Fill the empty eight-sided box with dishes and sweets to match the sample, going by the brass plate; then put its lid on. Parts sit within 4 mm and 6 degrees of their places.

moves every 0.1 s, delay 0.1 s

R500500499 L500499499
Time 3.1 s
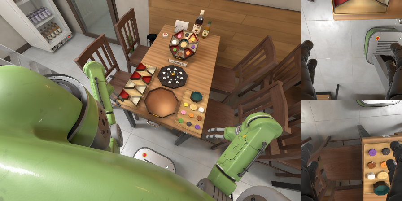C561 R600663275500600500409500542126t518426647i518574647m482574647r482426647e555627220 L439663339500600500591500458126t518574647i518426647m482426647r482574647e462623269

hold
L500500499e499505502
hold
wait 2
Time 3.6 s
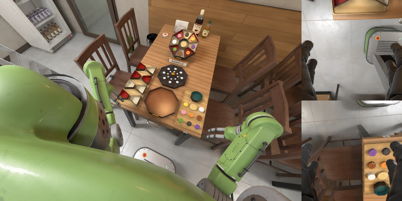C561 R600663275500600500409500542126t518426647i518574647m482574647r482426647e555627220 L439663338500600500590500457126t518574647i518426647m482426647r482574647e462623269

hold
B501502503
B506507516
R499499500 B513516534
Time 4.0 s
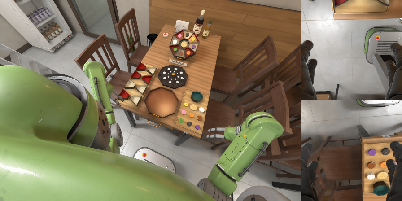C561 R600663276500600500409500542126t518426647i518574647m482574647r482426647e555627220 L439662339500600500591500458126t518574647i518426647m482426647r482574647e462623270

B519523548
B521527553
B519525550
B500500500
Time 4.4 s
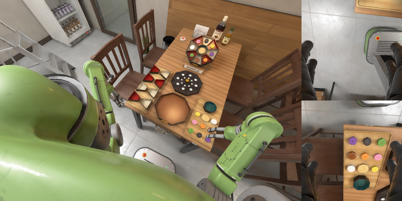C561 R600663275500600500409500542126t518426647i518574647m482574647r482426647e555627217 L439663338500600499591500458126t518574647i518426647m482426647r482574647e463623268

hold
hold
hold
hold
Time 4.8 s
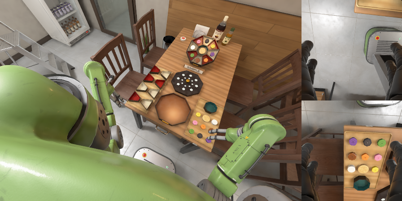C561 R601663275499600501409499542126t518426647i518574647m482574647r482426647e553627222 L439661338499600501590501457126t518574647i518426647m482426647r482574647e461623270

hold
hold
hold
hold
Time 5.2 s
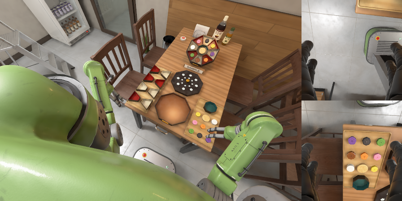C562 R601662275500600499409501542126t518426647i518574647m482574647r482426647e556627217 L439663338500600499591499458126t518574647i518426647m482426647r482574647e463623267

hold
B500500500
hold
L498502503
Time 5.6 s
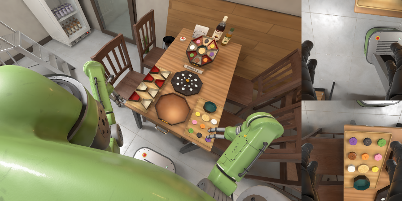C561 R600663276500600500409500542126t518426647i518574647m482574647r482426647e554627221 L439662339500600500591500458126t518574647i518426647m482426647r482574647e461623270

hold
hold
R501500500 L501499499t500499500i500501500m500501500r500499500
R504500508500499500500t500506500i500494500m500494500r500506500 L507498506t500494500i500506500m500506500r500494500
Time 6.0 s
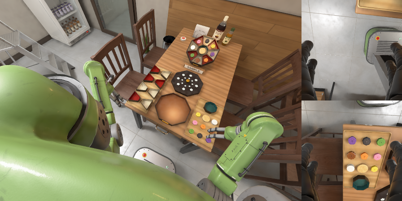C561 R601663275500600500409500542126t518426647i518574647m482574647r482426647e555627219 L439663338500600499591500458126t518574647i518426647m482426647r482574647e462623269

R507499520500497500500t500512500i500488500m500488500r500511500e512495515 L513498516500501500500t500488500i500512500m500512500r500488500e499492512
R511499536500495500500t500506501i500493502m500493502r500507502 L520498529t500489500i500512500m500512500r500488500
R514500548500494500500t500516503i500476504m500476504r500524504 L526499539500501500500t500491500i500511500m500511500r500489500
R516501554501493500500t500499499i500499499m500499499r500501499 L530500544501502500500t500494500i500511500m500511500r500489500
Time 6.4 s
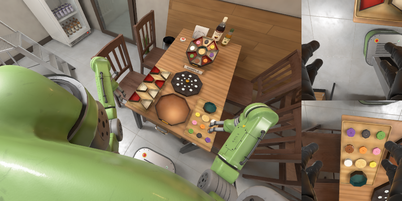C561 R604664288500600499407500537114t518435647i518565648m482565648r482435648e560627228 L446664349500600499590500457108t518562647i518438647m482438647r482562647e462622275

R517499555501493499500t500499499r500499498 L532498546t500495500i500511500m500511500r500489500
R517498555502493499500t500496498i500508497m500508497r500492497 L532497545501502499500t500495500i500511500m500511500r500489500
R516498554502493499500t500509501i500487501m500487501r500513501 L531496544501502499500t500493500i500511500m500511500r500489500
R516498554502493499500t500525501i500463499m500463499r500537499 L531496544t500492500i500511500m500511500r500489500
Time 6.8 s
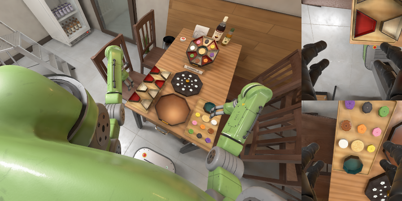C561 R611664311500600499404500527109t518437647i518562647m482562647r482438647e571625246 L459663368500600499589500454089t518555647i518451647m482451647r482549647e462618291

R517498554502493499500t500499499i500502499m500502499r500498499 L532496544502502500500t500492500i500511500m500511500r500489500
R517498554502493500500 L531497544t500492500i500512500m500512500r500488500
R515499550502493500500 L529497541501502499500t500491500i500512500m500512500r500488500
R512498539502494499500 L522497532t500491500i500512500m500512500r500488500e510489531
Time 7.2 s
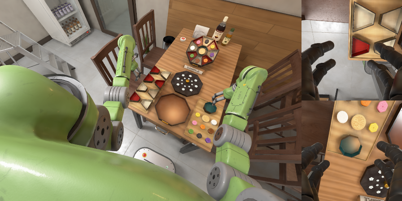C561 R617664334499600498401499517099t518441647i518556648m482556648r482444648e580618266 L472663387499600499588500452066t518545647i518464647m482464647r482536647e467612309

R508498526502496499500 L515497521t500490500i500512500m500512500r500488500
R504498512 L507498508t500488500i500506500m500506500r500494500
R501496502 L502496501502501500500t500488500i500506500m500506500r500494500
Lt500488500
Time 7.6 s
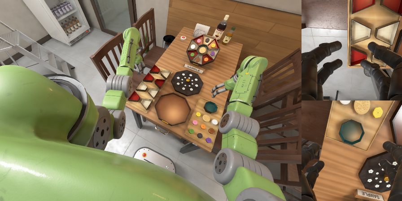C562 R620662344500600499401500512107t518438646i518561647m482561647r482438647e585609276 L477660395500600499587499451041t518533647i518475647m482475647r482525647e470605318

Lt500492498i500514496m500514496r500486496
Lt500498500i500501500m500501500r500499500
Lt500498500
R500501500 L500501499
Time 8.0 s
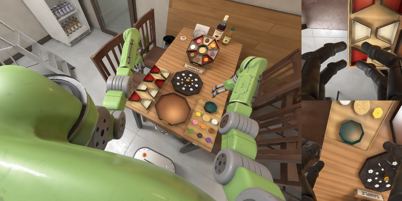C561 R620662345500600500401500512108t518438646i518561646m482561646r482438647e585609276 L478660395500600500587500451025t518524646i518483646m482483646r482517646e470605319

R500506499e501506502 L500506499e500507502
R500513498e501515501 L499514498e500515502
R500521498e500520501 L500521498e500521502
R500525499e500522501 L500525499e501523501
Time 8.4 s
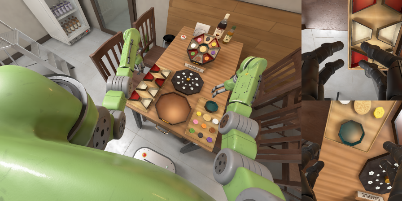C561 R620662345500600500401500512108t518438646i518561646m482561646r482438647e585608276 L477660395500600500587500451028t518522647i518478647m482478647r482522647e470604319

R500527499e500523501 L500526499e501523501
R500524499e500522501 L500524499e500522501
R499521498e500521501 L500521499e500522502
R499520498e500520501 L500519498e500521502
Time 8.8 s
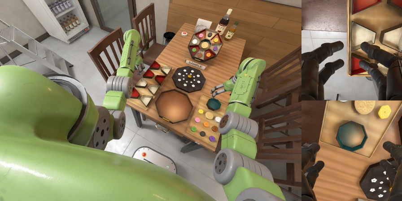C561 R620664345500600500401500512108t518438646i518561646m482561646r482438647e585609276 L477662395500600500587500451028t518522647i518478647m482478647r482522647e470605318

R500519498e501519501 L500518498e500520501
R500518498e501519502 L500518498e500519502
R500517499e501518502 L500517499e500519502
R500513499e501516502 L500513499e500516502
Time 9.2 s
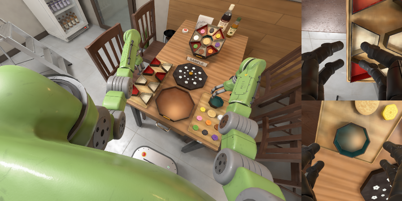C561 R620663344500600500401500512108t518438646i518561646m482561646r482438647e585609276 L478661395500600500587500451028t518522647i518478647m482478647r482522647e470605318

hold
hold
hold
hold
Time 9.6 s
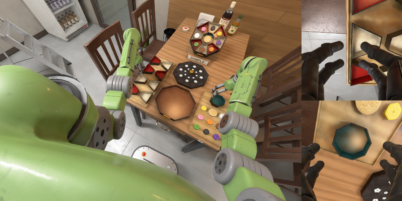C561 R620662345500600500401500512108t518438646i518561646m482561646r482438647e585610276 L477660395500600500587500451028t518522647i518478647m482478647r482522647e470606318

hold
R500506499t500504500i500497500m500497500r500503500
R500514498t500506500i500495500m500495500r500505500
R500522498t500506500i500495500m500495500r500505500
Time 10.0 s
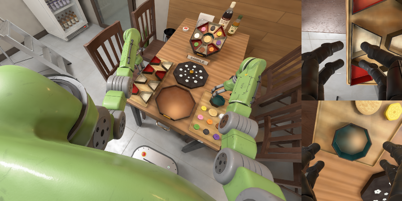C561 R620664345500600500401500512105t518440646i518560646m482560646r482439647e585610276 L478660395500600500587500451028t518522647i518478647m482478647r482522647e470606319

R500526498i500495500m500495500r500505500
R499526498i500494500m500494500r500505500
R500522498t500501500r500505500
R500516499t500502500i500494500m500494500r500505500
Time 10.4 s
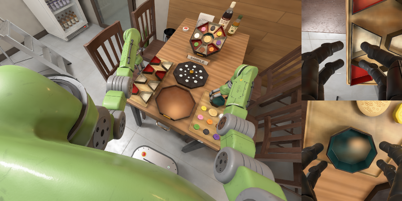C561 R620675344500600500401500512094t518444646i518554646m482554646r482446646e584613276 L478660395500600500587500451028t518522647i518478647m482478647r482522647e470606319

R500510499t500503500i500494500m500494500r500505500
Rt500504500i500494500m500494500r500505500
Rt500504500i500494500m500494500r500505500
Rt500504500i500495500m500495500r500501500
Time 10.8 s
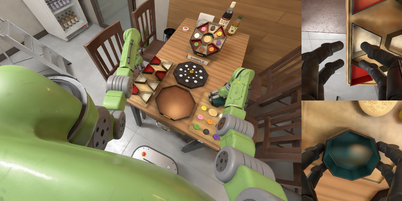C561 R620679344500600500401500512084t518448646i518548646m482548646r482450646e584614276 L478660395500600500587500451028t518522647i518478647m482478647r482522647e470606319

R499499498500501500500t500504500i500500501m500499500
Rt500500501i500498500m500498500r500502500
R500499499t500506500i500489500m500489500r500512500
Rt500513500i500478498m500478498r500522499
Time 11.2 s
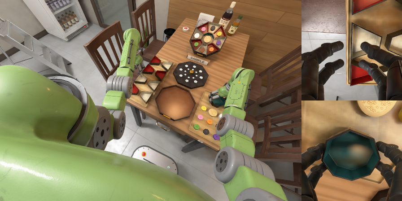C561 R620679344500600500401500513082t518449647i518547647m482547646r482450646e584614276 L478660395500600500587500451028t518522647i518478647m482478647r482522647e470606319

Rt500518498i500473496m500473496r500528497
R500497499t500517499
R500494499
R499488498
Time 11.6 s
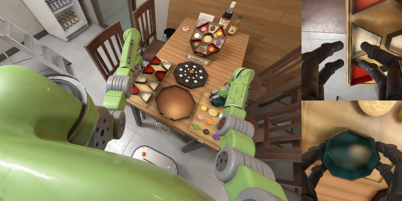C561 R620678344500600500401500513078t519451646i518545647m482545646r482451646e584614276 L478660395500600500587500451028t518522647i518478647m482478647r482522647e470606319

R499482498
R496479498
R492479499
R482487499
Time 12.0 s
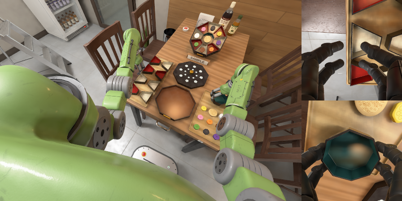C561 R619671344500600500401500513078t519451646i518545646m482545646r482451646e584613275 L478660395500600500587500451028t518522647i518478647m482478647r482522647e470606319

R471495499
R457500498
R448500499
R444501499
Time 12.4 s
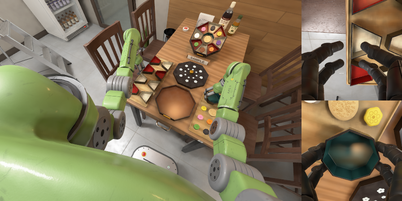C561 R604669344500600500401500513078t519451646i518545646m482545646r482451646e577617273 L477660395500600500587500451028t518522647i518478647m482478647r482522647e470606319

R443501499
R444502499
R444503499500499500500
R444504499
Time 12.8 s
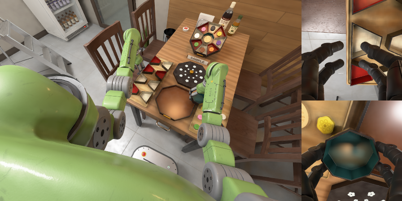C561 R580670344501600500401501513078t519451646i518545646m482545646r482451646e566622270 L478660395500600500587500451028t518522647i518478647m482478647r482522647e470606319

R444504499
R446506498
R450509498
R462509499
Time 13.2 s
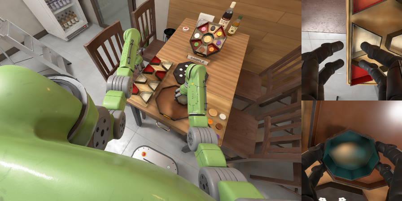C561 R556673344501600500401501512078t519451646i518545646m482545646r482451646e556625268 L478660395500600500587500451028t518522647i518478647m482478647r482522647e470606319

R475507499
R488504498
hold
hold
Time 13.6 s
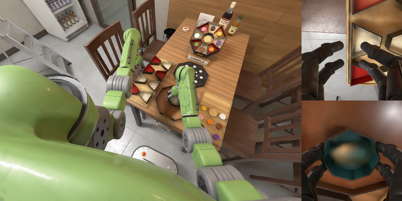C561 R547675344501600500401501512078t519451646i518545646m482545646r482451646e551626267 L478660395500600500587500451028t518522647i518478647m482478647r482522647e471606319

R500500499500500501500
R500499499
R500500499
R500503499
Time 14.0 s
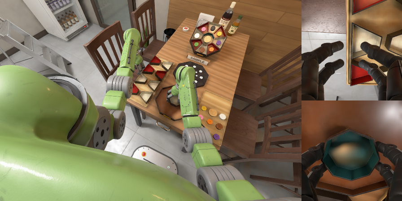C561 R547675344500600500401500512078t519451646i518545646m482545646r482451646e551626268 L478660395500600500587500451028t518522647i518478647m482478647r482522647e470606319

R500505499
R500506499
R500505499
R500503498
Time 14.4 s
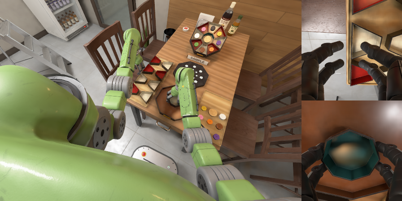C561 R546678344500600500401500512078t519451646i518545646m482545646r482451646e551627267 L478660395500600500587500451028t518522647i518478647m482478647r482522647e470606319

R500501499
hold
hold
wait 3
R501499497
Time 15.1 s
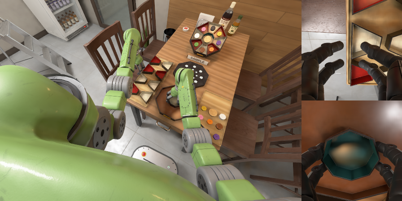C561 R546679344500600500401500512078t519451646i518545646m482545646r482451646e551627267 L478660395500600500587500451028t518522647i518478647m482478647r482522647e470606319

hold
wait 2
Rt500509500i500487499m500487499r500514500 Lt500497499i500504499m500504499r500496499
Rt500499500i500500501m500500501r500500501 Lt500490497i500515495m500515495r500485495
Ri500501500m500501500r500499500 Lt500496499i500506498m500506498r500494498
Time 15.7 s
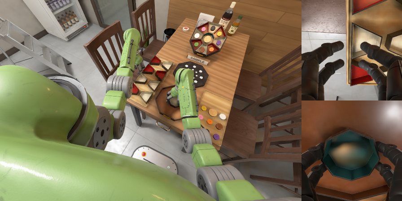C561 R546679343500600500401500512079t519451646i518545646m482545646r482451646e551627267 L478660395500600500587500451025t518521646i518480646m482480646r482520647e470606319

Rt500498500i500501500m500501500r500499500 Lt500490497i500515495m500515495r500485495
Rt500498500i500501500m500501500r500498500 Lt500504502i500493503m500493503r500507503
Rt500497500i500502500m500502500r500498500
Rt500493500i500511500m500511500r500492500
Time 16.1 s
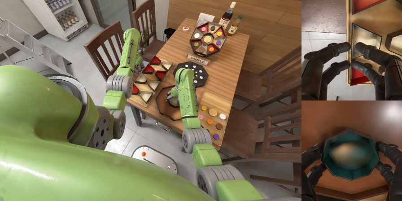C561 R546679343500600500401500512084t519448647i518547647m482547647r482449647e551627267 L478660395500600500587500451011t518515645i518488644m482488644r482512644e470606319

Rm500511500r500492500 Li500495501m500495501r500505501
Rr500495500
hold
Rm500501500
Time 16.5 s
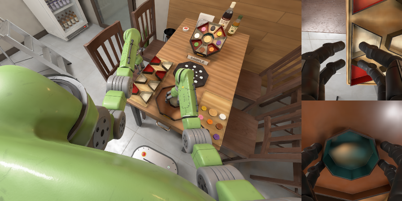C561 R546679343500600500401500512100t519442647i518558647m482558647r482442647e551627267 L478660395500600500587500451023t518519647i518481647m482481647r482519647e470606319

hold
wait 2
R500497499 L500502499
R500494499 L500508500
R501489499 L500512500
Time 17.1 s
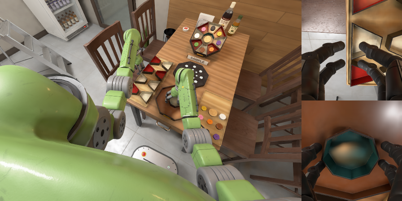C561 R546678343500600500401500512100t519442647i518558647m482558647r482442647e551627267 L478661396500600500587500451023t518519647i518480647m482480647r482520647e470606319

R500483499 L500513499
R502479498 L501510499
R505478496 L501504499
R512482493 L500500498
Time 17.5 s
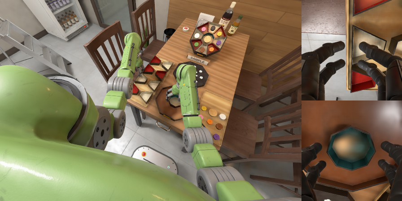C561 R547671343500600500401500512100t519442647i518558647m482558647r482442647e551625267 L478666396500600500587500451023t518519647i518480647m482480647r482520647e470608319

R522488490
R534492485
R545494480
R552495477
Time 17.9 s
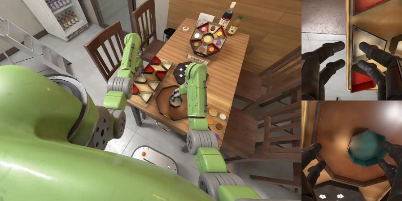C561 R558666338500600500401500512100t519442647i518558647m482558647r482442647e555625265 L478667396500600500587500451023t518519647i518480647m482480647r482520647e470608319

R553497476
R553497477
R554498477
R553499477
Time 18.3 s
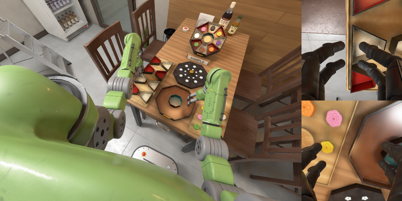C561 R581664329499600501401499512100t519442647i518558647m482558647r482442647e563625258 L478666396500600500587500451023t518519647i518480647m482480647r482520647e470608319

R551499477
R544500480
R533499485
R519499491
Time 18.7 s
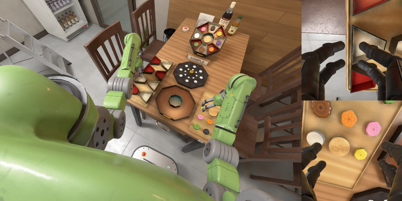C561 R601665320499600500401499512101t519442647i518558647m482558647r482442647e570625254 L477666396500600500587500451023t518519647i518480647m482480647r482520647e470608319

R508499496
hold
hold
hold
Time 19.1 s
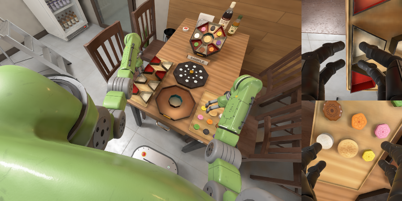C561 R605664319500600500401500512101t519442647i518558647m482558647r482442647e572624253 L478666396500600500587500451023t518519647i518480647m482480647r482520647e470608319

hold
hold
L500498498
hold
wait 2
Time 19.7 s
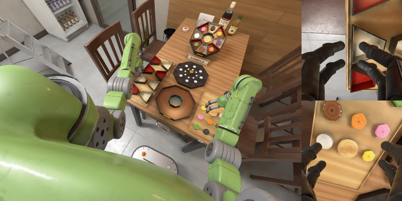C561 R605664319500600500401500512101t519442647i518558647m482558647r482442647e572624253 L478666396500600500587500451023t518519647i518480647m482480647r482520647e470608319

L500508498t500495500i500505500m500505500r500495500
L500517497
L500522497t500495500i500505500m500505500r500495500
L500521498t500495500i500505500m500505500r500495500
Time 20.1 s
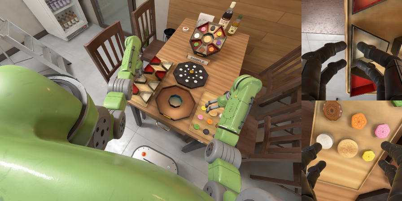C561 R605664319500600500401500512101t519442647i518558647m482558647r482442647e572624253 L478671395500600500587500451015t518515647i518484647m482484647r482516647e470610319

L500515499t500495500i500505500m500505500r500495500
L500508499t500495500i500505500m500505500r500495500
Lt500495500i500505500m500505500r500495500
Lt500495500i500505500m500505500r500495500
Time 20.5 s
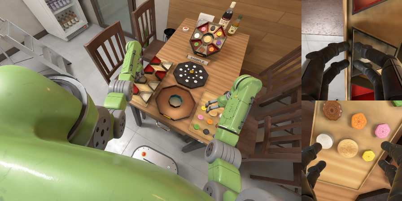C561 R605664319500600500401500512101t519442647i518558647m482558647r482442647e572624253 L478677395500600499587500451004t518509647i518489647m482489647r482511647e470612318

Lt500495500i500505500m500505500r500495500
Lt500494497i500509496m500509496r500492496
L500497499t500482489i500527484m500526484r500474484
L500494499t500471480i500540469m500539470r500461470
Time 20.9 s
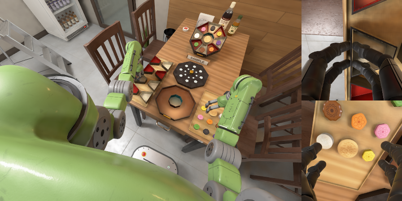C561 R605664319500600500401500512101t519442647i518558647m482558647r482442647e572624253 L478677395500600500587500451000t518507647i518492647m482492647r482507647e470612318

L500486499t500469477i500543465m500542466r500458466
L500480498t500470478i500542466m500541467r500459467
L502476497t500470479r500459468
L505477494
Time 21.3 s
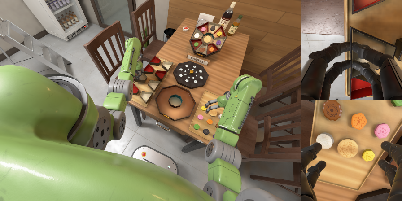C561 R605664319500600500401500512101t519442647i518558647m482558647r482442647e572624253 L478671395500600500587500451000t518505645i518493646m482494645r482506645e470611318

L512485488
L519494482e507507488
L528500474
L535501469
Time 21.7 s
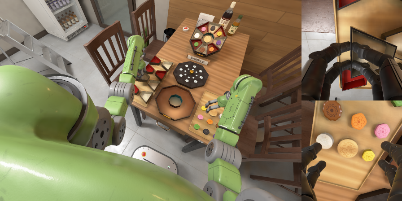C561 R605664319500600500401500512101t519442647i518558647m482558647r482442647e572624253 L484666389500600500587500451000t518505645i518493646m482494645r482506645e472610314

L538500466
L539500465
L539500465
L538501465
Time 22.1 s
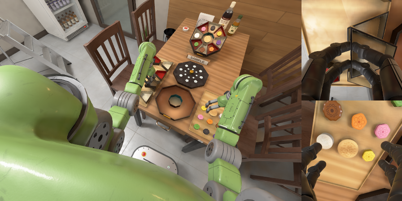C561 R605664319500600500401500512101t519442647i518558647m482558647r482442647e572624253 L500666375500600501587501451000t518505645i518493646m482494645r482506645e477613303

L537501467
L534500469e509503485
Re500498501 L526500476e507505489
L517500483e504503494
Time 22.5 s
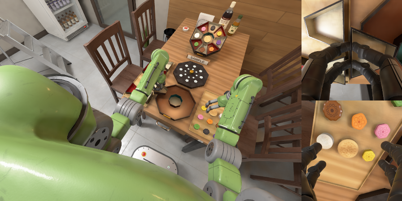C561 R605664319500600500401500512101t519442647i518558647m482558647r482442647e572624254 L516666362499600501587501451000t518505645i518493646m482494645r482506645e481614294

L509500491e502500498
Le501500500
hold
hold
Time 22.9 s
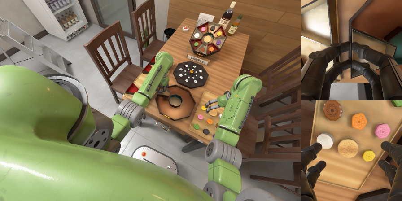C561 R605664319500600500401500512101t519442647i518558647m482558647r482442647e572624253 L519667359500600500587500451000t518505645i518493646m482494645r482506645e482615292

hold
hold
L499499500
hold
hold
L499500499
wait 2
L499504499499501497500
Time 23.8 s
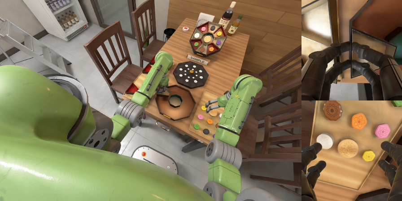C561 R605664319500600500401500512101t519442647i518558647m482558647r482442647e572624253 L519667359500600500587500451000t518505645i518493646m482494645r482506645e482615292

L498510499497503494500
L498512499498502495500
L500510498
L501506498
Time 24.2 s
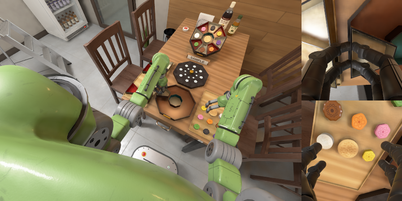C561 R605664319500600500401500512101t519442647i518558647m482558647r482442647e572624253 L519670359505600497586494449000t518505645i518493646m482494645r482506645e481617292

L503504497
L502503498
L500503499
L499504500
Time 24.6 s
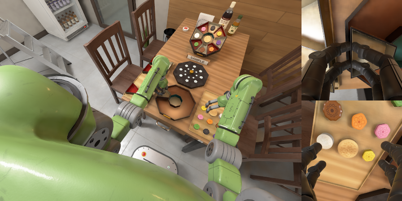C561 R605664319500600500401500512101t519442647i518558647m482558647r482442647e571624253 L520673358506600497586494449000t518505645i518493646m482494645r482506645e481618292

L499505500
L499506499
L500505499
hold
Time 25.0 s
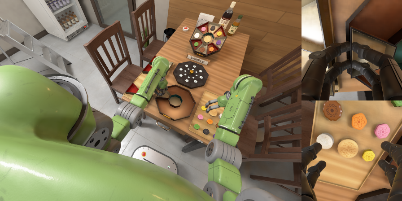C561 R605664319500600500401500512101t519442647i518558647m482558647r482442647e572624253 L519675358506600497586494449000t518505645i518493646m482494645r482506645e481619292

L500500499
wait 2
Lt500477486i500535476m500533478r500468479
Lt500492496i500513494m500512494r500488494
Lt500501500i500500501m500499500r500500501
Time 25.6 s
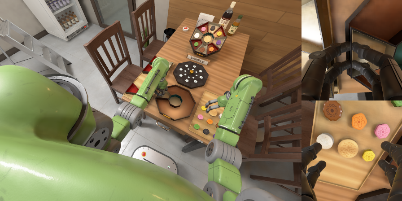C561 R605664319500600500401500512101t519442647i518558647m482558647r482442647e572624253 L520676358506600498586494449000t518505646i518493646m482494645r482506645e481620292

Lt500501500i500499500r500501500
Lt500501500i500498500m500498500r500501500
Lt500501499i500497500m500498500r500501499
Lt500505499i500493500m500494500r500505499
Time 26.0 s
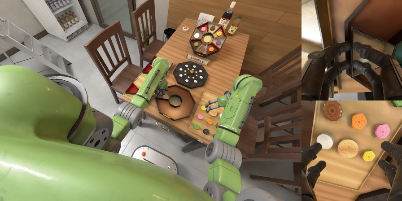C561 R605664319500600500401500512101t519442647i518558647m482558647r482442647e571624253 L520676358506600498586494449001t518509646i518492646m482492646r482509646e481620292

Lt500511499i500487500m500487500r500511499
Lt500510500i500486500m500486501r500511500
Lt500506501i500487501m500486501r500507501
L499499499t500502501i500495501m500495501
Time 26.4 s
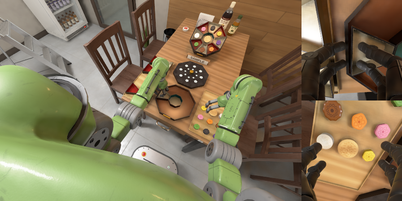C561 R605664319500600500401500512101t519442647i518558647m482558647r482442647e572624253 L520676358506600497586494449022t518519646i518480646m482481646r482518646e481620292

L499495499i500501501m500501501
L500491500
L500485500i500503500m500503500
L499480499
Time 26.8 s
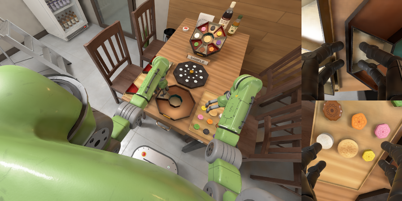C561 R605664319500600500401500512101t519442647i518558647m482558647r482442647e572624253 L520674359506600498586494449025t518520647i518479647m482479647r482520646e481619291

L496480500
L492484501i500501500
L483491503500500501500
L474497504
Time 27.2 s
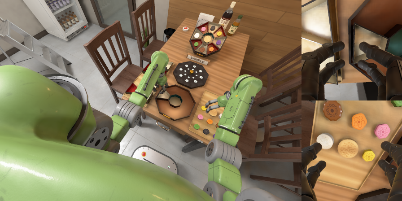C561 R605664319500600500401500512101t519442647i518558647m482558647r482442647e571624253 L517666359506600498586494449024t518520647i518480647m482480647r482520646e480615292

L462500507500499501500
L452501510500499502500
L448500511501500502500
L448499511501500502500e486505502
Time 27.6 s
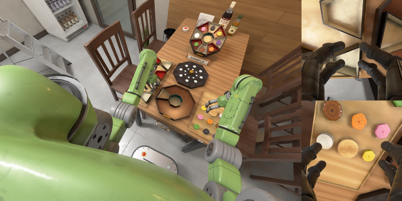C561 R605664319500600500401500512101t519442647i518558647m482558647r482442647e572624253 L500666363504600498586496449023t518520647i518481647m482480647r482520646e475616291

L448500510501499502500e486506504
Re501500501 L448500510e486504505
Re500498501 L450499510501500502500e487502507
L454499510
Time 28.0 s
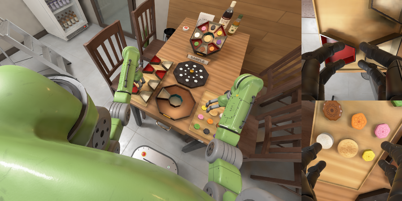C561 R605663319500600500401500512101t519442647i518558647m482558647r482442647e572623253 L477665367503600499587497450023t518520647i518481647m482480647r482520646e468617292

L464500507501499502500
L475500504501499502500
L488500501
L497499500
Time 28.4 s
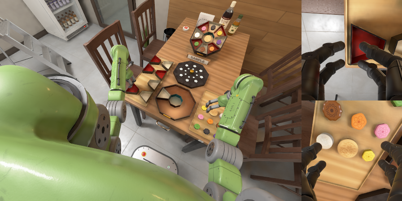C561 R605663319500600500401500512101t519442647i518558647m482558647r482442647e572623253 L463666370501600500587499450023t518520647i518481647m482480647r482520646e464617294

hold
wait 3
L501499499
hold
hold
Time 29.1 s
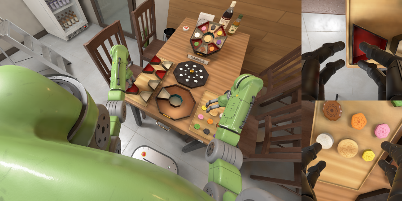C561 R605663319500600500401500512101t519442647i518558647m482558647r482442647e572623253 L463666370500600500587500450023t518520647i518481647m482480647r482520646e464617294

hold
L500508499t500495500i500505500m500505500r500495500
L501516498
L501520498t500495500i500505500m500505500
L500519499t500495500i500505500m500505500r500495500
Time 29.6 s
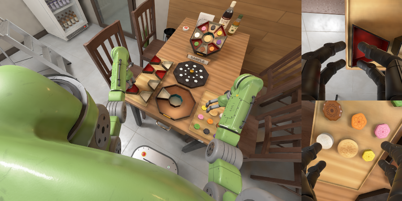C561 R605663319500600500401500512101t519442647i518558647m482558647r482442647e572623253 L463669370500600500587500450017t518516647i518483647m482483647r482517647e464618294

L500514499t500495500i500505500m500505500r500495500
L500508498t500495500i500505500m500505500
L500503498t500495500i500506500m500505500r500495500
Lt500495500i500506500m500505500r500495500
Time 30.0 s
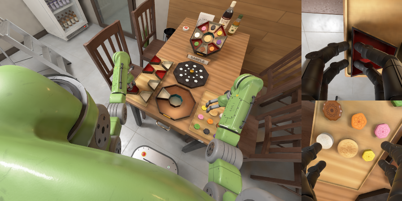C561 R605663319500600500401500512101t519442647i518558647m482558647r482442647e572623253 L463676370500600500587500450006t518510647i518489647m482488647r482512647e464621293

Lt500495500i500506500m500505500r500495500
Lt500500499i500501499m500505500r500495500
L500498499t500488493i500519490m500517491r500483491
L500494499t500476485i500535476m500533477r500468478
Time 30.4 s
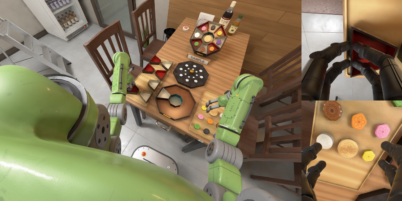C561 R605663319500600500401500512101t519442647i518558647m482558647r482442647e572623253 L463676370500600500587500450000t518508647i518492648m482492648r482508647e464621293

L500487499t500467478i500544464m500543464r500457464
L501480499i500543465m500542466r500459466
L502476498500502500500t500469479m500541467r500459467
L505476496500506500500t500470479
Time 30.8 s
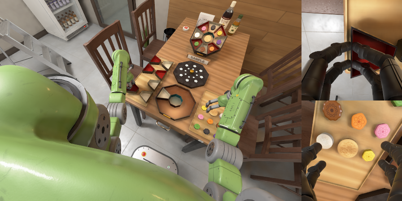C561 R605663319500600500401500512101t519442647i518558647m482558647r482442647e572623253 L463671370500600500587500450000t518505646i518494646m482494646r482506646e464619293

L511485492500514500500
L518495488499522500500
L525500483499531500500
L531500479500539500500
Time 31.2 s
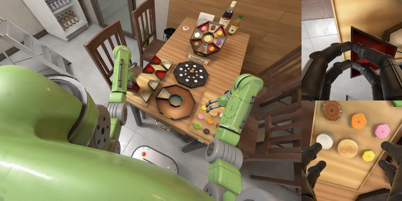C561 R605663319500600500401500512101t519442647i518558647m482558647r482442647e572623253 L468665367500600500575500434000t518505645i518494646m482494646r482506645e466617291

L534499477500543500500
L535499477500543500500
L535500477499543500500
L535500477499543499500
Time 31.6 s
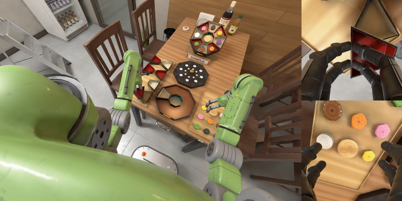C561 R605663319500600500401500512101t519442647i518558647m482558647r482442647e572623254 L482665358499600501523501403000t518505645i518494646m482494646r482506645e469620284

L535500478499544499500
L534500478500543500500
L535500477500543500500
L534500476499543499500
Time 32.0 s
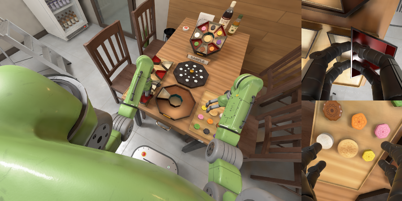C561 R605663319500600500401500512101t519442647i518558647m482558647r482442647e572623253 L498665349499600501459500409000t518505645i518494646m482494646r482506645e471622279

L534500477499543499500
L534500478499543499500
L534500478500543500500
L535500477500543500500e508498498
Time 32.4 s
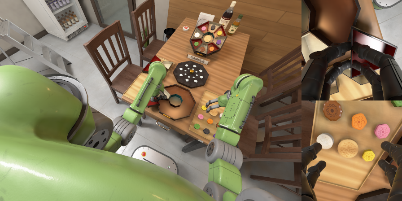C561 R605663319500600500401500512101t519442647i518558647m482558647r482442647e572623254 L513665339500600500412500453000t518505645i518494646m482494646r482506645e474624276

L535500477499543500500e509495499
L534499477499543499500e511499500
L533500477500543499500e511500500
L533499478500543499500
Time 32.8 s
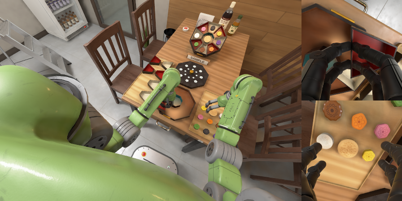C561 R605664319500600500401500512101t519442647i518558647m482558647r482442647e572623254 L528666330500600500401500516000t518505645i518494646m482494646r482506645e478624275

R499499499 L534499478500542499500
L534500477500543499500
L533500478500542500500
L530499480500539500500
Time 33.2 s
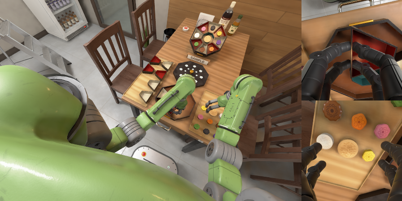C561 R605664319500600500401500512101t519442647i518558647m482558647r482442647e571623253 L543666320500600500431500573000t518505645i518494646m482494646r482506645e484625275

L524499484500530499500
L516499488500520499500
L507499494500511499500
L501499498
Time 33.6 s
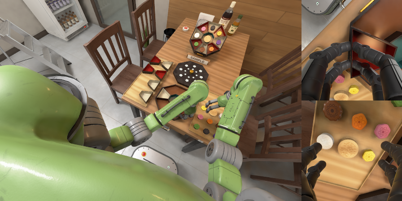C561 R605664319500600500401500512101t519442647i518558647m482558647r482442647e571623253 L554666313500600500471499596000t518505645i518494646m482494646r482506645e490625276

hold
hold
hold
hold
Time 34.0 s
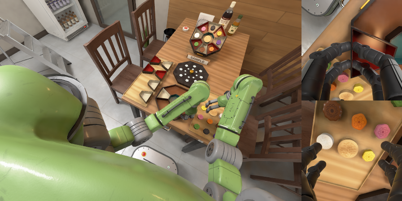C561 R605664319500600500401500512101t519442647i518558647m482558647r482442647e571623253 L554666313500600500474500597000t518505645i518494646m482494646r482506645e490626276

hold
L498500500
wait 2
L499499499
hold
L500501499500500501500
L501504500502501502500
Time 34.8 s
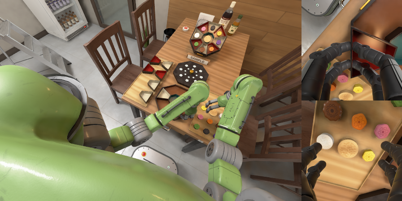C561 R605664319500600500401500512101t519442647i518558647m482558647r482442647e571623253 L554666313500600500474500597000t518505645i518494646m482494646r482506645e490626276

L501507500
L500509500501501501500
L498509501
L498506502
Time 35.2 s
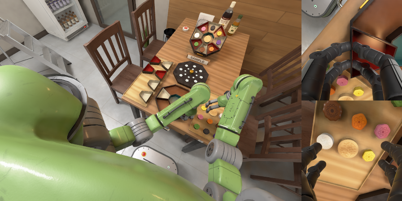C561 R605664319500600500401500512101t519442647i518558647m482558647r482442647e571623253 L555669313498600502475498597000t518505645i518494646m482494646r482506645e491627276

L498503503501500499500
L498503502
L499505500
L500506499
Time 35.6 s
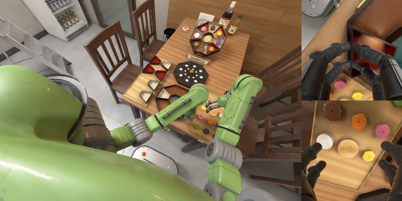C561 R605664319500600500401500512101t519442647i518558647m482558647r482442647e571623253 L554672314498600503475497597000t518505645i518494646m482494646r482506645e490628276

L499507499
L499506499
L499504499
hold
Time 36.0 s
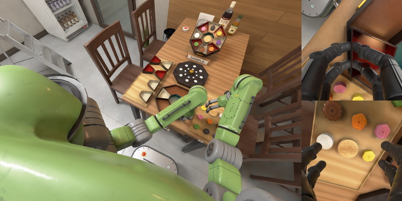C561 R605664319500600500401500512101t519442647i518558647m482558647r482442647e571623253 L554675314498600503475497597000t518505645i518494646m482494646r482506645e490630275

Lt500471480m500541466
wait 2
Lt500484491i500525486m500524486r500476486
Lt500499500i500501500m500501500r500499500
Lt500501500i500499500m500499500r500501500
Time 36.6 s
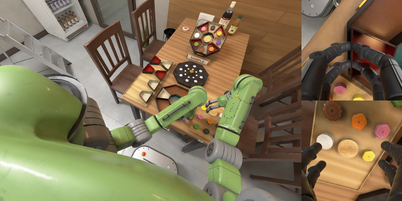C561 R605664319500600500401500512101t519442647i518558647m482558647r482442647e571623253 L554675314498600503475497597000t519506646i518493646m482494646r482506646e490630275

Lt500501500i500499500m500499500r500501500
Lt500501499i500499499m500499499r500501499
Lt500502499i500498499m500498499r500502499
Lt500509500i500490500m500491500r500509500
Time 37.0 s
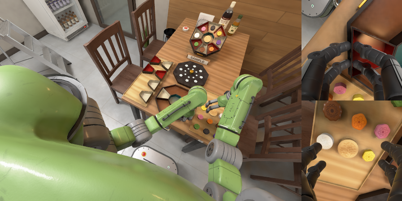C561 R605664319500600500401500512101t519442647i518558647m482558647r482442647e571623253 L554675314498600503475497597002t518509646i518491646m482491646r482509646e490630275

Lt500512500i500488500m500489500r500511500
Lt500509501i500491501m500491501r500509501
hold
Li500499500
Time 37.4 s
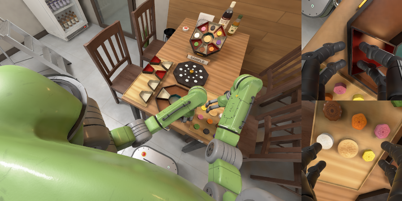C561 R605664319500600500401500512101t519442647i518558647m482558647r482442647e571623253 L554675314498600503475497597023t518520646i518480647m482481646r482519646e490630275

hold
L499498500
L499494500
L499488499
L500482499
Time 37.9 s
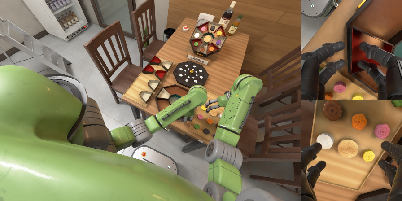C561 R605664319500600500401500512101t519442647i518558647m482558647r482442647e571623253 L554674314498600503475497597023t518520647i518480646m482481647r482519647e490629275

L498480500
L495482502499498500500
L488488507499495500500
Re500501501 L479494514500491500500e489491501
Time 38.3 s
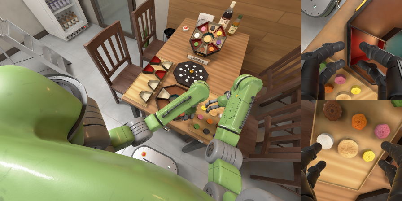C561 R605664319500600500401500512101t519442647i518558647m482558647r482442647e571623254 L553666315499600502473498596024t518520647i518480646m482481647r482519647e490626276

L468499520500487500500
L459500526499483500500
L453500530499480500500
L451500532500479500500
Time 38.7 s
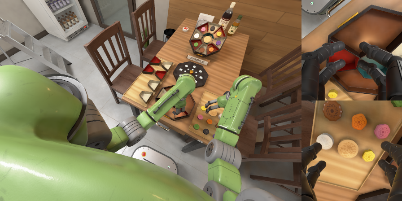C561 R605665319500600500401500512101t519442647i518558647m482558647r482442647e571624254 L538667325499600501453499588024t518520647i518480646m482481647r482519647e484625276

L451500532500479500500
L452500531500479500500
L453500531500479500500
L453500530501480500500e491503508
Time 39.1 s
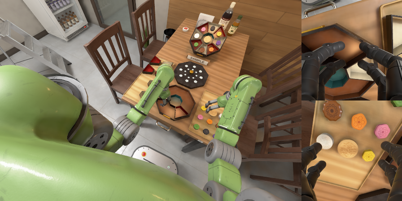C561 R605665319500600500401500512101t519442647i518558647m482558647r482442647e572624253 L517667339500600500428500569024t518520647i518480646m482481647r482519647e476624277

L459500526501483500500e493503509
L470500519500487501500e496501508
L482499511500492501500
L492499504
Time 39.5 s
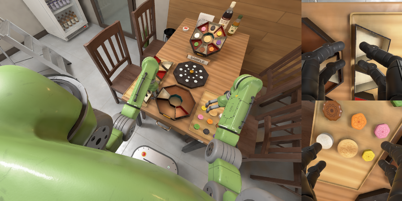C561 R605664319500600500401500512101t519442647i518558647m482558647r482442647e572624253 L502666349500600499414501551024t518520647i518480646m482481647r482519647e473624280

hold
L500499499501500500500
hold
hold
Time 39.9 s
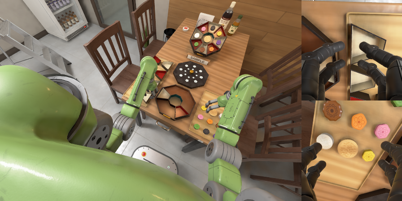C561 R605664319500600500401500512101t519442647i518558647m482558647r482442647e572624254 L501666349500600500413500549024t518520647i518480646m482481647r482519647e473624280

L501508500t500495500i500505500m500505500r500495500
L501517499
L501521499t500495500m500505500r500495500
L501520499t500495500i500505500m500505500r500495500
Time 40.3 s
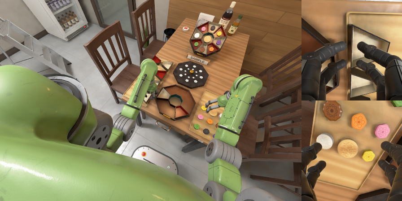C561 R605664319500600500401500512101t519442647i518558647m482558647r482442647e572624254 L501671349500600500413500549016t518516647i518484646m482484647r482516647e473626280

L500514499t500495500i500505500m500505500r500495500
L499508499t500495500m500505500r500495500
Lt500495500i500505500m500505500r500495500
Lt500495500i500505500m500505500r500495500
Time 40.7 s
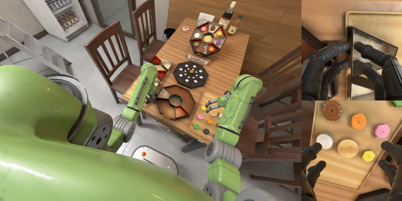C561 R605664319500600500401500512101t519442647i518558647m482558647r482442647e572624253 L501677349500600500413500549005t518510647i518489646m482490647r482511647e472629279

L500500499t500495500i500505500m500505500r500495500
L500499499t500499500i500502500m500501500r500498500
L500497499t500488494i500518491m500518491r500482491
L500494499t500476485i500534478m500534477r500466477
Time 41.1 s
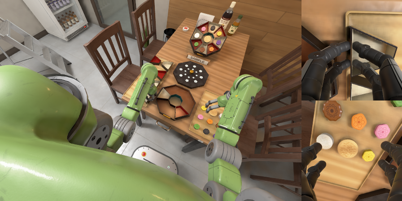C561 R605664319500600500401500512101t519442647i518558647m482558647r482442647e572624254 L501676349500600500413500549001t519508647i518491647m482492648r482508647e472629279

L500487499t500468477i500543465m500544464r500457464
L500481499r500458465
L501477497500502500500t500470479m500542466r500459467
L503477495500506500500
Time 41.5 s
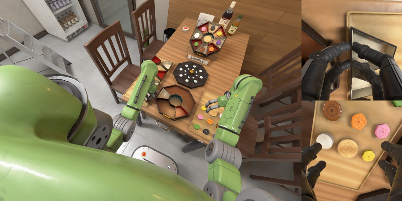C561 R605664319500600500401500512101t519442647i518558647m482558647r482442647e572624253 L502670349500600500413500550000t519505646i518493646m482494646r482506646e472627280

L508486490500513500500
L513496485500521501500
L519500477500530501500
L524501471500538500500e501501487
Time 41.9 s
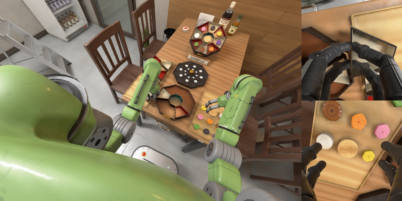C561 R605664319500600500401500512101t519442647i518558647m482558647r482442647e572624254 L506666344499600501428499569000t519505646i518493646m482494646r482506646e473624278

L527501469499541500500e500499487
L527500469499541500500e501500489
L526501470500541500500e501500490
L526501470500541499500e501501492
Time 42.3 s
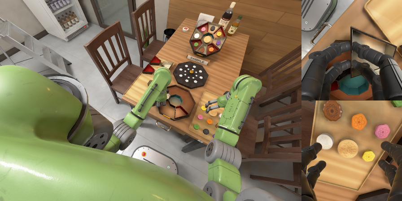C561 R605665319500600500401500512101t519442647i518558647m482558647r482442647e572624254 L518667331499600501481499598000t519505646i518493646m482494646r482506646e473626273

L525501470499540499500e502502494
L523500472499537500500e503500495
L517500479500529500500e503499497
L512500485500520500500
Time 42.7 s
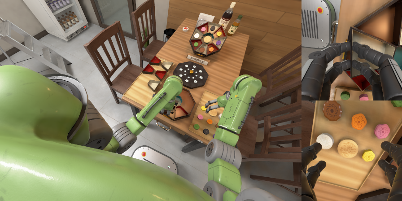C561 R605665319500600500401500512101t519442647i518558647m482558647r482442647e572624254 L528667319499600501538500593000t519505646i518493646m482494646r482506646e474626269

L506500492499510499500
hold
hold
L498501499503500498500
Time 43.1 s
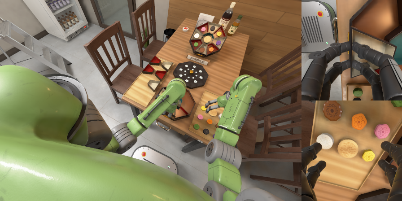C561 R605665319500600500401500512101t519442647i518558647m482558647r482442647e571624254 L531667317500600500550500587000t519505646i518493646m482494646r482506646e474626269

L498503498506501496500
L498504498505501496500
L499505499
L500508500
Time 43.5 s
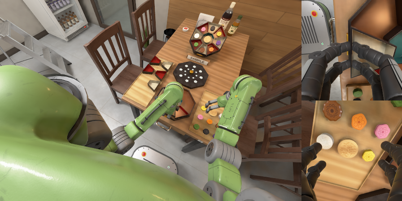C561 R605664319500600500401500512101t519442647i518558647m482558647r482442647e572624254 L530669316504600506550493586000t519505646i518493646m482494646r482506646e471629266

L501509501
L501507502
L501504502
L500503501
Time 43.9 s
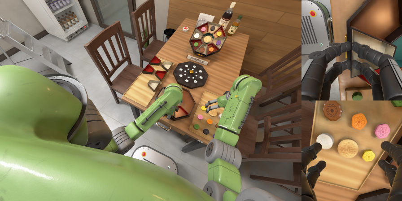C561 R605665319500600500401500512101t519442647i518558647m482558647r482442647e571624254 L531673317504600506550493586000t519505646i518493646m482494646r482506646e471631266

L499503500
L499504500
L500506499
L500506499
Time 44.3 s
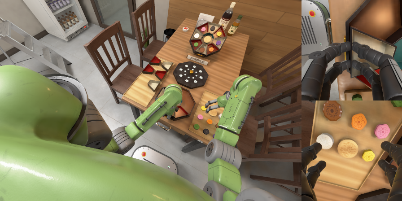C561 R605665319500600500401500512101t519442647i518558647m482558647r482442647e572624254 L531674318504600506550493586000t519505646i518493646m482494646r482506646e471632266

L499505499
hold
hold
hold
Lt500484491i500524486m500524486r500477486
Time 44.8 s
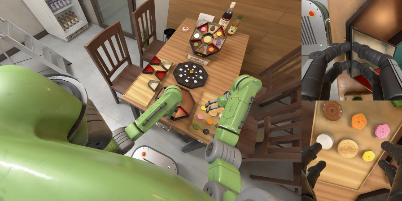C561 R605665319500600500401500512101t519442647i518558647m482558647r482442647e572624254 L531676317504600506550493586000t519505646i518493646m482494646r482506646e471632266

Lt500501500i500501500m500501500r500499500
Li500499500m500499500r500501500
Lt500501500i500498500m500499500r500501500
Lt500501499m500499499r500501499
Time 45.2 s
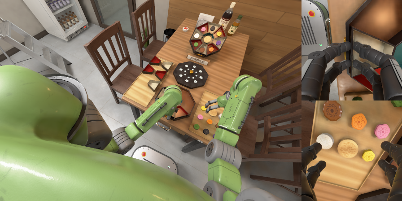C561 R605665319500600500401500512101t519442647i518558647m482558647r482442647e572624254 L531676317504600506550493586000t519508646i518492646m482492647r482508647e471632266

Lt500502499i500498499m500498499r500501499
Lt500509500i500491500m500491500r500509500
Lt500511500i500487500m500489500r500512500
Lt500509501i500490501m500491501r500509501
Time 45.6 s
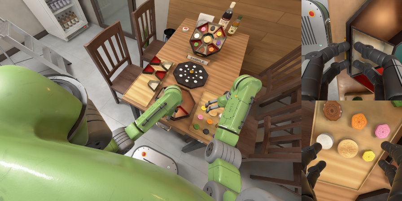C561 R605665319500600500401500512101t519442647i518558647m482558647r482442647e572624254 L531676317504600506550493586010t519513646i518487645m482487646r482512646e471632266

L500500499i500495501
Li500500501
hold
L499497500i500501500
L499494500
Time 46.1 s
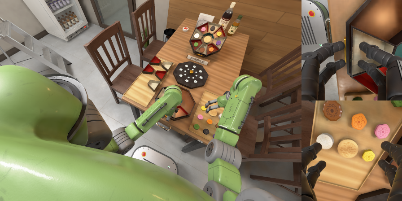C561 R605665319500600500401500512101t519442647i518558647m482558647r482442647e572624254 L531676317504600506550493586024t519520647i518480647m482481647r482519647e471632266

L499488499
L500482499
L499480501
L499482503500497501500
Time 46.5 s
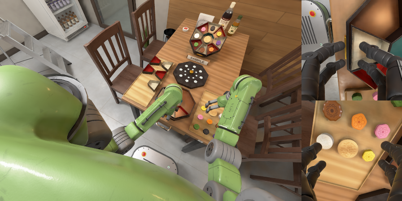C561 R605665319500600500401500512101t519442647i518558647m482558647r482442647e572624254 L531672317504600506550492586023t519520647i518481647m482481647r482519647e471631266

L497488509499492501500
L495495517499486500500
L492499527499479500500
L490500536499471501500
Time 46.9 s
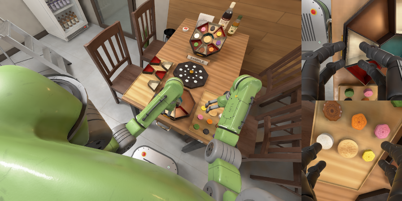C561 R605665319500600500401500512101t519442647i518558647m482558647r482442647e572624254 L530667322503600506540494591023t519520647i518481647m482481647r482519647e473627269

L489499541499466501500
L488499544499465500500
L487499544500465500500
L488499544500465500500
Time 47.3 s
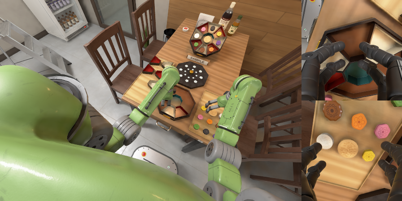C561 R605665319500600500401500512101t519442647i518558647m482558647r482442647e571624254 L525667339500600504494496600023t519520647i518481647m482481647r482519647e479623278

L488499544500465499500
L488499544500465499500
L488500542500465499500
L488499541500467499500
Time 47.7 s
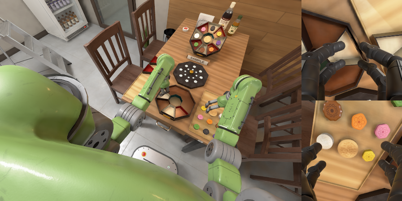C561 R605665319500600500401500512101t519442647i518558647m482558647r482442647e571624253 L520667358499600501444498583023t519520647i518481647m482481647r482519647e482618292

L490499534500472499500
L493499525501479499500
L496499514501488500500
L498499505501495500500
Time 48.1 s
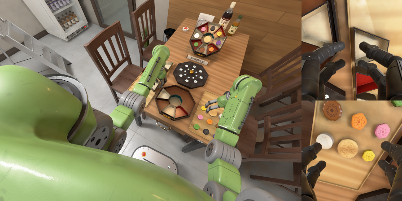C561 R605665319500600500401500512101t519442647i518558647m482558647r482442647e571624253 L516667373500600500415500553023t519520647i518481647m482481647r482519647e484613303

hold
hold
hold
L500499499
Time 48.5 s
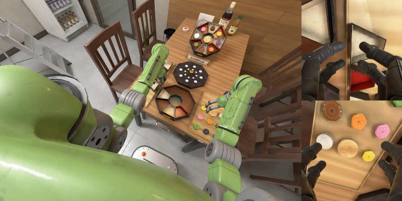C561 R605664319500600500401500512101t519442647i518558647m482558647r482442647e571624253 L515667375500600500413500549023t519520647i518481647m482481647r482519647e484613304

hold
L501499499
hold
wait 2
L499508498t500495500i500505500m500505500r500495500e500507501
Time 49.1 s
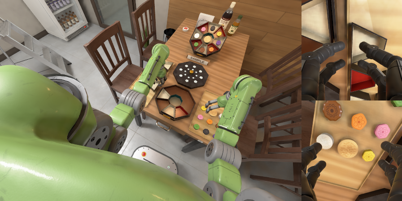C561 R605665319500600500401500512101t519442647i518558647m482558647r482442647e571624253 L516667375500600500413500549023t519520647i518481647m482481647r482519647e484612304

L499517498e500511500
Re500498500 L499521498t500495500i500505500m500505500r500495500e500510499
L499518499t500495500i500505500m500505500r500494500e500508500
L499514498500501500500t500495500i500505500m500505500r500495500
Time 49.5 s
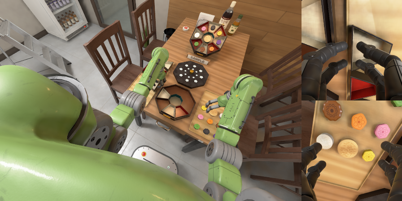C561 R605663319500600500401500512101t519442647i518558647m482558647r482442647e571623253 L515673374500600500413500549013t519515647i518485647m482485647r482515647e484615304

L499509498t500495500i500505500m500505500r500494500
Lt500495500i500505500m500505500r500494500
Lt500495500i500505500m500505500r500494500
Lt500495500i500505500m500505500r500495500
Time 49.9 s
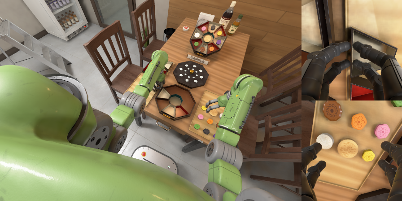C561 R605663319500600500401500512101t519442647i518558647m482558647r482442647e571623253 L515676374500600500413500550002t519509647i518491647m482491647r482509647e484617303

Lt500494497i500510495m500510495r500490495
L500497499t500482489i500527483m500527483r500473483
L500494499t500472480i500540469m500540469r500460468
L500487499t500469478i500542466m500542466r500457465
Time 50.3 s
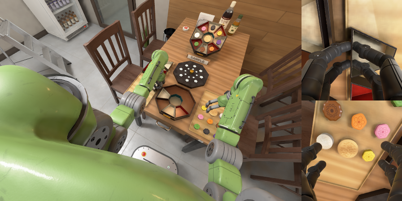C561 R605663319500600500401500512101t519442647i518558647m482558647r482442647e571623253 L515675374500600500413500550000t519506646i518493646m482493646r482506646e484616303

L500480499t500470479i500541467m500541467r500458466
L502476497
L506477494
L514486488t500471480
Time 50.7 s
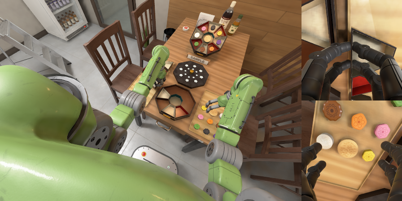C561 R605663319500600500401500512101t519442647i518558647m482558647r482442647e571623253 L516667373500600500413500550000t519505645i518493646m482494645r482506646e484613303

L522495481
L532500473
L540500467
L543500464
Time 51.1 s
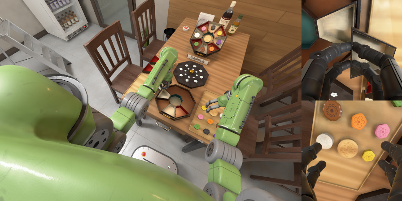C561 R605663319500600500401500512101t519442647i518558647m482558647r482442647e571623253 L528665364499600500413499550000t519505645i518493646m482494645r482506646e487612299

L543500464
L543501464
L543500464
L543500464
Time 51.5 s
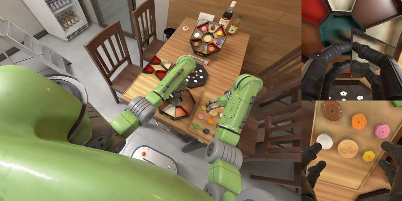C561 R605663319500600500401500512101t519442647i518558647m482558647r482442647e571623253 L547666349499600501413499550000t519505645i518493646m482494645r482506646e494611293

L542500465
L541500465
L539500467
L530500474
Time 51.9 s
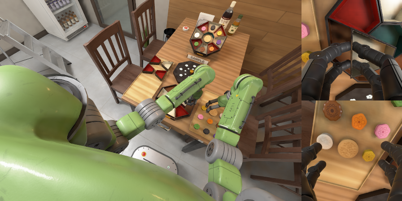C561 R605663319500600500401500512101t519442647i518558647m482558647r482442647e571623253 L565666334499600500413499550000t519505645i518493646m482494645r482506646e502609289

L520500483
L510499491
hold
Le499506500
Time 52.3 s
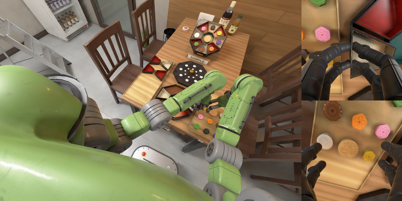C561 R605663319500600500401500512101t519442647i518558647m482558647r482442647e571623253 L573666328499600500413499550000t519505645i518493646m482494645r482506646e508607287

L498499500500500499500
hold
L499499500
hold
L500503500501500503500
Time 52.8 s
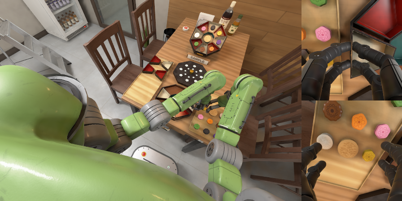C561 R605663319500600500401500512101t519442647i518558647m482558647r482442647e571623253 L573666328500600500413500550000t519505645i518493646m482494645r482506646e508608287

L500506500503500506500
L500508500503500505500
L499509500
L497506501
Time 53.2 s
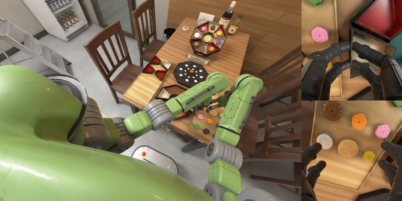C561 R605663319500600500401500512101t519442647i518558647m482558647r482442647e571623253 L574669328494600503413493550000t519505645i518493646m482494645r482506646e510608287

L495503501
L496502501
L498504500
L499506500
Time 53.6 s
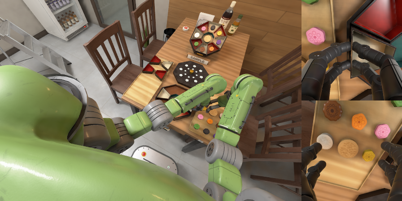C561 R605663319500600500401500512101t519442647i518558647m482558647r482442647e571623253 L573671329494600503413493550000t519505645i518494646m482494645r482506646e510609287

L499507500
L499506499
L499505499
hold
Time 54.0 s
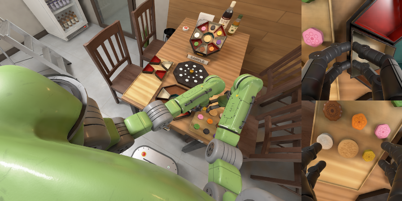C561 R605663319500600500401500512101t519442647i518558647m482558647r482442647e571623253 L573674329494600503413493550000t519505645i518494646m482494645r482506646e510610287

hold
hold
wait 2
L498500500
hold
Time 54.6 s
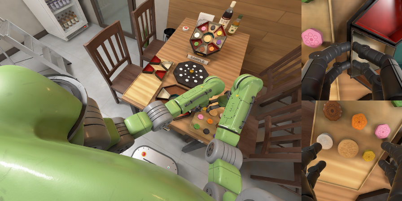C561 R605663319500600500401500512101t519442647i518558647m482558647r482442647e571623253 L573675329494600503413493550000t519505645i518494646m482494645r482506646e510610287

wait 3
Lt500484491i500524486m500523487r500476486
Lt500499500i500501500m500501500r500499500
Lt500501500i500499500m500499500r500501500
Lt500501500i500499500m500499500r500501500
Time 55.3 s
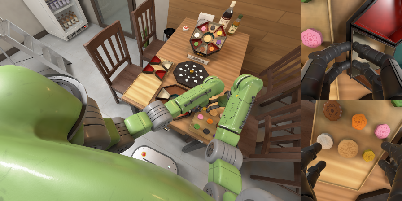C561 R605663319500600500401500512101t519442647i518558647m482558647r482442647e571623253 L572675329494600503413493550000t519507646i518492646m482492646r482507647e510611287

Lt500501499i500499499m500499499r500501499
Lt500502499i500498499m500498499r500502499
Lt500509500i500491500m500491500r500510500
Lt500512501i500489501m500489501r500512500
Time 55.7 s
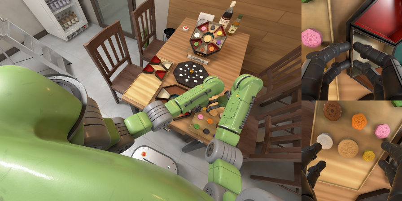C561 R605663319500600500401500512101t519442647i518558647m482558647r482442647e571623253 L572675329494600503413493550003t519509646i518490645m482490645r482509646e510611287

Lt500509501i500491501m500491501r500509501
hold
Li500499500m500499500
hold
L499497499
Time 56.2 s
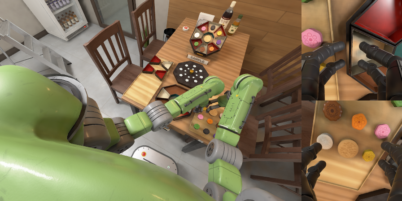C561 R605663319500600500401500512101t519442647i518558647m482558647r482442647e571623253 L572675329494600503413493550023t519520647i518481646m482481646r482519647e510611287

L499493499
L499488499
L498482500
L498480500
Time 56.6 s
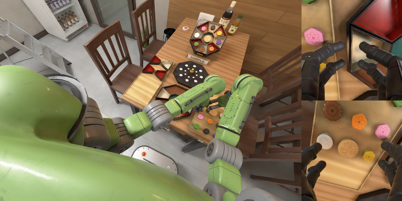C561 R605663319500600500401500512101t519442647i518558647m482558647r482442647e571623253 L572672329494600503414493550023t519520647i518481646m482481646r482519647e510610287

L499481499
L500487499m500499500
L500494500
L499498500
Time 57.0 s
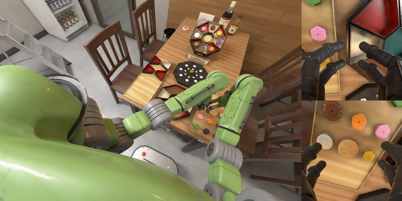C561 R605663319500600500401500512101t519442647i518558647m482557647r482442647e571623253 L572665329494600503413493550023t519520647i518481646m482481646r482519647e510607287

hold
hold
Rm500501499 Lm500499501 B500502497
B500507489
Rm500502499 B500515477
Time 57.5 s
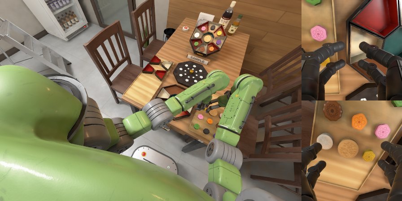C561 R605663319500600500401500512100t519442647i518558647m482557647r482442647e571623253 L572665329494600503413493550023t519520647i518481646m482481646r482519647e510606287

B500523464
B500530453
Rm500502500 B500537444
B500542436
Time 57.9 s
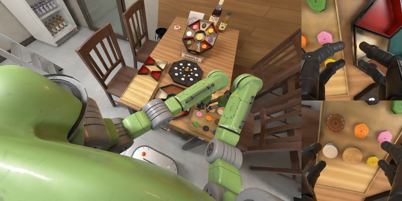C561 R604663320500600500401500512101t519442647i518558647m482557646r482442647e570623254 L572665329494600503413493550023t519520647i518481646m482480647r482519647e509606288

Lm500499499 B501545430
B502548425
B502550423
Lm500499500 B502550423
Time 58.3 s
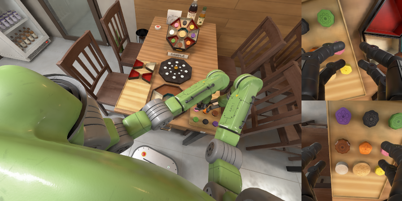C561 R605663320500600500401500512101t519442647i518558647m482558647r482442647e571623254 L572665329494600503413493550023t519520647i518481646m482481646r482519647e510606288

B501548425
B501545429
B501542435
B501537443
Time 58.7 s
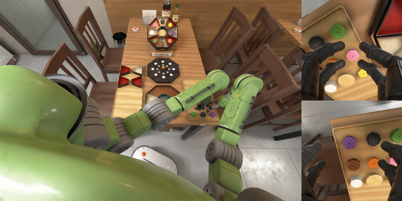C561 R605663319500600500401500512101t519442647i518558647m482558647r482442647e572623253 L573665329494600503413493550023t519520647i518481646m482481646r482519647e510606288

B500531452
Rm500502500 B500524463
Lm500498501 B500516474
B500508487
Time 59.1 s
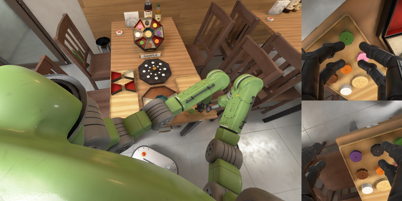C561 R605663319500600500401500512101t519442647i518558647m482558647r482442647e572623253 L573665329494600503413493550023t519520647i518481646m482481646r482519647e511606287

hold
hold
hold
hold
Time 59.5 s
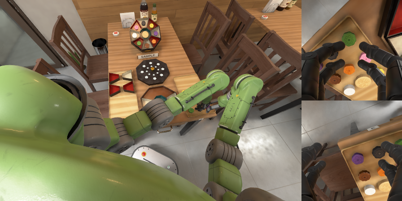C561 R605663319500600500401500512101t519442647i518558647m482558647r482442647e571623253 L572665329494600503413493550023t519520647i518481646m482480647r482519647e510606287

hold
Rm500501499 L489499502500493500500
L479499504500485500500m500500499
Rm500499500 L467500507500476499500
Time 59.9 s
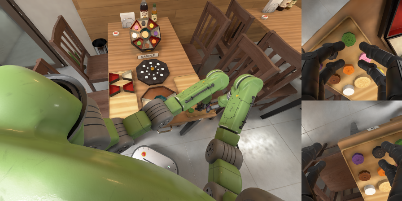C561 R605663319500600500401500512101t519442647i518558647m482559647r482442647e571623253 L571665329494600503411493546023t519520647i518481646m482479647r482519647e509606287

L458500510500469499500m500501500
L452500512499465500500
L450500512499463500500
L450500512500463500500
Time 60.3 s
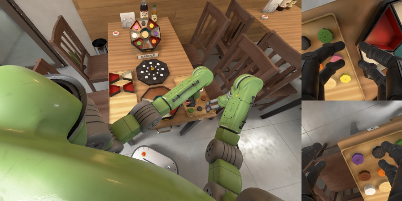C561 R605663319500600500401500512101t519442647i518558647m482558647r482442647e571623253 L554665333494600500400494505023t519520647i518481646m482480647r482519647e497608286

L450500512500463500500e473505495
Re500500501 L450500512500462500500e475512495
L450500512500462500500
L450500512500463500500
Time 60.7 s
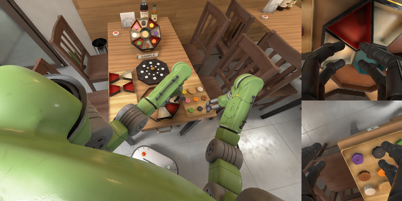C561 R605663319500600500401500512101t519442647i518558647m482558647r482442647e571622253 L533664338497600497413496451023t519520647i518481646m482480647r482519647e484609283

L450500511500463500500
L450500511500463501500
L451500512500463501500
L451500512500463501500
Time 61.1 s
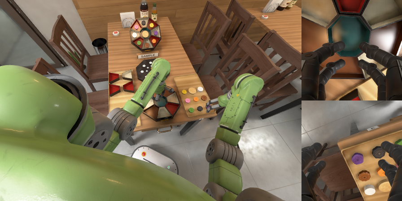C561 R605662319500600500401500512101t519442647i518558647m482558647r482442647e572622253 L512664343499600496452496412023t519520647i518481646m482480647r482519647e475609279

L451500511501463501500
L451500511501463501500
L451500511501463501500
L451500511501464501500
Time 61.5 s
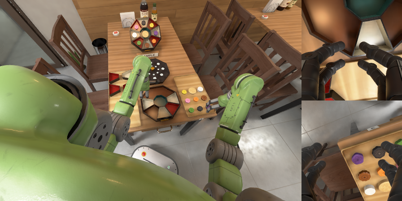C561 R605662319500600500401500512101t519442647i518558647m482558647r482442647e572622253 L491665348501600497507497400023t519520647i518481646m482480647r482519647e469610277

L451500511500464501500
L451500511500463501500
L451499512501463501500
L451499511501463502500
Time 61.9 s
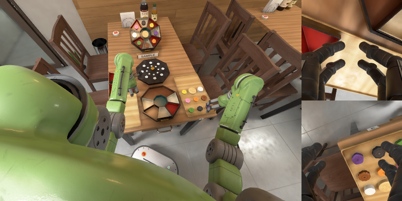C561 R605662319500600500401500512101t519442647i518558647m482558647r482442647e572622253 L469665354502600498559497419023t519520647i518481646m482480647r482519647e465610278

L452499511501463502500
L452500511501464502500
L452500512500464501500
L452499511500464501500
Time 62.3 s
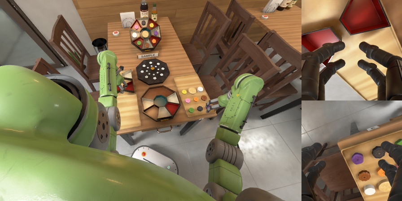C561 R605662319500600500401500512101t519442647i518558647m482558647r482442647e572622253 L448665359502600499593498463023t519520647i518481646m482480647r482519647e461608283

L455499511501466502500
L466499508501474502500
L477499505500482501500
L489499502500491501500
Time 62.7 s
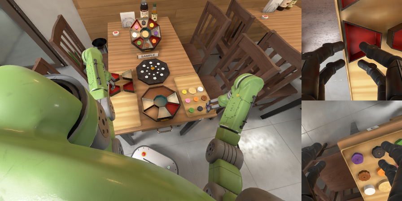C561 R605662319500600500401500512101t519442647i518558647m482558647r482442647e572622253 L430665363501600500599499511023t519520647i518481646m482480647r482519647e454605290

hold
hold
hold
hold
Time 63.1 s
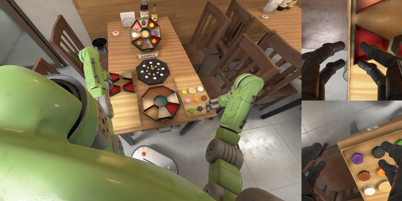C561 R605662319500600500401500512101t519442647i518558647m482558647r482442647e572622253 L427665364501600499598499519023t519520647i518481646m482480647r482519647e453605291

L501499500
hold
L501498499
hold
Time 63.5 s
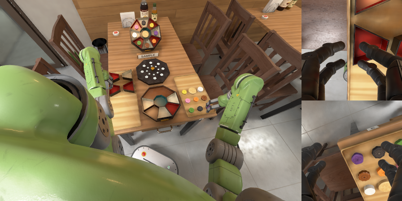C561 R605662319500600500401500512101t519442647i518558647m482558647r482442647e572622253 L427665364500600500598500519023t519520647i518481646m482480647r482519647e453605291

L501499499
hold
L501504499t500495500i500505500m500506500r500494500
Re500499501 L502512499e501512499
L503518498501499500500t500495500m500506500r500494500
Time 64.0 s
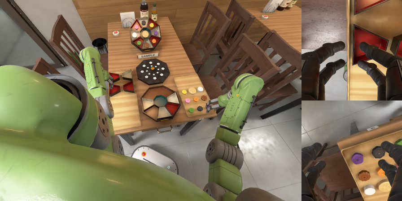C561 R605662319500600500401500512101t519442647i518558647m482558647r482442647e572622253 L427666364500600500598500519022t519519647i518481646m482481647r482519647e453605291

L503521498t500495500i500505500m500506500r500494500
L502518499t500495500i500505500m500506500r500494500
L501512499t500495500i500505500m500506500r500494500
L500505499t500495500i500505500m500506499r500494499
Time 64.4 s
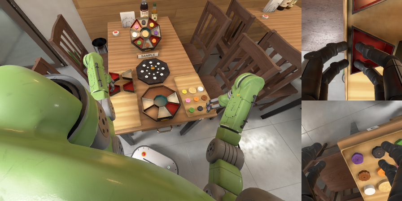C561 R605662319500600500401500512101t519442647i518558647m482558647r482442647e572621253 L428673364501600500598499520009t519512647i518487647m482488647r482511647e454609291

Lt500495500i500505500m500506499r500494499
Lt500495500i500505500m500501499r500499499
Lt500499499i500501499m500503499r500498499
L500498499t500487493i500519490m500520489r500480490
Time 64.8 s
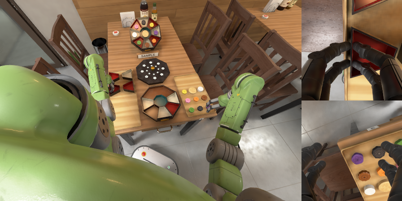C561 R605662319500600500401500512101t519442647i518558647m482558647r482442647e572621253 L428675364500600500598499520000t519508647i518491647m482492647r482508647e454610291

L500496499t500476485i500534477m500536476r500465477
L500490499t500468478i500543465m500544464r500456464
L500483499t500470479i500542467r500457465
Re500499501 L502478499m500543466e501495501
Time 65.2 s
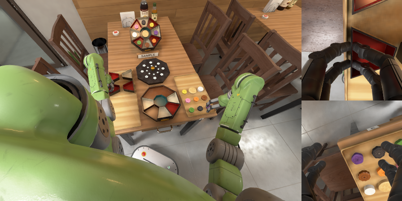C561 R605662319500600500401500512101t519442647i518558647m482558647r482442647e572621253 L428673364501600500598499520000t519506646i518493646m482494646r482506646e454609290

Re500498501 L506476498499502500500r500458466e502498501
L514480498499505500500
L524490497500508500500
L537498496500513500500
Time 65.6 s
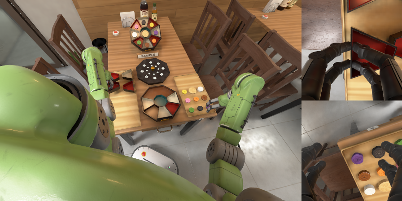C561 R605661319500600500401500512101t519442647i518558647m482558647r482442647e572621253 L431664363500600500599500516000t519505645i518493645m482494646r482506646e455607290

L550500495500518500500
L557500494500520500500
L558500493500520499500
L558500493500520499500
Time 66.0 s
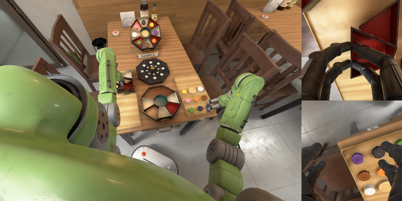C561 R605662319500600500401500512101t519442647i518558647m482558647r482442647e572621253 L451664362499600500600501492000t519505645i518493645m482494646r482506646e461608285

L558500494499521499500
L558500494499521499500
L556500494500520499500
L548500494500517499500
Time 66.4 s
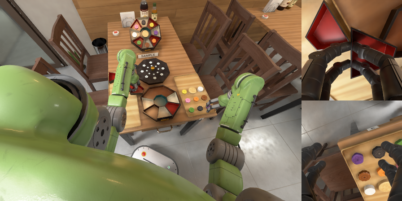C561 R605662319500600500401500512101t519442647i518558647m482558647r482442647e572621253 L476664360499600500593501462000t519505645i518493645m482494646r482506646e467608283

L536500496500512499500
L522500497500507499500
L509499499500503499500
L501499499
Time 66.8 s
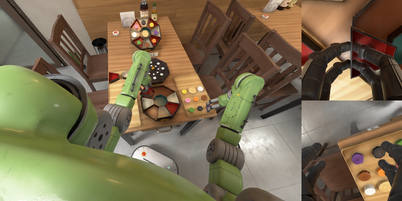C561 R605662319500600500401500512101t519442647i518558647m482558647r482442647e571621253 L492664358499600500584501445000t519505645i518493645m482494646r482506646e471608284

hold
hold
hold
hold
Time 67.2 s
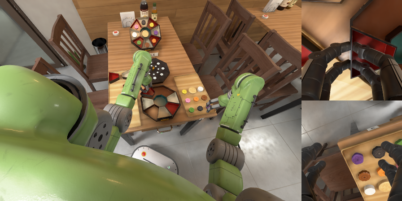C561 R605662319500600500401500512101t519442647i518558647m482558647r482442647e571621253 L493664358500600500583500445000t519505645i518493645m482494646r482506646e471608284

L499500499
hold
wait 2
L501503500500501497500
L501507501500502495500
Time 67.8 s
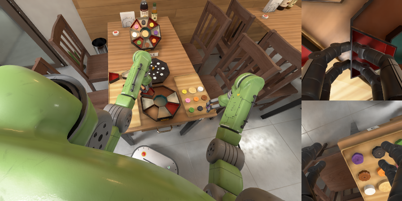C561 R605662319500600500401500512101t519442647i518558647m482558647r482442647e572621253 L493664358500600500583500445000t519505645i518493645m482494646r482506646e471608284

Re500499501 L501509500e499511502
Re500498501 L500509499500501499500e500512501
L501507498
L503503498
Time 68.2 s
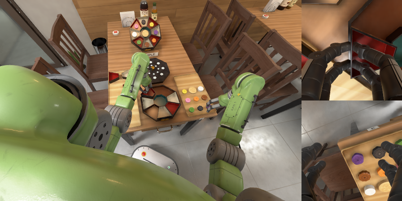C561 R605661319500600500401500512101t519442647i518558647m482558647r482442647e571619253 L493667358505600500582496443000t519505645i518493645m482494646r482506646e471610284

R500499499 L502503497
L501504498
L500506499
L499507500
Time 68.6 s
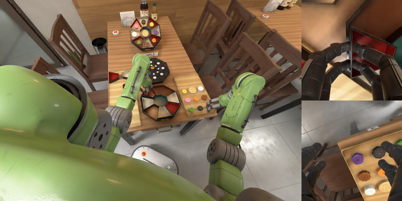C561 R605661319500600500401500512101t519442647i518558647m482558647r482442647e571619253 L494669358505600500582496443000t519505645i518493645m482494646r482506646e471611284

L499506500
L500505499
hold
hold
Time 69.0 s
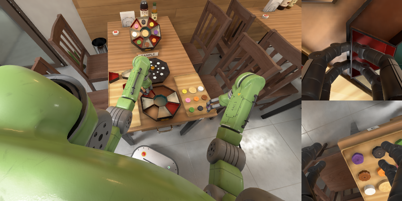C561 R605661319500600500401500512101t519442647i518558647m482558647r482442647e571619253 L494672358505600500582496443000t519505645i518493645m482494646r482506646e471613284

hold
Lt500478486i500534477m500534477r500466476
Lt500492496i500513494m500513494r500487494
L499500499t500501500i500500501m500500501r500500501
Lt500501500i500499500m500499500r500501500
Lt500501500i500498500m500498500r500501500
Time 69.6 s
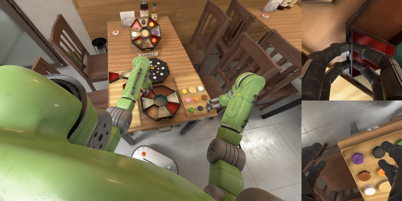C561 R605661319500600500401500512101t519442647i518558647m482558647r482442647e571619253 L494672358505600500582496443000t519507646i518493646m482493646r482507647e471613284

Lt500501499i500498499m500497499r500501498
Lt500505500i500494500m500493500r500505499
Lt500512500i500489500m500486500r500511499
Lt500510501i500491501m500485501r500511500
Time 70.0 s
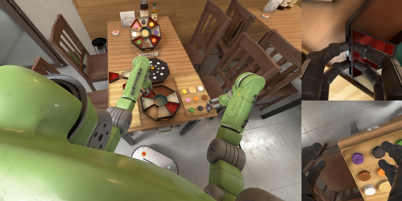C561 R605661319500600500401500512101t519442647i518558647m482558647r482442647e571619253 L494673358505600500582496443004t519509646i518490646m482491645r482510646e471613284

Lm500486501r500507500
Lm500496501r500502501
Lm500502501
L500498500
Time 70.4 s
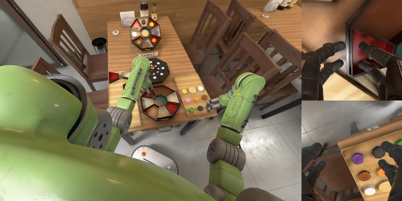C561 R605661319500600500401500512101t519442647i518558647m482558647r482442647e571619253 L494673358505600500582496443022t519519647i518481647m482477646r482520646e471613284

L500495499m500503500
L500491499
L500485499
L499481499
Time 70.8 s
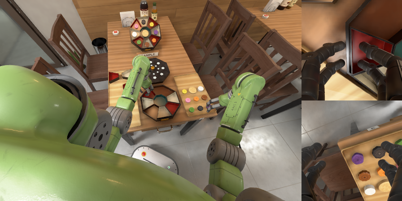C561 R605661319500600500401500512101t519442647i518558647m482558647r482442647e571619253 L494671358505600500582496443022t519519647i518481647m482480647r482519647e471612284

L497481500500499500500
L493484502500498500500
L485491507500495500500
L476497511500492501500
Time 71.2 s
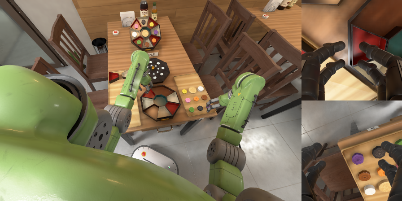C561 R605661319500600500401500512101t519442647i518558647m482558647r482442647e571619253 L493663359505600500583496444022t519519647i518481647m482480647r482519647e470608284

L465500516499489501500
L456500520500486501500
L453499522500485501500
L452499522500485501500
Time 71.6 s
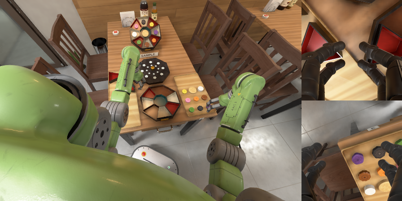C561 R605661319500600500401500512101t519442647i518558647m482558647r482442647e571619253 L478663365504600500591496458023t519519647i518481647m482480647r482519647e467607289

L452499522501485502500
L453500522501485502500
L453499522500485501500
L453499522500485502500
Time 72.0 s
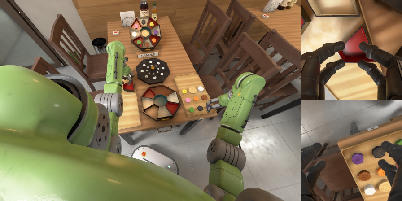C561 R605661319500600500401500512101t519442647i518558647m482558647r482442647e572619253 L458663375503600500598497479023t519519647i518481647m482480647r482519647e462605298

L453499522501485502500
L453499522501485502500
L454499521501485501500
L458499519501487501500
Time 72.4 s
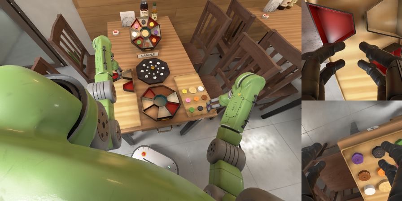C561 R605661319500600500401500512101t519442647i518558647m482558647r482442647e572619253 L437663385502600499600498502023t519519647i518481647m482480647r482519647e453601309

L467499515501490502500
L478499510501493502500
L490498505501496501500
hold
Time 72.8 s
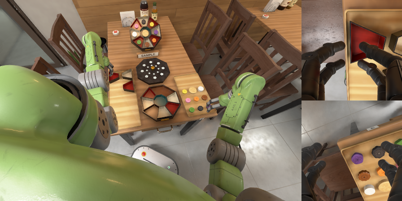C561 R605661319500600500401500512101t519442647i518558647m482558647r482442647e572619253 L423663391501600499598499518023t519519647i518481647m482480647r482519647e446597318

hold
hold
hold
hold
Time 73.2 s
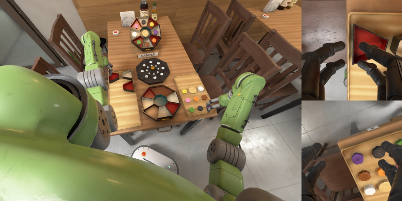C561 R605661319500600500401500512101t519442647i518558647m482558647r482442647e572619253 L422663392500600500598500519023t519519647i518481647m482480647r482519647e446596318

L501499499
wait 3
L502508498t500495500i500505500m500505500r500494500e501508501
L503516498500499500500
L503521498t500495500i500506500m500505500
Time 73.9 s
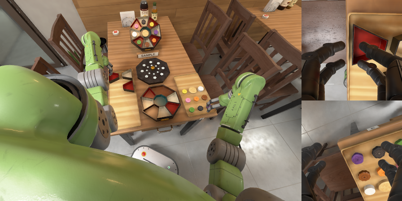C561 R605660319500600500401500512101t519442647i518558647m482558647r482442647e572619253 L422664392500600500598500519021t519519647i518481647m482481647r482518647e446597318

L501518499t500495500i500506500m500505500r500494500
L501514498t500495500i500506500m500505500r500494500
L501507499t500495500i500506500m500505500r500494500
L501503499t500495500i500506500m500505500r500494500
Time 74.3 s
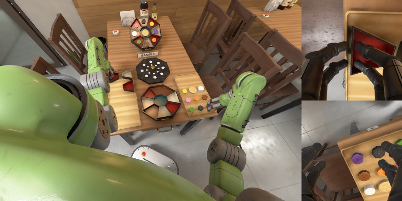C561 R605660319500600500401500512101t519442647i518558647m482558647r482442647e572619253 L423672392500600500598500520007t519512647i518488647m482487647r482511647e446600318

Lt500495500i500506500m500505500r500495500
Lt500495500i500501500m500506500r500498500
Lt500494497i500510495m500509496r500490495
L500497498t500482489i500528483m500526484r500472483
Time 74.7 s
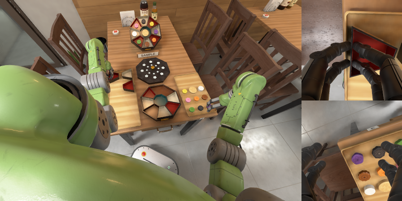C561 R605660319500600500401500512101t519442647i518558647m482558647r482442647e572619253 L423673392500600500598500520000t519508647i518492648m482491648r482507648e446601319

L500494498t500472480i500542468m500540469r500459468
L500486499t500469478i500545464m500543466r500456464
L501479499i500544464m500542467
L504476498500501500500
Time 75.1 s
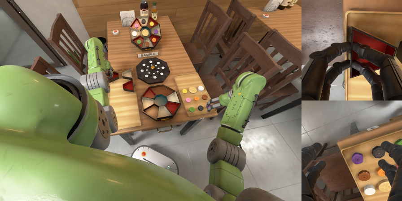C561 R605660319500600500401500512101t519442647i518558647m482558647r482442647e572619253 L423670392500600500598500520000t519505646i518493646m482493646r482505646e446600318

L508477497500504500500
L517485495500510500500r500458466
L527494493500516500500
L539499490500523500500
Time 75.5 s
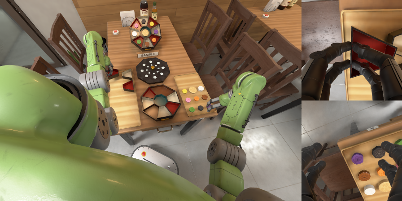C561 R605660319500600500401500512101t519442647i518558647m482558647r482442647e572619253 L427662391500600500599500512000t519505645i518493646m482493646r482505646e448597316

L548499488500528500500
L552499487499531500500
L553499487499531500500
L553500487499531499500
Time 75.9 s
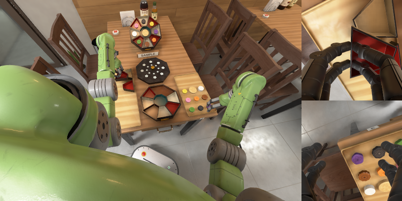C561 R605660319500600500401500512101t519442647i518558647m482558647r482442647e572619253 L446662387499600500596501473000t519505645i518493646m482493646r482505646e457601310

L553500487499531499500
L552500487500531499500
L552500487500531500500
L552500487499531500500
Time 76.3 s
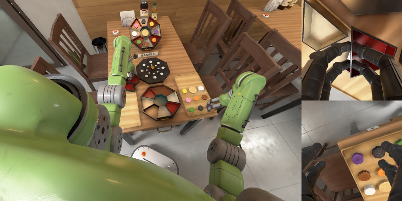C561 R605660319500600500401500512101t519442647i518558647m482558647r482442647e572619253 L469662382500600500574501432000t519505645i518493646m482493646r482505646e466603304

L552499487499531499500
L552500487500531499500
L552500487500531499500
L552499487500531499500
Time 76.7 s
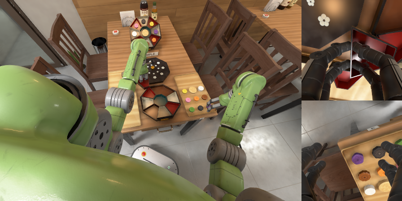C561 R605660319500600500401500512101t519442647i518558647m482558647r482442647e571619253 L491662377499600500535500406000t519505645i518493646m482493646r482505646e474605301

L551499488500531499500
L551500488500531500500
L551500487500530500500
L550499487500529499500
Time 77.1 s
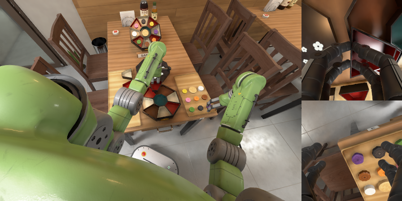C561 R605660319500600500401500512101t519442647i518558647m482558647r482442647e571619253 L514662372499600500488500401000t519505645i518493646m482493646r482505646e483605301

L547499488500528499500
L537499491500522499500
L524499493500515499500
L511499496500508499500
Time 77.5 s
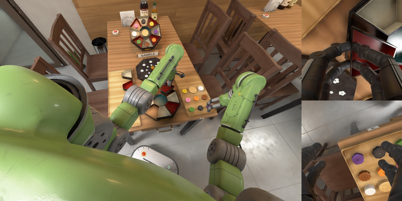C561 R605660319500600500401500512101t519442647i518558647m482558647r482442647e571619253 L534662367499600500450500413000t519505645i518493646m482493646r482505646e492604302

L503499498
hold
hold
hold
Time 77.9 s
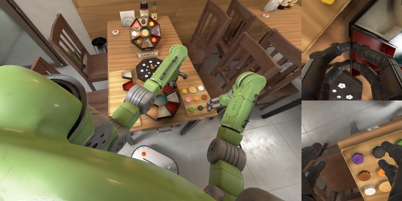C561 R605660319500600500401500512101t519442647i518558647m482558647r482442647e571619253 L537662367500600500444500417000t519505645i518493646m482493646r482505646e493604303

hold
hold
L498499500
hold
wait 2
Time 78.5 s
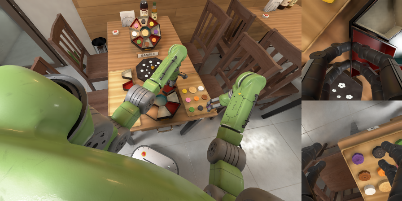C561 R605660319500600500401500512101t519442647i518558647m482558647r482442647e571619253 L536662367500600500444500417000t519505645i518493646m482493646r482505646e493604303

L499504500498499502500
L498509501497499503500
L498510501
L498509499
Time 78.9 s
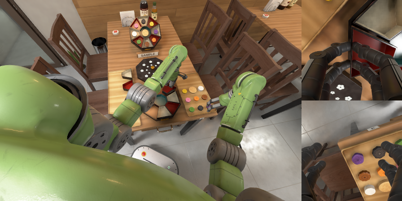C561 R605660319500600500401500512101t519442647i518558647m482558647r482442647e571619253 L536665367498600497445496417000t519505645i518493646m482493646r482505646e494603305

L498506497
L497504496
L498503497
L499503499
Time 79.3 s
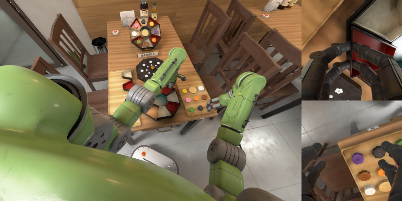C561 R605660319500600500401500512101t519442647i518558647m482558647r482442647e571619253 L535668366498600497445497417000t519505645i518493646m482493646r482505646e494605304

L500505500t500471480m500542466
L500507500
L499506499
L499504499
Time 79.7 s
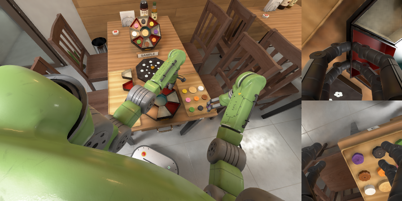C561 R605660319500600500401500512101t519442647i518558647m482558647r482442647e571619253 L535671367498600497445496417000t519505645i518493646m482493646r482505646e494606304

hold
L500501499
hold
hold
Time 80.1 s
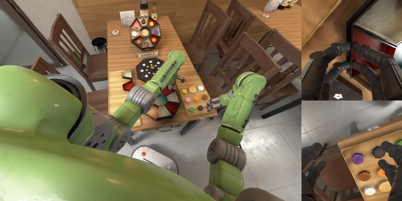C561 R605660319500600500401500512101t519442647i518558647m482558647r482442647e571619253 L536672367498600497445497417000t519505645i518494646m482493646r482505646e494607304

L499499499t500477486i500536476m500534477r500466477
Lt500492496i500514494m500513494r500487494
Lt500501500i500500501m500500501r500501500
Lt500501500i500499500m500499500
Lt500501500i500498500m500499500r500501500
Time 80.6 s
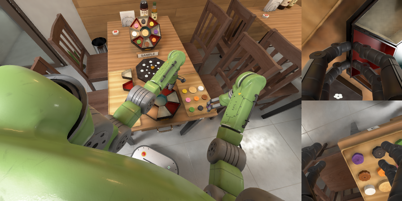C561 R605660319500600500401500512101t519442647i518558647m482558647r482442647e571619253 L536671367498600497445497417000t519508646i518493647m482492647r482507647e494607304

Lt500501499i500497499m500498499r500501499
Lt500505499i500493499m500495499r500506499
Lt500512499i500487499m500488499r500513499
Lt500510500i500489500m500489500r500511500
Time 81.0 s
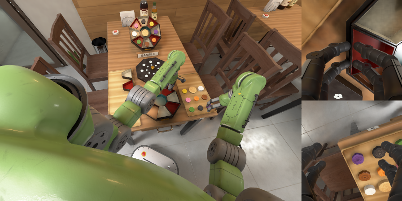C561 R605660319500600500401500512101t519442647i518558647m482558647r482442647e571619253 L535672367498600497445497417007t519511646i518489646m482489646r482511646e494607304

Lt500506501i500494501m500493501r500507501
Lm500498501
L499495499
L499491499
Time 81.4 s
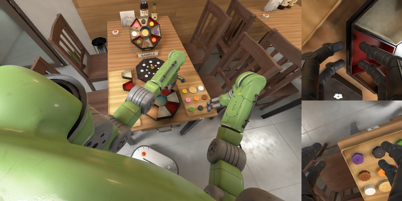C561 R605660319500600500401500512101t519442647i518558647m482558647r482442647e571619253 L535671367498600497445497417023t519519646i518480647m482480647r482520647e494607304

L500485499
L499480499
L497480501500501500500
L493484503500502500500
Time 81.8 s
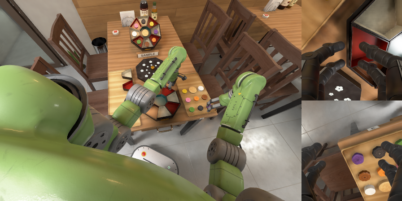C561 R605660319500600500401500512101t519442647i518558647m482558647r482442647e571619253 L535665367498600498445497417023t519519646i518480647m482480647r482520647e493604304

L485491506500505500500
L475497510500508500500
L465499516500511500500
L457499521500513499500
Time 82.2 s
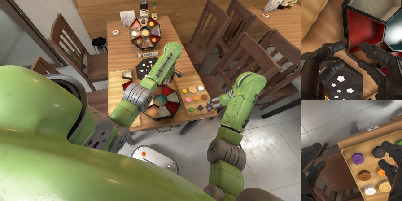C561 R605660319500600500401500512101t519442647i518558647m482558647r482442647e571619253 L527662370498600498437497422023t519519646i518480647m482480647r482520647e491603304

L453500522500514499500
L452500522501515500500
Re501499501 L453500522501515500500e483508512
L453500522501515500500
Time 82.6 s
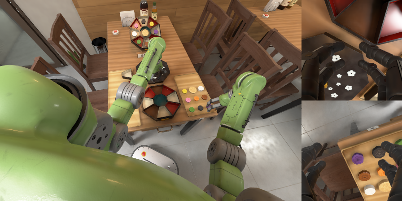C561 R605660319500600500401500512101t519442647i518558647m482558647r482442647e571619253 L507662380499600498422498438023t519519646i518480647m482480647r482520647e483605308

L453499522501515500500
L453499521501515500500
L454499522501515500500
L454499522501515500500
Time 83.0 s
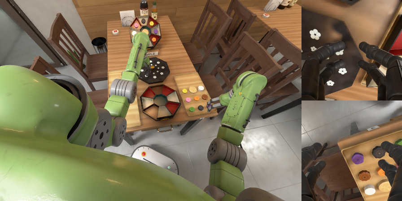C561 R605659319500600500401500512101t519442647i518558647m482558647r482442647e571618253 L487661390500600499410499457023t519519646i518480647m482480647r482520647e475606314

L455499521501514500500
L458499519501513500500
L468499514501510500500
L479499509501507501500
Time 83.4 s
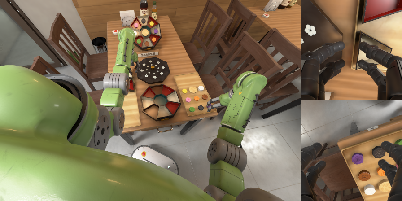C561 R605659319500600500401500512101t519442647i518558647m482558647r482442647e572618253 L468661399500600499403500476023t519519646i518480647m482480647r482520647e467604321

L490499504
hold
hold
hold
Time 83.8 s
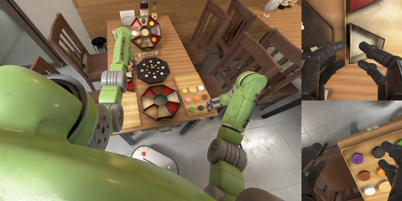C561 R605659319500600500401500512101t519442647i518558647m482558647r482442647e572618253 L464661401500600500402500480023t519519646i518480647m482480647r482520647e464603324

hold
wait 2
L502499498
hold
hold
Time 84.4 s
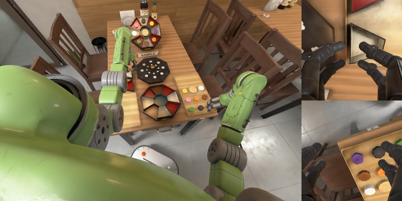C561 R605659319500600500401500512101t519442647i518558647m482558647r482442647e572618253 L465661401499600500402499480023t519519646i518480647m482480647r482520647e465603323

hold
L500507499t500495500i500505500m500505500r500494500
L501516499
L502520499i500505500m500505500
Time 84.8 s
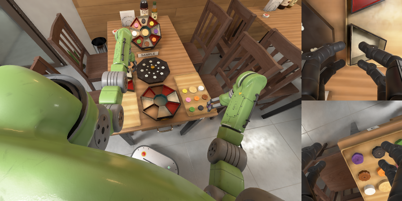C561 R605659319500600500401500512101t519442647i518558647m482558647r482442647e572618253 L465664401499600500402499480019t519517646i518482647m482482647r482518647e465604324

L501519499t500495500i500505500m500505500r500494500
L501514499t500495500i500505500m500505500r500494500
L500507498i500505500m500505500r500494500
L500502498t500495500i500506500m500505500r500494500
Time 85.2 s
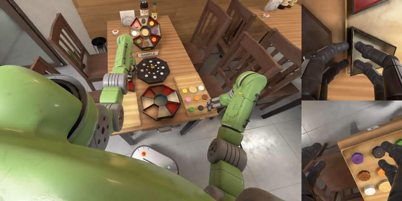C561 R605659319500600500401500512101t519442647i518558647m482558647r482442647e572618253 L465671401499600500402499480007t519511646i518488647m482488647r482511647e465607323

Lt500495500i500506500m500505500r500494500
L500499499i500506500m500505500
Lt500495498i500509496m500509496r500490496
L500497499t500483490i500527484m500527484r500473483
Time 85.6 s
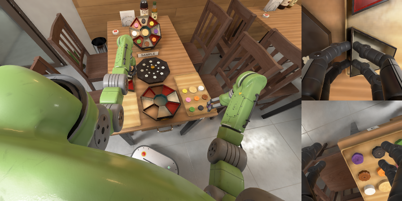C561 R605659319500600500401500512101t519442647i518558647m482558647r482442647e572618253 L465672401499600500402499480000t519508647i518492648m482491648r482507648e465607323

L500493499t500472481i500540469m500540470r500459468
L500486499t500469478i500543465m500543465r500456463
L501480498500500499500i500542466r500457465
L503476497500498499500t500471480m500542467r500458465
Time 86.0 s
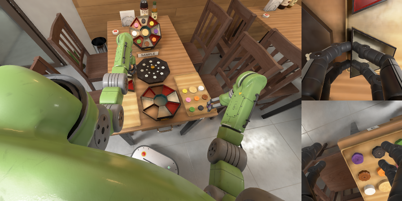C561 R605659319500600500401500512101t519442647i518558647m482558647r482442647e572618253 L465668401500600500402500480000t519506645i518494646m482493646r482505646e465606323

L507477495500494500500
L514486490500487500500
L523495485499479500500
L532500479499470500500e514504485
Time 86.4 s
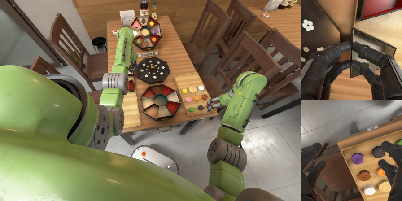C561 R605659319500600500401500512101t519442647i518558647m482558647r482442647e572618253 L470661398500600500406500466000t519506645i518494646m482493646r482505646e466603321

L539500475500463500500e516507481
L543500472500460500500
L543500472499459500500
L543501472499458499500
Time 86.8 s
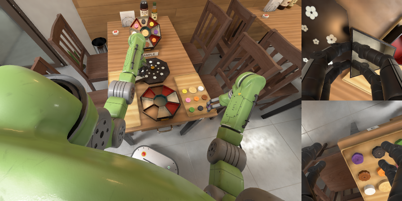C561 R605660319500600500401500512101t519442647i518558647m482558647r482442647e571618253 L487662388499600501437500422000t519506645i518494646m482493646r482505646e473607313

L543500473500459499500
L542500473499460499500
L539500474499462499500
L531500479499470500500
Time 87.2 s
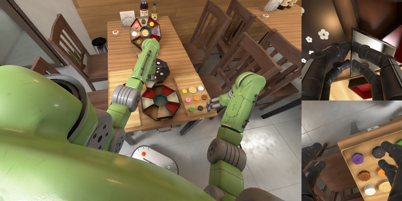C561 R605660319500600500401500512101t519442647i518558647m482558647r482442647e571618253 L505662376500600500493500400000t519506645i518494646m482493646r482505646e479605304

L520500486499479500500
L510500493500489499500
L503500497
hold
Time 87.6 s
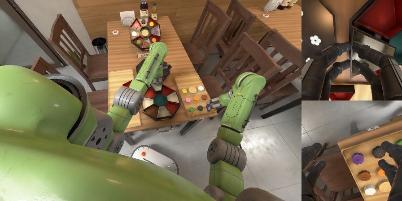C561 R605660319500600500401500512101t519442647i518558647m482558647r482442647e571618253 L513663372500600500520500402000t519506645i518494646m482493646r482505646e482603301

hold
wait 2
L499499500
hold
hold
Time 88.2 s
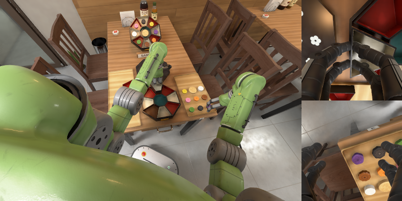C561 R605660319500600500401500512101t519442647i518558647m482558647r482442647e571618253 L513663372500600500519500402000t519506645i518494646m482493646r482505646e482603301

hold
L500504501497499500500
L500508503494498499500
L500509503
L500508500
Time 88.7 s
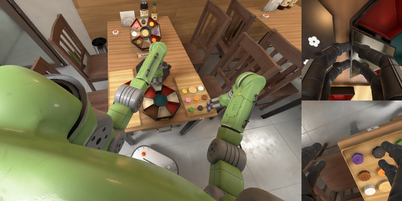C561 R605660319500600500401500512101t519442647i518558647m482558647r482442647e571619253 L513665373501600495521495402000t519506645i518494646m482493646r482505646e483602304

L500506495
L501503493
L501502495
L500504497
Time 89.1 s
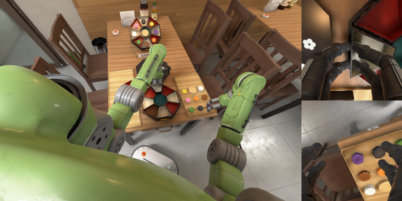C561 R605660319500600500401500512101t519442647i518558647m482558647r482442647e571618253 L513668371501600495521495402000t519506645i518494646m482493646r482505646e482604303

L500506499
L499507500
L499506500
L500505499
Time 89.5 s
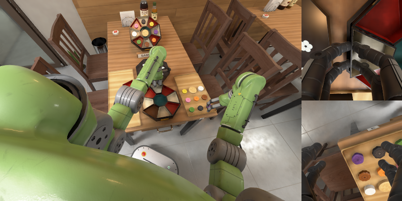C561 R605660319500600500401500512101t519442647i518558647m482558647r482442647e571618253 L513670371501600495521495402000t519506645i518494646m482493646r482505646e482605303

L500502499
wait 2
Lt500484492i500524486m500524487r500476486
Lt500499500i500501500m500501500r500499500
Lt500501500i500499500m500499500r500501500
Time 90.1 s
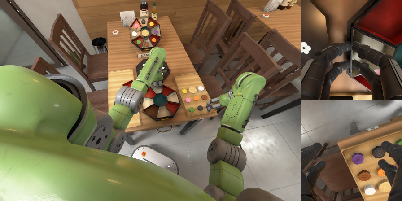C561 R605660319500600500401500512101t519442647i518558647m482558647r482442647e571618253 L513672371501600495521495402000t519506646i518494646m482493646r482505646e482606303

Lt500501500i500499500m500499500r500501500
Lt500501499i500499499m500499499r500501499
Lt500502499i500498499m500498499r500501499
Lt500509499i500491499m500491499r500510499
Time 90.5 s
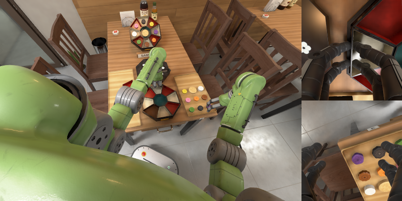C561 R605660319500600500401500512101t519442647i518558647m482558647r482442647e571618253 L513672371501600495521495402001t519508646i518491647m482491647r482508647e482606303

Lt500512500i500489500m500489500r500513499
Lt500509501i500491501m500492501r500510500
hold
L499498499
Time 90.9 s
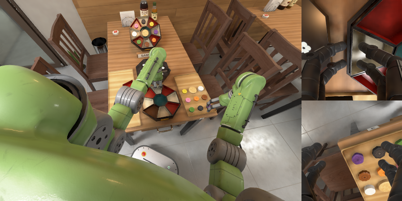C561 R605660319500600500401500512101t519442647i518558647m482558647r482442647e571618253 L513672371501600495521495402021t519519646i518482646m482482646r482518646e482606303

L499494499
L500488499
L500482499
L499480499500502500500
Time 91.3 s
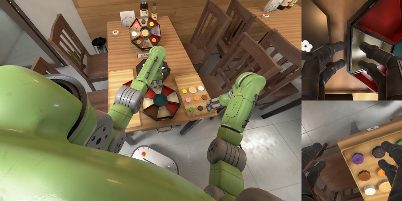C561 R605660319500600500401500512101t519442647i518558647m482558647r482442647e571618253 L513669371501600495521495402023t519520646i518480647m482481647r482519646e482605303

L496482499500504500500
L491487500500509500500
L484494500500516500500
L475499500500526500500
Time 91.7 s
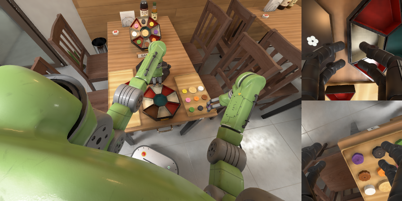C561 R605660319500600500401500512101t519442647i518558647m482558647r482442647e571618253 L511662371501600495514495401023t519520646i518480647m482481647r482519646e481602303

Re501499501 L466501500501535500500e488514495
Re500498501 L461500500502540500500e486517494
L460500500501542500500
L460499500501542500500
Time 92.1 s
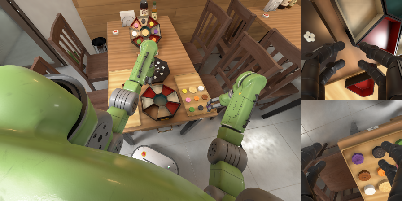C561 R605659319500600500401500512101t519442647i518558647m482558647r482442647e571617253 L498661372499600497466497406023t519520646i518480647m482481647r482519646e476606300

L461500500501542500500
L461501500501541499500
L462500501501540499500
L468500500501534500500
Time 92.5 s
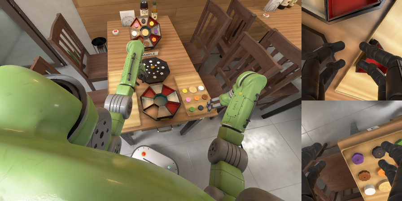C561 R605659319500600500401500512101t519442647i518558647m482558647r482442647e571617253 L481661372500600499417499444023t519520646i518480647m482481647r482519646e470611297

L477500500500524500500
L487499499500515500500
L495499499
hold
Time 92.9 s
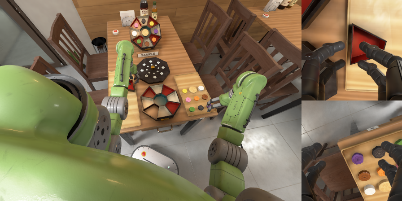C561 R605659319500600500401500512101t519442647i518558647m482558647r482442647e572617253 L470661372500600499402500480023t519520646i518480647m482481647r482519646e466613297

hold
hold
hold
L501507500t500497500i500503500m500503500r500498500
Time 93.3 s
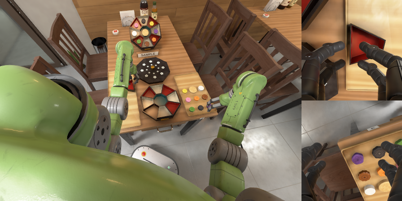C561 R605659319500600500401500512101t519442647i518558647m482558647r482442647e571617253 L470661372500600500402500480023t519520646i518480647m482481647r482519646e466613297

L502516500t500495500i500506500m500505500r500496500
L502521499m500505500
L501520499t500495500i500506500m500505500r500496500
L500515499t500495500i500506500m500505500r500496500
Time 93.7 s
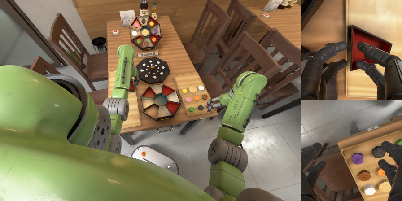C561 R605659319500600500401500512101t519442647i518558647m482558647r482442647e571617253 L471669373500600499402500480014t519515646i518485647m482485647r482516646e466616297

L500508499501501500500t500495500i500506500m500505500r500496500
L500503499t500495500i500506500m500505500r500496501
Lt500495500i500506500m500505500r500496501
Lt500495500i500505500m500505500r500495500
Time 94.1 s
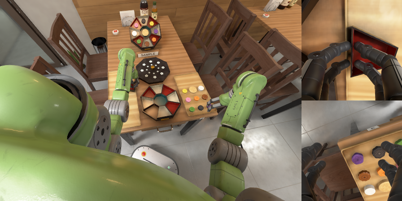C561 R605659319500600500401500512101t519442647i518558647m482558647r482442647e571617253 L471672373500600500402500481002t519509647i518491647m482490647r482512647e467618296

L500499499t499500500i500501500m500505500r500494500
L500497499t500501500i500501499m500501500r500494500
L500494499t500486493i500521489m500518490r500482491
L500487499t500474485i500537476m500534477r500467478
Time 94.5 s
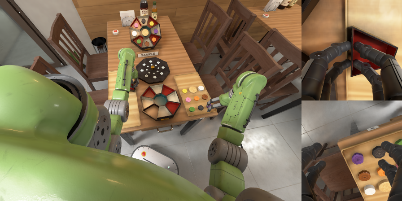C561 R605659319500600500401500512101t519442647i518558647m482558647r482442647e571617253 L471671373500600500402500481001t518509647i518492648m482492648r482508648e467618296

Re500499501 L500480499t500466477i500545463m500544463r500458464e501495504
L502476497500502500500i500544464m500543465r500459466
L505477495500506500500
L512486490499514500500r500460468
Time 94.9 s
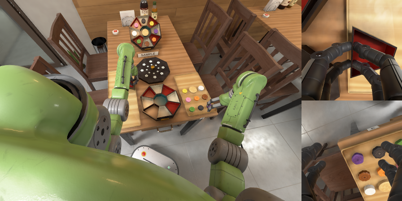C561 R605659319500600500401500512101t519442647i518558647m482558647r482442647e571617253 L471663372500600500401500483000t518506646i518495646m482494646r482506646e467616296

L520495485499522500500
L528499478500532500500
L532499472500540500500
L532500468500543500500
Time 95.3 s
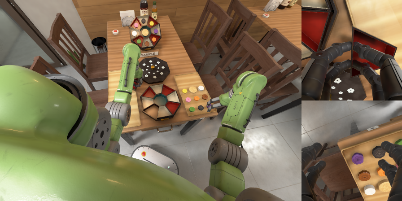C561 R605659319500600500401500512101t519442647i518558647m482558647r482442647e571617253 L481661365500600500403500522000t518506646i518495646m482494646r482506646e469616292

L530500466500544500500
L527500464499545500500
L524501463499545500500e500501475
Re501504502 L520501461499545500500e497497473
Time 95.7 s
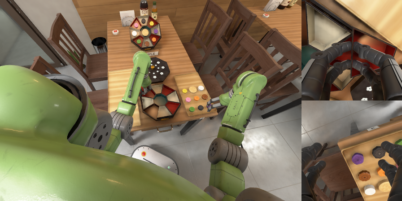C561 R605659319500600500401500512101t519442647i518558647m482558647r482442647e571617253 L494661350499600501437499578000t518506646i518495646m482494646r482506646e471620281

L517500459499545500500e494498472
L513501457499545500500
L509500457499545499500e488501470
L505501456499543500500
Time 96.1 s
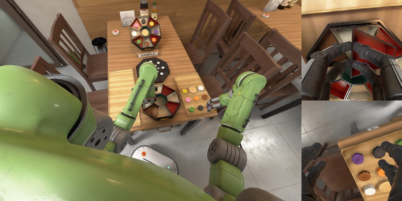C561 R605660319500600500401500512101t519442647i518558647m482558647r482442647e571618253 L501662333499600501500499600000t518506646i518495646m482494646r482506646e468621268

L501501457499540500500
L499501466499531500500
L498500476499521500500
L498500488499511500500
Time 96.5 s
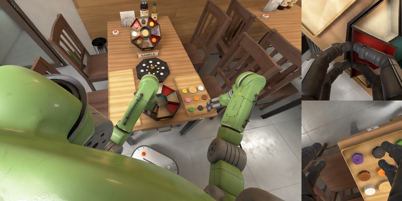C561 R605660320500600500401500512101t519442647i518558647m482558647r482442647e572618254 L502662317500600501550499586000t518506646i518495646m482494646r482506646e462622256

L499501496
hold
hold
L500502497502499496500
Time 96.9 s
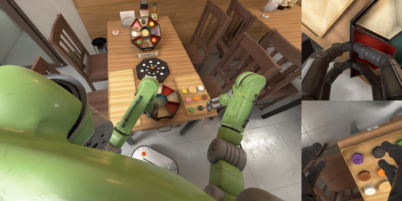C561 R605660319500600500401500512101t519442647i518558647m482558647r482442647e572618253 L501662315500600500556500583000t518506646i518495646m482494646r482506646e460622254

L500504495505499492500
L499505496505499494500
L499506498
L500508500500500499500
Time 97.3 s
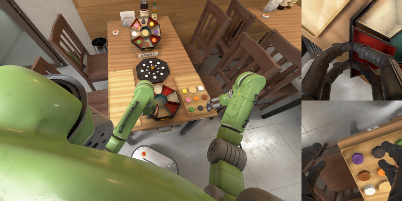C561 R605660320500600500401500512101t519442647i518558647m482558647r482442647e572618254 L502664314507600506554491584000t518506646i518495646m482494646r482506646e458626250

L501509501
L501507502
L502504503
L501503502
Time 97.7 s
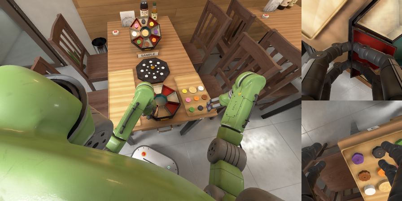C561 R605660319500600500401500512101t519442647i518558647m482558647r482442647e572618253 L502668315508600505554492584000t518506646i518495646m482494646r482506646e457628249

L500504500
L500505499
L500505499
L499505499
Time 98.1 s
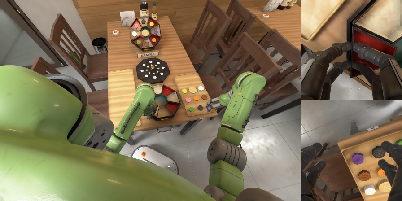C561 R605660319500600500401500512101t519442647i518558647m482558647r482442647e572618253 L503670315508600505554492584000t518506646i518495646m482494646r482506646e458629250

L499505499
hold
hold
Rt499503500i500498500m500497500r500502500 Lt500475485i500535476m500534477r500467478
Rt499509500i500492500m500492500r500508500 Lt500491496i500513494m500513494r500488494
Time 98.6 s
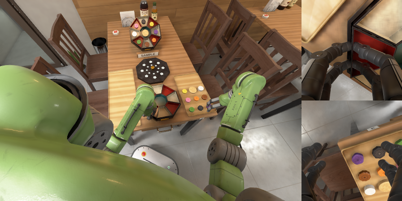C561 R605660320500600500401500512100t519442647i518558647m482558647r482442647e572618253 L502672315508600505554491584000t518506646i518495646m482494646r482506646e458630250

Rt500512500i500488500m500488500r500512500 Lt500501500i500500501m500500501r500501500
Rt500510500i500488500m500488500r500512500 Lt500501500i500499500m500499500
Rt500506500i500488500m500488500r500512500 Lt500501500i500498500m500498500r500501500
Rt500504500i500488500m500488500r500512500 Lt500501499i500497500m500498499r500500499
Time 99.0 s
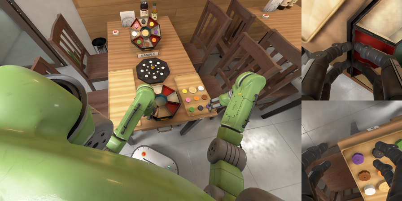C561 R605660320500600500401500512077t518453647i518546647m482546647r482453647e572618253 L502671315508600505554491583000t518510647i518494647m482492647r482509647e458630250

Rt500504500i500488500m500488500r500512500 L500501499500500500500t500504499i500492500m500494499r500504499
Rt500506500i500495500m500495500r500505500 Lt500511499i500484500m500489500r500511499
Rt500507500i500495500m500496500r500505500 Li500482500r500511500
Rt500501500i500498500r500502500 Lt500506501i500483501r500507501
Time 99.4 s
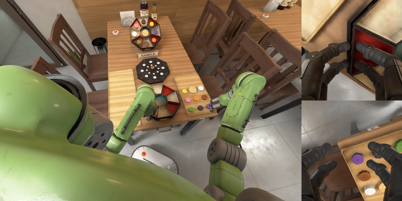C561 R605660319500600500401500512061t518459647i518535647m482535647r482464647e572618253 L503672315507600505554492583014t518517646i518486646m482485646r482515646e457630250

Rt500504500i500490499m500490499r500510499 L499499500i500495501
Rt500502500i500499500m500499500r500501500 Li500502500
Rt500505500 Lt500499500i500505500
Rt500502500i500500499m500499500r500500499 Li500504500
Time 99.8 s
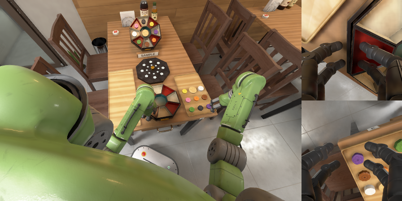C561 R605660319500600500401500512051t518463647i518530646m482531646r482470646e572618253 L502672315507600505554492583027t518520647i518477646m482481647r482520647e458630250

R499499500500499500500t500503500i500502500m500502500r500498500 L500499499
R498500507500495500500t500502500 L500496499
R496501515500489500500 L500491499
R493504524500482500500 L499485499
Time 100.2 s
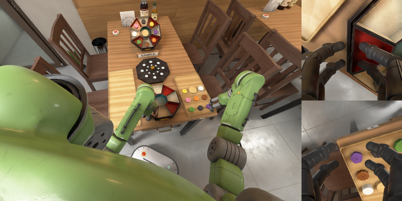C561 R604660322500600500400500507051t518466647i518532646m482533646r482467646e572618255 L503671315508600505554491584023t518520647i518480647m482481647r482520647e458629250

R491508529501479500500 L499481500
R493511523501483499500 L500482503500499500500
R496512513501489499500 L500484507500498500500
R498507505 L500490515499496501500
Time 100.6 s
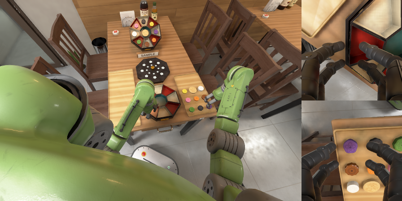C561 R602664332500600499402500481051t518466647i518533647m482533646r482467647e572617262 L503663316508600506553491584023t518520647i518480647m482481647r482520647e458626251

R499502500501499500500 L499496525499493501500
L492498537500488501500
L483498544500484501500
L472499541499483501500
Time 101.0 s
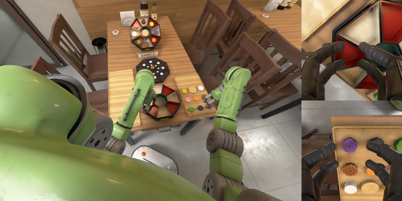C561 R601666333500600500402500479051t518466647i518533647m482533646r482467647e572617263 L500661329506600505541493591023t518520647i518480647m482481647r482520647e464625259

L462498535499484501500
L455498528500485502500
L451498522500485502500
L449499517500486501500
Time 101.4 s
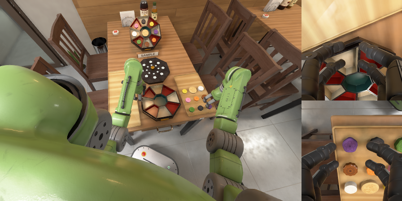C561 R601666333500600500402500479051t518466647i518533647m482533646r482467647e572617262 L483661343503600503519496598023t518520647i518480647m482481647r482520647e467623269

L448499514500488501500
L447499511500488502500
L447499508499489502500
L447498506499489501500
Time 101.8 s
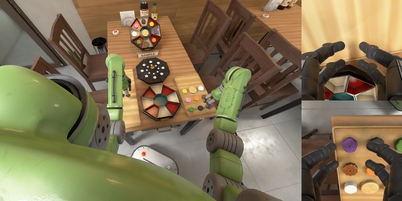C561 R601666333500600500402500479051t518466647i518533647m482533646r482467647e572617262 L461661349502600502500498600023t518520647i518480647m482481647r482520647e464622274

Re500501501 L447498504500490501500e489493511
L446499503500490502500e488494512
L446499502500490502500e486497514
L448499501500491501500
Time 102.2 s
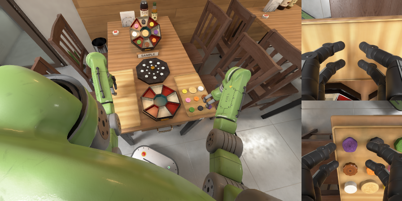C561 R601666333500600500402500479051t518466647i518533647m482533646r482467647e572618263 L438661351501600501485499599023t518520647i518480647m482481647r482520647e459620279

L452498500500492501500
L462499499499494501500
L474499499500496501500
L488499499
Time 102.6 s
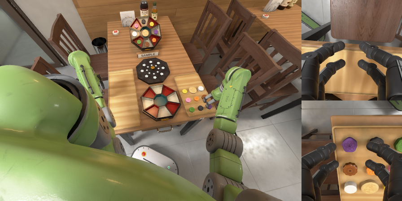C561 R601666333500600500402500479051t518466647i518533647m482533646r482467647e573618262 L419661352501600500475501597023t518520647i518480647m482481647r482520647e453618285

hold
L500499498500500501500
hold
R501501499t500503500i500497500m500498500r500503500
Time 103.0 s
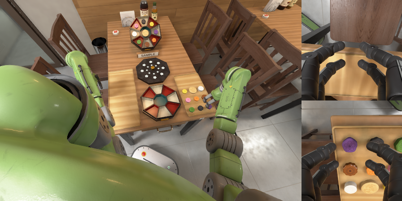C561 R601666333500600500402500479051t518466647i518533647m482533646r482467647e572618263 L417661351500600500474500596023t518520647i518480647m482481647r482520647e451618286

R502508499500501500500t500505500i500495500m500495500r500505500
R503515499500502500500t500505500
R503519498t500505500i500495500m500495500r500505500
R503519498500501500500t500505500i500495500m500495500r500505500
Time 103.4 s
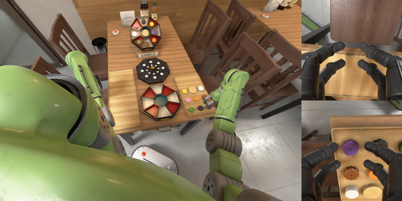C561 R602670333500600500402500480042t518471647i518529647m482529646r482471647e573620263 L417661351500600500474500596023t518520647i518480647m482481647r482520647e452618285

R501515498t500505500i500495500m500495500r500505500
R500508499t500505500i500495500m500495500r500505500
R500503499t500505500i500495500m500495500r500505500
Rt500505500i500495500m500495500r500505500
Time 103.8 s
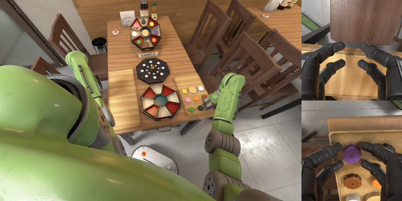C561 R603676332500600499402500481030t518477647i518523647m482524646r482477647e573622262 L417661351500600500474500596023t518520647i518480647m482481647r482520647e451618285

Rt500505500i500495500m500495500r500505500
Rt500505500i500495500m500495500r500505500
Rt500505500i500495500m500495500r500505500
Rt500505500i500495500m500495500r500505500
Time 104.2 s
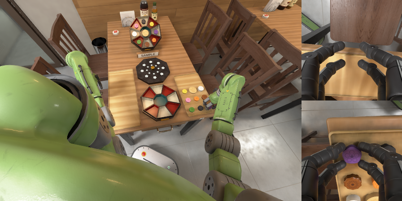C561 R603676332500600500402500481019t518483647i518518647m482518646r482482647e573622262 L417661351500600500474500596023t518520647i518480647m482481647r482520647e452618285

R500497499t500501500i500495500m500498500r500505500
R500493499t500503499i500496499m500497499r500504499
R500486499i500496498m500496498r500504498
R500481499
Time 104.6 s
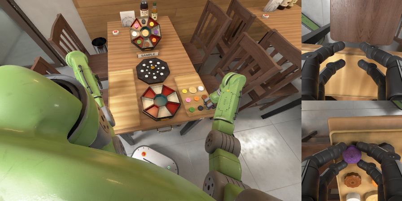C561 R603674332500600500402500481016t518484647i518516647m482517647r482484647e573622262 L417661351500600500474500596023t518520647i518480647m482481647r482520647e451618285

R498477499501498500500
R494478500501495500500
R486486502502489501500
R477496504502483501500
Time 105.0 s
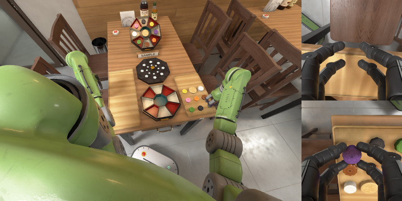C561 R601665333500600501403501475015t518485647i518516646m482517646r482484646e572619262 L417661351500600500474500596023t518520647i518480647m482481647r482520647e451618286

R466499507503475502500
R458500509504468503500
R456500510505465504500
R456500509505465504500
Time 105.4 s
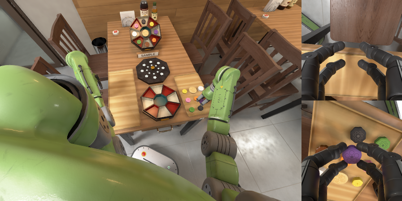C561 R585665336496600505421500439015t518485647i518516646m482517646r482484646e567619261 L417661351500600500474500596023t518520647i518480647m482481647r482520647e452618285

R455500509504466505500
R455500509503466506500
R456500510503465506500
R456500510502465506500
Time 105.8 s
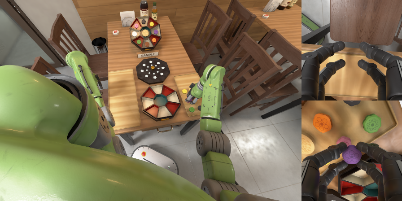C561 R565666341485599505462500407015t518485647i518516646m482517646r482484646e562619262 L417661351500600500474500596023t518520647i518480647m482481647r482520647e452618286

R457500509501467506500
R460500509501470506500
R469501507501476505500
R480503504500484503500
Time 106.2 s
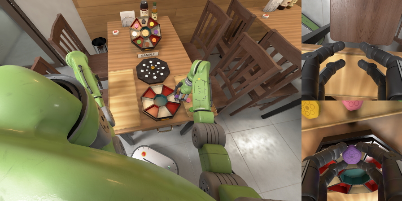C561 R547666345477597497509499400015t518485647i518516646m482517646r482484646e558615269 L417661351500600500474500596023t518520647i518480647m482481647r482520647e452618285

R491508501500492502500
R497511499
R500511498
R501508499
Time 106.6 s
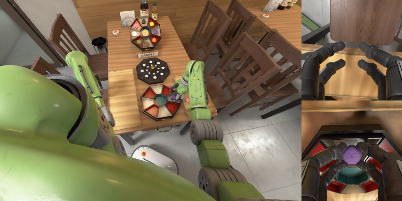C561 R543670346475597494520499402015t518485647i518516646m482517646r482484646e556614272 L417661351500600500474500596023t518520647i518480647m482481647r482520647e452618285

R501506499
R501503499501500500500
hold
R500500499
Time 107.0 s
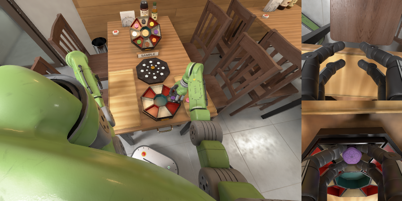C561 R543672346475597495520500402015t518485647i518516646m482516646r482484646e556615272 L417661351500600500474500596023t518520647i518480647m482481647r482520647e452618285

hold
hold
R501500499
R502500499
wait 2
R501499499
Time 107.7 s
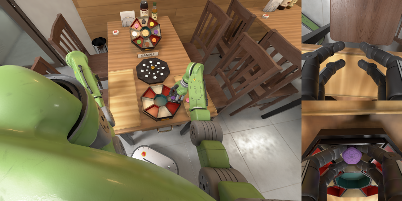C561 R543672346475597495520500402015t518485647i518516646m482516646r482484646e556615272 L417661351500600500474500596023t518520647i518480647m482481647r482520647e452618285

hold
Ri500497499m500498500r500502499
Rt500501500i500499500m500499500r500501500
Rt500499500i500501500m500501500r500499500
Rt500498500i500501500
Rt500498500i500502500m500502500r500498500
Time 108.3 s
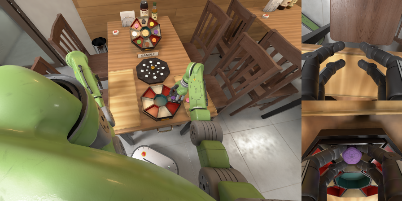C561 R543672346475597495520500402016t518484647i518516647m482517646r482484646e556615272 L417661351500600500474500596023t518520647i518480647m482481647r482520647e452618285

Rt500497500i500503500m500503500r500497500
Rt500497500i500503500m500504500r500496500
Ri500503500m500504500r500496500
Rt500499500m500505501r500495501
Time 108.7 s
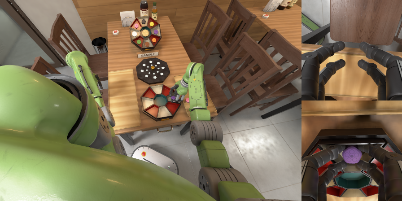C561 R543672346475597495520500402022t518481647i518519647m482518646r482483646e556615272 L417661351500600500474500596023t518520647i518480647m482481647r482520647e452618285

R500495499m500505501r500495501
R500490499i500500499r500495501
R500485498i500499500
R500484498m500499500r500501500
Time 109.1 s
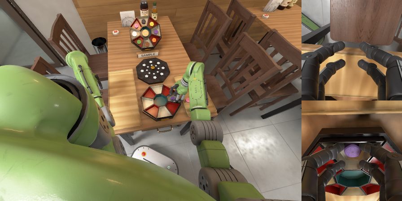C561 R543670346475597495520500402025t518480647i518521647m482522646r482479646e556615272 L417661351500600500474500596023t518520647i518480647m482481647r482520647e452618285

R500489499m500497500
hold
R501499499
hold
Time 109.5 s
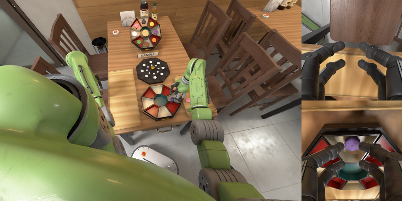C561 R543666346475597495520500402024t518480647i518520647m482520646r482480646e556613272 L417661351500600500474500596023t518520647i518480647m482481647r482520647e452618285

hold
hold
R510499499500499499500t500495499i500505500m500506500r500495500
R521499500501497497500t500489499i500511500m500511500r500489500
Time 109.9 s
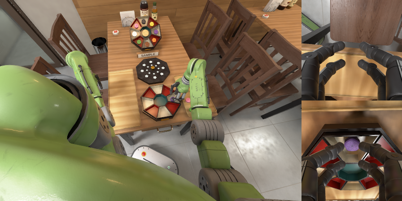C561 R544666346475597495520500402024t518480647i518520647m482519646r482480646e556613272 L417661351500600500474500596023t518520647i518480647m482481647r482520647e452618285

R535499502501495495500t500484500i500516500m500516500r500484500
R546499503502493494500t500487500i500514500m500514500r500487500
R552498503502492493500
R554498502502491493500r500496500
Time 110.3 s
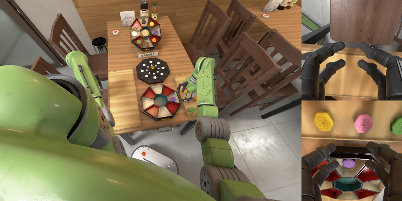C561 R560666347482598495528500404054t518464647i518535647m482535646r482465646e561611274 L417661351500600500474500596023t518520647i518480647m482481647r482520647e452618285

R554498502503491493500
R553499502503492492500
R552498502503492493500
R549498502503492493500
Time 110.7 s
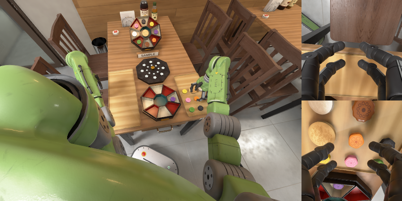C561 R584666349493600497540500409058t518463646i518537647m482537646r482463646e568607276 L417661351500600500474500596023t518520647i518480647m482481647r482520647e452618285

R538499501502494494500
R526499500502496496500
R513499500
hold
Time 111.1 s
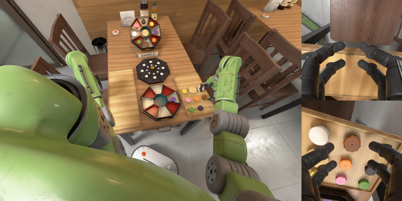C561 R598665350500600500548500412058t518463646i518537647m482537646r482463646e574605277 L417661351500600500474500596023t518520647i518480647m482481647r482520647e451618285

R500499499
hold
R500501499t500503500i500497500m500497500r500503500
R501509499500502500500t500505500i500495500m500495500r500505500
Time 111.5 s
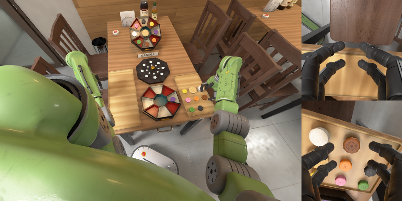C561 R599665350500600500548500412058t518463646i518537647m482537646r482463646e574605277 L417661351500600500474500596023t518520647i518480647m482481647r482520647e452618285

R501517499500504500500
R501521499t500505500i500495500m500495500r500505500
R500520499501502500500t500505500i500495500m500495500r500505500
R500514499t500505500i500495500m500495500r500505500
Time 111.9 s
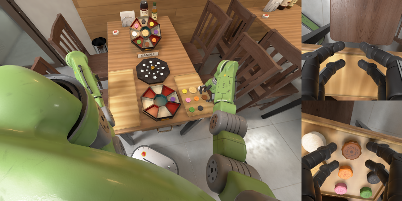C561 R599673350500600499545499411047t518469646i518532647m482532646r482468647e574608277 L417661351500600500474500596023t518520647i518480647m482481647r482520647e451618285

R500509499t500505500i500495500m500495500r500505500
Rt500505500i500495500m500495500r500505500
Rt500505500i500494500m500495500r500505500
Rt500505500i500495500m500496500r500505500
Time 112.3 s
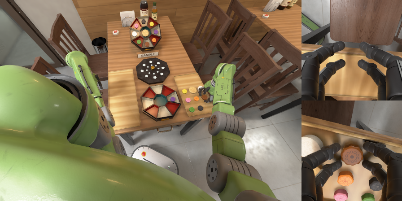C561 R599676351500600500544500410036t518475646i518526647m482526646r482474647e574609277 L417661351500600500474500596023t518520647i518480647m482481647r482520647e452618285

Rt500505500i500495500m500496500r500505500
Rt500505500i500494500m500496500r500505500
Rt500505500m500496500r500505500
Rt500502500i500499500m500496500r500502500
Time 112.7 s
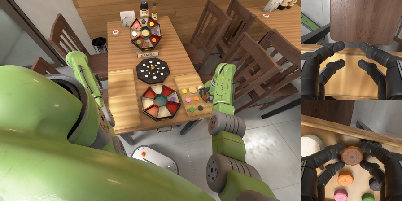C561 R599676350500600500544500410024t518481647i518521647m482522647r482479647e574610277 L417661351500600500474500596023t518520647i518480647m482481647r482520647e451618285

R500499498t500502499i500495498m500496499r500504499
R500497498
R500493499r500504498
R500486499
R500479499i500497499
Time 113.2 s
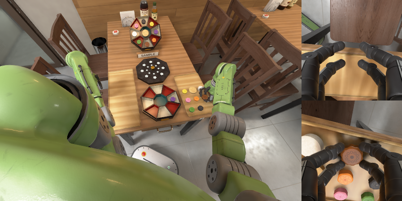C561 R599675350500600500544500410023t519481646i518520646m482521646r482479647e574609277 L417661351500600500474500596023t518520647i518480647m482481647r482520647e451618285

R498476498500499500500
R493477495500497499500
R484486491500492499500
R475495488501487498500
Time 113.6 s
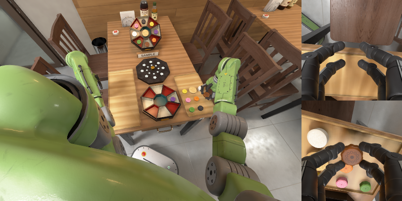C561 R597666350501600501546500411023t519481646i518520646m482521646r482480646e573607276 L417661351500600500474500596023t518520647i518480647m482481647r482520647e451618285

R464499483502482497500
R455499480502478497500
R451500477502475497500
R450500477503475497500
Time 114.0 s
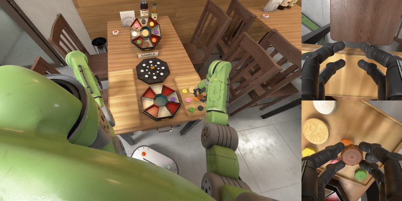C561 R583665343504600504567500425023t519481646i518520646m482521646r482480646e564612265 L417661351500600500474500596023t518520647i518480647m482481647r482520647e451618285

R451500477503475497500
R452500478503475498500
R451500478504475499500
R451500478504475499500
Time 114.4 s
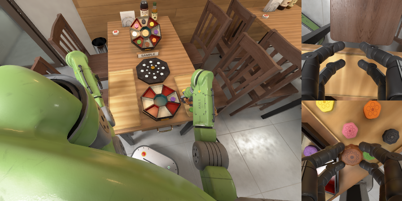C561 R562664334506599512590500455023t519481646i518520646m482521646r482480646e556617251 L417661351500600500474500596023t518520647i518480647m482481647r482520647e452618286

R451500477504475499500
R452500477504475500500
R453500478504476501500
R457500480504478501500
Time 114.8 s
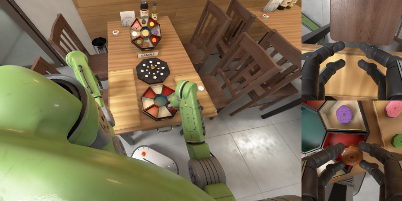C561 R540664325502598521600499491023t519481646i518520646m482521646r482480646e551621238 L417661352500600500474500596023t518520647i518480647m482481647r482520647e452618286

R466502484503482501500
R477504489502488501500
R488509494501494501500
R497513497
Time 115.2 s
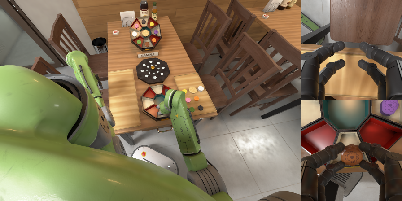C561 R525665318496597525598499518023t519481646i518520646m482521646r482480646e551622231 L417661352500600500474500596023t518520647i518480647m482481647r482520647e452618286

R500511499
R501508500
R501506499
hold
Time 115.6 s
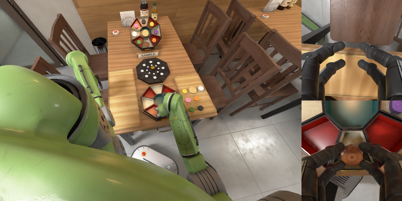C561 R524670318495597525598500519023t519481646i518520646m482521646r482480646e551624230 L417661352500600500474500596023t518520647i518480647m482481647r482520647e452618286

R500501499
R500500499
Re501492497
Re501492497
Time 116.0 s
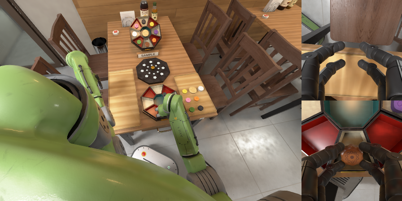C561 R524671318495597525598500519023t519481646i518520646m482521646r482480646e551625230 L417661352500600500474500596023t518520647i518480647m482481647r482520647e452618286

hold
hold
Ri500498500r500503500
Rt500501500i500499500m500499500r500501500
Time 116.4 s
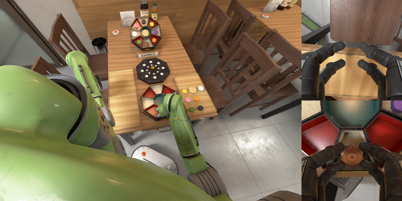C561 R524671318495597525598500519023t519481646i518520646m482521646r482480646e551623230 L417661352500600500474500596023t518520647i518480647m482481647r482520647e452618286

Rt500499500i500501500m500501500r500499500
Rt500498500i500501500m500502500r500499500
Rt500497500i500502500m500502500r500498500
Ri500502500m500502500r500498500
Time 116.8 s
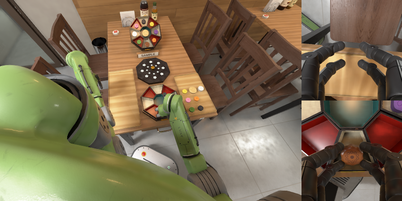C561 R524671318495597525598500519025t519480646i518521647m482523647r482478647e551623230 L417661352500600500474500596023t518520647i518480647m482481647r482520647e452618286

Rt500498500
Rt500498500
Ri500502500m500499500
R500496499m500499500
R500492499
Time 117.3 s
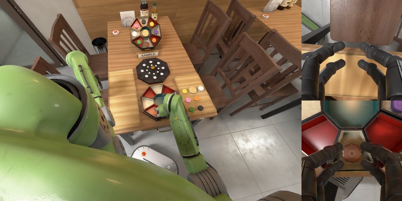C561 R524671318495597525598500519028t519478646i518522647m482524647r482477647e551623230 L417661352500600500474500596023t518520647i518480647m482481647r482520647e452618286

R501488499
R501487498t500499500
R500491499m500501500
R500497499
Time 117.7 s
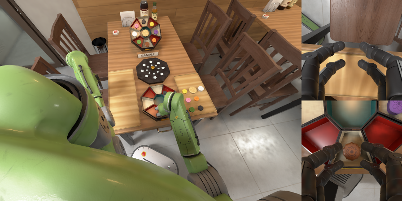C561 R524667318495597525598500519031t519477646i518524647m482523647r482477647e551622230 L417661352500600500474500596023t518520647i518480647m482481647r482520647e452618286

hold
hold
R507499503500506500500t500494500i500506500m500506500r500494500
R516499507499514500500t500490500i500510500m500509500r500490500
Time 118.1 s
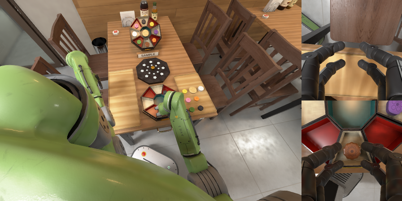C561 R525666318495597525598500518032t519476646i518524647m482524647r482477647e551621230 L417661352500600500474500596023t518520647i518480647m482481647r482520647e452618286

R526499512497523500500i500509500
R534499516495531500500
R539499519495535501500
R540499520496536501500
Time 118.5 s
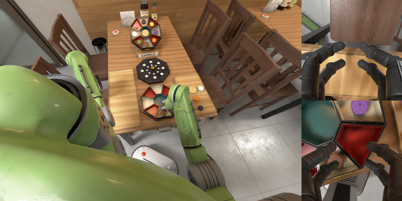C561 R537666324503598520598501480050t519467646i518533647m482533647r482467647e550621237 L417661352500600500474500596023t518520647i518480647m482481647r482520647e452618286

R542499520496537501500
R542498520496537502500
R541498519496537503500
R541498519497537504500
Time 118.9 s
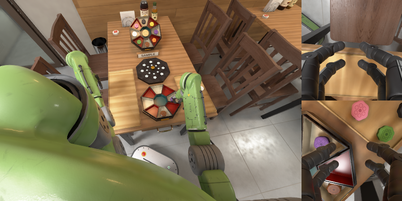C561 R555666333508599509573500431051t519466646i518533647m482533647r482467647e553618250 L417661351500600500474500596023t518520647i518480647m482481647r482520647e452618286

R542498520498537504500
R542498519498536504500
R540498518499535504500
R537499517500533504500
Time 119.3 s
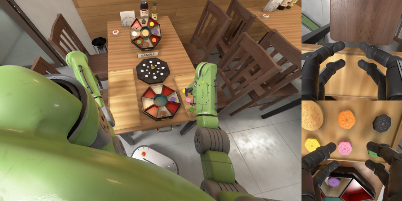C561 R573666342504600500525499403051t519466646i518533647m482533647r482467647e559614264 L417661351500600500474500596023t518520647i518480647m482481647r482520647e452618285

R529499513501526503500
R520499508501517502500
R510499503501508501500
hold
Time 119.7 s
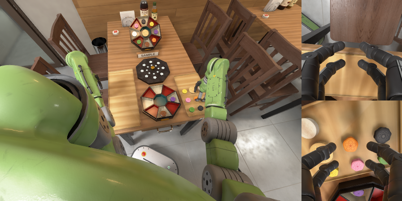C561 R583666347500600499491499400051t519466646i518533647m482533647r482467647e566611272 L417661351500600500474500596023t518520647i518480647m482481647r482520647e451618285

R500499499501500499500
hold
R500501499t500502500i500497500m500497500r500503500
R500508499500501500500t500504500i500495500m500495500r500505500
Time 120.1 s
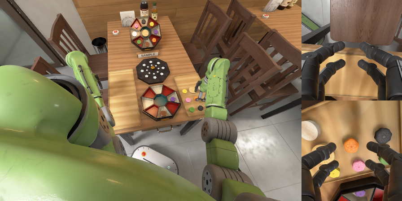C561 R584665347500600500490500400051t519466646i518533647m482533647r482467647e567611272 L417661351500600500474500596023t518520647i518480647m482481647r482520647e452618285

R500516499t500504500i500495500m500495500r500505500
R500520499500501500500t500504500i500495500m500495500r500505500
R500520500501501500500t500504500i500495500m500495500r500505500
R500515499t500504500i500495500m500495500r500505500
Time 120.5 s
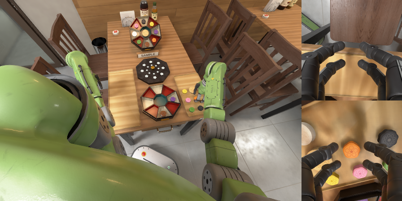C561 R584673347500600500489500401041t519471646i518528647m482528647r482472647e567614272 L417661351500600500474500596023t518520647i518480647m482481647r482520647e452618285

R501508499t500504500i500495500m500495500r500505500
R501503499t500504500i500495500m500495500r500505500
Rt500504500i500495500m500495500r500505500
Rt500504500i500495500m500495500r500505500
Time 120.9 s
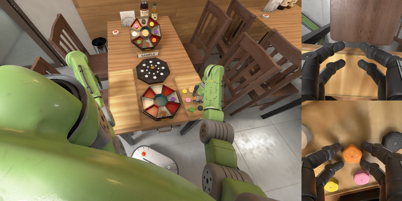C561 R584676348500600500488500401030t519476646i518522647m482522647r482478647e567616272 L417661351500600500474500596023t518520647i518480647m482481647r482520647e452618285

Rt500504500i500495500m500495500r500505500
Rt500504500i500495500m500495500r500505500
Rt500504500i500495500m500495500r500505500
R500496499t500504501i500494500m500495500r500505500
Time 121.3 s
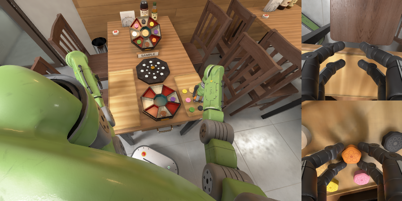C561 R584676348500600500488500401020t519481646i518517647m482517647r482483647e567616272 L417661351500600500474500596023t518520647i518480647m482481647r482520647e452618285

R500492499t500504501i500499500m500499500r500501500
R500486498t500501499i500496498m500496498r500504498
R500481498t500502498i500494497m500495497r500506497
R497477497500501501500m500494498
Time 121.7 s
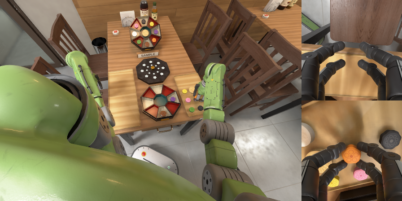C561 R584672347500600501488501401017t519483647i518516647m482515647r482484647e566615272 L417661351500600500474500596023t518520647i518480647m482481647r482520647e452618285

R493478495500502502500i500495499m500496499
R485487492500505503500i500496499r500505499
R475495488500508504500
R463500482501511506500
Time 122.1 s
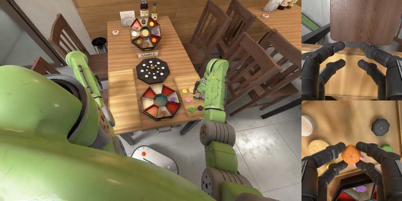C561 R579665345497600501483501401017t519483646i518515647m482514647r482484647e565613270 L417661351500600500474500596023t518520647i518480647m482481647r482520647e452618285

R455500478502514508500
R451501476502515509500
R451501477502515509500e486516472
R452501477503515509500e487516470
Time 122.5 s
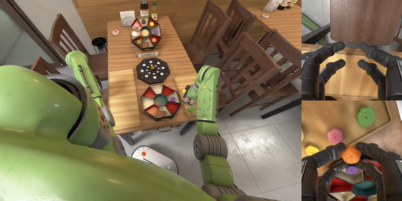C561 R559665336487599506463501407017t519483646i518515647m482514647r482484647e560620259 L417661351500600500474500596023t518520647i518480647m482481647r482520647e452618286

R455501478503514508500
R464503483503511506500
R476505488502507504500
R488509494501504503500
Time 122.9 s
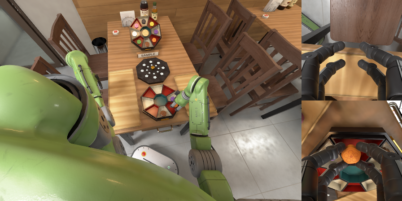C561 R542666329480597514446501416017t519483646i518515647m482514647r482484647e555627247 L417660352500600500474500596023t518520647i518480647m482481647r482520647e452618286

R497513498
R500512499
R501509499
R501505499
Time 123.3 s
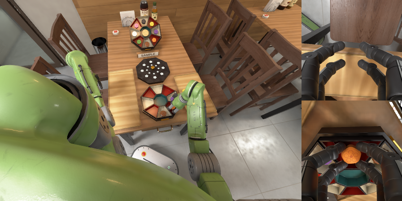C561 R539671328479597515444501417017t519483646i518515647m482514647r482484647e554630244 L417660351500600500474500596023t518520647i518480647m482481647r482520647e452618286

R501503498
hold
R500500499
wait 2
Ri500497499m500497499r500504499
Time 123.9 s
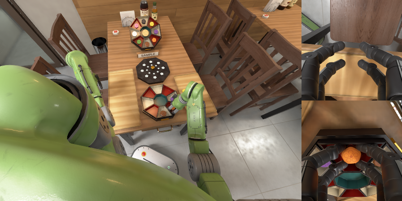C561 R539672328479597515444501417017t519483646i518515647m482514647r482484647e554630244 L417660351500600500474500596023t518520647i518480647m482481647r482520647e452618286

Rt500501500i500499500m500499500r500501500
Rt500499500i500501500m500501500r500499500
Rt500498500i500501500m500502500r500499500
Rt500498500i500502500m500502500r500498500
Rt500498500i500502500m500502500r500498500
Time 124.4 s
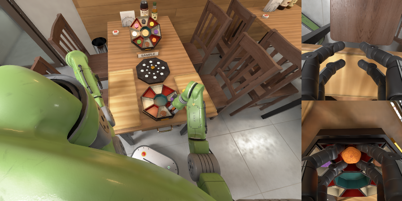C561 R539672328479597515444501417020t519481646i518516647m482515647r482484647e554630244 L417660351500600500474500596023t518520647i518480647m482481647r482520647e452618286

Rt500499500m500502500r500497500
Rt500501500m500503500
R501499499r500497500
R501495499
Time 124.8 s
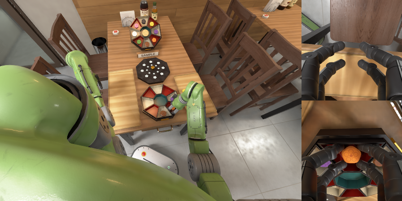C561 R539672328479597515445501417022t519480646i518518647m482516646r482483646e554630244 L417660352500600500474500596023t518520647i518480647m482481647r482520647e452618286

R500490499m500503501r500497501
R500485499i500502499m500503500r500497500
R500484499t500499500m500502500r500499500
R501489499
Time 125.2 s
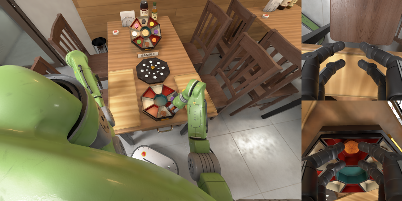C561 R539667328479597515444501417022t519481646i518519647m482519647r482480647e554629244 L417660351500600500474500596023t518520647i518480647m482481647r482520647e452618286

Ri500501500
R500499499
hold
R502499499500501500500t500496500i500503500m500503500r500497500
R510499498498507498500t500491500i500509500m500509500r500492500
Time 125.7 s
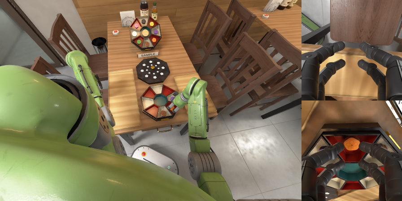C561 R540666328479597515444501417024t519480646i518520646m482520646r482479647e554628245 L417660351500600500474500596023t518520647i518480647m482481647r482520647e452618286

R521499498497515496500t500487500i500513500m500513500r500488500
R535499497494524495500
R545499497492531493500
R550499497490535493500r500497500
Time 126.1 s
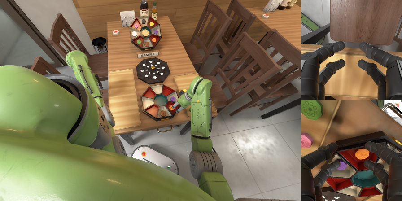C561 R551665327488598513424499435048t519468646i518532646m482532647r482469647e555628245 L417660352500600500474500596023t518520647i518480647m482481647r482520647e452618286

R549499497490535494500
R540498498491528496500
R528498498494519497500
R514499498497510498500
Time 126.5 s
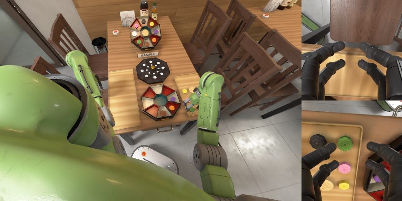C561 R570665326499600502403499475051t519467646i518533646m482533647r482467647e559624251 L417660351500600500474500596023t518520647i518480647m482481647r482520647e452618286

hold
hold
hold
R501508500t500502500i500498500m500497500r500503500
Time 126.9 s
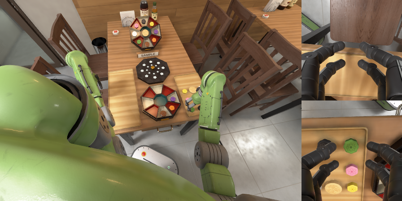C561 R572665326500600500402500481051t519467646i518533646m482533647r482467647e560623253 L417660351500600500474500596023t518520647i518480647m482481647r482520647e452618286

R502517501t500504500i500495500m500495500r500505500
R502521500t500504500r500505500
R501521499t500504500i500495500m500495500r500506500
R500515499t500504500i500495500m500495500r500506500
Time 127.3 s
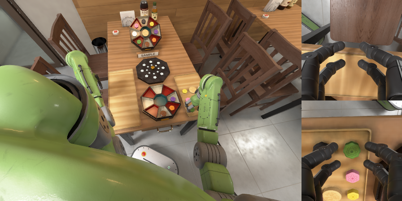C561 R572673326500600500402500480043t519470646i518529646m482529647r482471647e560626252 L417660351500600500474500596023t518520647i518480647m482481647r482520647e452618286

R500508499500499500500t500504500i500495500m500495500r500506500
R500503499t500504500i500495500m500495500r500506500
Rt500504500i500495500m500495500r500506500
Rt500504500i500495500m500495500r500506500
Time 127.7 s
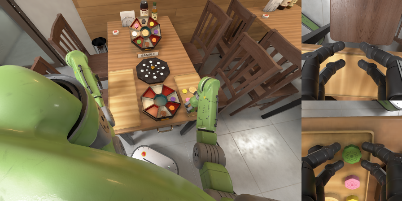C561 R572676327500600499402500480033t519475646i518524646m482524647r482478647e560628252 L417660351500600500474500596023t518520647i518480647m482481647r482520647e452618286

Rt500504500i500495500m500495500r500506500
Rt500504500i500495500m500495500r500506500
Rt500504500i500495500m500495500r500506500
R501497499t500504500i500495500m500495500r500506500
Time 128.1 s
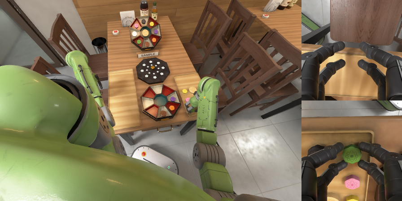C561 R572676327500600500402500480023t519480646i518519647m482518647r482484647e560628252 L417660351500600500474500596023t518520647i518480647m482481647r482520647e452618286

R501493499t500504500i500501500m500495500r500501499
R500486499t500504500i500501500m500498500r500500499
R500480498t500501500i500496499m500497499r500506498
R497477498501501500500t500501499i500492498m500495498r500508498
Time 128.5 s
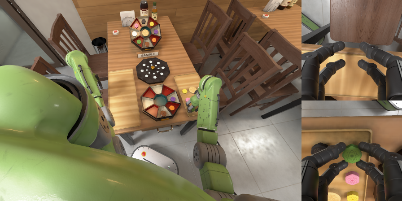C561 R572672327500600500402500480020t519484647i518519647m482515647r482485647e560627252 L417660351500600500474500596023t518520647i518480647m482481647r482520647e452618286

R493478499501503501500
R485486498501506501500i500494498r500506498
R476495497502508500500
R464500496504512500500m500497499
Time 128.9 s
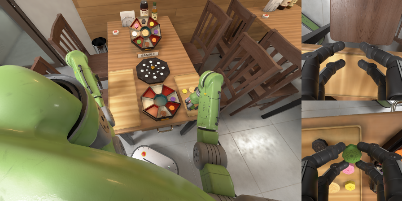C561 R567665326500600502401500486018t519483646i518517647m482514647r482487647e559624252 L417660351500600500474500596023t518520647i518480647m482481647r482520647e452618286

R454501495506516501500
R450500495506517501500t500502499
R449500494505518500500
R449500494505518500500
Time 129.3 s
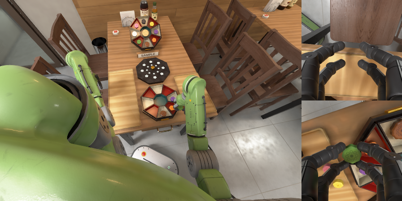C561 R547665325501600510400500509018t519483646i518517647m482514647r482487647e553629247 L417660351500600500474500596023t518520647i518480647m482481647r482520647e452618286

R450500495506517500500
R450500495506517499500
R449500495506517499500
R451500495505517499500
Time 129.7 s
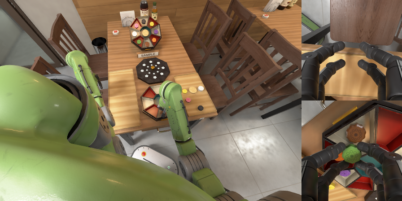C561 R525665323507598517406501535018t519483646i518517647m482514647r482487647e546633245 L417660351500600500474500596023t518520647i518480647m482481647r482520647e452618286

R455500496505516499500
R466501496504512499500
R477503497502507499500
R489508498501504500500
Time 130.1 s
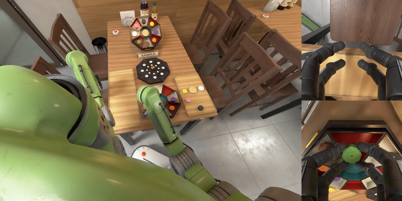C561 R508666321514597521416500554018t519483646i518517647m482514647r482487647e538633247 L418660351500600500474500596023t518520647i518480647m482481647r482520647e452618286

R497512498
R500511499
R501509499
R501506499
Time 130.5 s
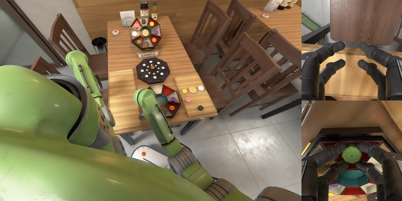C561 R506671321514597521417500556018t519483646i518517647m482514647r482487647e537634247 L418660351500600500474500596023t518520647i518480647m482481647r482520647e452618286

R500503499
hold
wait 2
Rt500501500i500497499m500498499r500503499
Rt500499500i500499500m500499500r500501500
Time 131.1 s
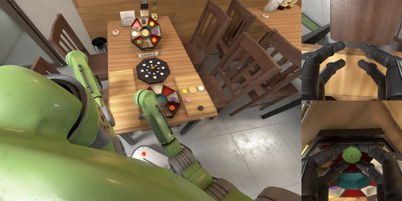C561 R506672321514597521417500556018t519483646i518517647m482514647r482487647e537635246 L418660351500600500474500596023t518520647i518480647m482481647r482520647e452618286

Ri500501500m500501500r500499500
Rt500498500i500502500m500502500r500498500
Rt500498500i500502500m500503500r500498500
hold
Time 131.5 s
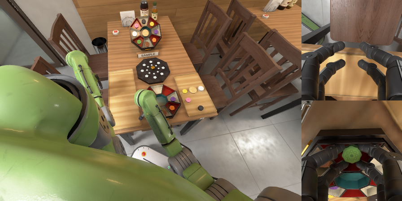C561 R507672321514597521417500556021t519481646i518518647m482515647r482485647e537635246 L418660351500600500474500596023t518520647i518480647m482481647r482520647e452618286

Ri500501500
Rt500501500m500502500
R501497499t500502500
R501492499
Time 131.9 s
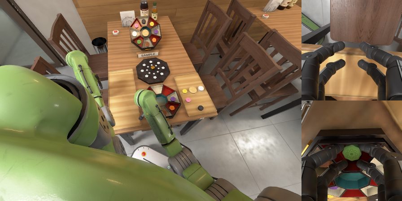C561 R506672321514597521417500556024t519480646i518520647m482517646r482484647e537635246 L418660351500600500474500596023t518520647i518480647m482481647r482520647e452618286

R500487499m500503500r500497500
R500485498t500499500m500502500r500496499
R500487498
R501493499e500493501 Le500501501
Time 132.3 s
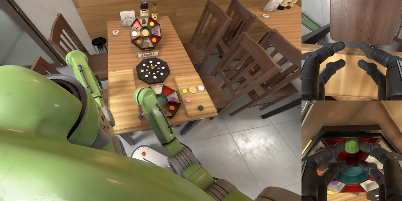C561 R507667321514597521417500556022t519482646i518520647m482519647r482482647e537634247 L418660351500600500474500596023t518520647i518480647m482481647r482520647e452618286

hold
hold
R500500499
hold
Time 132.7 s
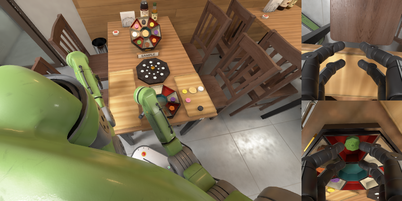C561 R507667321514597521417500556023t519481646i518520647m482520647r482480646e537633247 L418661352500600500474500596023t518520647i518480647m482481647r482520647e452619286

B501499501
B507496508
B519489522
B533482537
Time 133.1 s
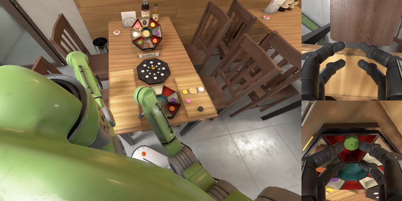C561 R507666322514597522417500556023t519481646i518520647m482520647r482480647e537633247 L418661352501600500474500596023t518520647i518480647m482481647r482520647e453619287

B543477548
B549475554
L502500502 B550474555
B545476550
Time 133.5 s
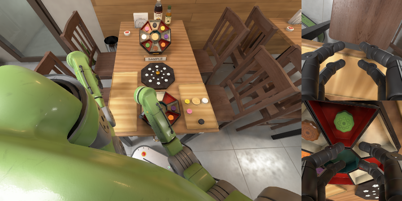C561 R506667321514597521417500556023t519481646i518520647m482520647r482480647e534633245 L417661352500600500474500596023t518520647i518480647m482481647r482520647e450619285

B536481540
B523488527
B509495512
hold
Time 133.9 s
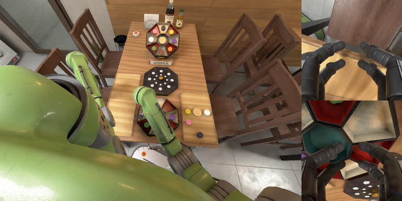C562 R505667320514597521417500556023t519481646i518520647m482520647r482480647e534633245 L417661351500600500474500596023t518520647i518480647m482481647r482520647e450619284

hold
hold
hold
hold
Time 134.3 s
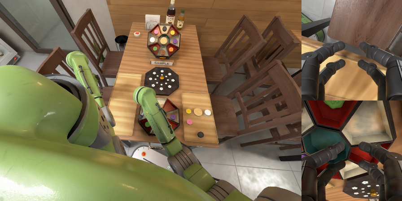C561 R507666322514597521417500556023t519481646i518520647m482520647r482480647e537633248 L418661352501600500474500596023t518520647i518480647m482481647r482520647e453619286

hold
hold
hold
hold
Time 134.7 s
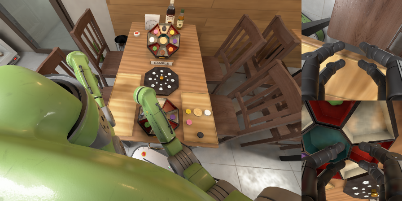C561 R506667321514597521417500556023t519481646i518520647m482520647r482480647e537633247 L418661352500600500474500596023t518520647i518480647m482481647r482520647e452619286

R510499499499502501500t500496501i500503500m500503500r500497500
R521500500498504501500t500491501i500509500m500509500r500491500
R533500500498507502500t500486500i500514499m500514500r500486500
R543499499497509503500t500483500i500517500m500517500r500483500
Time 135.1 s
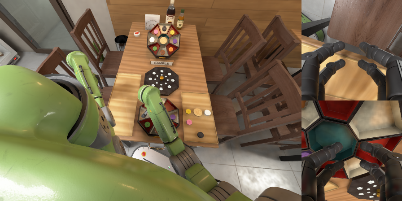C561 R512667321514597519419500559033t519475647i518524647m482524647r482476647e538633247 L418661352500600500474500596023t518520647i518480647m482481647r482520647e452619286

R550499499496510503500t500482500i500519500m500519500r500481500
R552499500496510503500
R552499500496510503500
R552499500497511503500
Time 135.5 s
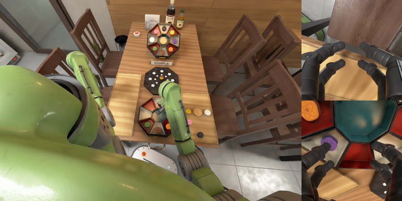C561 R534666322510599512429499570072t519456647i518543647m482544647r482456647e546633246 L418661352500600500474500596023t518520647i518480647m482481647r482520647e452619286

R552499499497511503500
R553499499497511503500
R553500499497510503500
R552499500497510503500
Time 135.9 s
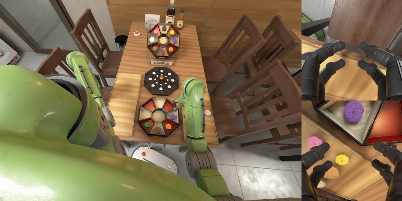C561 R556666322506600506441499581074t519455647i518545647m482545647r482455647e553632246 L418661352500600500474500596023t518520647i518480647m482481647r482520647e452619286

R550499500497510503500
R547499499497510503500
R537499499498508503500
R525499499500505501500
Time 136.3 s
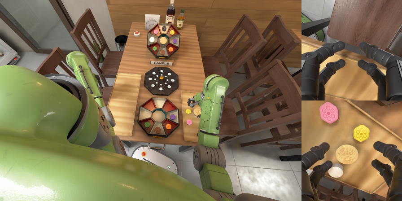C561 R577666322501600500454500589075t519455647i518545647m482545647r482455647e560630250 L417661352500600500474500596023t518520647i518480647m482481647r482520647e452619286

R512499499500502500500
hold
hold
hold
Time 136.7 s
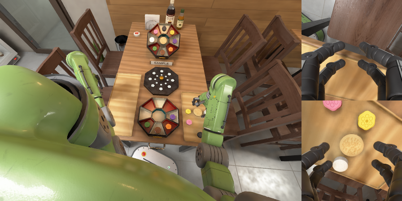C561 R581666322500600500456500590075t519455647i518545647m482545647r482455647e563629252 L417661352500600500474500596023t518520647i518480647m482481647r482520647e452619286

hold
hold
R500509498t500505500i500495500m500495500r500505500
R500518498e499507496
R500521499m500495500r500505500
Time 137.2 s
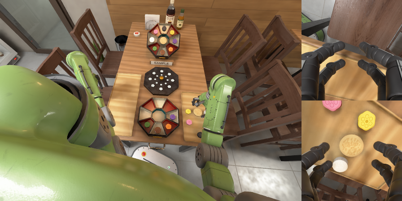C561 R581668322500600500456500590074t519455647i518545647m482545647r482455647e563630251 L417661352500600500474500596023t518520647i518480647m482481647r482520647e452619286

R500520499t500505500i500495500m500495500r500505500
R501515499t500505500i500495500m500495500r500505500
R501508499t500505500i500495500m500495500r500505500
Rt500505500i500495500m500495500r500505500
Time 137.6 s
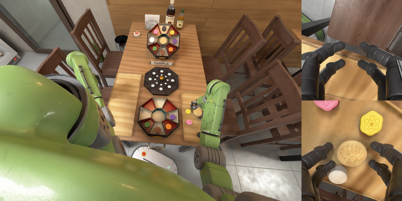C561 R581676322500600500456500590061t519462647i518539647m482539647r482461647e563633250 L417661352500600500474500596023t518520647i518480647m482481647r482520647e452619286

R500501498t500505500i500495500m500495500r500505500
R500500499t500505500i500495500m500495500r500505500
Rt500506500i500495500m500495500r500505500
Rt500506500i500495500m500495500r500505500
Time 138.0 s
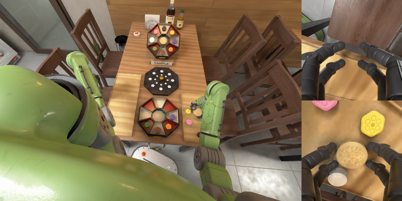C561 R581677322500600500456500590049t519468647i518533647m482533647r482467647e563634250 L417661352500600500474500596023t518520647i518480647m482481647r482520647e452619286

Rt500506500i500494500m500495500r500505500
Rt500501500i500494500m500499500r500505500
Ri500499500r500505500
Rt500505499i500495499m500494499r500504499
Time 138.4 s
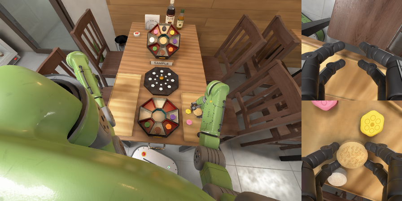C561 R581677322500600500456500590042t519472647i518530647m482530647r482471647e563634250 L417661352500600500474500596023t518520647i518480647m482481647r482520647e452619286

hold
R500497499
R500493499
R500486499
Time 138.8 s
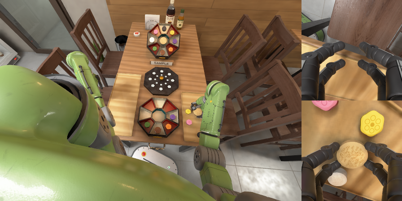C561 R581677322500600500456500590041t519473647i518529647m482530647r482472647e562634250 L417661352500600500474500596023t518520647i518480647m482481647r482520647e452619286

R500480498i500494498
R498476499
R494477498
R485486497500499500500
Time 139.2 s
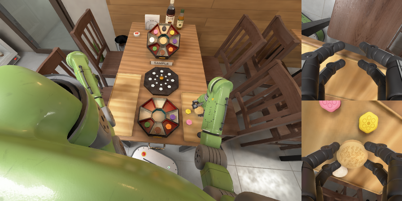C561 R581669322500600500456500590040t519473647i518529647m482530647r482472647e563630251 L417661352500600500474500596023t518520647i518480647m482481647r482520647e452619286

R476495496500497500500
R464498496500495500500
R455499495500495500500
R451499494500495501500
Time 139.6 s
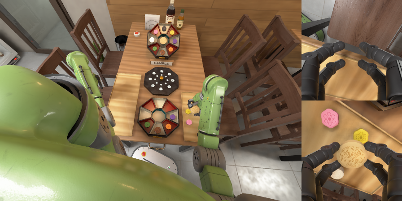C561 R570666321500600501452500588040t519473647i518529647m482530647r482472647e559629249 L417661352500600500474500596023t518520647i518480647m482481647r482520647e451619286

R450498493500494501500
R450498493500494501500
R450499494500494501500
R451499494499494501500
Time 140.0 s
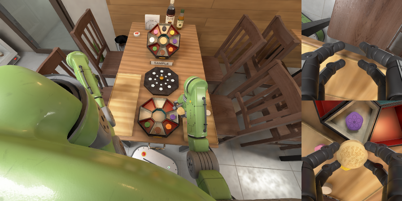C561 R549665318500600501445500584040t519473647i518529647m482530647r482472647e553630246 L417661352500600500474500596023t518520647i518480647m482481647r482520647e452619286

R451498494500494501500
R452498494500495501500
R457499494500495501500
R467500495500496501500
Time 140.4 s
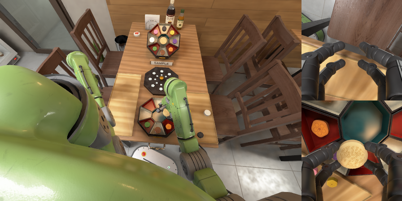C561 R527665316500600500438500579040t519473647i518529647m482530647r482472647e547630247 L418661352500600500474500596023t518520647i518480647m482481647r482520647e452619286

R478503496500497501500
R489508498
R497512499
R500511499i500496499r500504499
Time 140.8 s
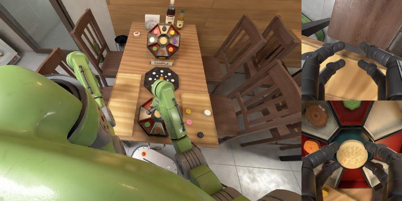C561 R517667315500600500435500576040t519473647i518529647m482530647r482472647e543632248 L418661352500600500474500596023t518520647i518480647m482481647r482520647e452619286

R501508499
R501505499
R501503499
hold
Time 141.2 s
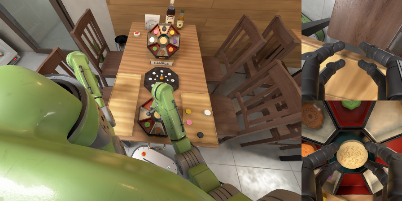C561 R516671315500600500435500576041t519473647i518529647m482530647r482472647e543634247 L418661352500600500474500596023t518520647i518480647m482481647r482520647e452619286

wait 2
Rt500502500i500498500m500497500r500502500
Rt500501500i500499500m500499500r500501500
Rt500499500i500501500m500501500r500499500
Rt500498500i500502500m500502500r500498500
Rt500497500i500503500m500503500r500497500
Rt500497500i500503500m500503500r500497500
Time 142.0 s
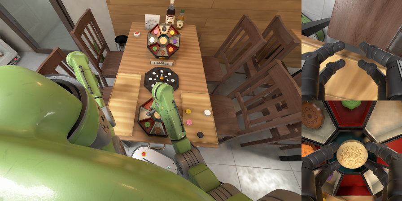C561 R516671315500600500435500576043t519471648i518530647m482531647r482471647e543635247 L418661352500600500474500596023t518520647i518480647m482481647r482520647e452619286

Rt500497500i500504500m500504500
Rt500496500i500504500
Ri500505500m500505500
Rt500495500
Ri500506500m500506500r500497500
Rt500495500
R500498499t500494500i500507500m500507500
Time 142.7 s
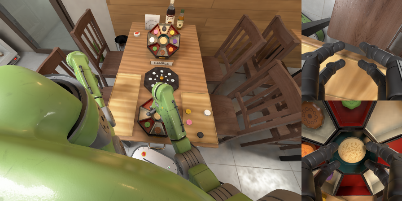C561 R516671315500600500435500576045t519470647i518532646m482532647r482470647e543635247 L418661352500600500474500596023t518520647i518480647m482481647r482520647e452619286

R500495499t500494501r500496500
R500491499t501494501i500507500m500507500
R500488498m500507500r500496500
R500490499t501498501i500505501m500505501r500500501
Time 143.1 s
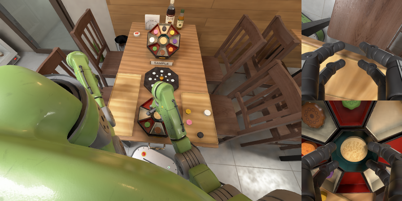C561 R516669315500600500435500576055t519465647i518536646m482536646r482467646e543634247 L418661352500600500474500596023t518520647i518480647m482481647r482520647e452619286

R500495499t499501499i500501500m500501500r500501500
Rt499504499i500494500m500494500r500505500
Ri500498500m500498500r500502500
Ri500495500m500495500
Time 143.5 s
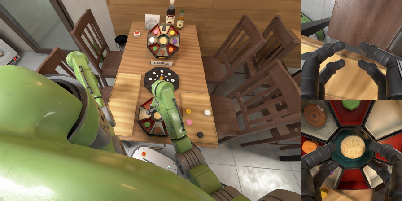C561 R516667315500600500435500576054t519466647i518536646m482537647r482468647e543632248 L418661352500600500474500596023t518520647i518480647m482481647r482520647e452619286

Ri500498500m500498500r500501500
Rt500502500r500503500
R500499500t500507500i500494500m500493500r500508500e500495500 Le500501500
R499500501t500512500i500488500m500488500r500512500e499496502
R499508501t500512500i500488500m500488500r500512500e500502501
R500515501t500511500i500488500m500488500r500506500e500505498
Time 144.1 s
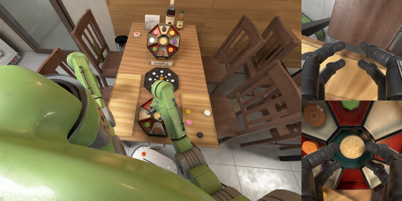C561 R516668315500600500435500576040t519474646i518530646m482530647r482475647e543632248 L418662352500600500474500596023t518520647i518480647m482481647r482520647e452620286

R500514500t500505500i500490500m500489500r500506500e501504497
R500509499501500500500t500504500i500495500m500495500e501502497
R501505499t499500500r500501500
R501502498t500504499i500496498m500495498r500506498
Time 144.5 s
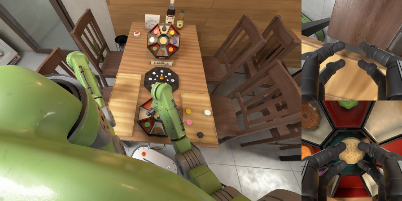C561 R516673315500600500435500576017t519484646i518517647m482517647r482483647e543632247 L418662352500600500474500596023t518520647i518480647m482481647r482520647e452620286

R502502497t500506498i500492497m500491497r500509497
R502502497
R502501497t500504499
R502500496t500495502i500504502m500504502r500495502
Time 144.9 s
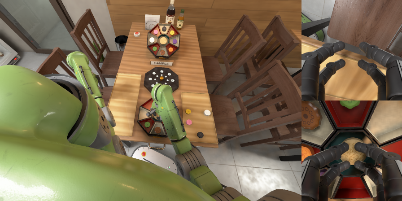C561 R516673315500600500435500576006t518489645i518511644m482511644r482490644e544633246 L418662352500600500474500596023t518520647i518480647m482481647r482520647e452620286

Rt500493503i500505503
Rt500492503
Rt500493502m500504501r500495501
Rt500494502i500502501m500503501r500496501
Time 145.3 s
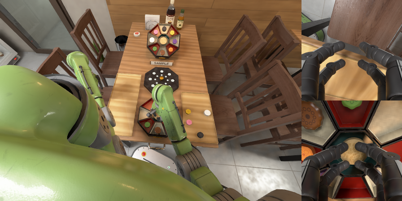C561 R517673314500600500435499576011t518486646i518514646m482513646r482487646e544633246 L418662352500600500474500596023t518520647i518480647m482481647r482520647e452620286

R501500499m500503501
Ri500502501
R500500499t500502500r500498501
Rt500504499i500502501
hold
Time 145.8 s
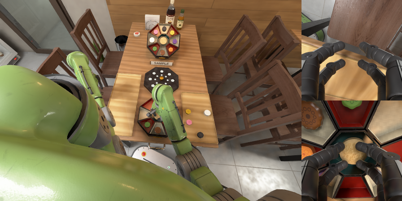C561 R516673315500600500435500576017t518481648i518514647m482515647r482484646e544633246 L418662352500600500474500596023t518520647i518480647m482481647r482520647e452620286

hold
R500498500r500499501
R500497501i500502500
R499498501i500501500m500499500r500501500
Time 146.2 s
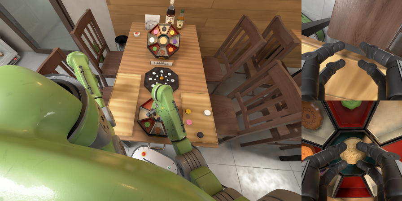C561 R516673315500600500435500576015t518485647i518515647m482516647r482483647e544633246 L418662352500600500474500596023t518520647i518480647m482481647r482520647e452620286

R498499501i500500499
R499501500i500499500
R500503499
R501503499
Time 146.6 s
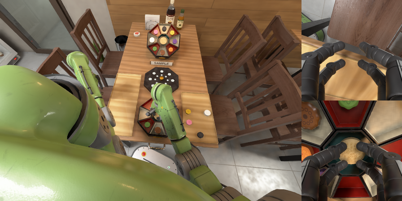C561 R516673315500600500435500576015t518485647i518516647m482515647r482484647e543633247 L418662352500600500474500596023t518520647i518480647m482481647r482520647e452620286

hold
R502503498
R503503496
R504503495
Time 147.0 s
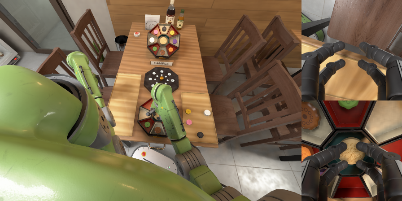C561 R516673315500600501435499576014t518485647i518515647m482515647r482485647e544633247 L418662352500600500474500596023t518520647i518480647m482481647r482520647e452620286

Ri500499500
R503502497
R502501497r500499500
R501498498
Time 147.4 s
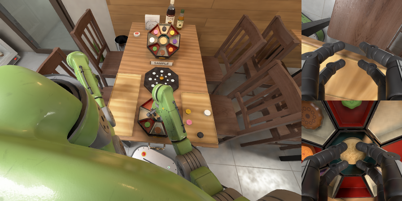C561 R517673315500600501435499576013t518486647i518515647m482515647r482486647e544633246 L418662352500600500474500596023t518520647i518480647m482481647r482520647e452620286

R501493498t500499500
R500485498
R500482499i500501500
R500488499e499488502 Le500501500
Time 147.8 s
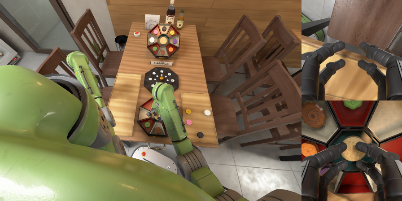C561 R517669314500600501435499576014t518485647i518514647m482515647r482485647e544632246 L418662352500600500474500596023t518520647i518480647m482481647r482520647e452620286

hold
hold
hold
R510499495500497500500t500496500i500504500m500504500r500496500
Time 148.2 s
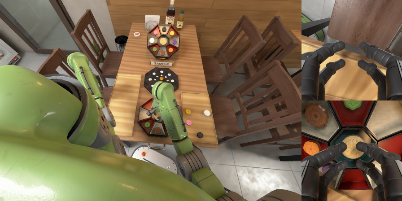C561 R517668314500600500435500576015t518485647i518515647m482515647r482485647e544630246 L418663352500600500474500596023t518520647i518480647m482481647r482520647e452621286

R520499490500493500500t500491500i500509500m500509500r500491500
R533499483500488500500t500486500i500514500m500515500r500485500
R543499479500485500500t500486500i500515500m500515500r500485500
R548500476500483500500t500490500
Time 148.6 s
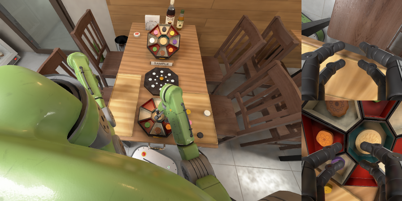C561 R527668309499600500425499566035t518474647i518525647m482525647r482475647e548630240 L418663352500600500474500596023t518520647i518480647m482481647r482520647e452621286

R550500475500482499500
R550500475500482499500
R550500476499482499500
R550500476499482499500
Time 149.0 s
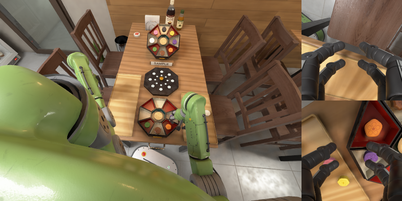C561 R548668299499600501410498544050t518467647i518533647m482533647r482467647e554629227 L417663352500600500474500596023t518520647i518480647m482481647r482520647e451621286

R551499475500482499500
R549499476500482499500
R546500477499484498500
R536500482499487498500
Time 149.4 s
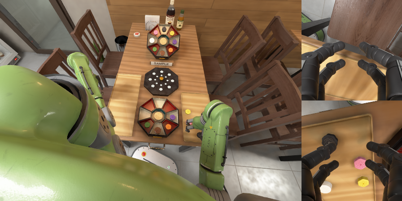C561 R570667290498600501402498519051t518467647i518533647m482533647r482467647e554626218 L417663352500600500474500596023t518520647i518480647m482481647r482520647e451621286

R525500487500491499500
R513500493
R504500497499499499500
R501500499
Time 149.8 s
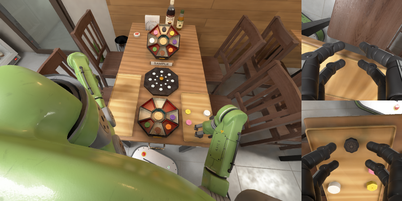C561 R579667285499600501400499508051t518467647i518533647m482533647r482467647e553624215 L417663352500600500474500596023t518520647i518480647m482481647r482520647e451621286

hold
R500501499t500503500i500497500m500497500r500503500
R500508499t500505500i500495500m500494500r500505500
R500516500501499500500t500505500i500495500
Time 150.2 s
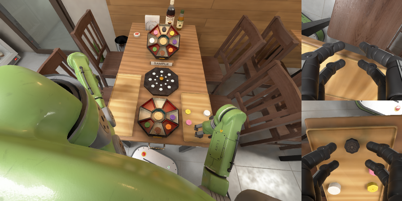C561 R579668285500600500400500508048t518468647i518532647m482532647r482468647e553624215 L417663352500600500474500596023t518520647i518480647m482481647r482520647e452621286

R500521500t500505500i500495500m500494500r500505500
R500521499t500505500i500494500m500494500r500505500
R500515499t500505500i500494500m500494500r500505500
R501509499t500505500i500494500m500494500r500505500
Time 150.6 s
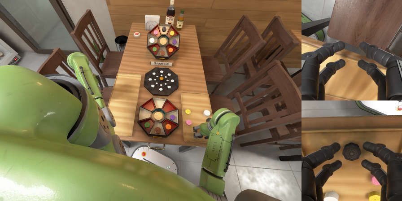C561 R579677285500600500400500507036t518474647i518526647m482525647r482474647e553628215 L417663352500600500474500596023t518520647i518480647m482481647r482520647e451621286

Rt500505500i500494500m500494500r500505500
Rt500505500i500494500m500494500r500505500
Rt500505500i500494500m500494500r500505500
R500500498t500505500i500494500m500494500r500505500
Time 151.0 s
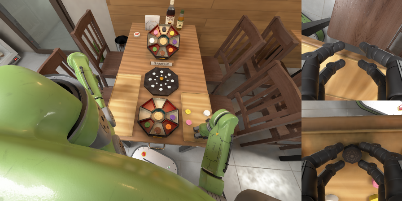C561 R579678286500600500400500507023t518480647i518519647m482518647r482479647e553630214 L417663352500600500474500596023t518520647i518480647m482481647r482520647e452621286

Rt500505500i500494500m500494500r500505500
R500499499t500501500i500494500m500499500r500505500
R500497499t500502499i500497499m500497499r500501499
R500494499t500504498i500494497m500494497r500504498
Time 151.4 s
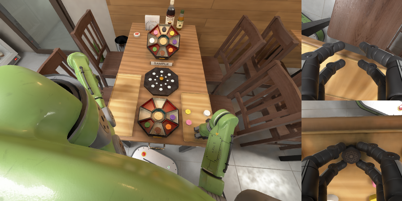C561 R579678285500600500400500507017t518483647i518515648m482515648r482483647e553630214 L417663352500600500474500596023t518520647i518480647m482481647r482520647e452621286

R500486499t500505498i500495497
R500480500
R498477501m500495499
R495479504499500500500
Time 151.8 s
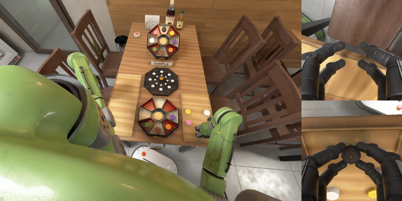C561 R579672286500600501400500507016t518483647i518515647m482514647r482483646e553627215 L417663352500600500474500596023t518520647i518480647m482481647r482520647e452621286

R488486511498500500500
R480495517497500500500
R471500526496500501500
R465500532496500501500
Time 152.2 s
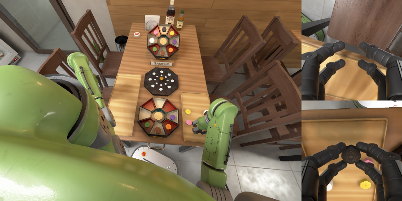C561 R572667291500600497400500507016t518483647i518515647m482514647r482483646e555624220 L417663352500600500474500596023t518520647i518480647m482481647r482520647e452621286

R461499535496500501500
R460499535496500501500
R461499535496500501500
R461500535496500501500
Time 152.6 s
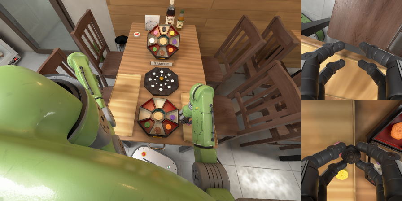C561 R555667306500599489400501507016t518483647i518515647m482514647r482483646e555622236 L417663352500600500474500596023t518520647i518480647m482481647r482520647e452621286

R461500535496500501500
R461499535496500501500
R461499535497500502500
R461499535497500502500
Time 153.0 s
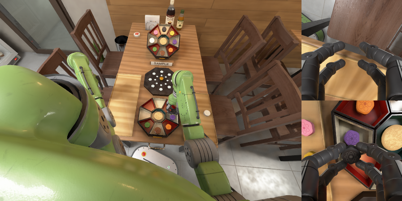C561 R537667322500598481400501507016t519483647i518515647m482514647r482483646e550619255 L417663352500600500474500596023t518520647i518480647m482481647r482520647e452621286

R463499534497500501500
R466499532497500501500
R474501524498500501500
R482504516
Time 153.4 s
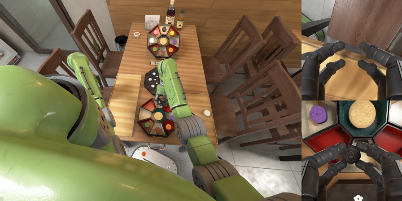C561 R522668335499597474400501507016t519483647i518515647m482514647r482483646e541613274 L418663351500600500474500596023t518520647i518480647m482481647r482520647e452621285

R492509507501501501500
R498512501
R501511499
R501508500501500501500
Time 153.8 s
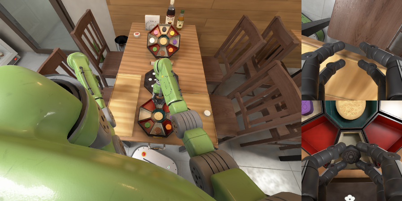C561 R518672338499596474400501508016t519483647i518515647m482514647r482483646e539612280 L418663351500600500474500596023t518520647i518480647m482481647r482520647e452621285

R501506500
R501504499
hold
hold
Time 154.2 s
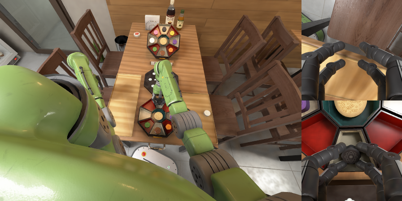C561 R518674339498597474400500508016t519483647i518515647m482514647r482483646e539613280 L418663351500600500474500596023t518520647i518480647m482481647r482520647e452621286

hold
Rt500503499i500497499m500496498
Rt500501500i500499500m500499500r500501500
Rt500499500i500501500m500501500r500499500
Rt500498500i500501500m500501500r500498500
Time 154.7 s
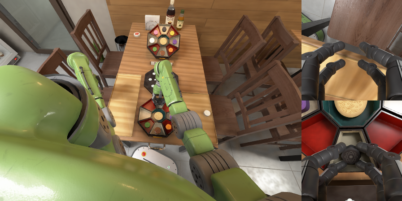C561 R518674339498597474400500508016t519483647i518515647m482514647r482483646e539614280 L418663351500600500474500596023t518520647i518480647m482481647r482520647e452621286

Rt500498500i500502500m500502500r500498500
Rt500497500i500503500m500503500r500497500
hold
Rt500497500i500504500m500503500r500497500
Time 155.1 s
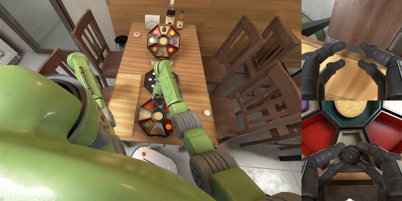C561 R518674339498597474400500508019t519482647i518516647m482516647r482481647e539614280 L418663351500600500474500596023t518520647i518480647m482481647r482520647e452621286

Rt500496500
R501494498
R501489498t500496501i500504501
R500485499t500499501m500501500r500501500
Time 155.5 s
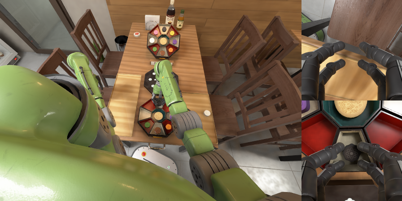C561 R518673339498597474400500508023t519479646i518518646m482519647r482478647e539613280 L418663351500600500474500596023t518520647i518480647m482481647r482520647e452621286

R500485499t500502500i500501500m500502499r500502500
R500490498
R500496498i500499500m500501500
hold
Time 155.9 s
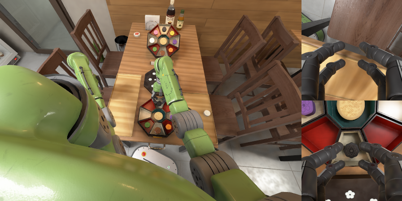C561 R518668339498597475400500508025t519479647i518520647m482520646r482480647e539611280 L418663351500600500474500596023t518520647i518480647m482481647r482520647e452621286

R501499499
R502499498t500497500i500503500m500503500r500497500
R509499496501500500500t500491500i500509500m500508500r500491500
R518499493503500500500t500487500i500513500m500513500r500487500
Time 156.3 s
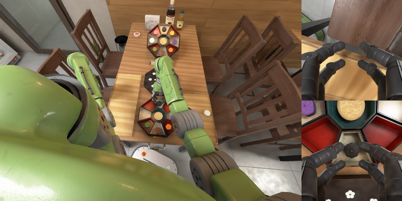C561 R518668338498597474400500507025t519479646i518520647m482521647r482480647e539611280 L418663351500600500474500596023t518520647i518480647m482481647r482520647e452621285

R530499488505500500500t500490500i500511500
R540499485506500499500
R545499482506500499500
R547499482507500499500
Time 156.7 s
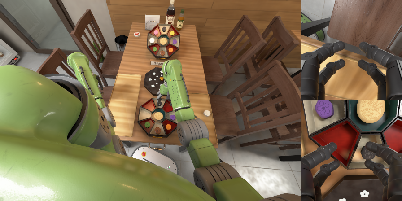C561 R530668335498598481400500508049t519467647i518532647m482533647r482468647e545617271 L418663351500600500474500596023t518520647i518480647m482481647r482520647e452621285

R548499482507499499500
R548499483507499499500
R547499483506500499500
R543500484506500499500
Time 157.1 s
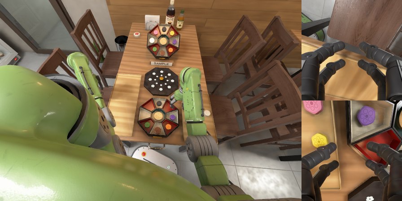C561 R551667328499600493400499507050t519467647i518533647m482534647r482467647e553623258 L417663352500600500474500596023t518520647i518480647m482481647r482520647e452621286

R533500488505500499500
R523500491503500499500
R512500495
R503499498500500499500
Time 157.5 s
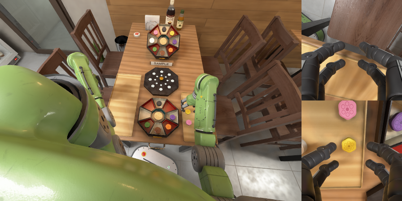C561 R565667323499600500400499507050t519467647i518533647m482534647r482467647e558626250 L417663352500600500474500596023t518520647i518480647m482481647r482520647e451621286

hold
R500500499
R501501499t500503500i500497500m500497500r500503500
R500508499t500505500i500495500m500494500r500505500e500496498 Le500501500
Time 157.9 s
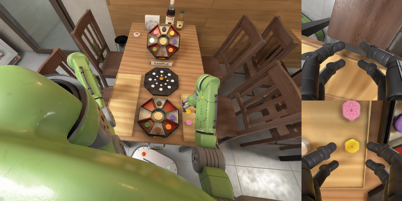C561 R566667323500600500400500507050t519467647i518533647m482534647r482467647e558626249 L417663352500600500474500596023t518520647i518480647m482481647r482520647e452621286

R500516500i500495500
R500521499t500505500i500495500m500494500r500505500
R500521499t500505500i500495500m500494500r500505500
R500515499t500505500i500494500m500494500r500505500
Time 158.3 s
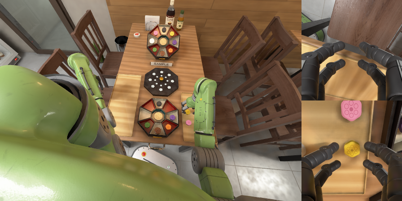C561 R566675323500600500400500507041t519472647i518528647m482528647r482471647e558628248 L417664352500600500474500596023t518520647i518480647m482481647r482520647e452622286

R500509499t500505500i500495500m500494500r500505500
Rt500505500i500494500m500494500r500505500
Rt500505500i500494500m500494500r500505500
Rt500505500i500494500m500494500r500505500
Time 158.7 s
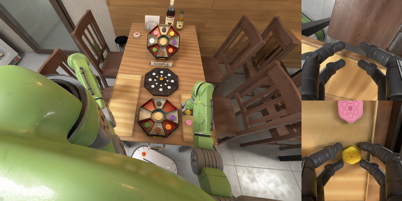C561 R566679323500600500400500507028t519478647i518522647m482521647r482477647e558630248 L417664352500600500474500596023t518520647i518480647m482481647r482520647e451622286

Rt500505500i500494500m500494500r500505500
Rt500505500i500494500m500494500r500505500
Rt500501500i500494500m500497500r500505500
R501497499i500499499m500499499r500502500
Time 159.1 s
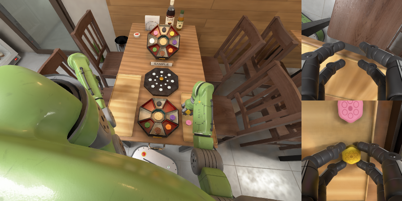C561 R566679323500600500400500507017t519483647i518516647m482516647r482482647e558630248 L417664352500600500474500596023t518520647i518480647m482481647r482520647e452622286

R501493499t500504498i500495497m500493497r500505498
R500486499i500495498r500504498
R500481499m500494498
R498477500499502500500
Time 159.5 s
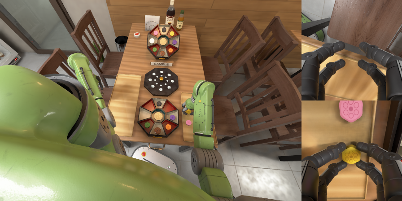C561 R566676323500600500400500507016t519484646i518515646m482514647r482483647e558629248 L417664352500600500474500596023t518520647i518480647m482481647r482520647e451622286

R493478501498505500500
R485487503496511501500
R476495505494518501500
R466499508492525502500
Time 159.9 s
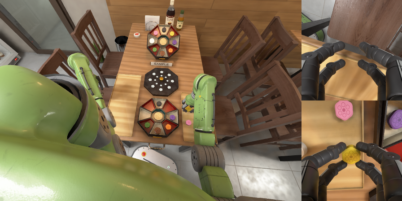C561 R562668324499600497401500515016t519484646i518515647m482514647r482483647e557625251 L417664352500600500474500596023t518520647i518480647m482481647r482520647e451622286

R458501510491531504500
R456501511491533506500
R458500510492531507500
R468501507494525506500
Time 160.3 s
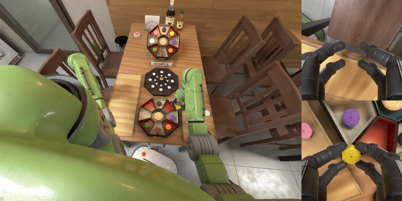C561 R545669328491599486417501555016t519484646i518515647m482514647r482483647e553623261 L417664352500600500474500596023t518520647i518480647m482481647r482520647e452622286

R479504504496517505500
R489508501499509503500
R497512499
R501512499
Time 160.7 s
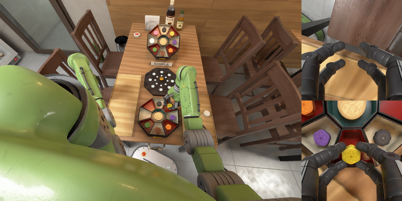C561 R535671330481597482435501576016t519484646i518515647m482514647r482483647e552625266 L418664351500600500474500596023t518520647i518480647m482481647r482520647e452622286

R501508499
R501505499
R500503499
hold
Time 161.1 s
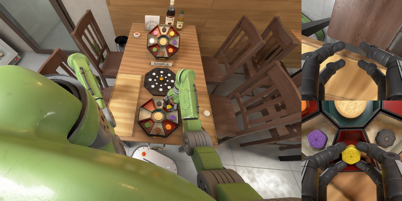C561 R535675330481597483435500576016t519484646i518515647m482514647r482483647e552628265 L418664351500600500474500596023t518520647i518480647m482481647r482520647e452622286

hold
hold
Rt500502499i500498499m500498499r500502499
Rt500499500i500499500m500499500r500501500
Ri500501500m500501500r500499500
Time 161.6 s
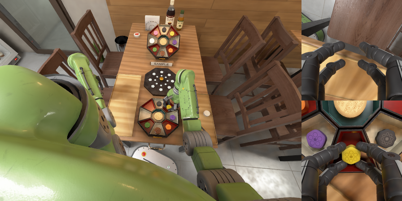C561 R534675330481597483435500576016t519483646i518515647m482515647r482483646e552628265 L418664351500600500474500596023t518520647i518480647m482481647r482520647e452622286

Rt500498500i500502500m500502500r500498500
Rt500498500i500503500m500503500r500497500
Rt500497500i500503500
Rt500497500i500504500m500502500r500498500
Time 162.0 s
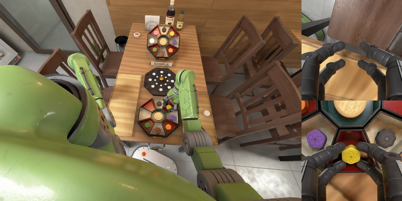C561 R534675330481597483435500576018t519482646i518516647m482517647r482481647e552628265 L418664351500600500474500596023t518520647i518480647m482481647r482520647e452622286

hold
R501497498t500496501i500505501
R501492498i500505501
R500488499i500503501r500501500
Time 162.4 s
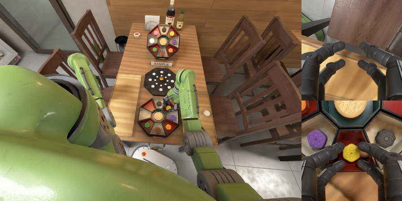C561 R535674330481597483435500576023t519480646i518519647m482518647r482479647e552628265 L418664351500600500474500596023t518520647i518480647m482481647r482520647e452622286

R500484499t499500500m500502500
R500486499t500502500
Ri500499500
hold
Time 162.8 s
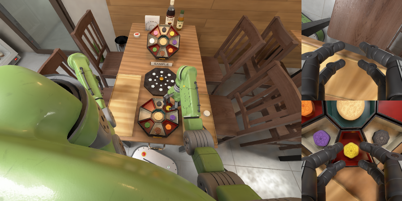C561 R535669330481597484435500576026t518479647i518521647m482520647r482480647e552625265 L418664351500600500474500596023t518520647i518480647m482481647r482520647e452622286

hold
hold
R507499493501495499500t500495500i500505500m500505500r500495500
R515498486503489498500t500489500i500510500m500511500r500489500
R524499477505481496500t500487500i500513500m500513500r500487500
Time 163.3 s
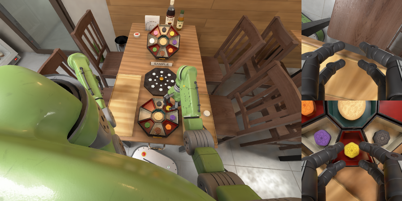C561 R536669329482597483433500574025t519479647i518521647m482521647r482480647e552625264 L418664351500600500474500596023t518520647i518480647m482481647r482520647e452622286

R531499471506475495500
R535499467507472495500
R537499466507471495500
R537499467508472495500
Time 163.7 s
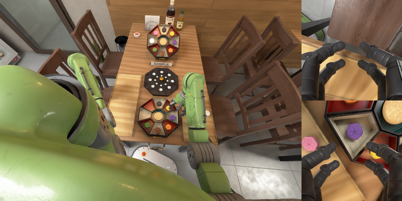C561 R548669319492599488412498547050t519467647i518533647m482533647r482468647e554625251 L417664351500600500474500596023t518520647i518480647m482481647r482520647e452622286

R534499469508473497500
R527500476506479498500
R518500483503486498500
R509500491501493499500
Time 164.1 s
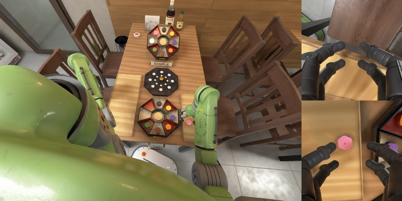C561 R562668307499600499401499511051t519466647i518533647m482534647r482467647e556627234 L417663352500600500474500596023t518520647i518480647m482481647r482520647e451622286

hold
R501500499
hold
R500501499t500503500i500496500m500496500r500503500
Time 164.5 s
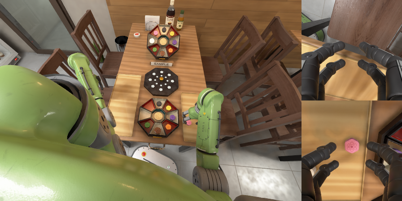C561 R565668305500600500400500505051t519466647i518533647m482534647r482467647e556628231 L417664352500600500474500596023t518520647i518480647m482481647r482520647e452622286

R500509499t500505500i500494500m500494500r500505500
R500517499500502500500t500505500r500505500
R500520499t500506500i500494500m500494500r500505500
R500520499501501500500t500506500i500493500m500494500r500505500
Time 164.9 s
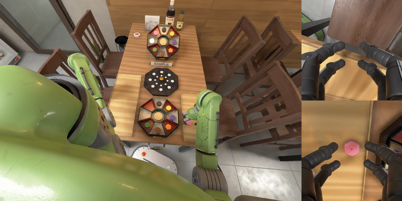C561 R565672305500600499400500506043t519470647i518529647m482529647r482471647e556630231 L417664352500600500474500596023t518520647i518480647m482481647r482520647e452622286

R501515499t500506500m500494500r500505500
R501509499t500506500i500493500m500494500r500505500
Rt500506500i500493500m500494500r500505500
Rt500506500i500493500m500494500r500505500
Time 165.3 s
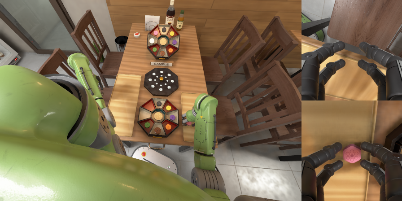C561 R565679305500600500400500507029t519478647i518522647m482523647r482476647e556633230 L417664352500600500474500596023t518520647i518480647m482481647r482520647e451622286

Rt500506500i500493500m500494500r500505500
Rt500506500i500493499m500494499r500505500
Rt500506500i500493499m500493499r500505500
Rt500500499i500498499m500499499r500502500
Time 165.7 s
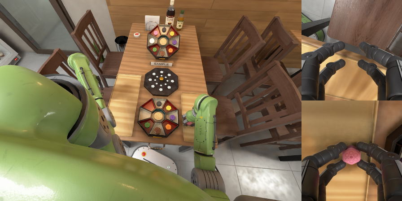C561 R565679305500600500400500507015t519484647i518515647m482517647r482481647e556633230 L417664352500600500474500596023t518520647i518480647m482481647r482520647e452622286

R500497499t500504498i500494498m500494498r500505498
R500493499
R500486499
R500481499
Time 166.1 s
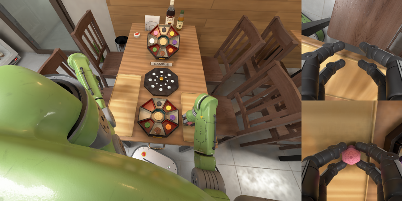C561 R565678305500600500400500507013t519485647i518514647m482516647r482482647e556633230 L417664352500600500474500596023t518520647i518480647m482481647r482520647e452622286

R497478500
R493478502499498500500
R485486506497494500500
R476495511496491500500e497487515 Le500501500
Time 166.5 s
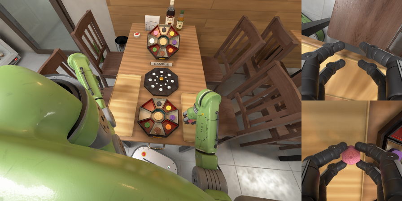C561 R563669305500600500400500506012t519485647i518513647m482515647r482482647e556628232 L417664352500600500474500596023t518520647i518480647m482481647r482520647e451622286

R465500516496488500500e494487521 Le500502500
R456500520495484500500
R451500521495483500500
R451499521495483500500
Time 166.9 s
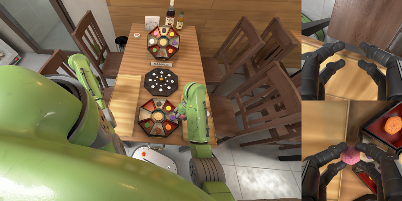C561 R549669312501600493401501488012t519485647i518513647m482515647r482482647e553624241 L417665352500600500474500596023t518520647i518480647m482481647r482520647e451624286

R451500521495483499500
R451499521496482499500
R451499521496482499500
R452499521496483499500
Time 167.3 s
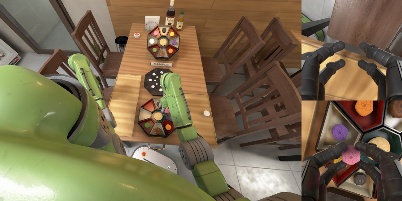C561 R527669321507599485407501462012t519485647i518513647m482515647r482482647e544618257 L418664352500600500474500596023t518520647i518480647m482481647r482520647e452624286

R452500521496484498500
R456500520497484498500
R466501515498488499500
R477503509499492500500
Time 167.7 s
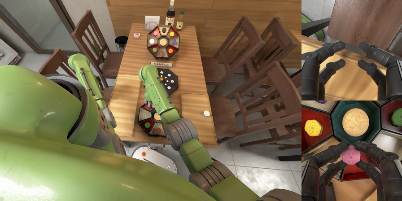C561 R507670330515597480420500440012t519485647i518513647m482515647r482482647e530610272 L418665351500600500474500596023t518520647i518480647m482481647r482520647e452624286

R489508504500496500500
R497512501
R501511499
R501508499
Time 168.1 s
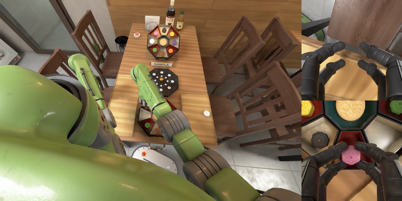C561 R501673333518596479424500435012t519485647i518513647m482515647r482482647e525608277 L418664351500600500474500596023t518520647i518480647m482481647r482520647e452624286

R501506499
R500503499
R500501499
R501500499501500500500
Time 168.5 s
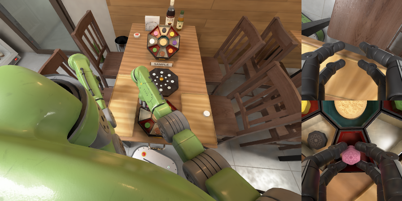C561 R501676333517596480424500435012t519485647i518513647m482515647r482482647e525609276 L418665351500600500474500596023t518520647i518480647m482481647r482520647e452624286

hold
hold
Ri500495498
Rt499501499i500498499m500497499r500503499
Rt499497500i500503500m500501500r500500499
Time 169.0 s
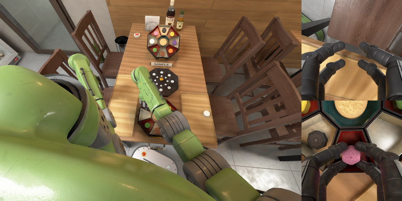C561 R501676333517597481424500435012t519485647i518513647m482515647r482482647e525610276 L418664351500600500474500596023t518520647i518480647m482481647r482520647e452624286

Rt499495500i500506500m500504500r500498500
Rt500495500i500507500m500504500
Rt500496500m500504499
Ri500506500m500503500
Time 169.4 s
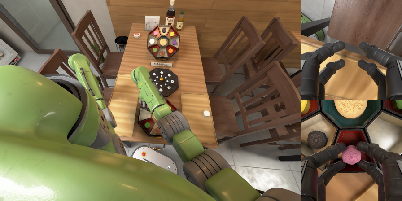C561 R501676333517597481424500435019t518482646i518517646m482519647r482481646e525610276 L418664351500600500474500596023t518520647i518480647m482481647r482520647e452624286

Rt500496501m500503500
R500499498i500506500m500502500
R500495498t500496501i500506501
R501490498t500496501
R501485499i500503501m500499500
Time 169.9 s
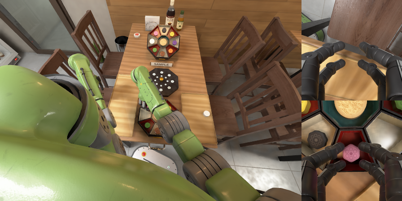C561 R501675333517597480424500435025t518480646i518520646m482521646r482480646e525609276 L418665351500600500474500596023t518520647i518480647m482481647r482520647e452624286

R500484499t500503499i500497499m500496499r500504499
R500489499t500505499i500495499
Rt500501500i500499500m500499500r500501500
Rt500502499i500497499m500497499r500502499
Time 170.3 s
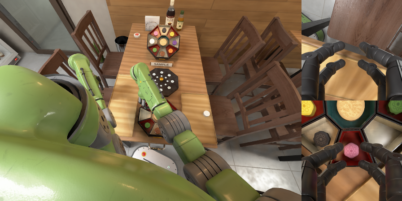C561 R501670333517597481424500435025t518480646i518521646m482519646r482483646e525607276 L418664351500600500474500596023t518520647i518480647m482481647r482520647e452624286

Rt500499501i500500501m500501501r500497501
R502499498t500497501i500503501m500504501r500494501
R511499497501498501500t500490501i500509501m500511501r500488501
R523499495501496502500t500486500i500514500m500515500r500484500
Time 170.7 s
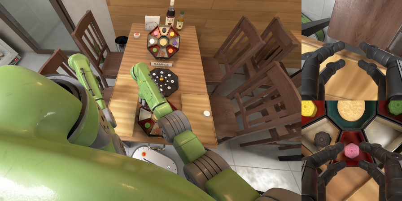C561 R502670333517597481424500434026t518479647i518521647m482520646r482480647e526607276 L418665351500600500474500596023t518520647i518480647m482481647r482520647e452624286

R538499493502494502500t500487500i500513500m500514500r500486500
R551499492503493502500
R556499491503492503500t500496500
R558500491502491503500i500502500
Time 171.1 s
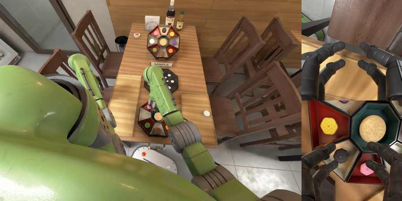C561 R519670330515598486431500428053t518465647i518534647m482535647r482465647e535612268 L418664351500600500474500596023t518520647i518480647m482481647r482520647e452624286

R558500491502491502500
R558499492502491502500
R558499492502491503500
R558500491502491503500
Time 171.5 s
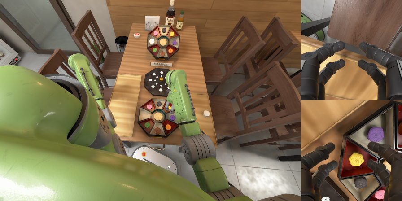C561 R544669328511599492441500419055t518464647i518535647m482535647r482465647e547617258 L418664352500600500474500596023t518520647i518480647m482481647r482520647e452624286

R558500491502491503500
R558499491502491503500
R558499491502491503500
R557499492502491503500
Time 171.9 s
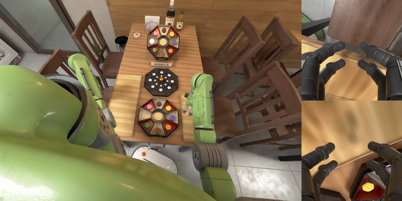C561 R569669324506600496453499412056t518464647i518535647m482535647r482465647e557619251 L417664352500600500474500596023t518520647i518480647m482481647r482520647e451624286

R556500492502492503500
R553499492502492503500
R542499493501493502500
R529500495501496501500
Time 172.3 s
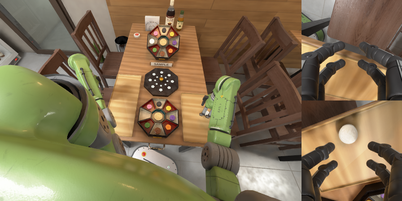C561 R592669322500600499465499406056t518464647i518535647m482535647r482465647e565618250 L417664352500600500474500596023t518520647i518480647m482481647r482520647e451624286

R515499497501498500500
hold
hold
hold
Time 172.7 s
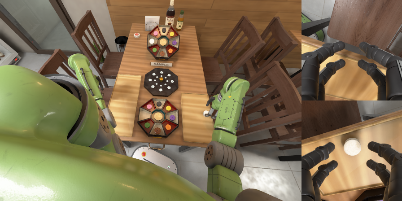C561 R597669321500600500467500405056t518464647i518535647m482535647r482465647e568617250 L417664352500600500474500596023t518520647i518480647m482481647r482520647e451624286

R500500499
hold
R500500499
R500501499
hold
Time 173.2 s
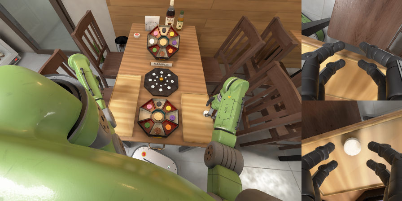C561 R597670321500600500467500405056t518464647i518535647m482535647r482465647e568617250 L417664352500600500474500596023t518520647i518480647m482481647r482520647e451624286

hold
hold
R499506499t500506500i500495500m500495500r500505500
R499514499
R499518499i500495500m500495500r500505500
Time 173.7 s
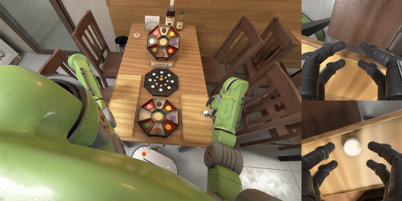C561 R597671321500600500467500405054t518465647i518535647m482535647r482465647e568618250 L417664352500600500474500596023t518520647i518480647m482481647r482520647e451624286

R500518499t500506500i500495500m500495500r500505500
R500513499t500506500i500495500m500495500r500505500
R500507499t500506500i500495500m500495500r500505500
Rt500506500i500495500m500495500r500505500
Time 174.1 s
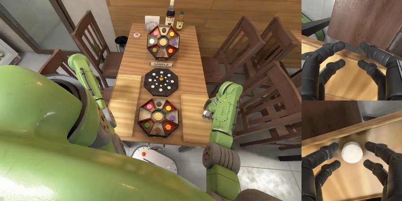C561 R597678321500600500467500406040t518473647i518529647m482529647r482471647e567621250 L417664352500600500474500596023t518520647i518480647m482481647r482520647e451624286

Rt500506500i500495500m500495500r500505500
Rt500506500i500495500m500495500r500505500
Rt500506500i500495500m500495500r500505500
Rt500506500i500495500m500495500r500505500
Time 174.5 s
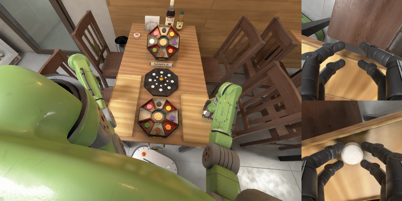C561 R597679321500600500467500405027t518480647i518523647m482523647r482477647e567622250 L417664352500600500474500596023t518520647i518480647m482481647r482520647e451624286

Rt500501500i500495500m500495500r500505500
R500497499i500499500m500500499r500505500
R500494499t500500499m500501500r500505500
R500488499t500507498i500495498m500495498r500504498
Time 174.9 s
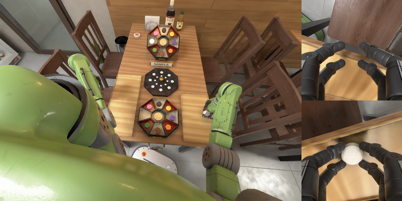C561 R596679321500600500467500406023t518482648i518520647m482520647r482481647e567621250 L417664352500600500474500596023t518520647i518480647m482481647r482520647e451624286

R500482499i500494498m500493498
R497479498i500493498m500492498
R493480498t500504499m500494499r500503499
R484488499499499499500
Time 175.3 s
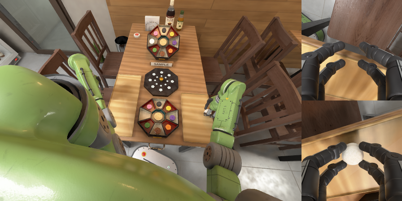C561 R596672321500600500467500405020t519484647i518520647m482520646r482483646e567619250 L417664352500600500474500596023t518520647i518480647m482481647r482520647e451624286

R473495499499498498500
R461499498499497497500i500495499r500504499
R451499497499496497500
R446499497499496497500
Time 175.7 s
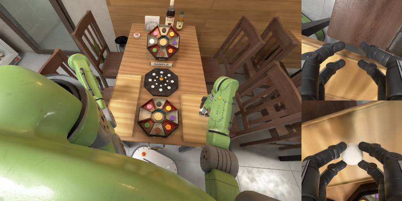C561 R585669321503600499470500405019t519485647i518519647m482519647r482482646e562619247 L417664352500600500474500596023t518520647i518480647m482481647r482520647e451624286

R447499497499497497500
R447500497499497497500
R447500497499496497500
R447499498499496497500
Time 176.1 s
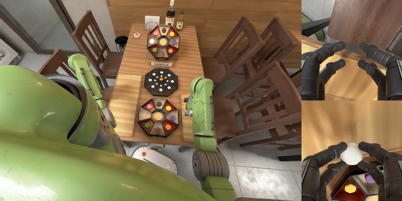C561 R562669319509600498475501403018t519485647i518519647m482518646r482482646e555620245 L417664352500600500474500596023t518520647i518480647m482481647r482520647e452624286

R447499498499496497500
R447499497499496498500
R447500496499496498500
R447499497499496497500
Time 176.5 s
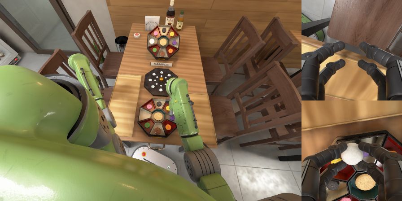C561 R539668319515599497481500402018t519486647i518519647m482518646r482482646e548619246 L418665352500600500474500596023t518520647i518480647m482481647r482520647e452624286

R447499497499496497500
R448499497500496497500
R448499497500496497500
R449499497500497497500t499501499m500498499
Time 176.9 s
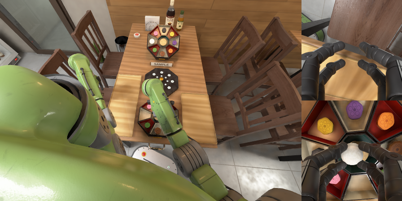C561 R516668317521598497487500401017t519486647i518519647m482517646r482482646e538617251 L418665352500600500474500596023t518520647i518480647m482481647r482520647e452624286

R452499497500497498500
R463500498500497499500
R476503499500498500500
R489508499i500495498
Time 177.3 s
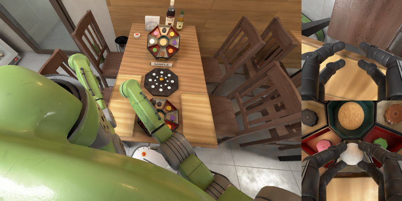C561 R496668316526597498492500400018t518485646i518519647m482518646r482482646e526614256 L418665352500600500474500596023t518520647i518480647m482481647r482520647e452624286

R497512498
R501511499
R501509499
R500506499
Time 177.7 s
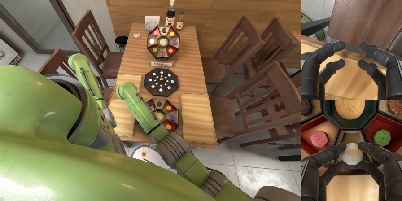C561 R493673316526597498492499400019t518484647i518519646m482519646r482482646e524616257 L418664352500600500474500596023t518520647i518480647m482481647r482520647e452624286

R500503499
hold
R501500499
hold
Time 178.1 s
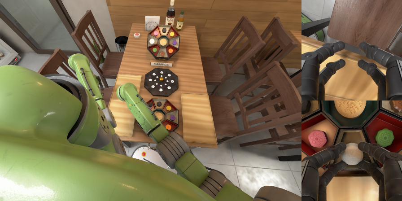C561 R492675316525597498492500400019t519484647i518519646m482519646r482483646e524617257 L418665352500600500474500596023t518520647i518480647m482481647r482520647e452624286

hold
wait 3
R501498499
hold
hold
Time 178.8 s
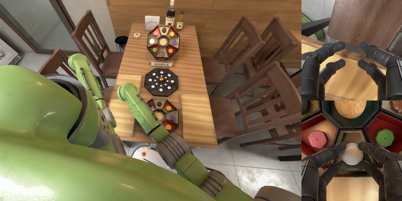C561 R493675316525597498492500400019t519484647i518519646m482519646r482483646e525617257 L418665352500600500474500596023t518520647i518480647m482481647r482520647e452624286

hold
Rt500502499i500498499m500498499r500502499
Rt500501500i500499500m500499500r500501500
Rt500499500i500501500m500501500r500499500
Rt500498500i500502500m500502500r500498500
Rt500497500i500503500m500503500r500497500
Rt500497500i500503500m500503500r500497500
Rt500497500i500503500m500503500r500497500
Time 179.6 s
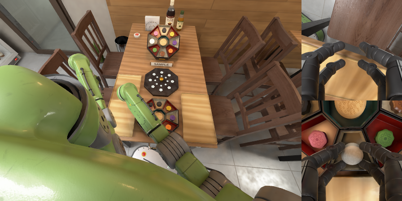C561 R493675316525597498492500400024t519482647i518521647m482521647r482480647e525617257 L418664352500600500474500596023t518520647i518480647m482481647r482520647e452624286

Rt500497500i500501500m500501500
Rm500499500
Rm500499500
R500498499t499498500
R500494499
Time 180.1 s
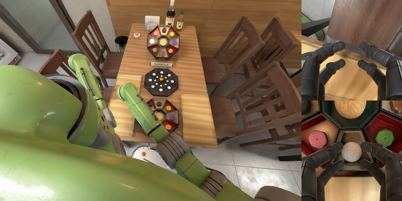C561 R493675317525597498492500400029t519478647i518523647m482523647r482478647e525617257 L418664352500600500474500596023t518520647i518480647m482481647r482520647e452624286

R500490498
R501488498
R501489499t500501500
hold
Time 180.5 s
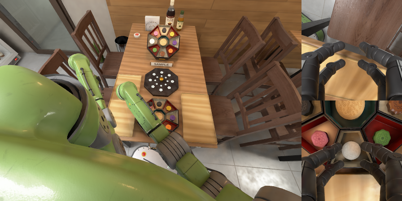C561 R493671316525597498493500400030t518477647i518523647m482523647r482478647e525615257 L418665352500600500474500596023t518520647i518480647m482481647r482520647e452624286

hold
hold
R509496499 L509499502t500505500i500495500m500495500r500505500
R520493499501500501500 L520499505t500508500i500492500m500492500r500508500
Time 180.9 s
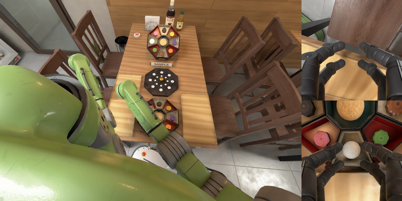C561 R493670316525597498492500400029t518478647i518523647m482523647r482478647e525614257 L418665352500600500474500596023t518520647i518480647m482481647r482520647e452624286

R534492499500500503500 L533498510
R546492499500500504500 L544498513
R551493499500500504500 L549499515
R553495500500500503500 L550499516
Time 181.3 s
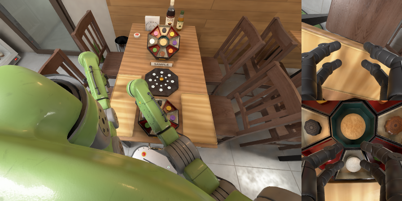C561 R506667317521598499493500400029t518478647i518523647m482523647r482478647e534616253 L431664356500600500474500596038t518527647i518473647m482473647r482527647e456623286

R553496500500500503500 L550499517
R553496500500500504500 L550499517
R554497500500500504500 L550498516
R555498499500500503500 L551498516
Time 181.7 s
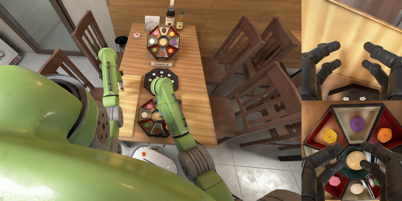C561 R528665317514599499493500400029t518478647i518523647m482523647r482478647e545618246 L452664364500600499474500596039t518527647i518473647m482473647r482527647e461621290

R554498499500500503500 L551499516
R554498500501500504500 L550499516
R554499500501500504500 L550498516
R553499499500500503500 L550498516
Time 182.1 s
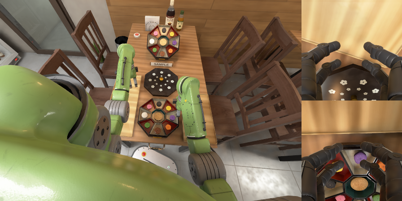C561 R551664318508600500493500400029t518478647i518523647m482523647r482478647e552618243 L474664372499600499474500596039t518527647i518473647m482473647r482527647e468619297

R552499499500500503500 L551499516
R548499500500500503500 L550498516
R537499499501500502500 L550498516
R525499499501500501500 L550498516
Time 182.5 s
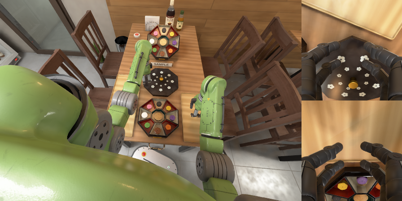C561 R573664318502600500493500400029t518478647i518523647m482523647r482478647e559617244 L496664379499600499474501596039t518527647i518473647m482473647r482527647e477614306

R512499499 L548498516
R503499499500500500500e501491501 L545498515e514493512
L534499511
L523499507
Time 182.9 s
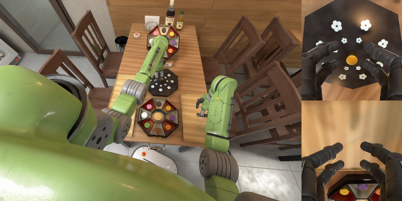C561 R580664318500600500493500400029t518478647i518523647m482523647r482478647e561616244 L517664386500600500474500596039t518527647i518473647m482473647r482527647e487609315

L511498504
hold
hold
hold
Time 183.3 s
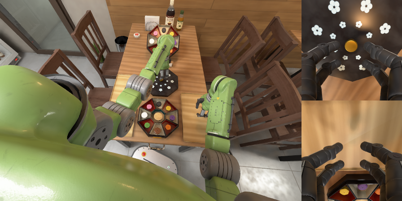C561 R580664318500600500493500400029t518478647i518523647m482523647r482478647e560615244 L523664389500600500474500596039t518527647i518473647m482473647r482527647e491606318

hold
hold
L500509499t500494500i500505500m500505500r500494500
L501518498
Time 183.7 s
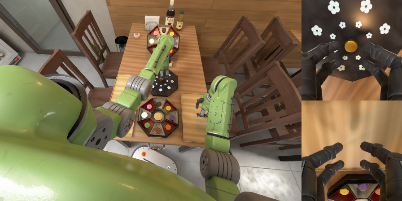C561 R580664318500600500493500400029t518478647i518523647m482523647r482478647e561615244 L523664389500600500474500596039t518527647i518473647m482473647r482527647e491606318

L500521498t500494500i500505500m500505500
L500520498t500494500i500505500m500505500r500494500
L500514499t500494500i500505500m500505500r500494500
L500508499t500494500i500505500m500505500r500494500
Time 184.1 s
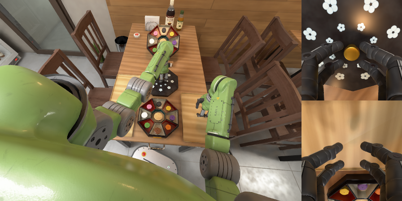C561 R580664318500600500493500400029t518478647i518523647m482523647r482478647e561615244 L523673388500600500474500596025t518519647i518479647m482479647r482520647e491609318

Lt500494500i500505500m500505500r500494500
Lt500494500i500505500m500505500r500494500
Lt500494500i500505500m500505500r500494500
Lt500499500i500505500m500505500r500494500
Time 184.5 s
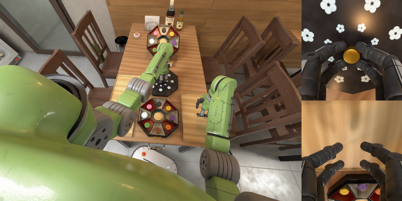C561 R580664318500600500493500400029t518478647i518523647m482523647r482478647e561615244 L523675388500600500474500596012t518513647i518484647m482484647r482514647e491610318

Li500505500m500505500r500494500
Li500505500m500505500r500499499
Li500500499m500506500
Li500499499m500506499r500500499
Lm500506499
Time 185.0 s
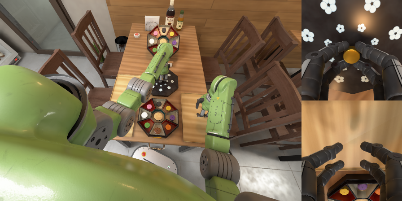C561 R580664318500600500493500400029t518478647i518523647m482523647r482478647e561615244 L523675388500600500474500596009t519513647i518488647m482490647r482511647e491610318

Lt500494498i500508498m500507497r500493498
Lt500491496i500514495m500511494r500488495
Lt500490496i500514495m500512494r500487495
Li500513495
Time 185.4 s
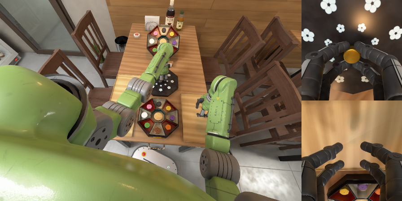C561 R580664318500600500493500400029t518478647i518523647m482523647r482478647e561615244 L523675388500600500474500597004t519510646i518490646m482493646r482508646e491610318

hold
L500497499m500511495
L500494499t499493497i500512495r500489495
L500486499t499492496i500513494m500512494r500488494
R500499499 L499478498t499491496i500515494m500514494r500486494
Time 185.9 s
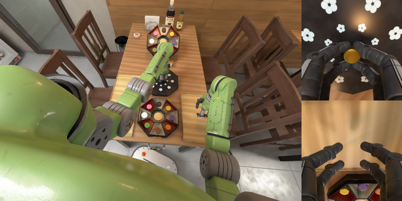C561 R580664318500600500493500400029t518478647i518523647m482523647r482478647e561615244 L523673388500600500474500596002t519509646i518491646m482494646r482507646e491610318

L499471495t499490496i500516493m500515493r500485493
L499470490
L498479481
L496492470t499490495r500484492
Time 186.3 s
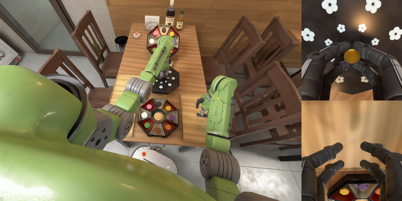C561 R580664318500600500493500400029t518478647i518523647m482523647r482478647e561615244 L523662386500600501474499596001t519508646i518492646m482494646r482507646e490607316

L495499457
L494499447
L494499443
L494500442
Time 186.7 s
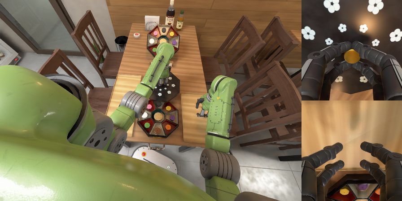C561 R580664318500600500493500400029t518478647i518523647m482523647r482478647e561615244 L521661367500600502474499596000t520507645i518493646m482494646r482507646e486614301

L494500443
L494500443
L493500443
L493501443
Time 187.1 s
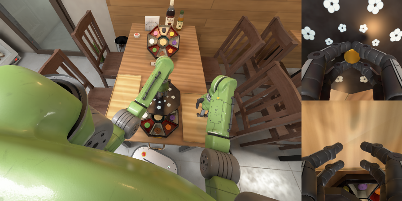C561 R580664318500600500493500400029t518478647i518523647m482523647r482478647e561615245 L519661343500600502474498596000t520507645i518493646m482494646r482507646e478618282

L494501444e478504463
L494500447e478504468
L495500458
L497500471
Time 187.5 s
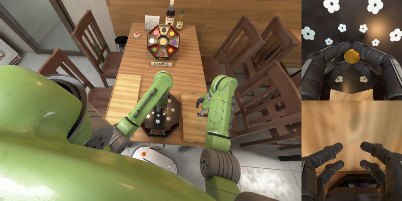C561 R580663318500600500493500400029t518478647i518523647m482523647r482478647e561614245 L516661320500600502474498596000t520507645i518493646m482494646r482507646e468619265

L498501485
hold
hold
L500499499
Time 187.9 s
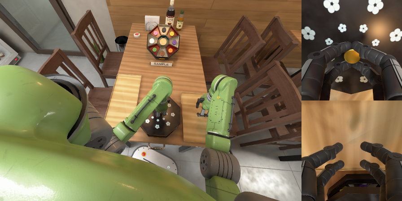C561 R580663318500600500493500400029t518478647i518523647m482523647r482478647e561614245 L516661315500600501474499596000t520507645i518493646m482494646r482507646e465618260

hold
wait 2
L500499498
hold
hold
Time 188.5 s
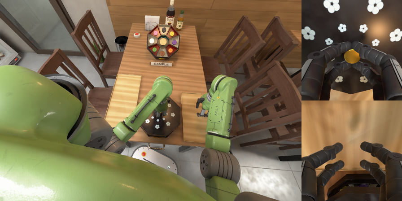C561 R580663318500600500493500400029t518478647i518523647m482523647r482478647e561614245 L516661315500600500474500596000t520507645i518493646m482494646r482507646e465618261

hold
L500501499500497500500
L500504499501495500500
L499506499
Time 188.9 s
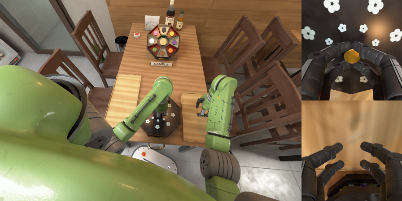C561 R580663318500600500493500400029t518478647i518523647m482523647r482478647e561614245 L516662315500600500472500596000t520507645i518493646m482494646r482507646e465618260

L499506499
L500505499
L500504499
L500504499
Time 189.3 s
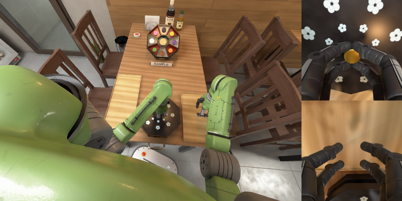C561 R580663318500600500493500400029t518478647i518523647m482523647r482478647e561614245 L516665314500600501469499595000t520507645i518493646m482495646r482507646e464620260

L500503500
L500503500
L499504499
L499504499
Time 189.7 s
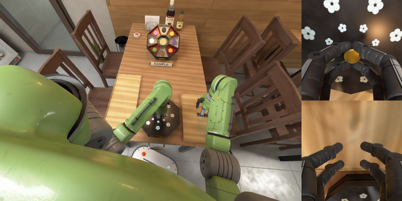C561 R580663318500600500493500400029t518478647i518523647m482523647r482478647e561614245 L516667315500600501470499595000t520507645i518493646m482495646r482507646e464621260

L500503499
hold
L499501499500499500500
hold
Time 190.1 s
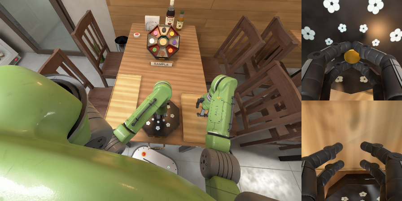C561 R580663319500600500493500400029t518478647i518523647m482523647r482478647e561615245 L516668315500600501470499595000t520507645i518493646m482495646r482507646e464622260

L499501499500500500500
hold
L500499499
hold
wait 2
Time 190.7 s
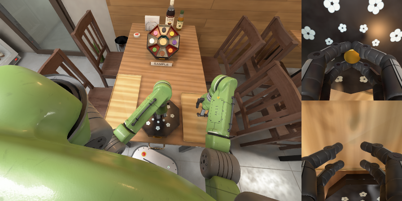C561 R580663318500600500493500400029t518478647i518523647m482523647r482478647e561614245 L516668315500600501469499595000t520507645i518493646m482495646r482507646e464622260

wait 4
Li500515493
Lt499494497i500512494m500511494r500488494
Lt499503500i500500498m500499498r500499498
Lt499513501i500489500m500487500r500511500
Lt499515502i500486501m500484501r500514501
Lt499516502i500484502m500483502r500516501
Lt499507501i500491501m500491501r500510501
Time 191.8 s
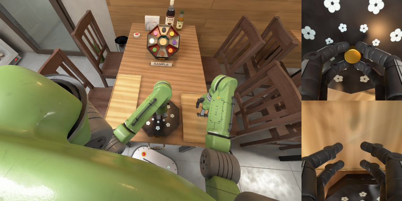C561 R580663318500600500493500400029t518478647i518523647m482523647r482478647e561614245 L516668315500600501469499595015t519517646i518485645m482486646r482514646e464622260

Lt500502500i500497500m500497500r500504500
Lt500499500r500499500
L499499499t500498500i500501500
L499497499r500499500
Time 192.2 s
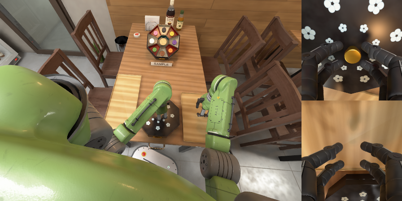C561 R580663318500600500493500400029t518478647i518523647m482523647r482478647e561614245 L516668315500600501469499595030t519523647i518477646m482478646r482523646e464622260

L500492499
L500485499
L499480501
L498479504e505493505
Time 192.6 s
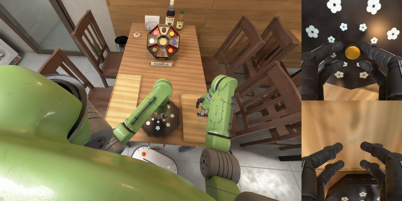C561 R580663318500600500493500400029t518478647i518523647m482523647r482478647e561614245 L516663315500600501469499595028t518522647i518478646m482478646r482522646e464620260

L496485512e508498508
L493495522e510501512
L487502532
L481504541
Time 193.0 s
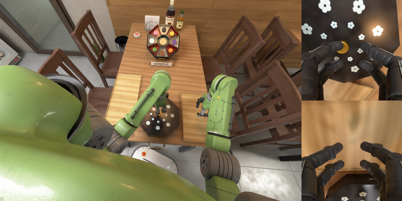C561 R580663319500600500493500400029t518478647i518523647m482523647r482478647e561614245 L513658322500600501469499595028t518522647i518478646m482478646r482522646e467618263

L476503545
L472504544
L467504542
L463504539
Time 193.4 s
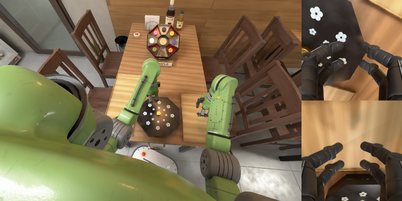C561 R580663318500600500493500400029t518478647i518523647m482523647r482478647e561614245 L502660341500600500469500595028t518522647i518478646m482478646r482522646e471619273

L460504535
L457503532501500501500
L455503528
L455503523
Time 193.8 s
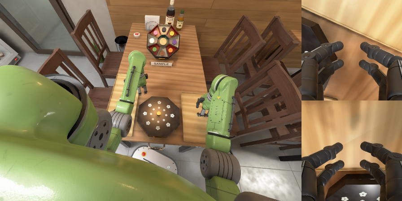C561 R580663318500600500493500400029t518478647i518523647m482523647r482478647e561614245 L485662356500600500469501595028t518522647i518478646m482478646r482522646e470621282

L462502517
L472501511
L483500506
L493500501
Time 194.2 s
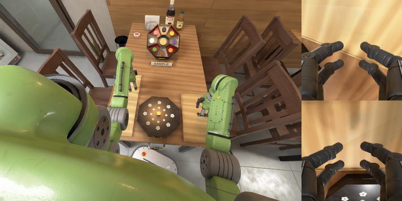C561 R580663318500600500493500400029t518478647i518523647m482523647r482478647e561614245 L470663363500600500469500595028t518522647i518478646m482478646r482522646e466621288

hold
L501499499500500500500
hold
L500499499
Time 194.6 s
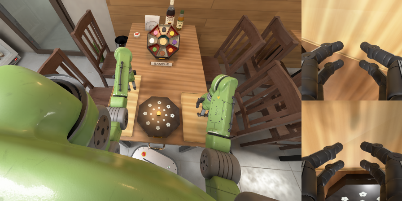C561 R580663318500600500493500400029t518478647i518523647m482523647r482478647e561614245 L469663363500600500469500595028t518522647i518478646m482478646r482522646e466621289

hold
hold
hold
hold
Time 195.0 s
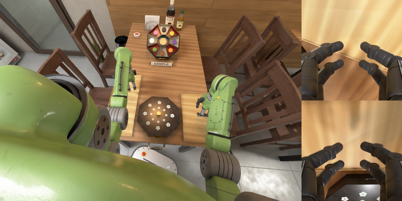C561 R580663318500600500493500400029t518478647i518523647m482523647r482478647e561614245 L469663363500600500469500595028t518522647i518478646m482478646r482522646e466621289

hold
hold
hold
hold
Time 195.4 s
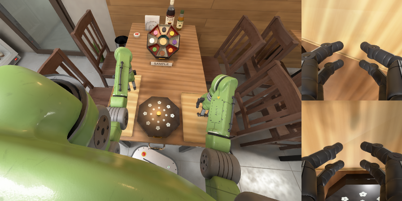C561 R580663318500600500493500400029t518478647i518523647m482523647r482478647e561614245 L469663363500600500469500595028t518522647i518478646m482478646r482522646e466621289

done
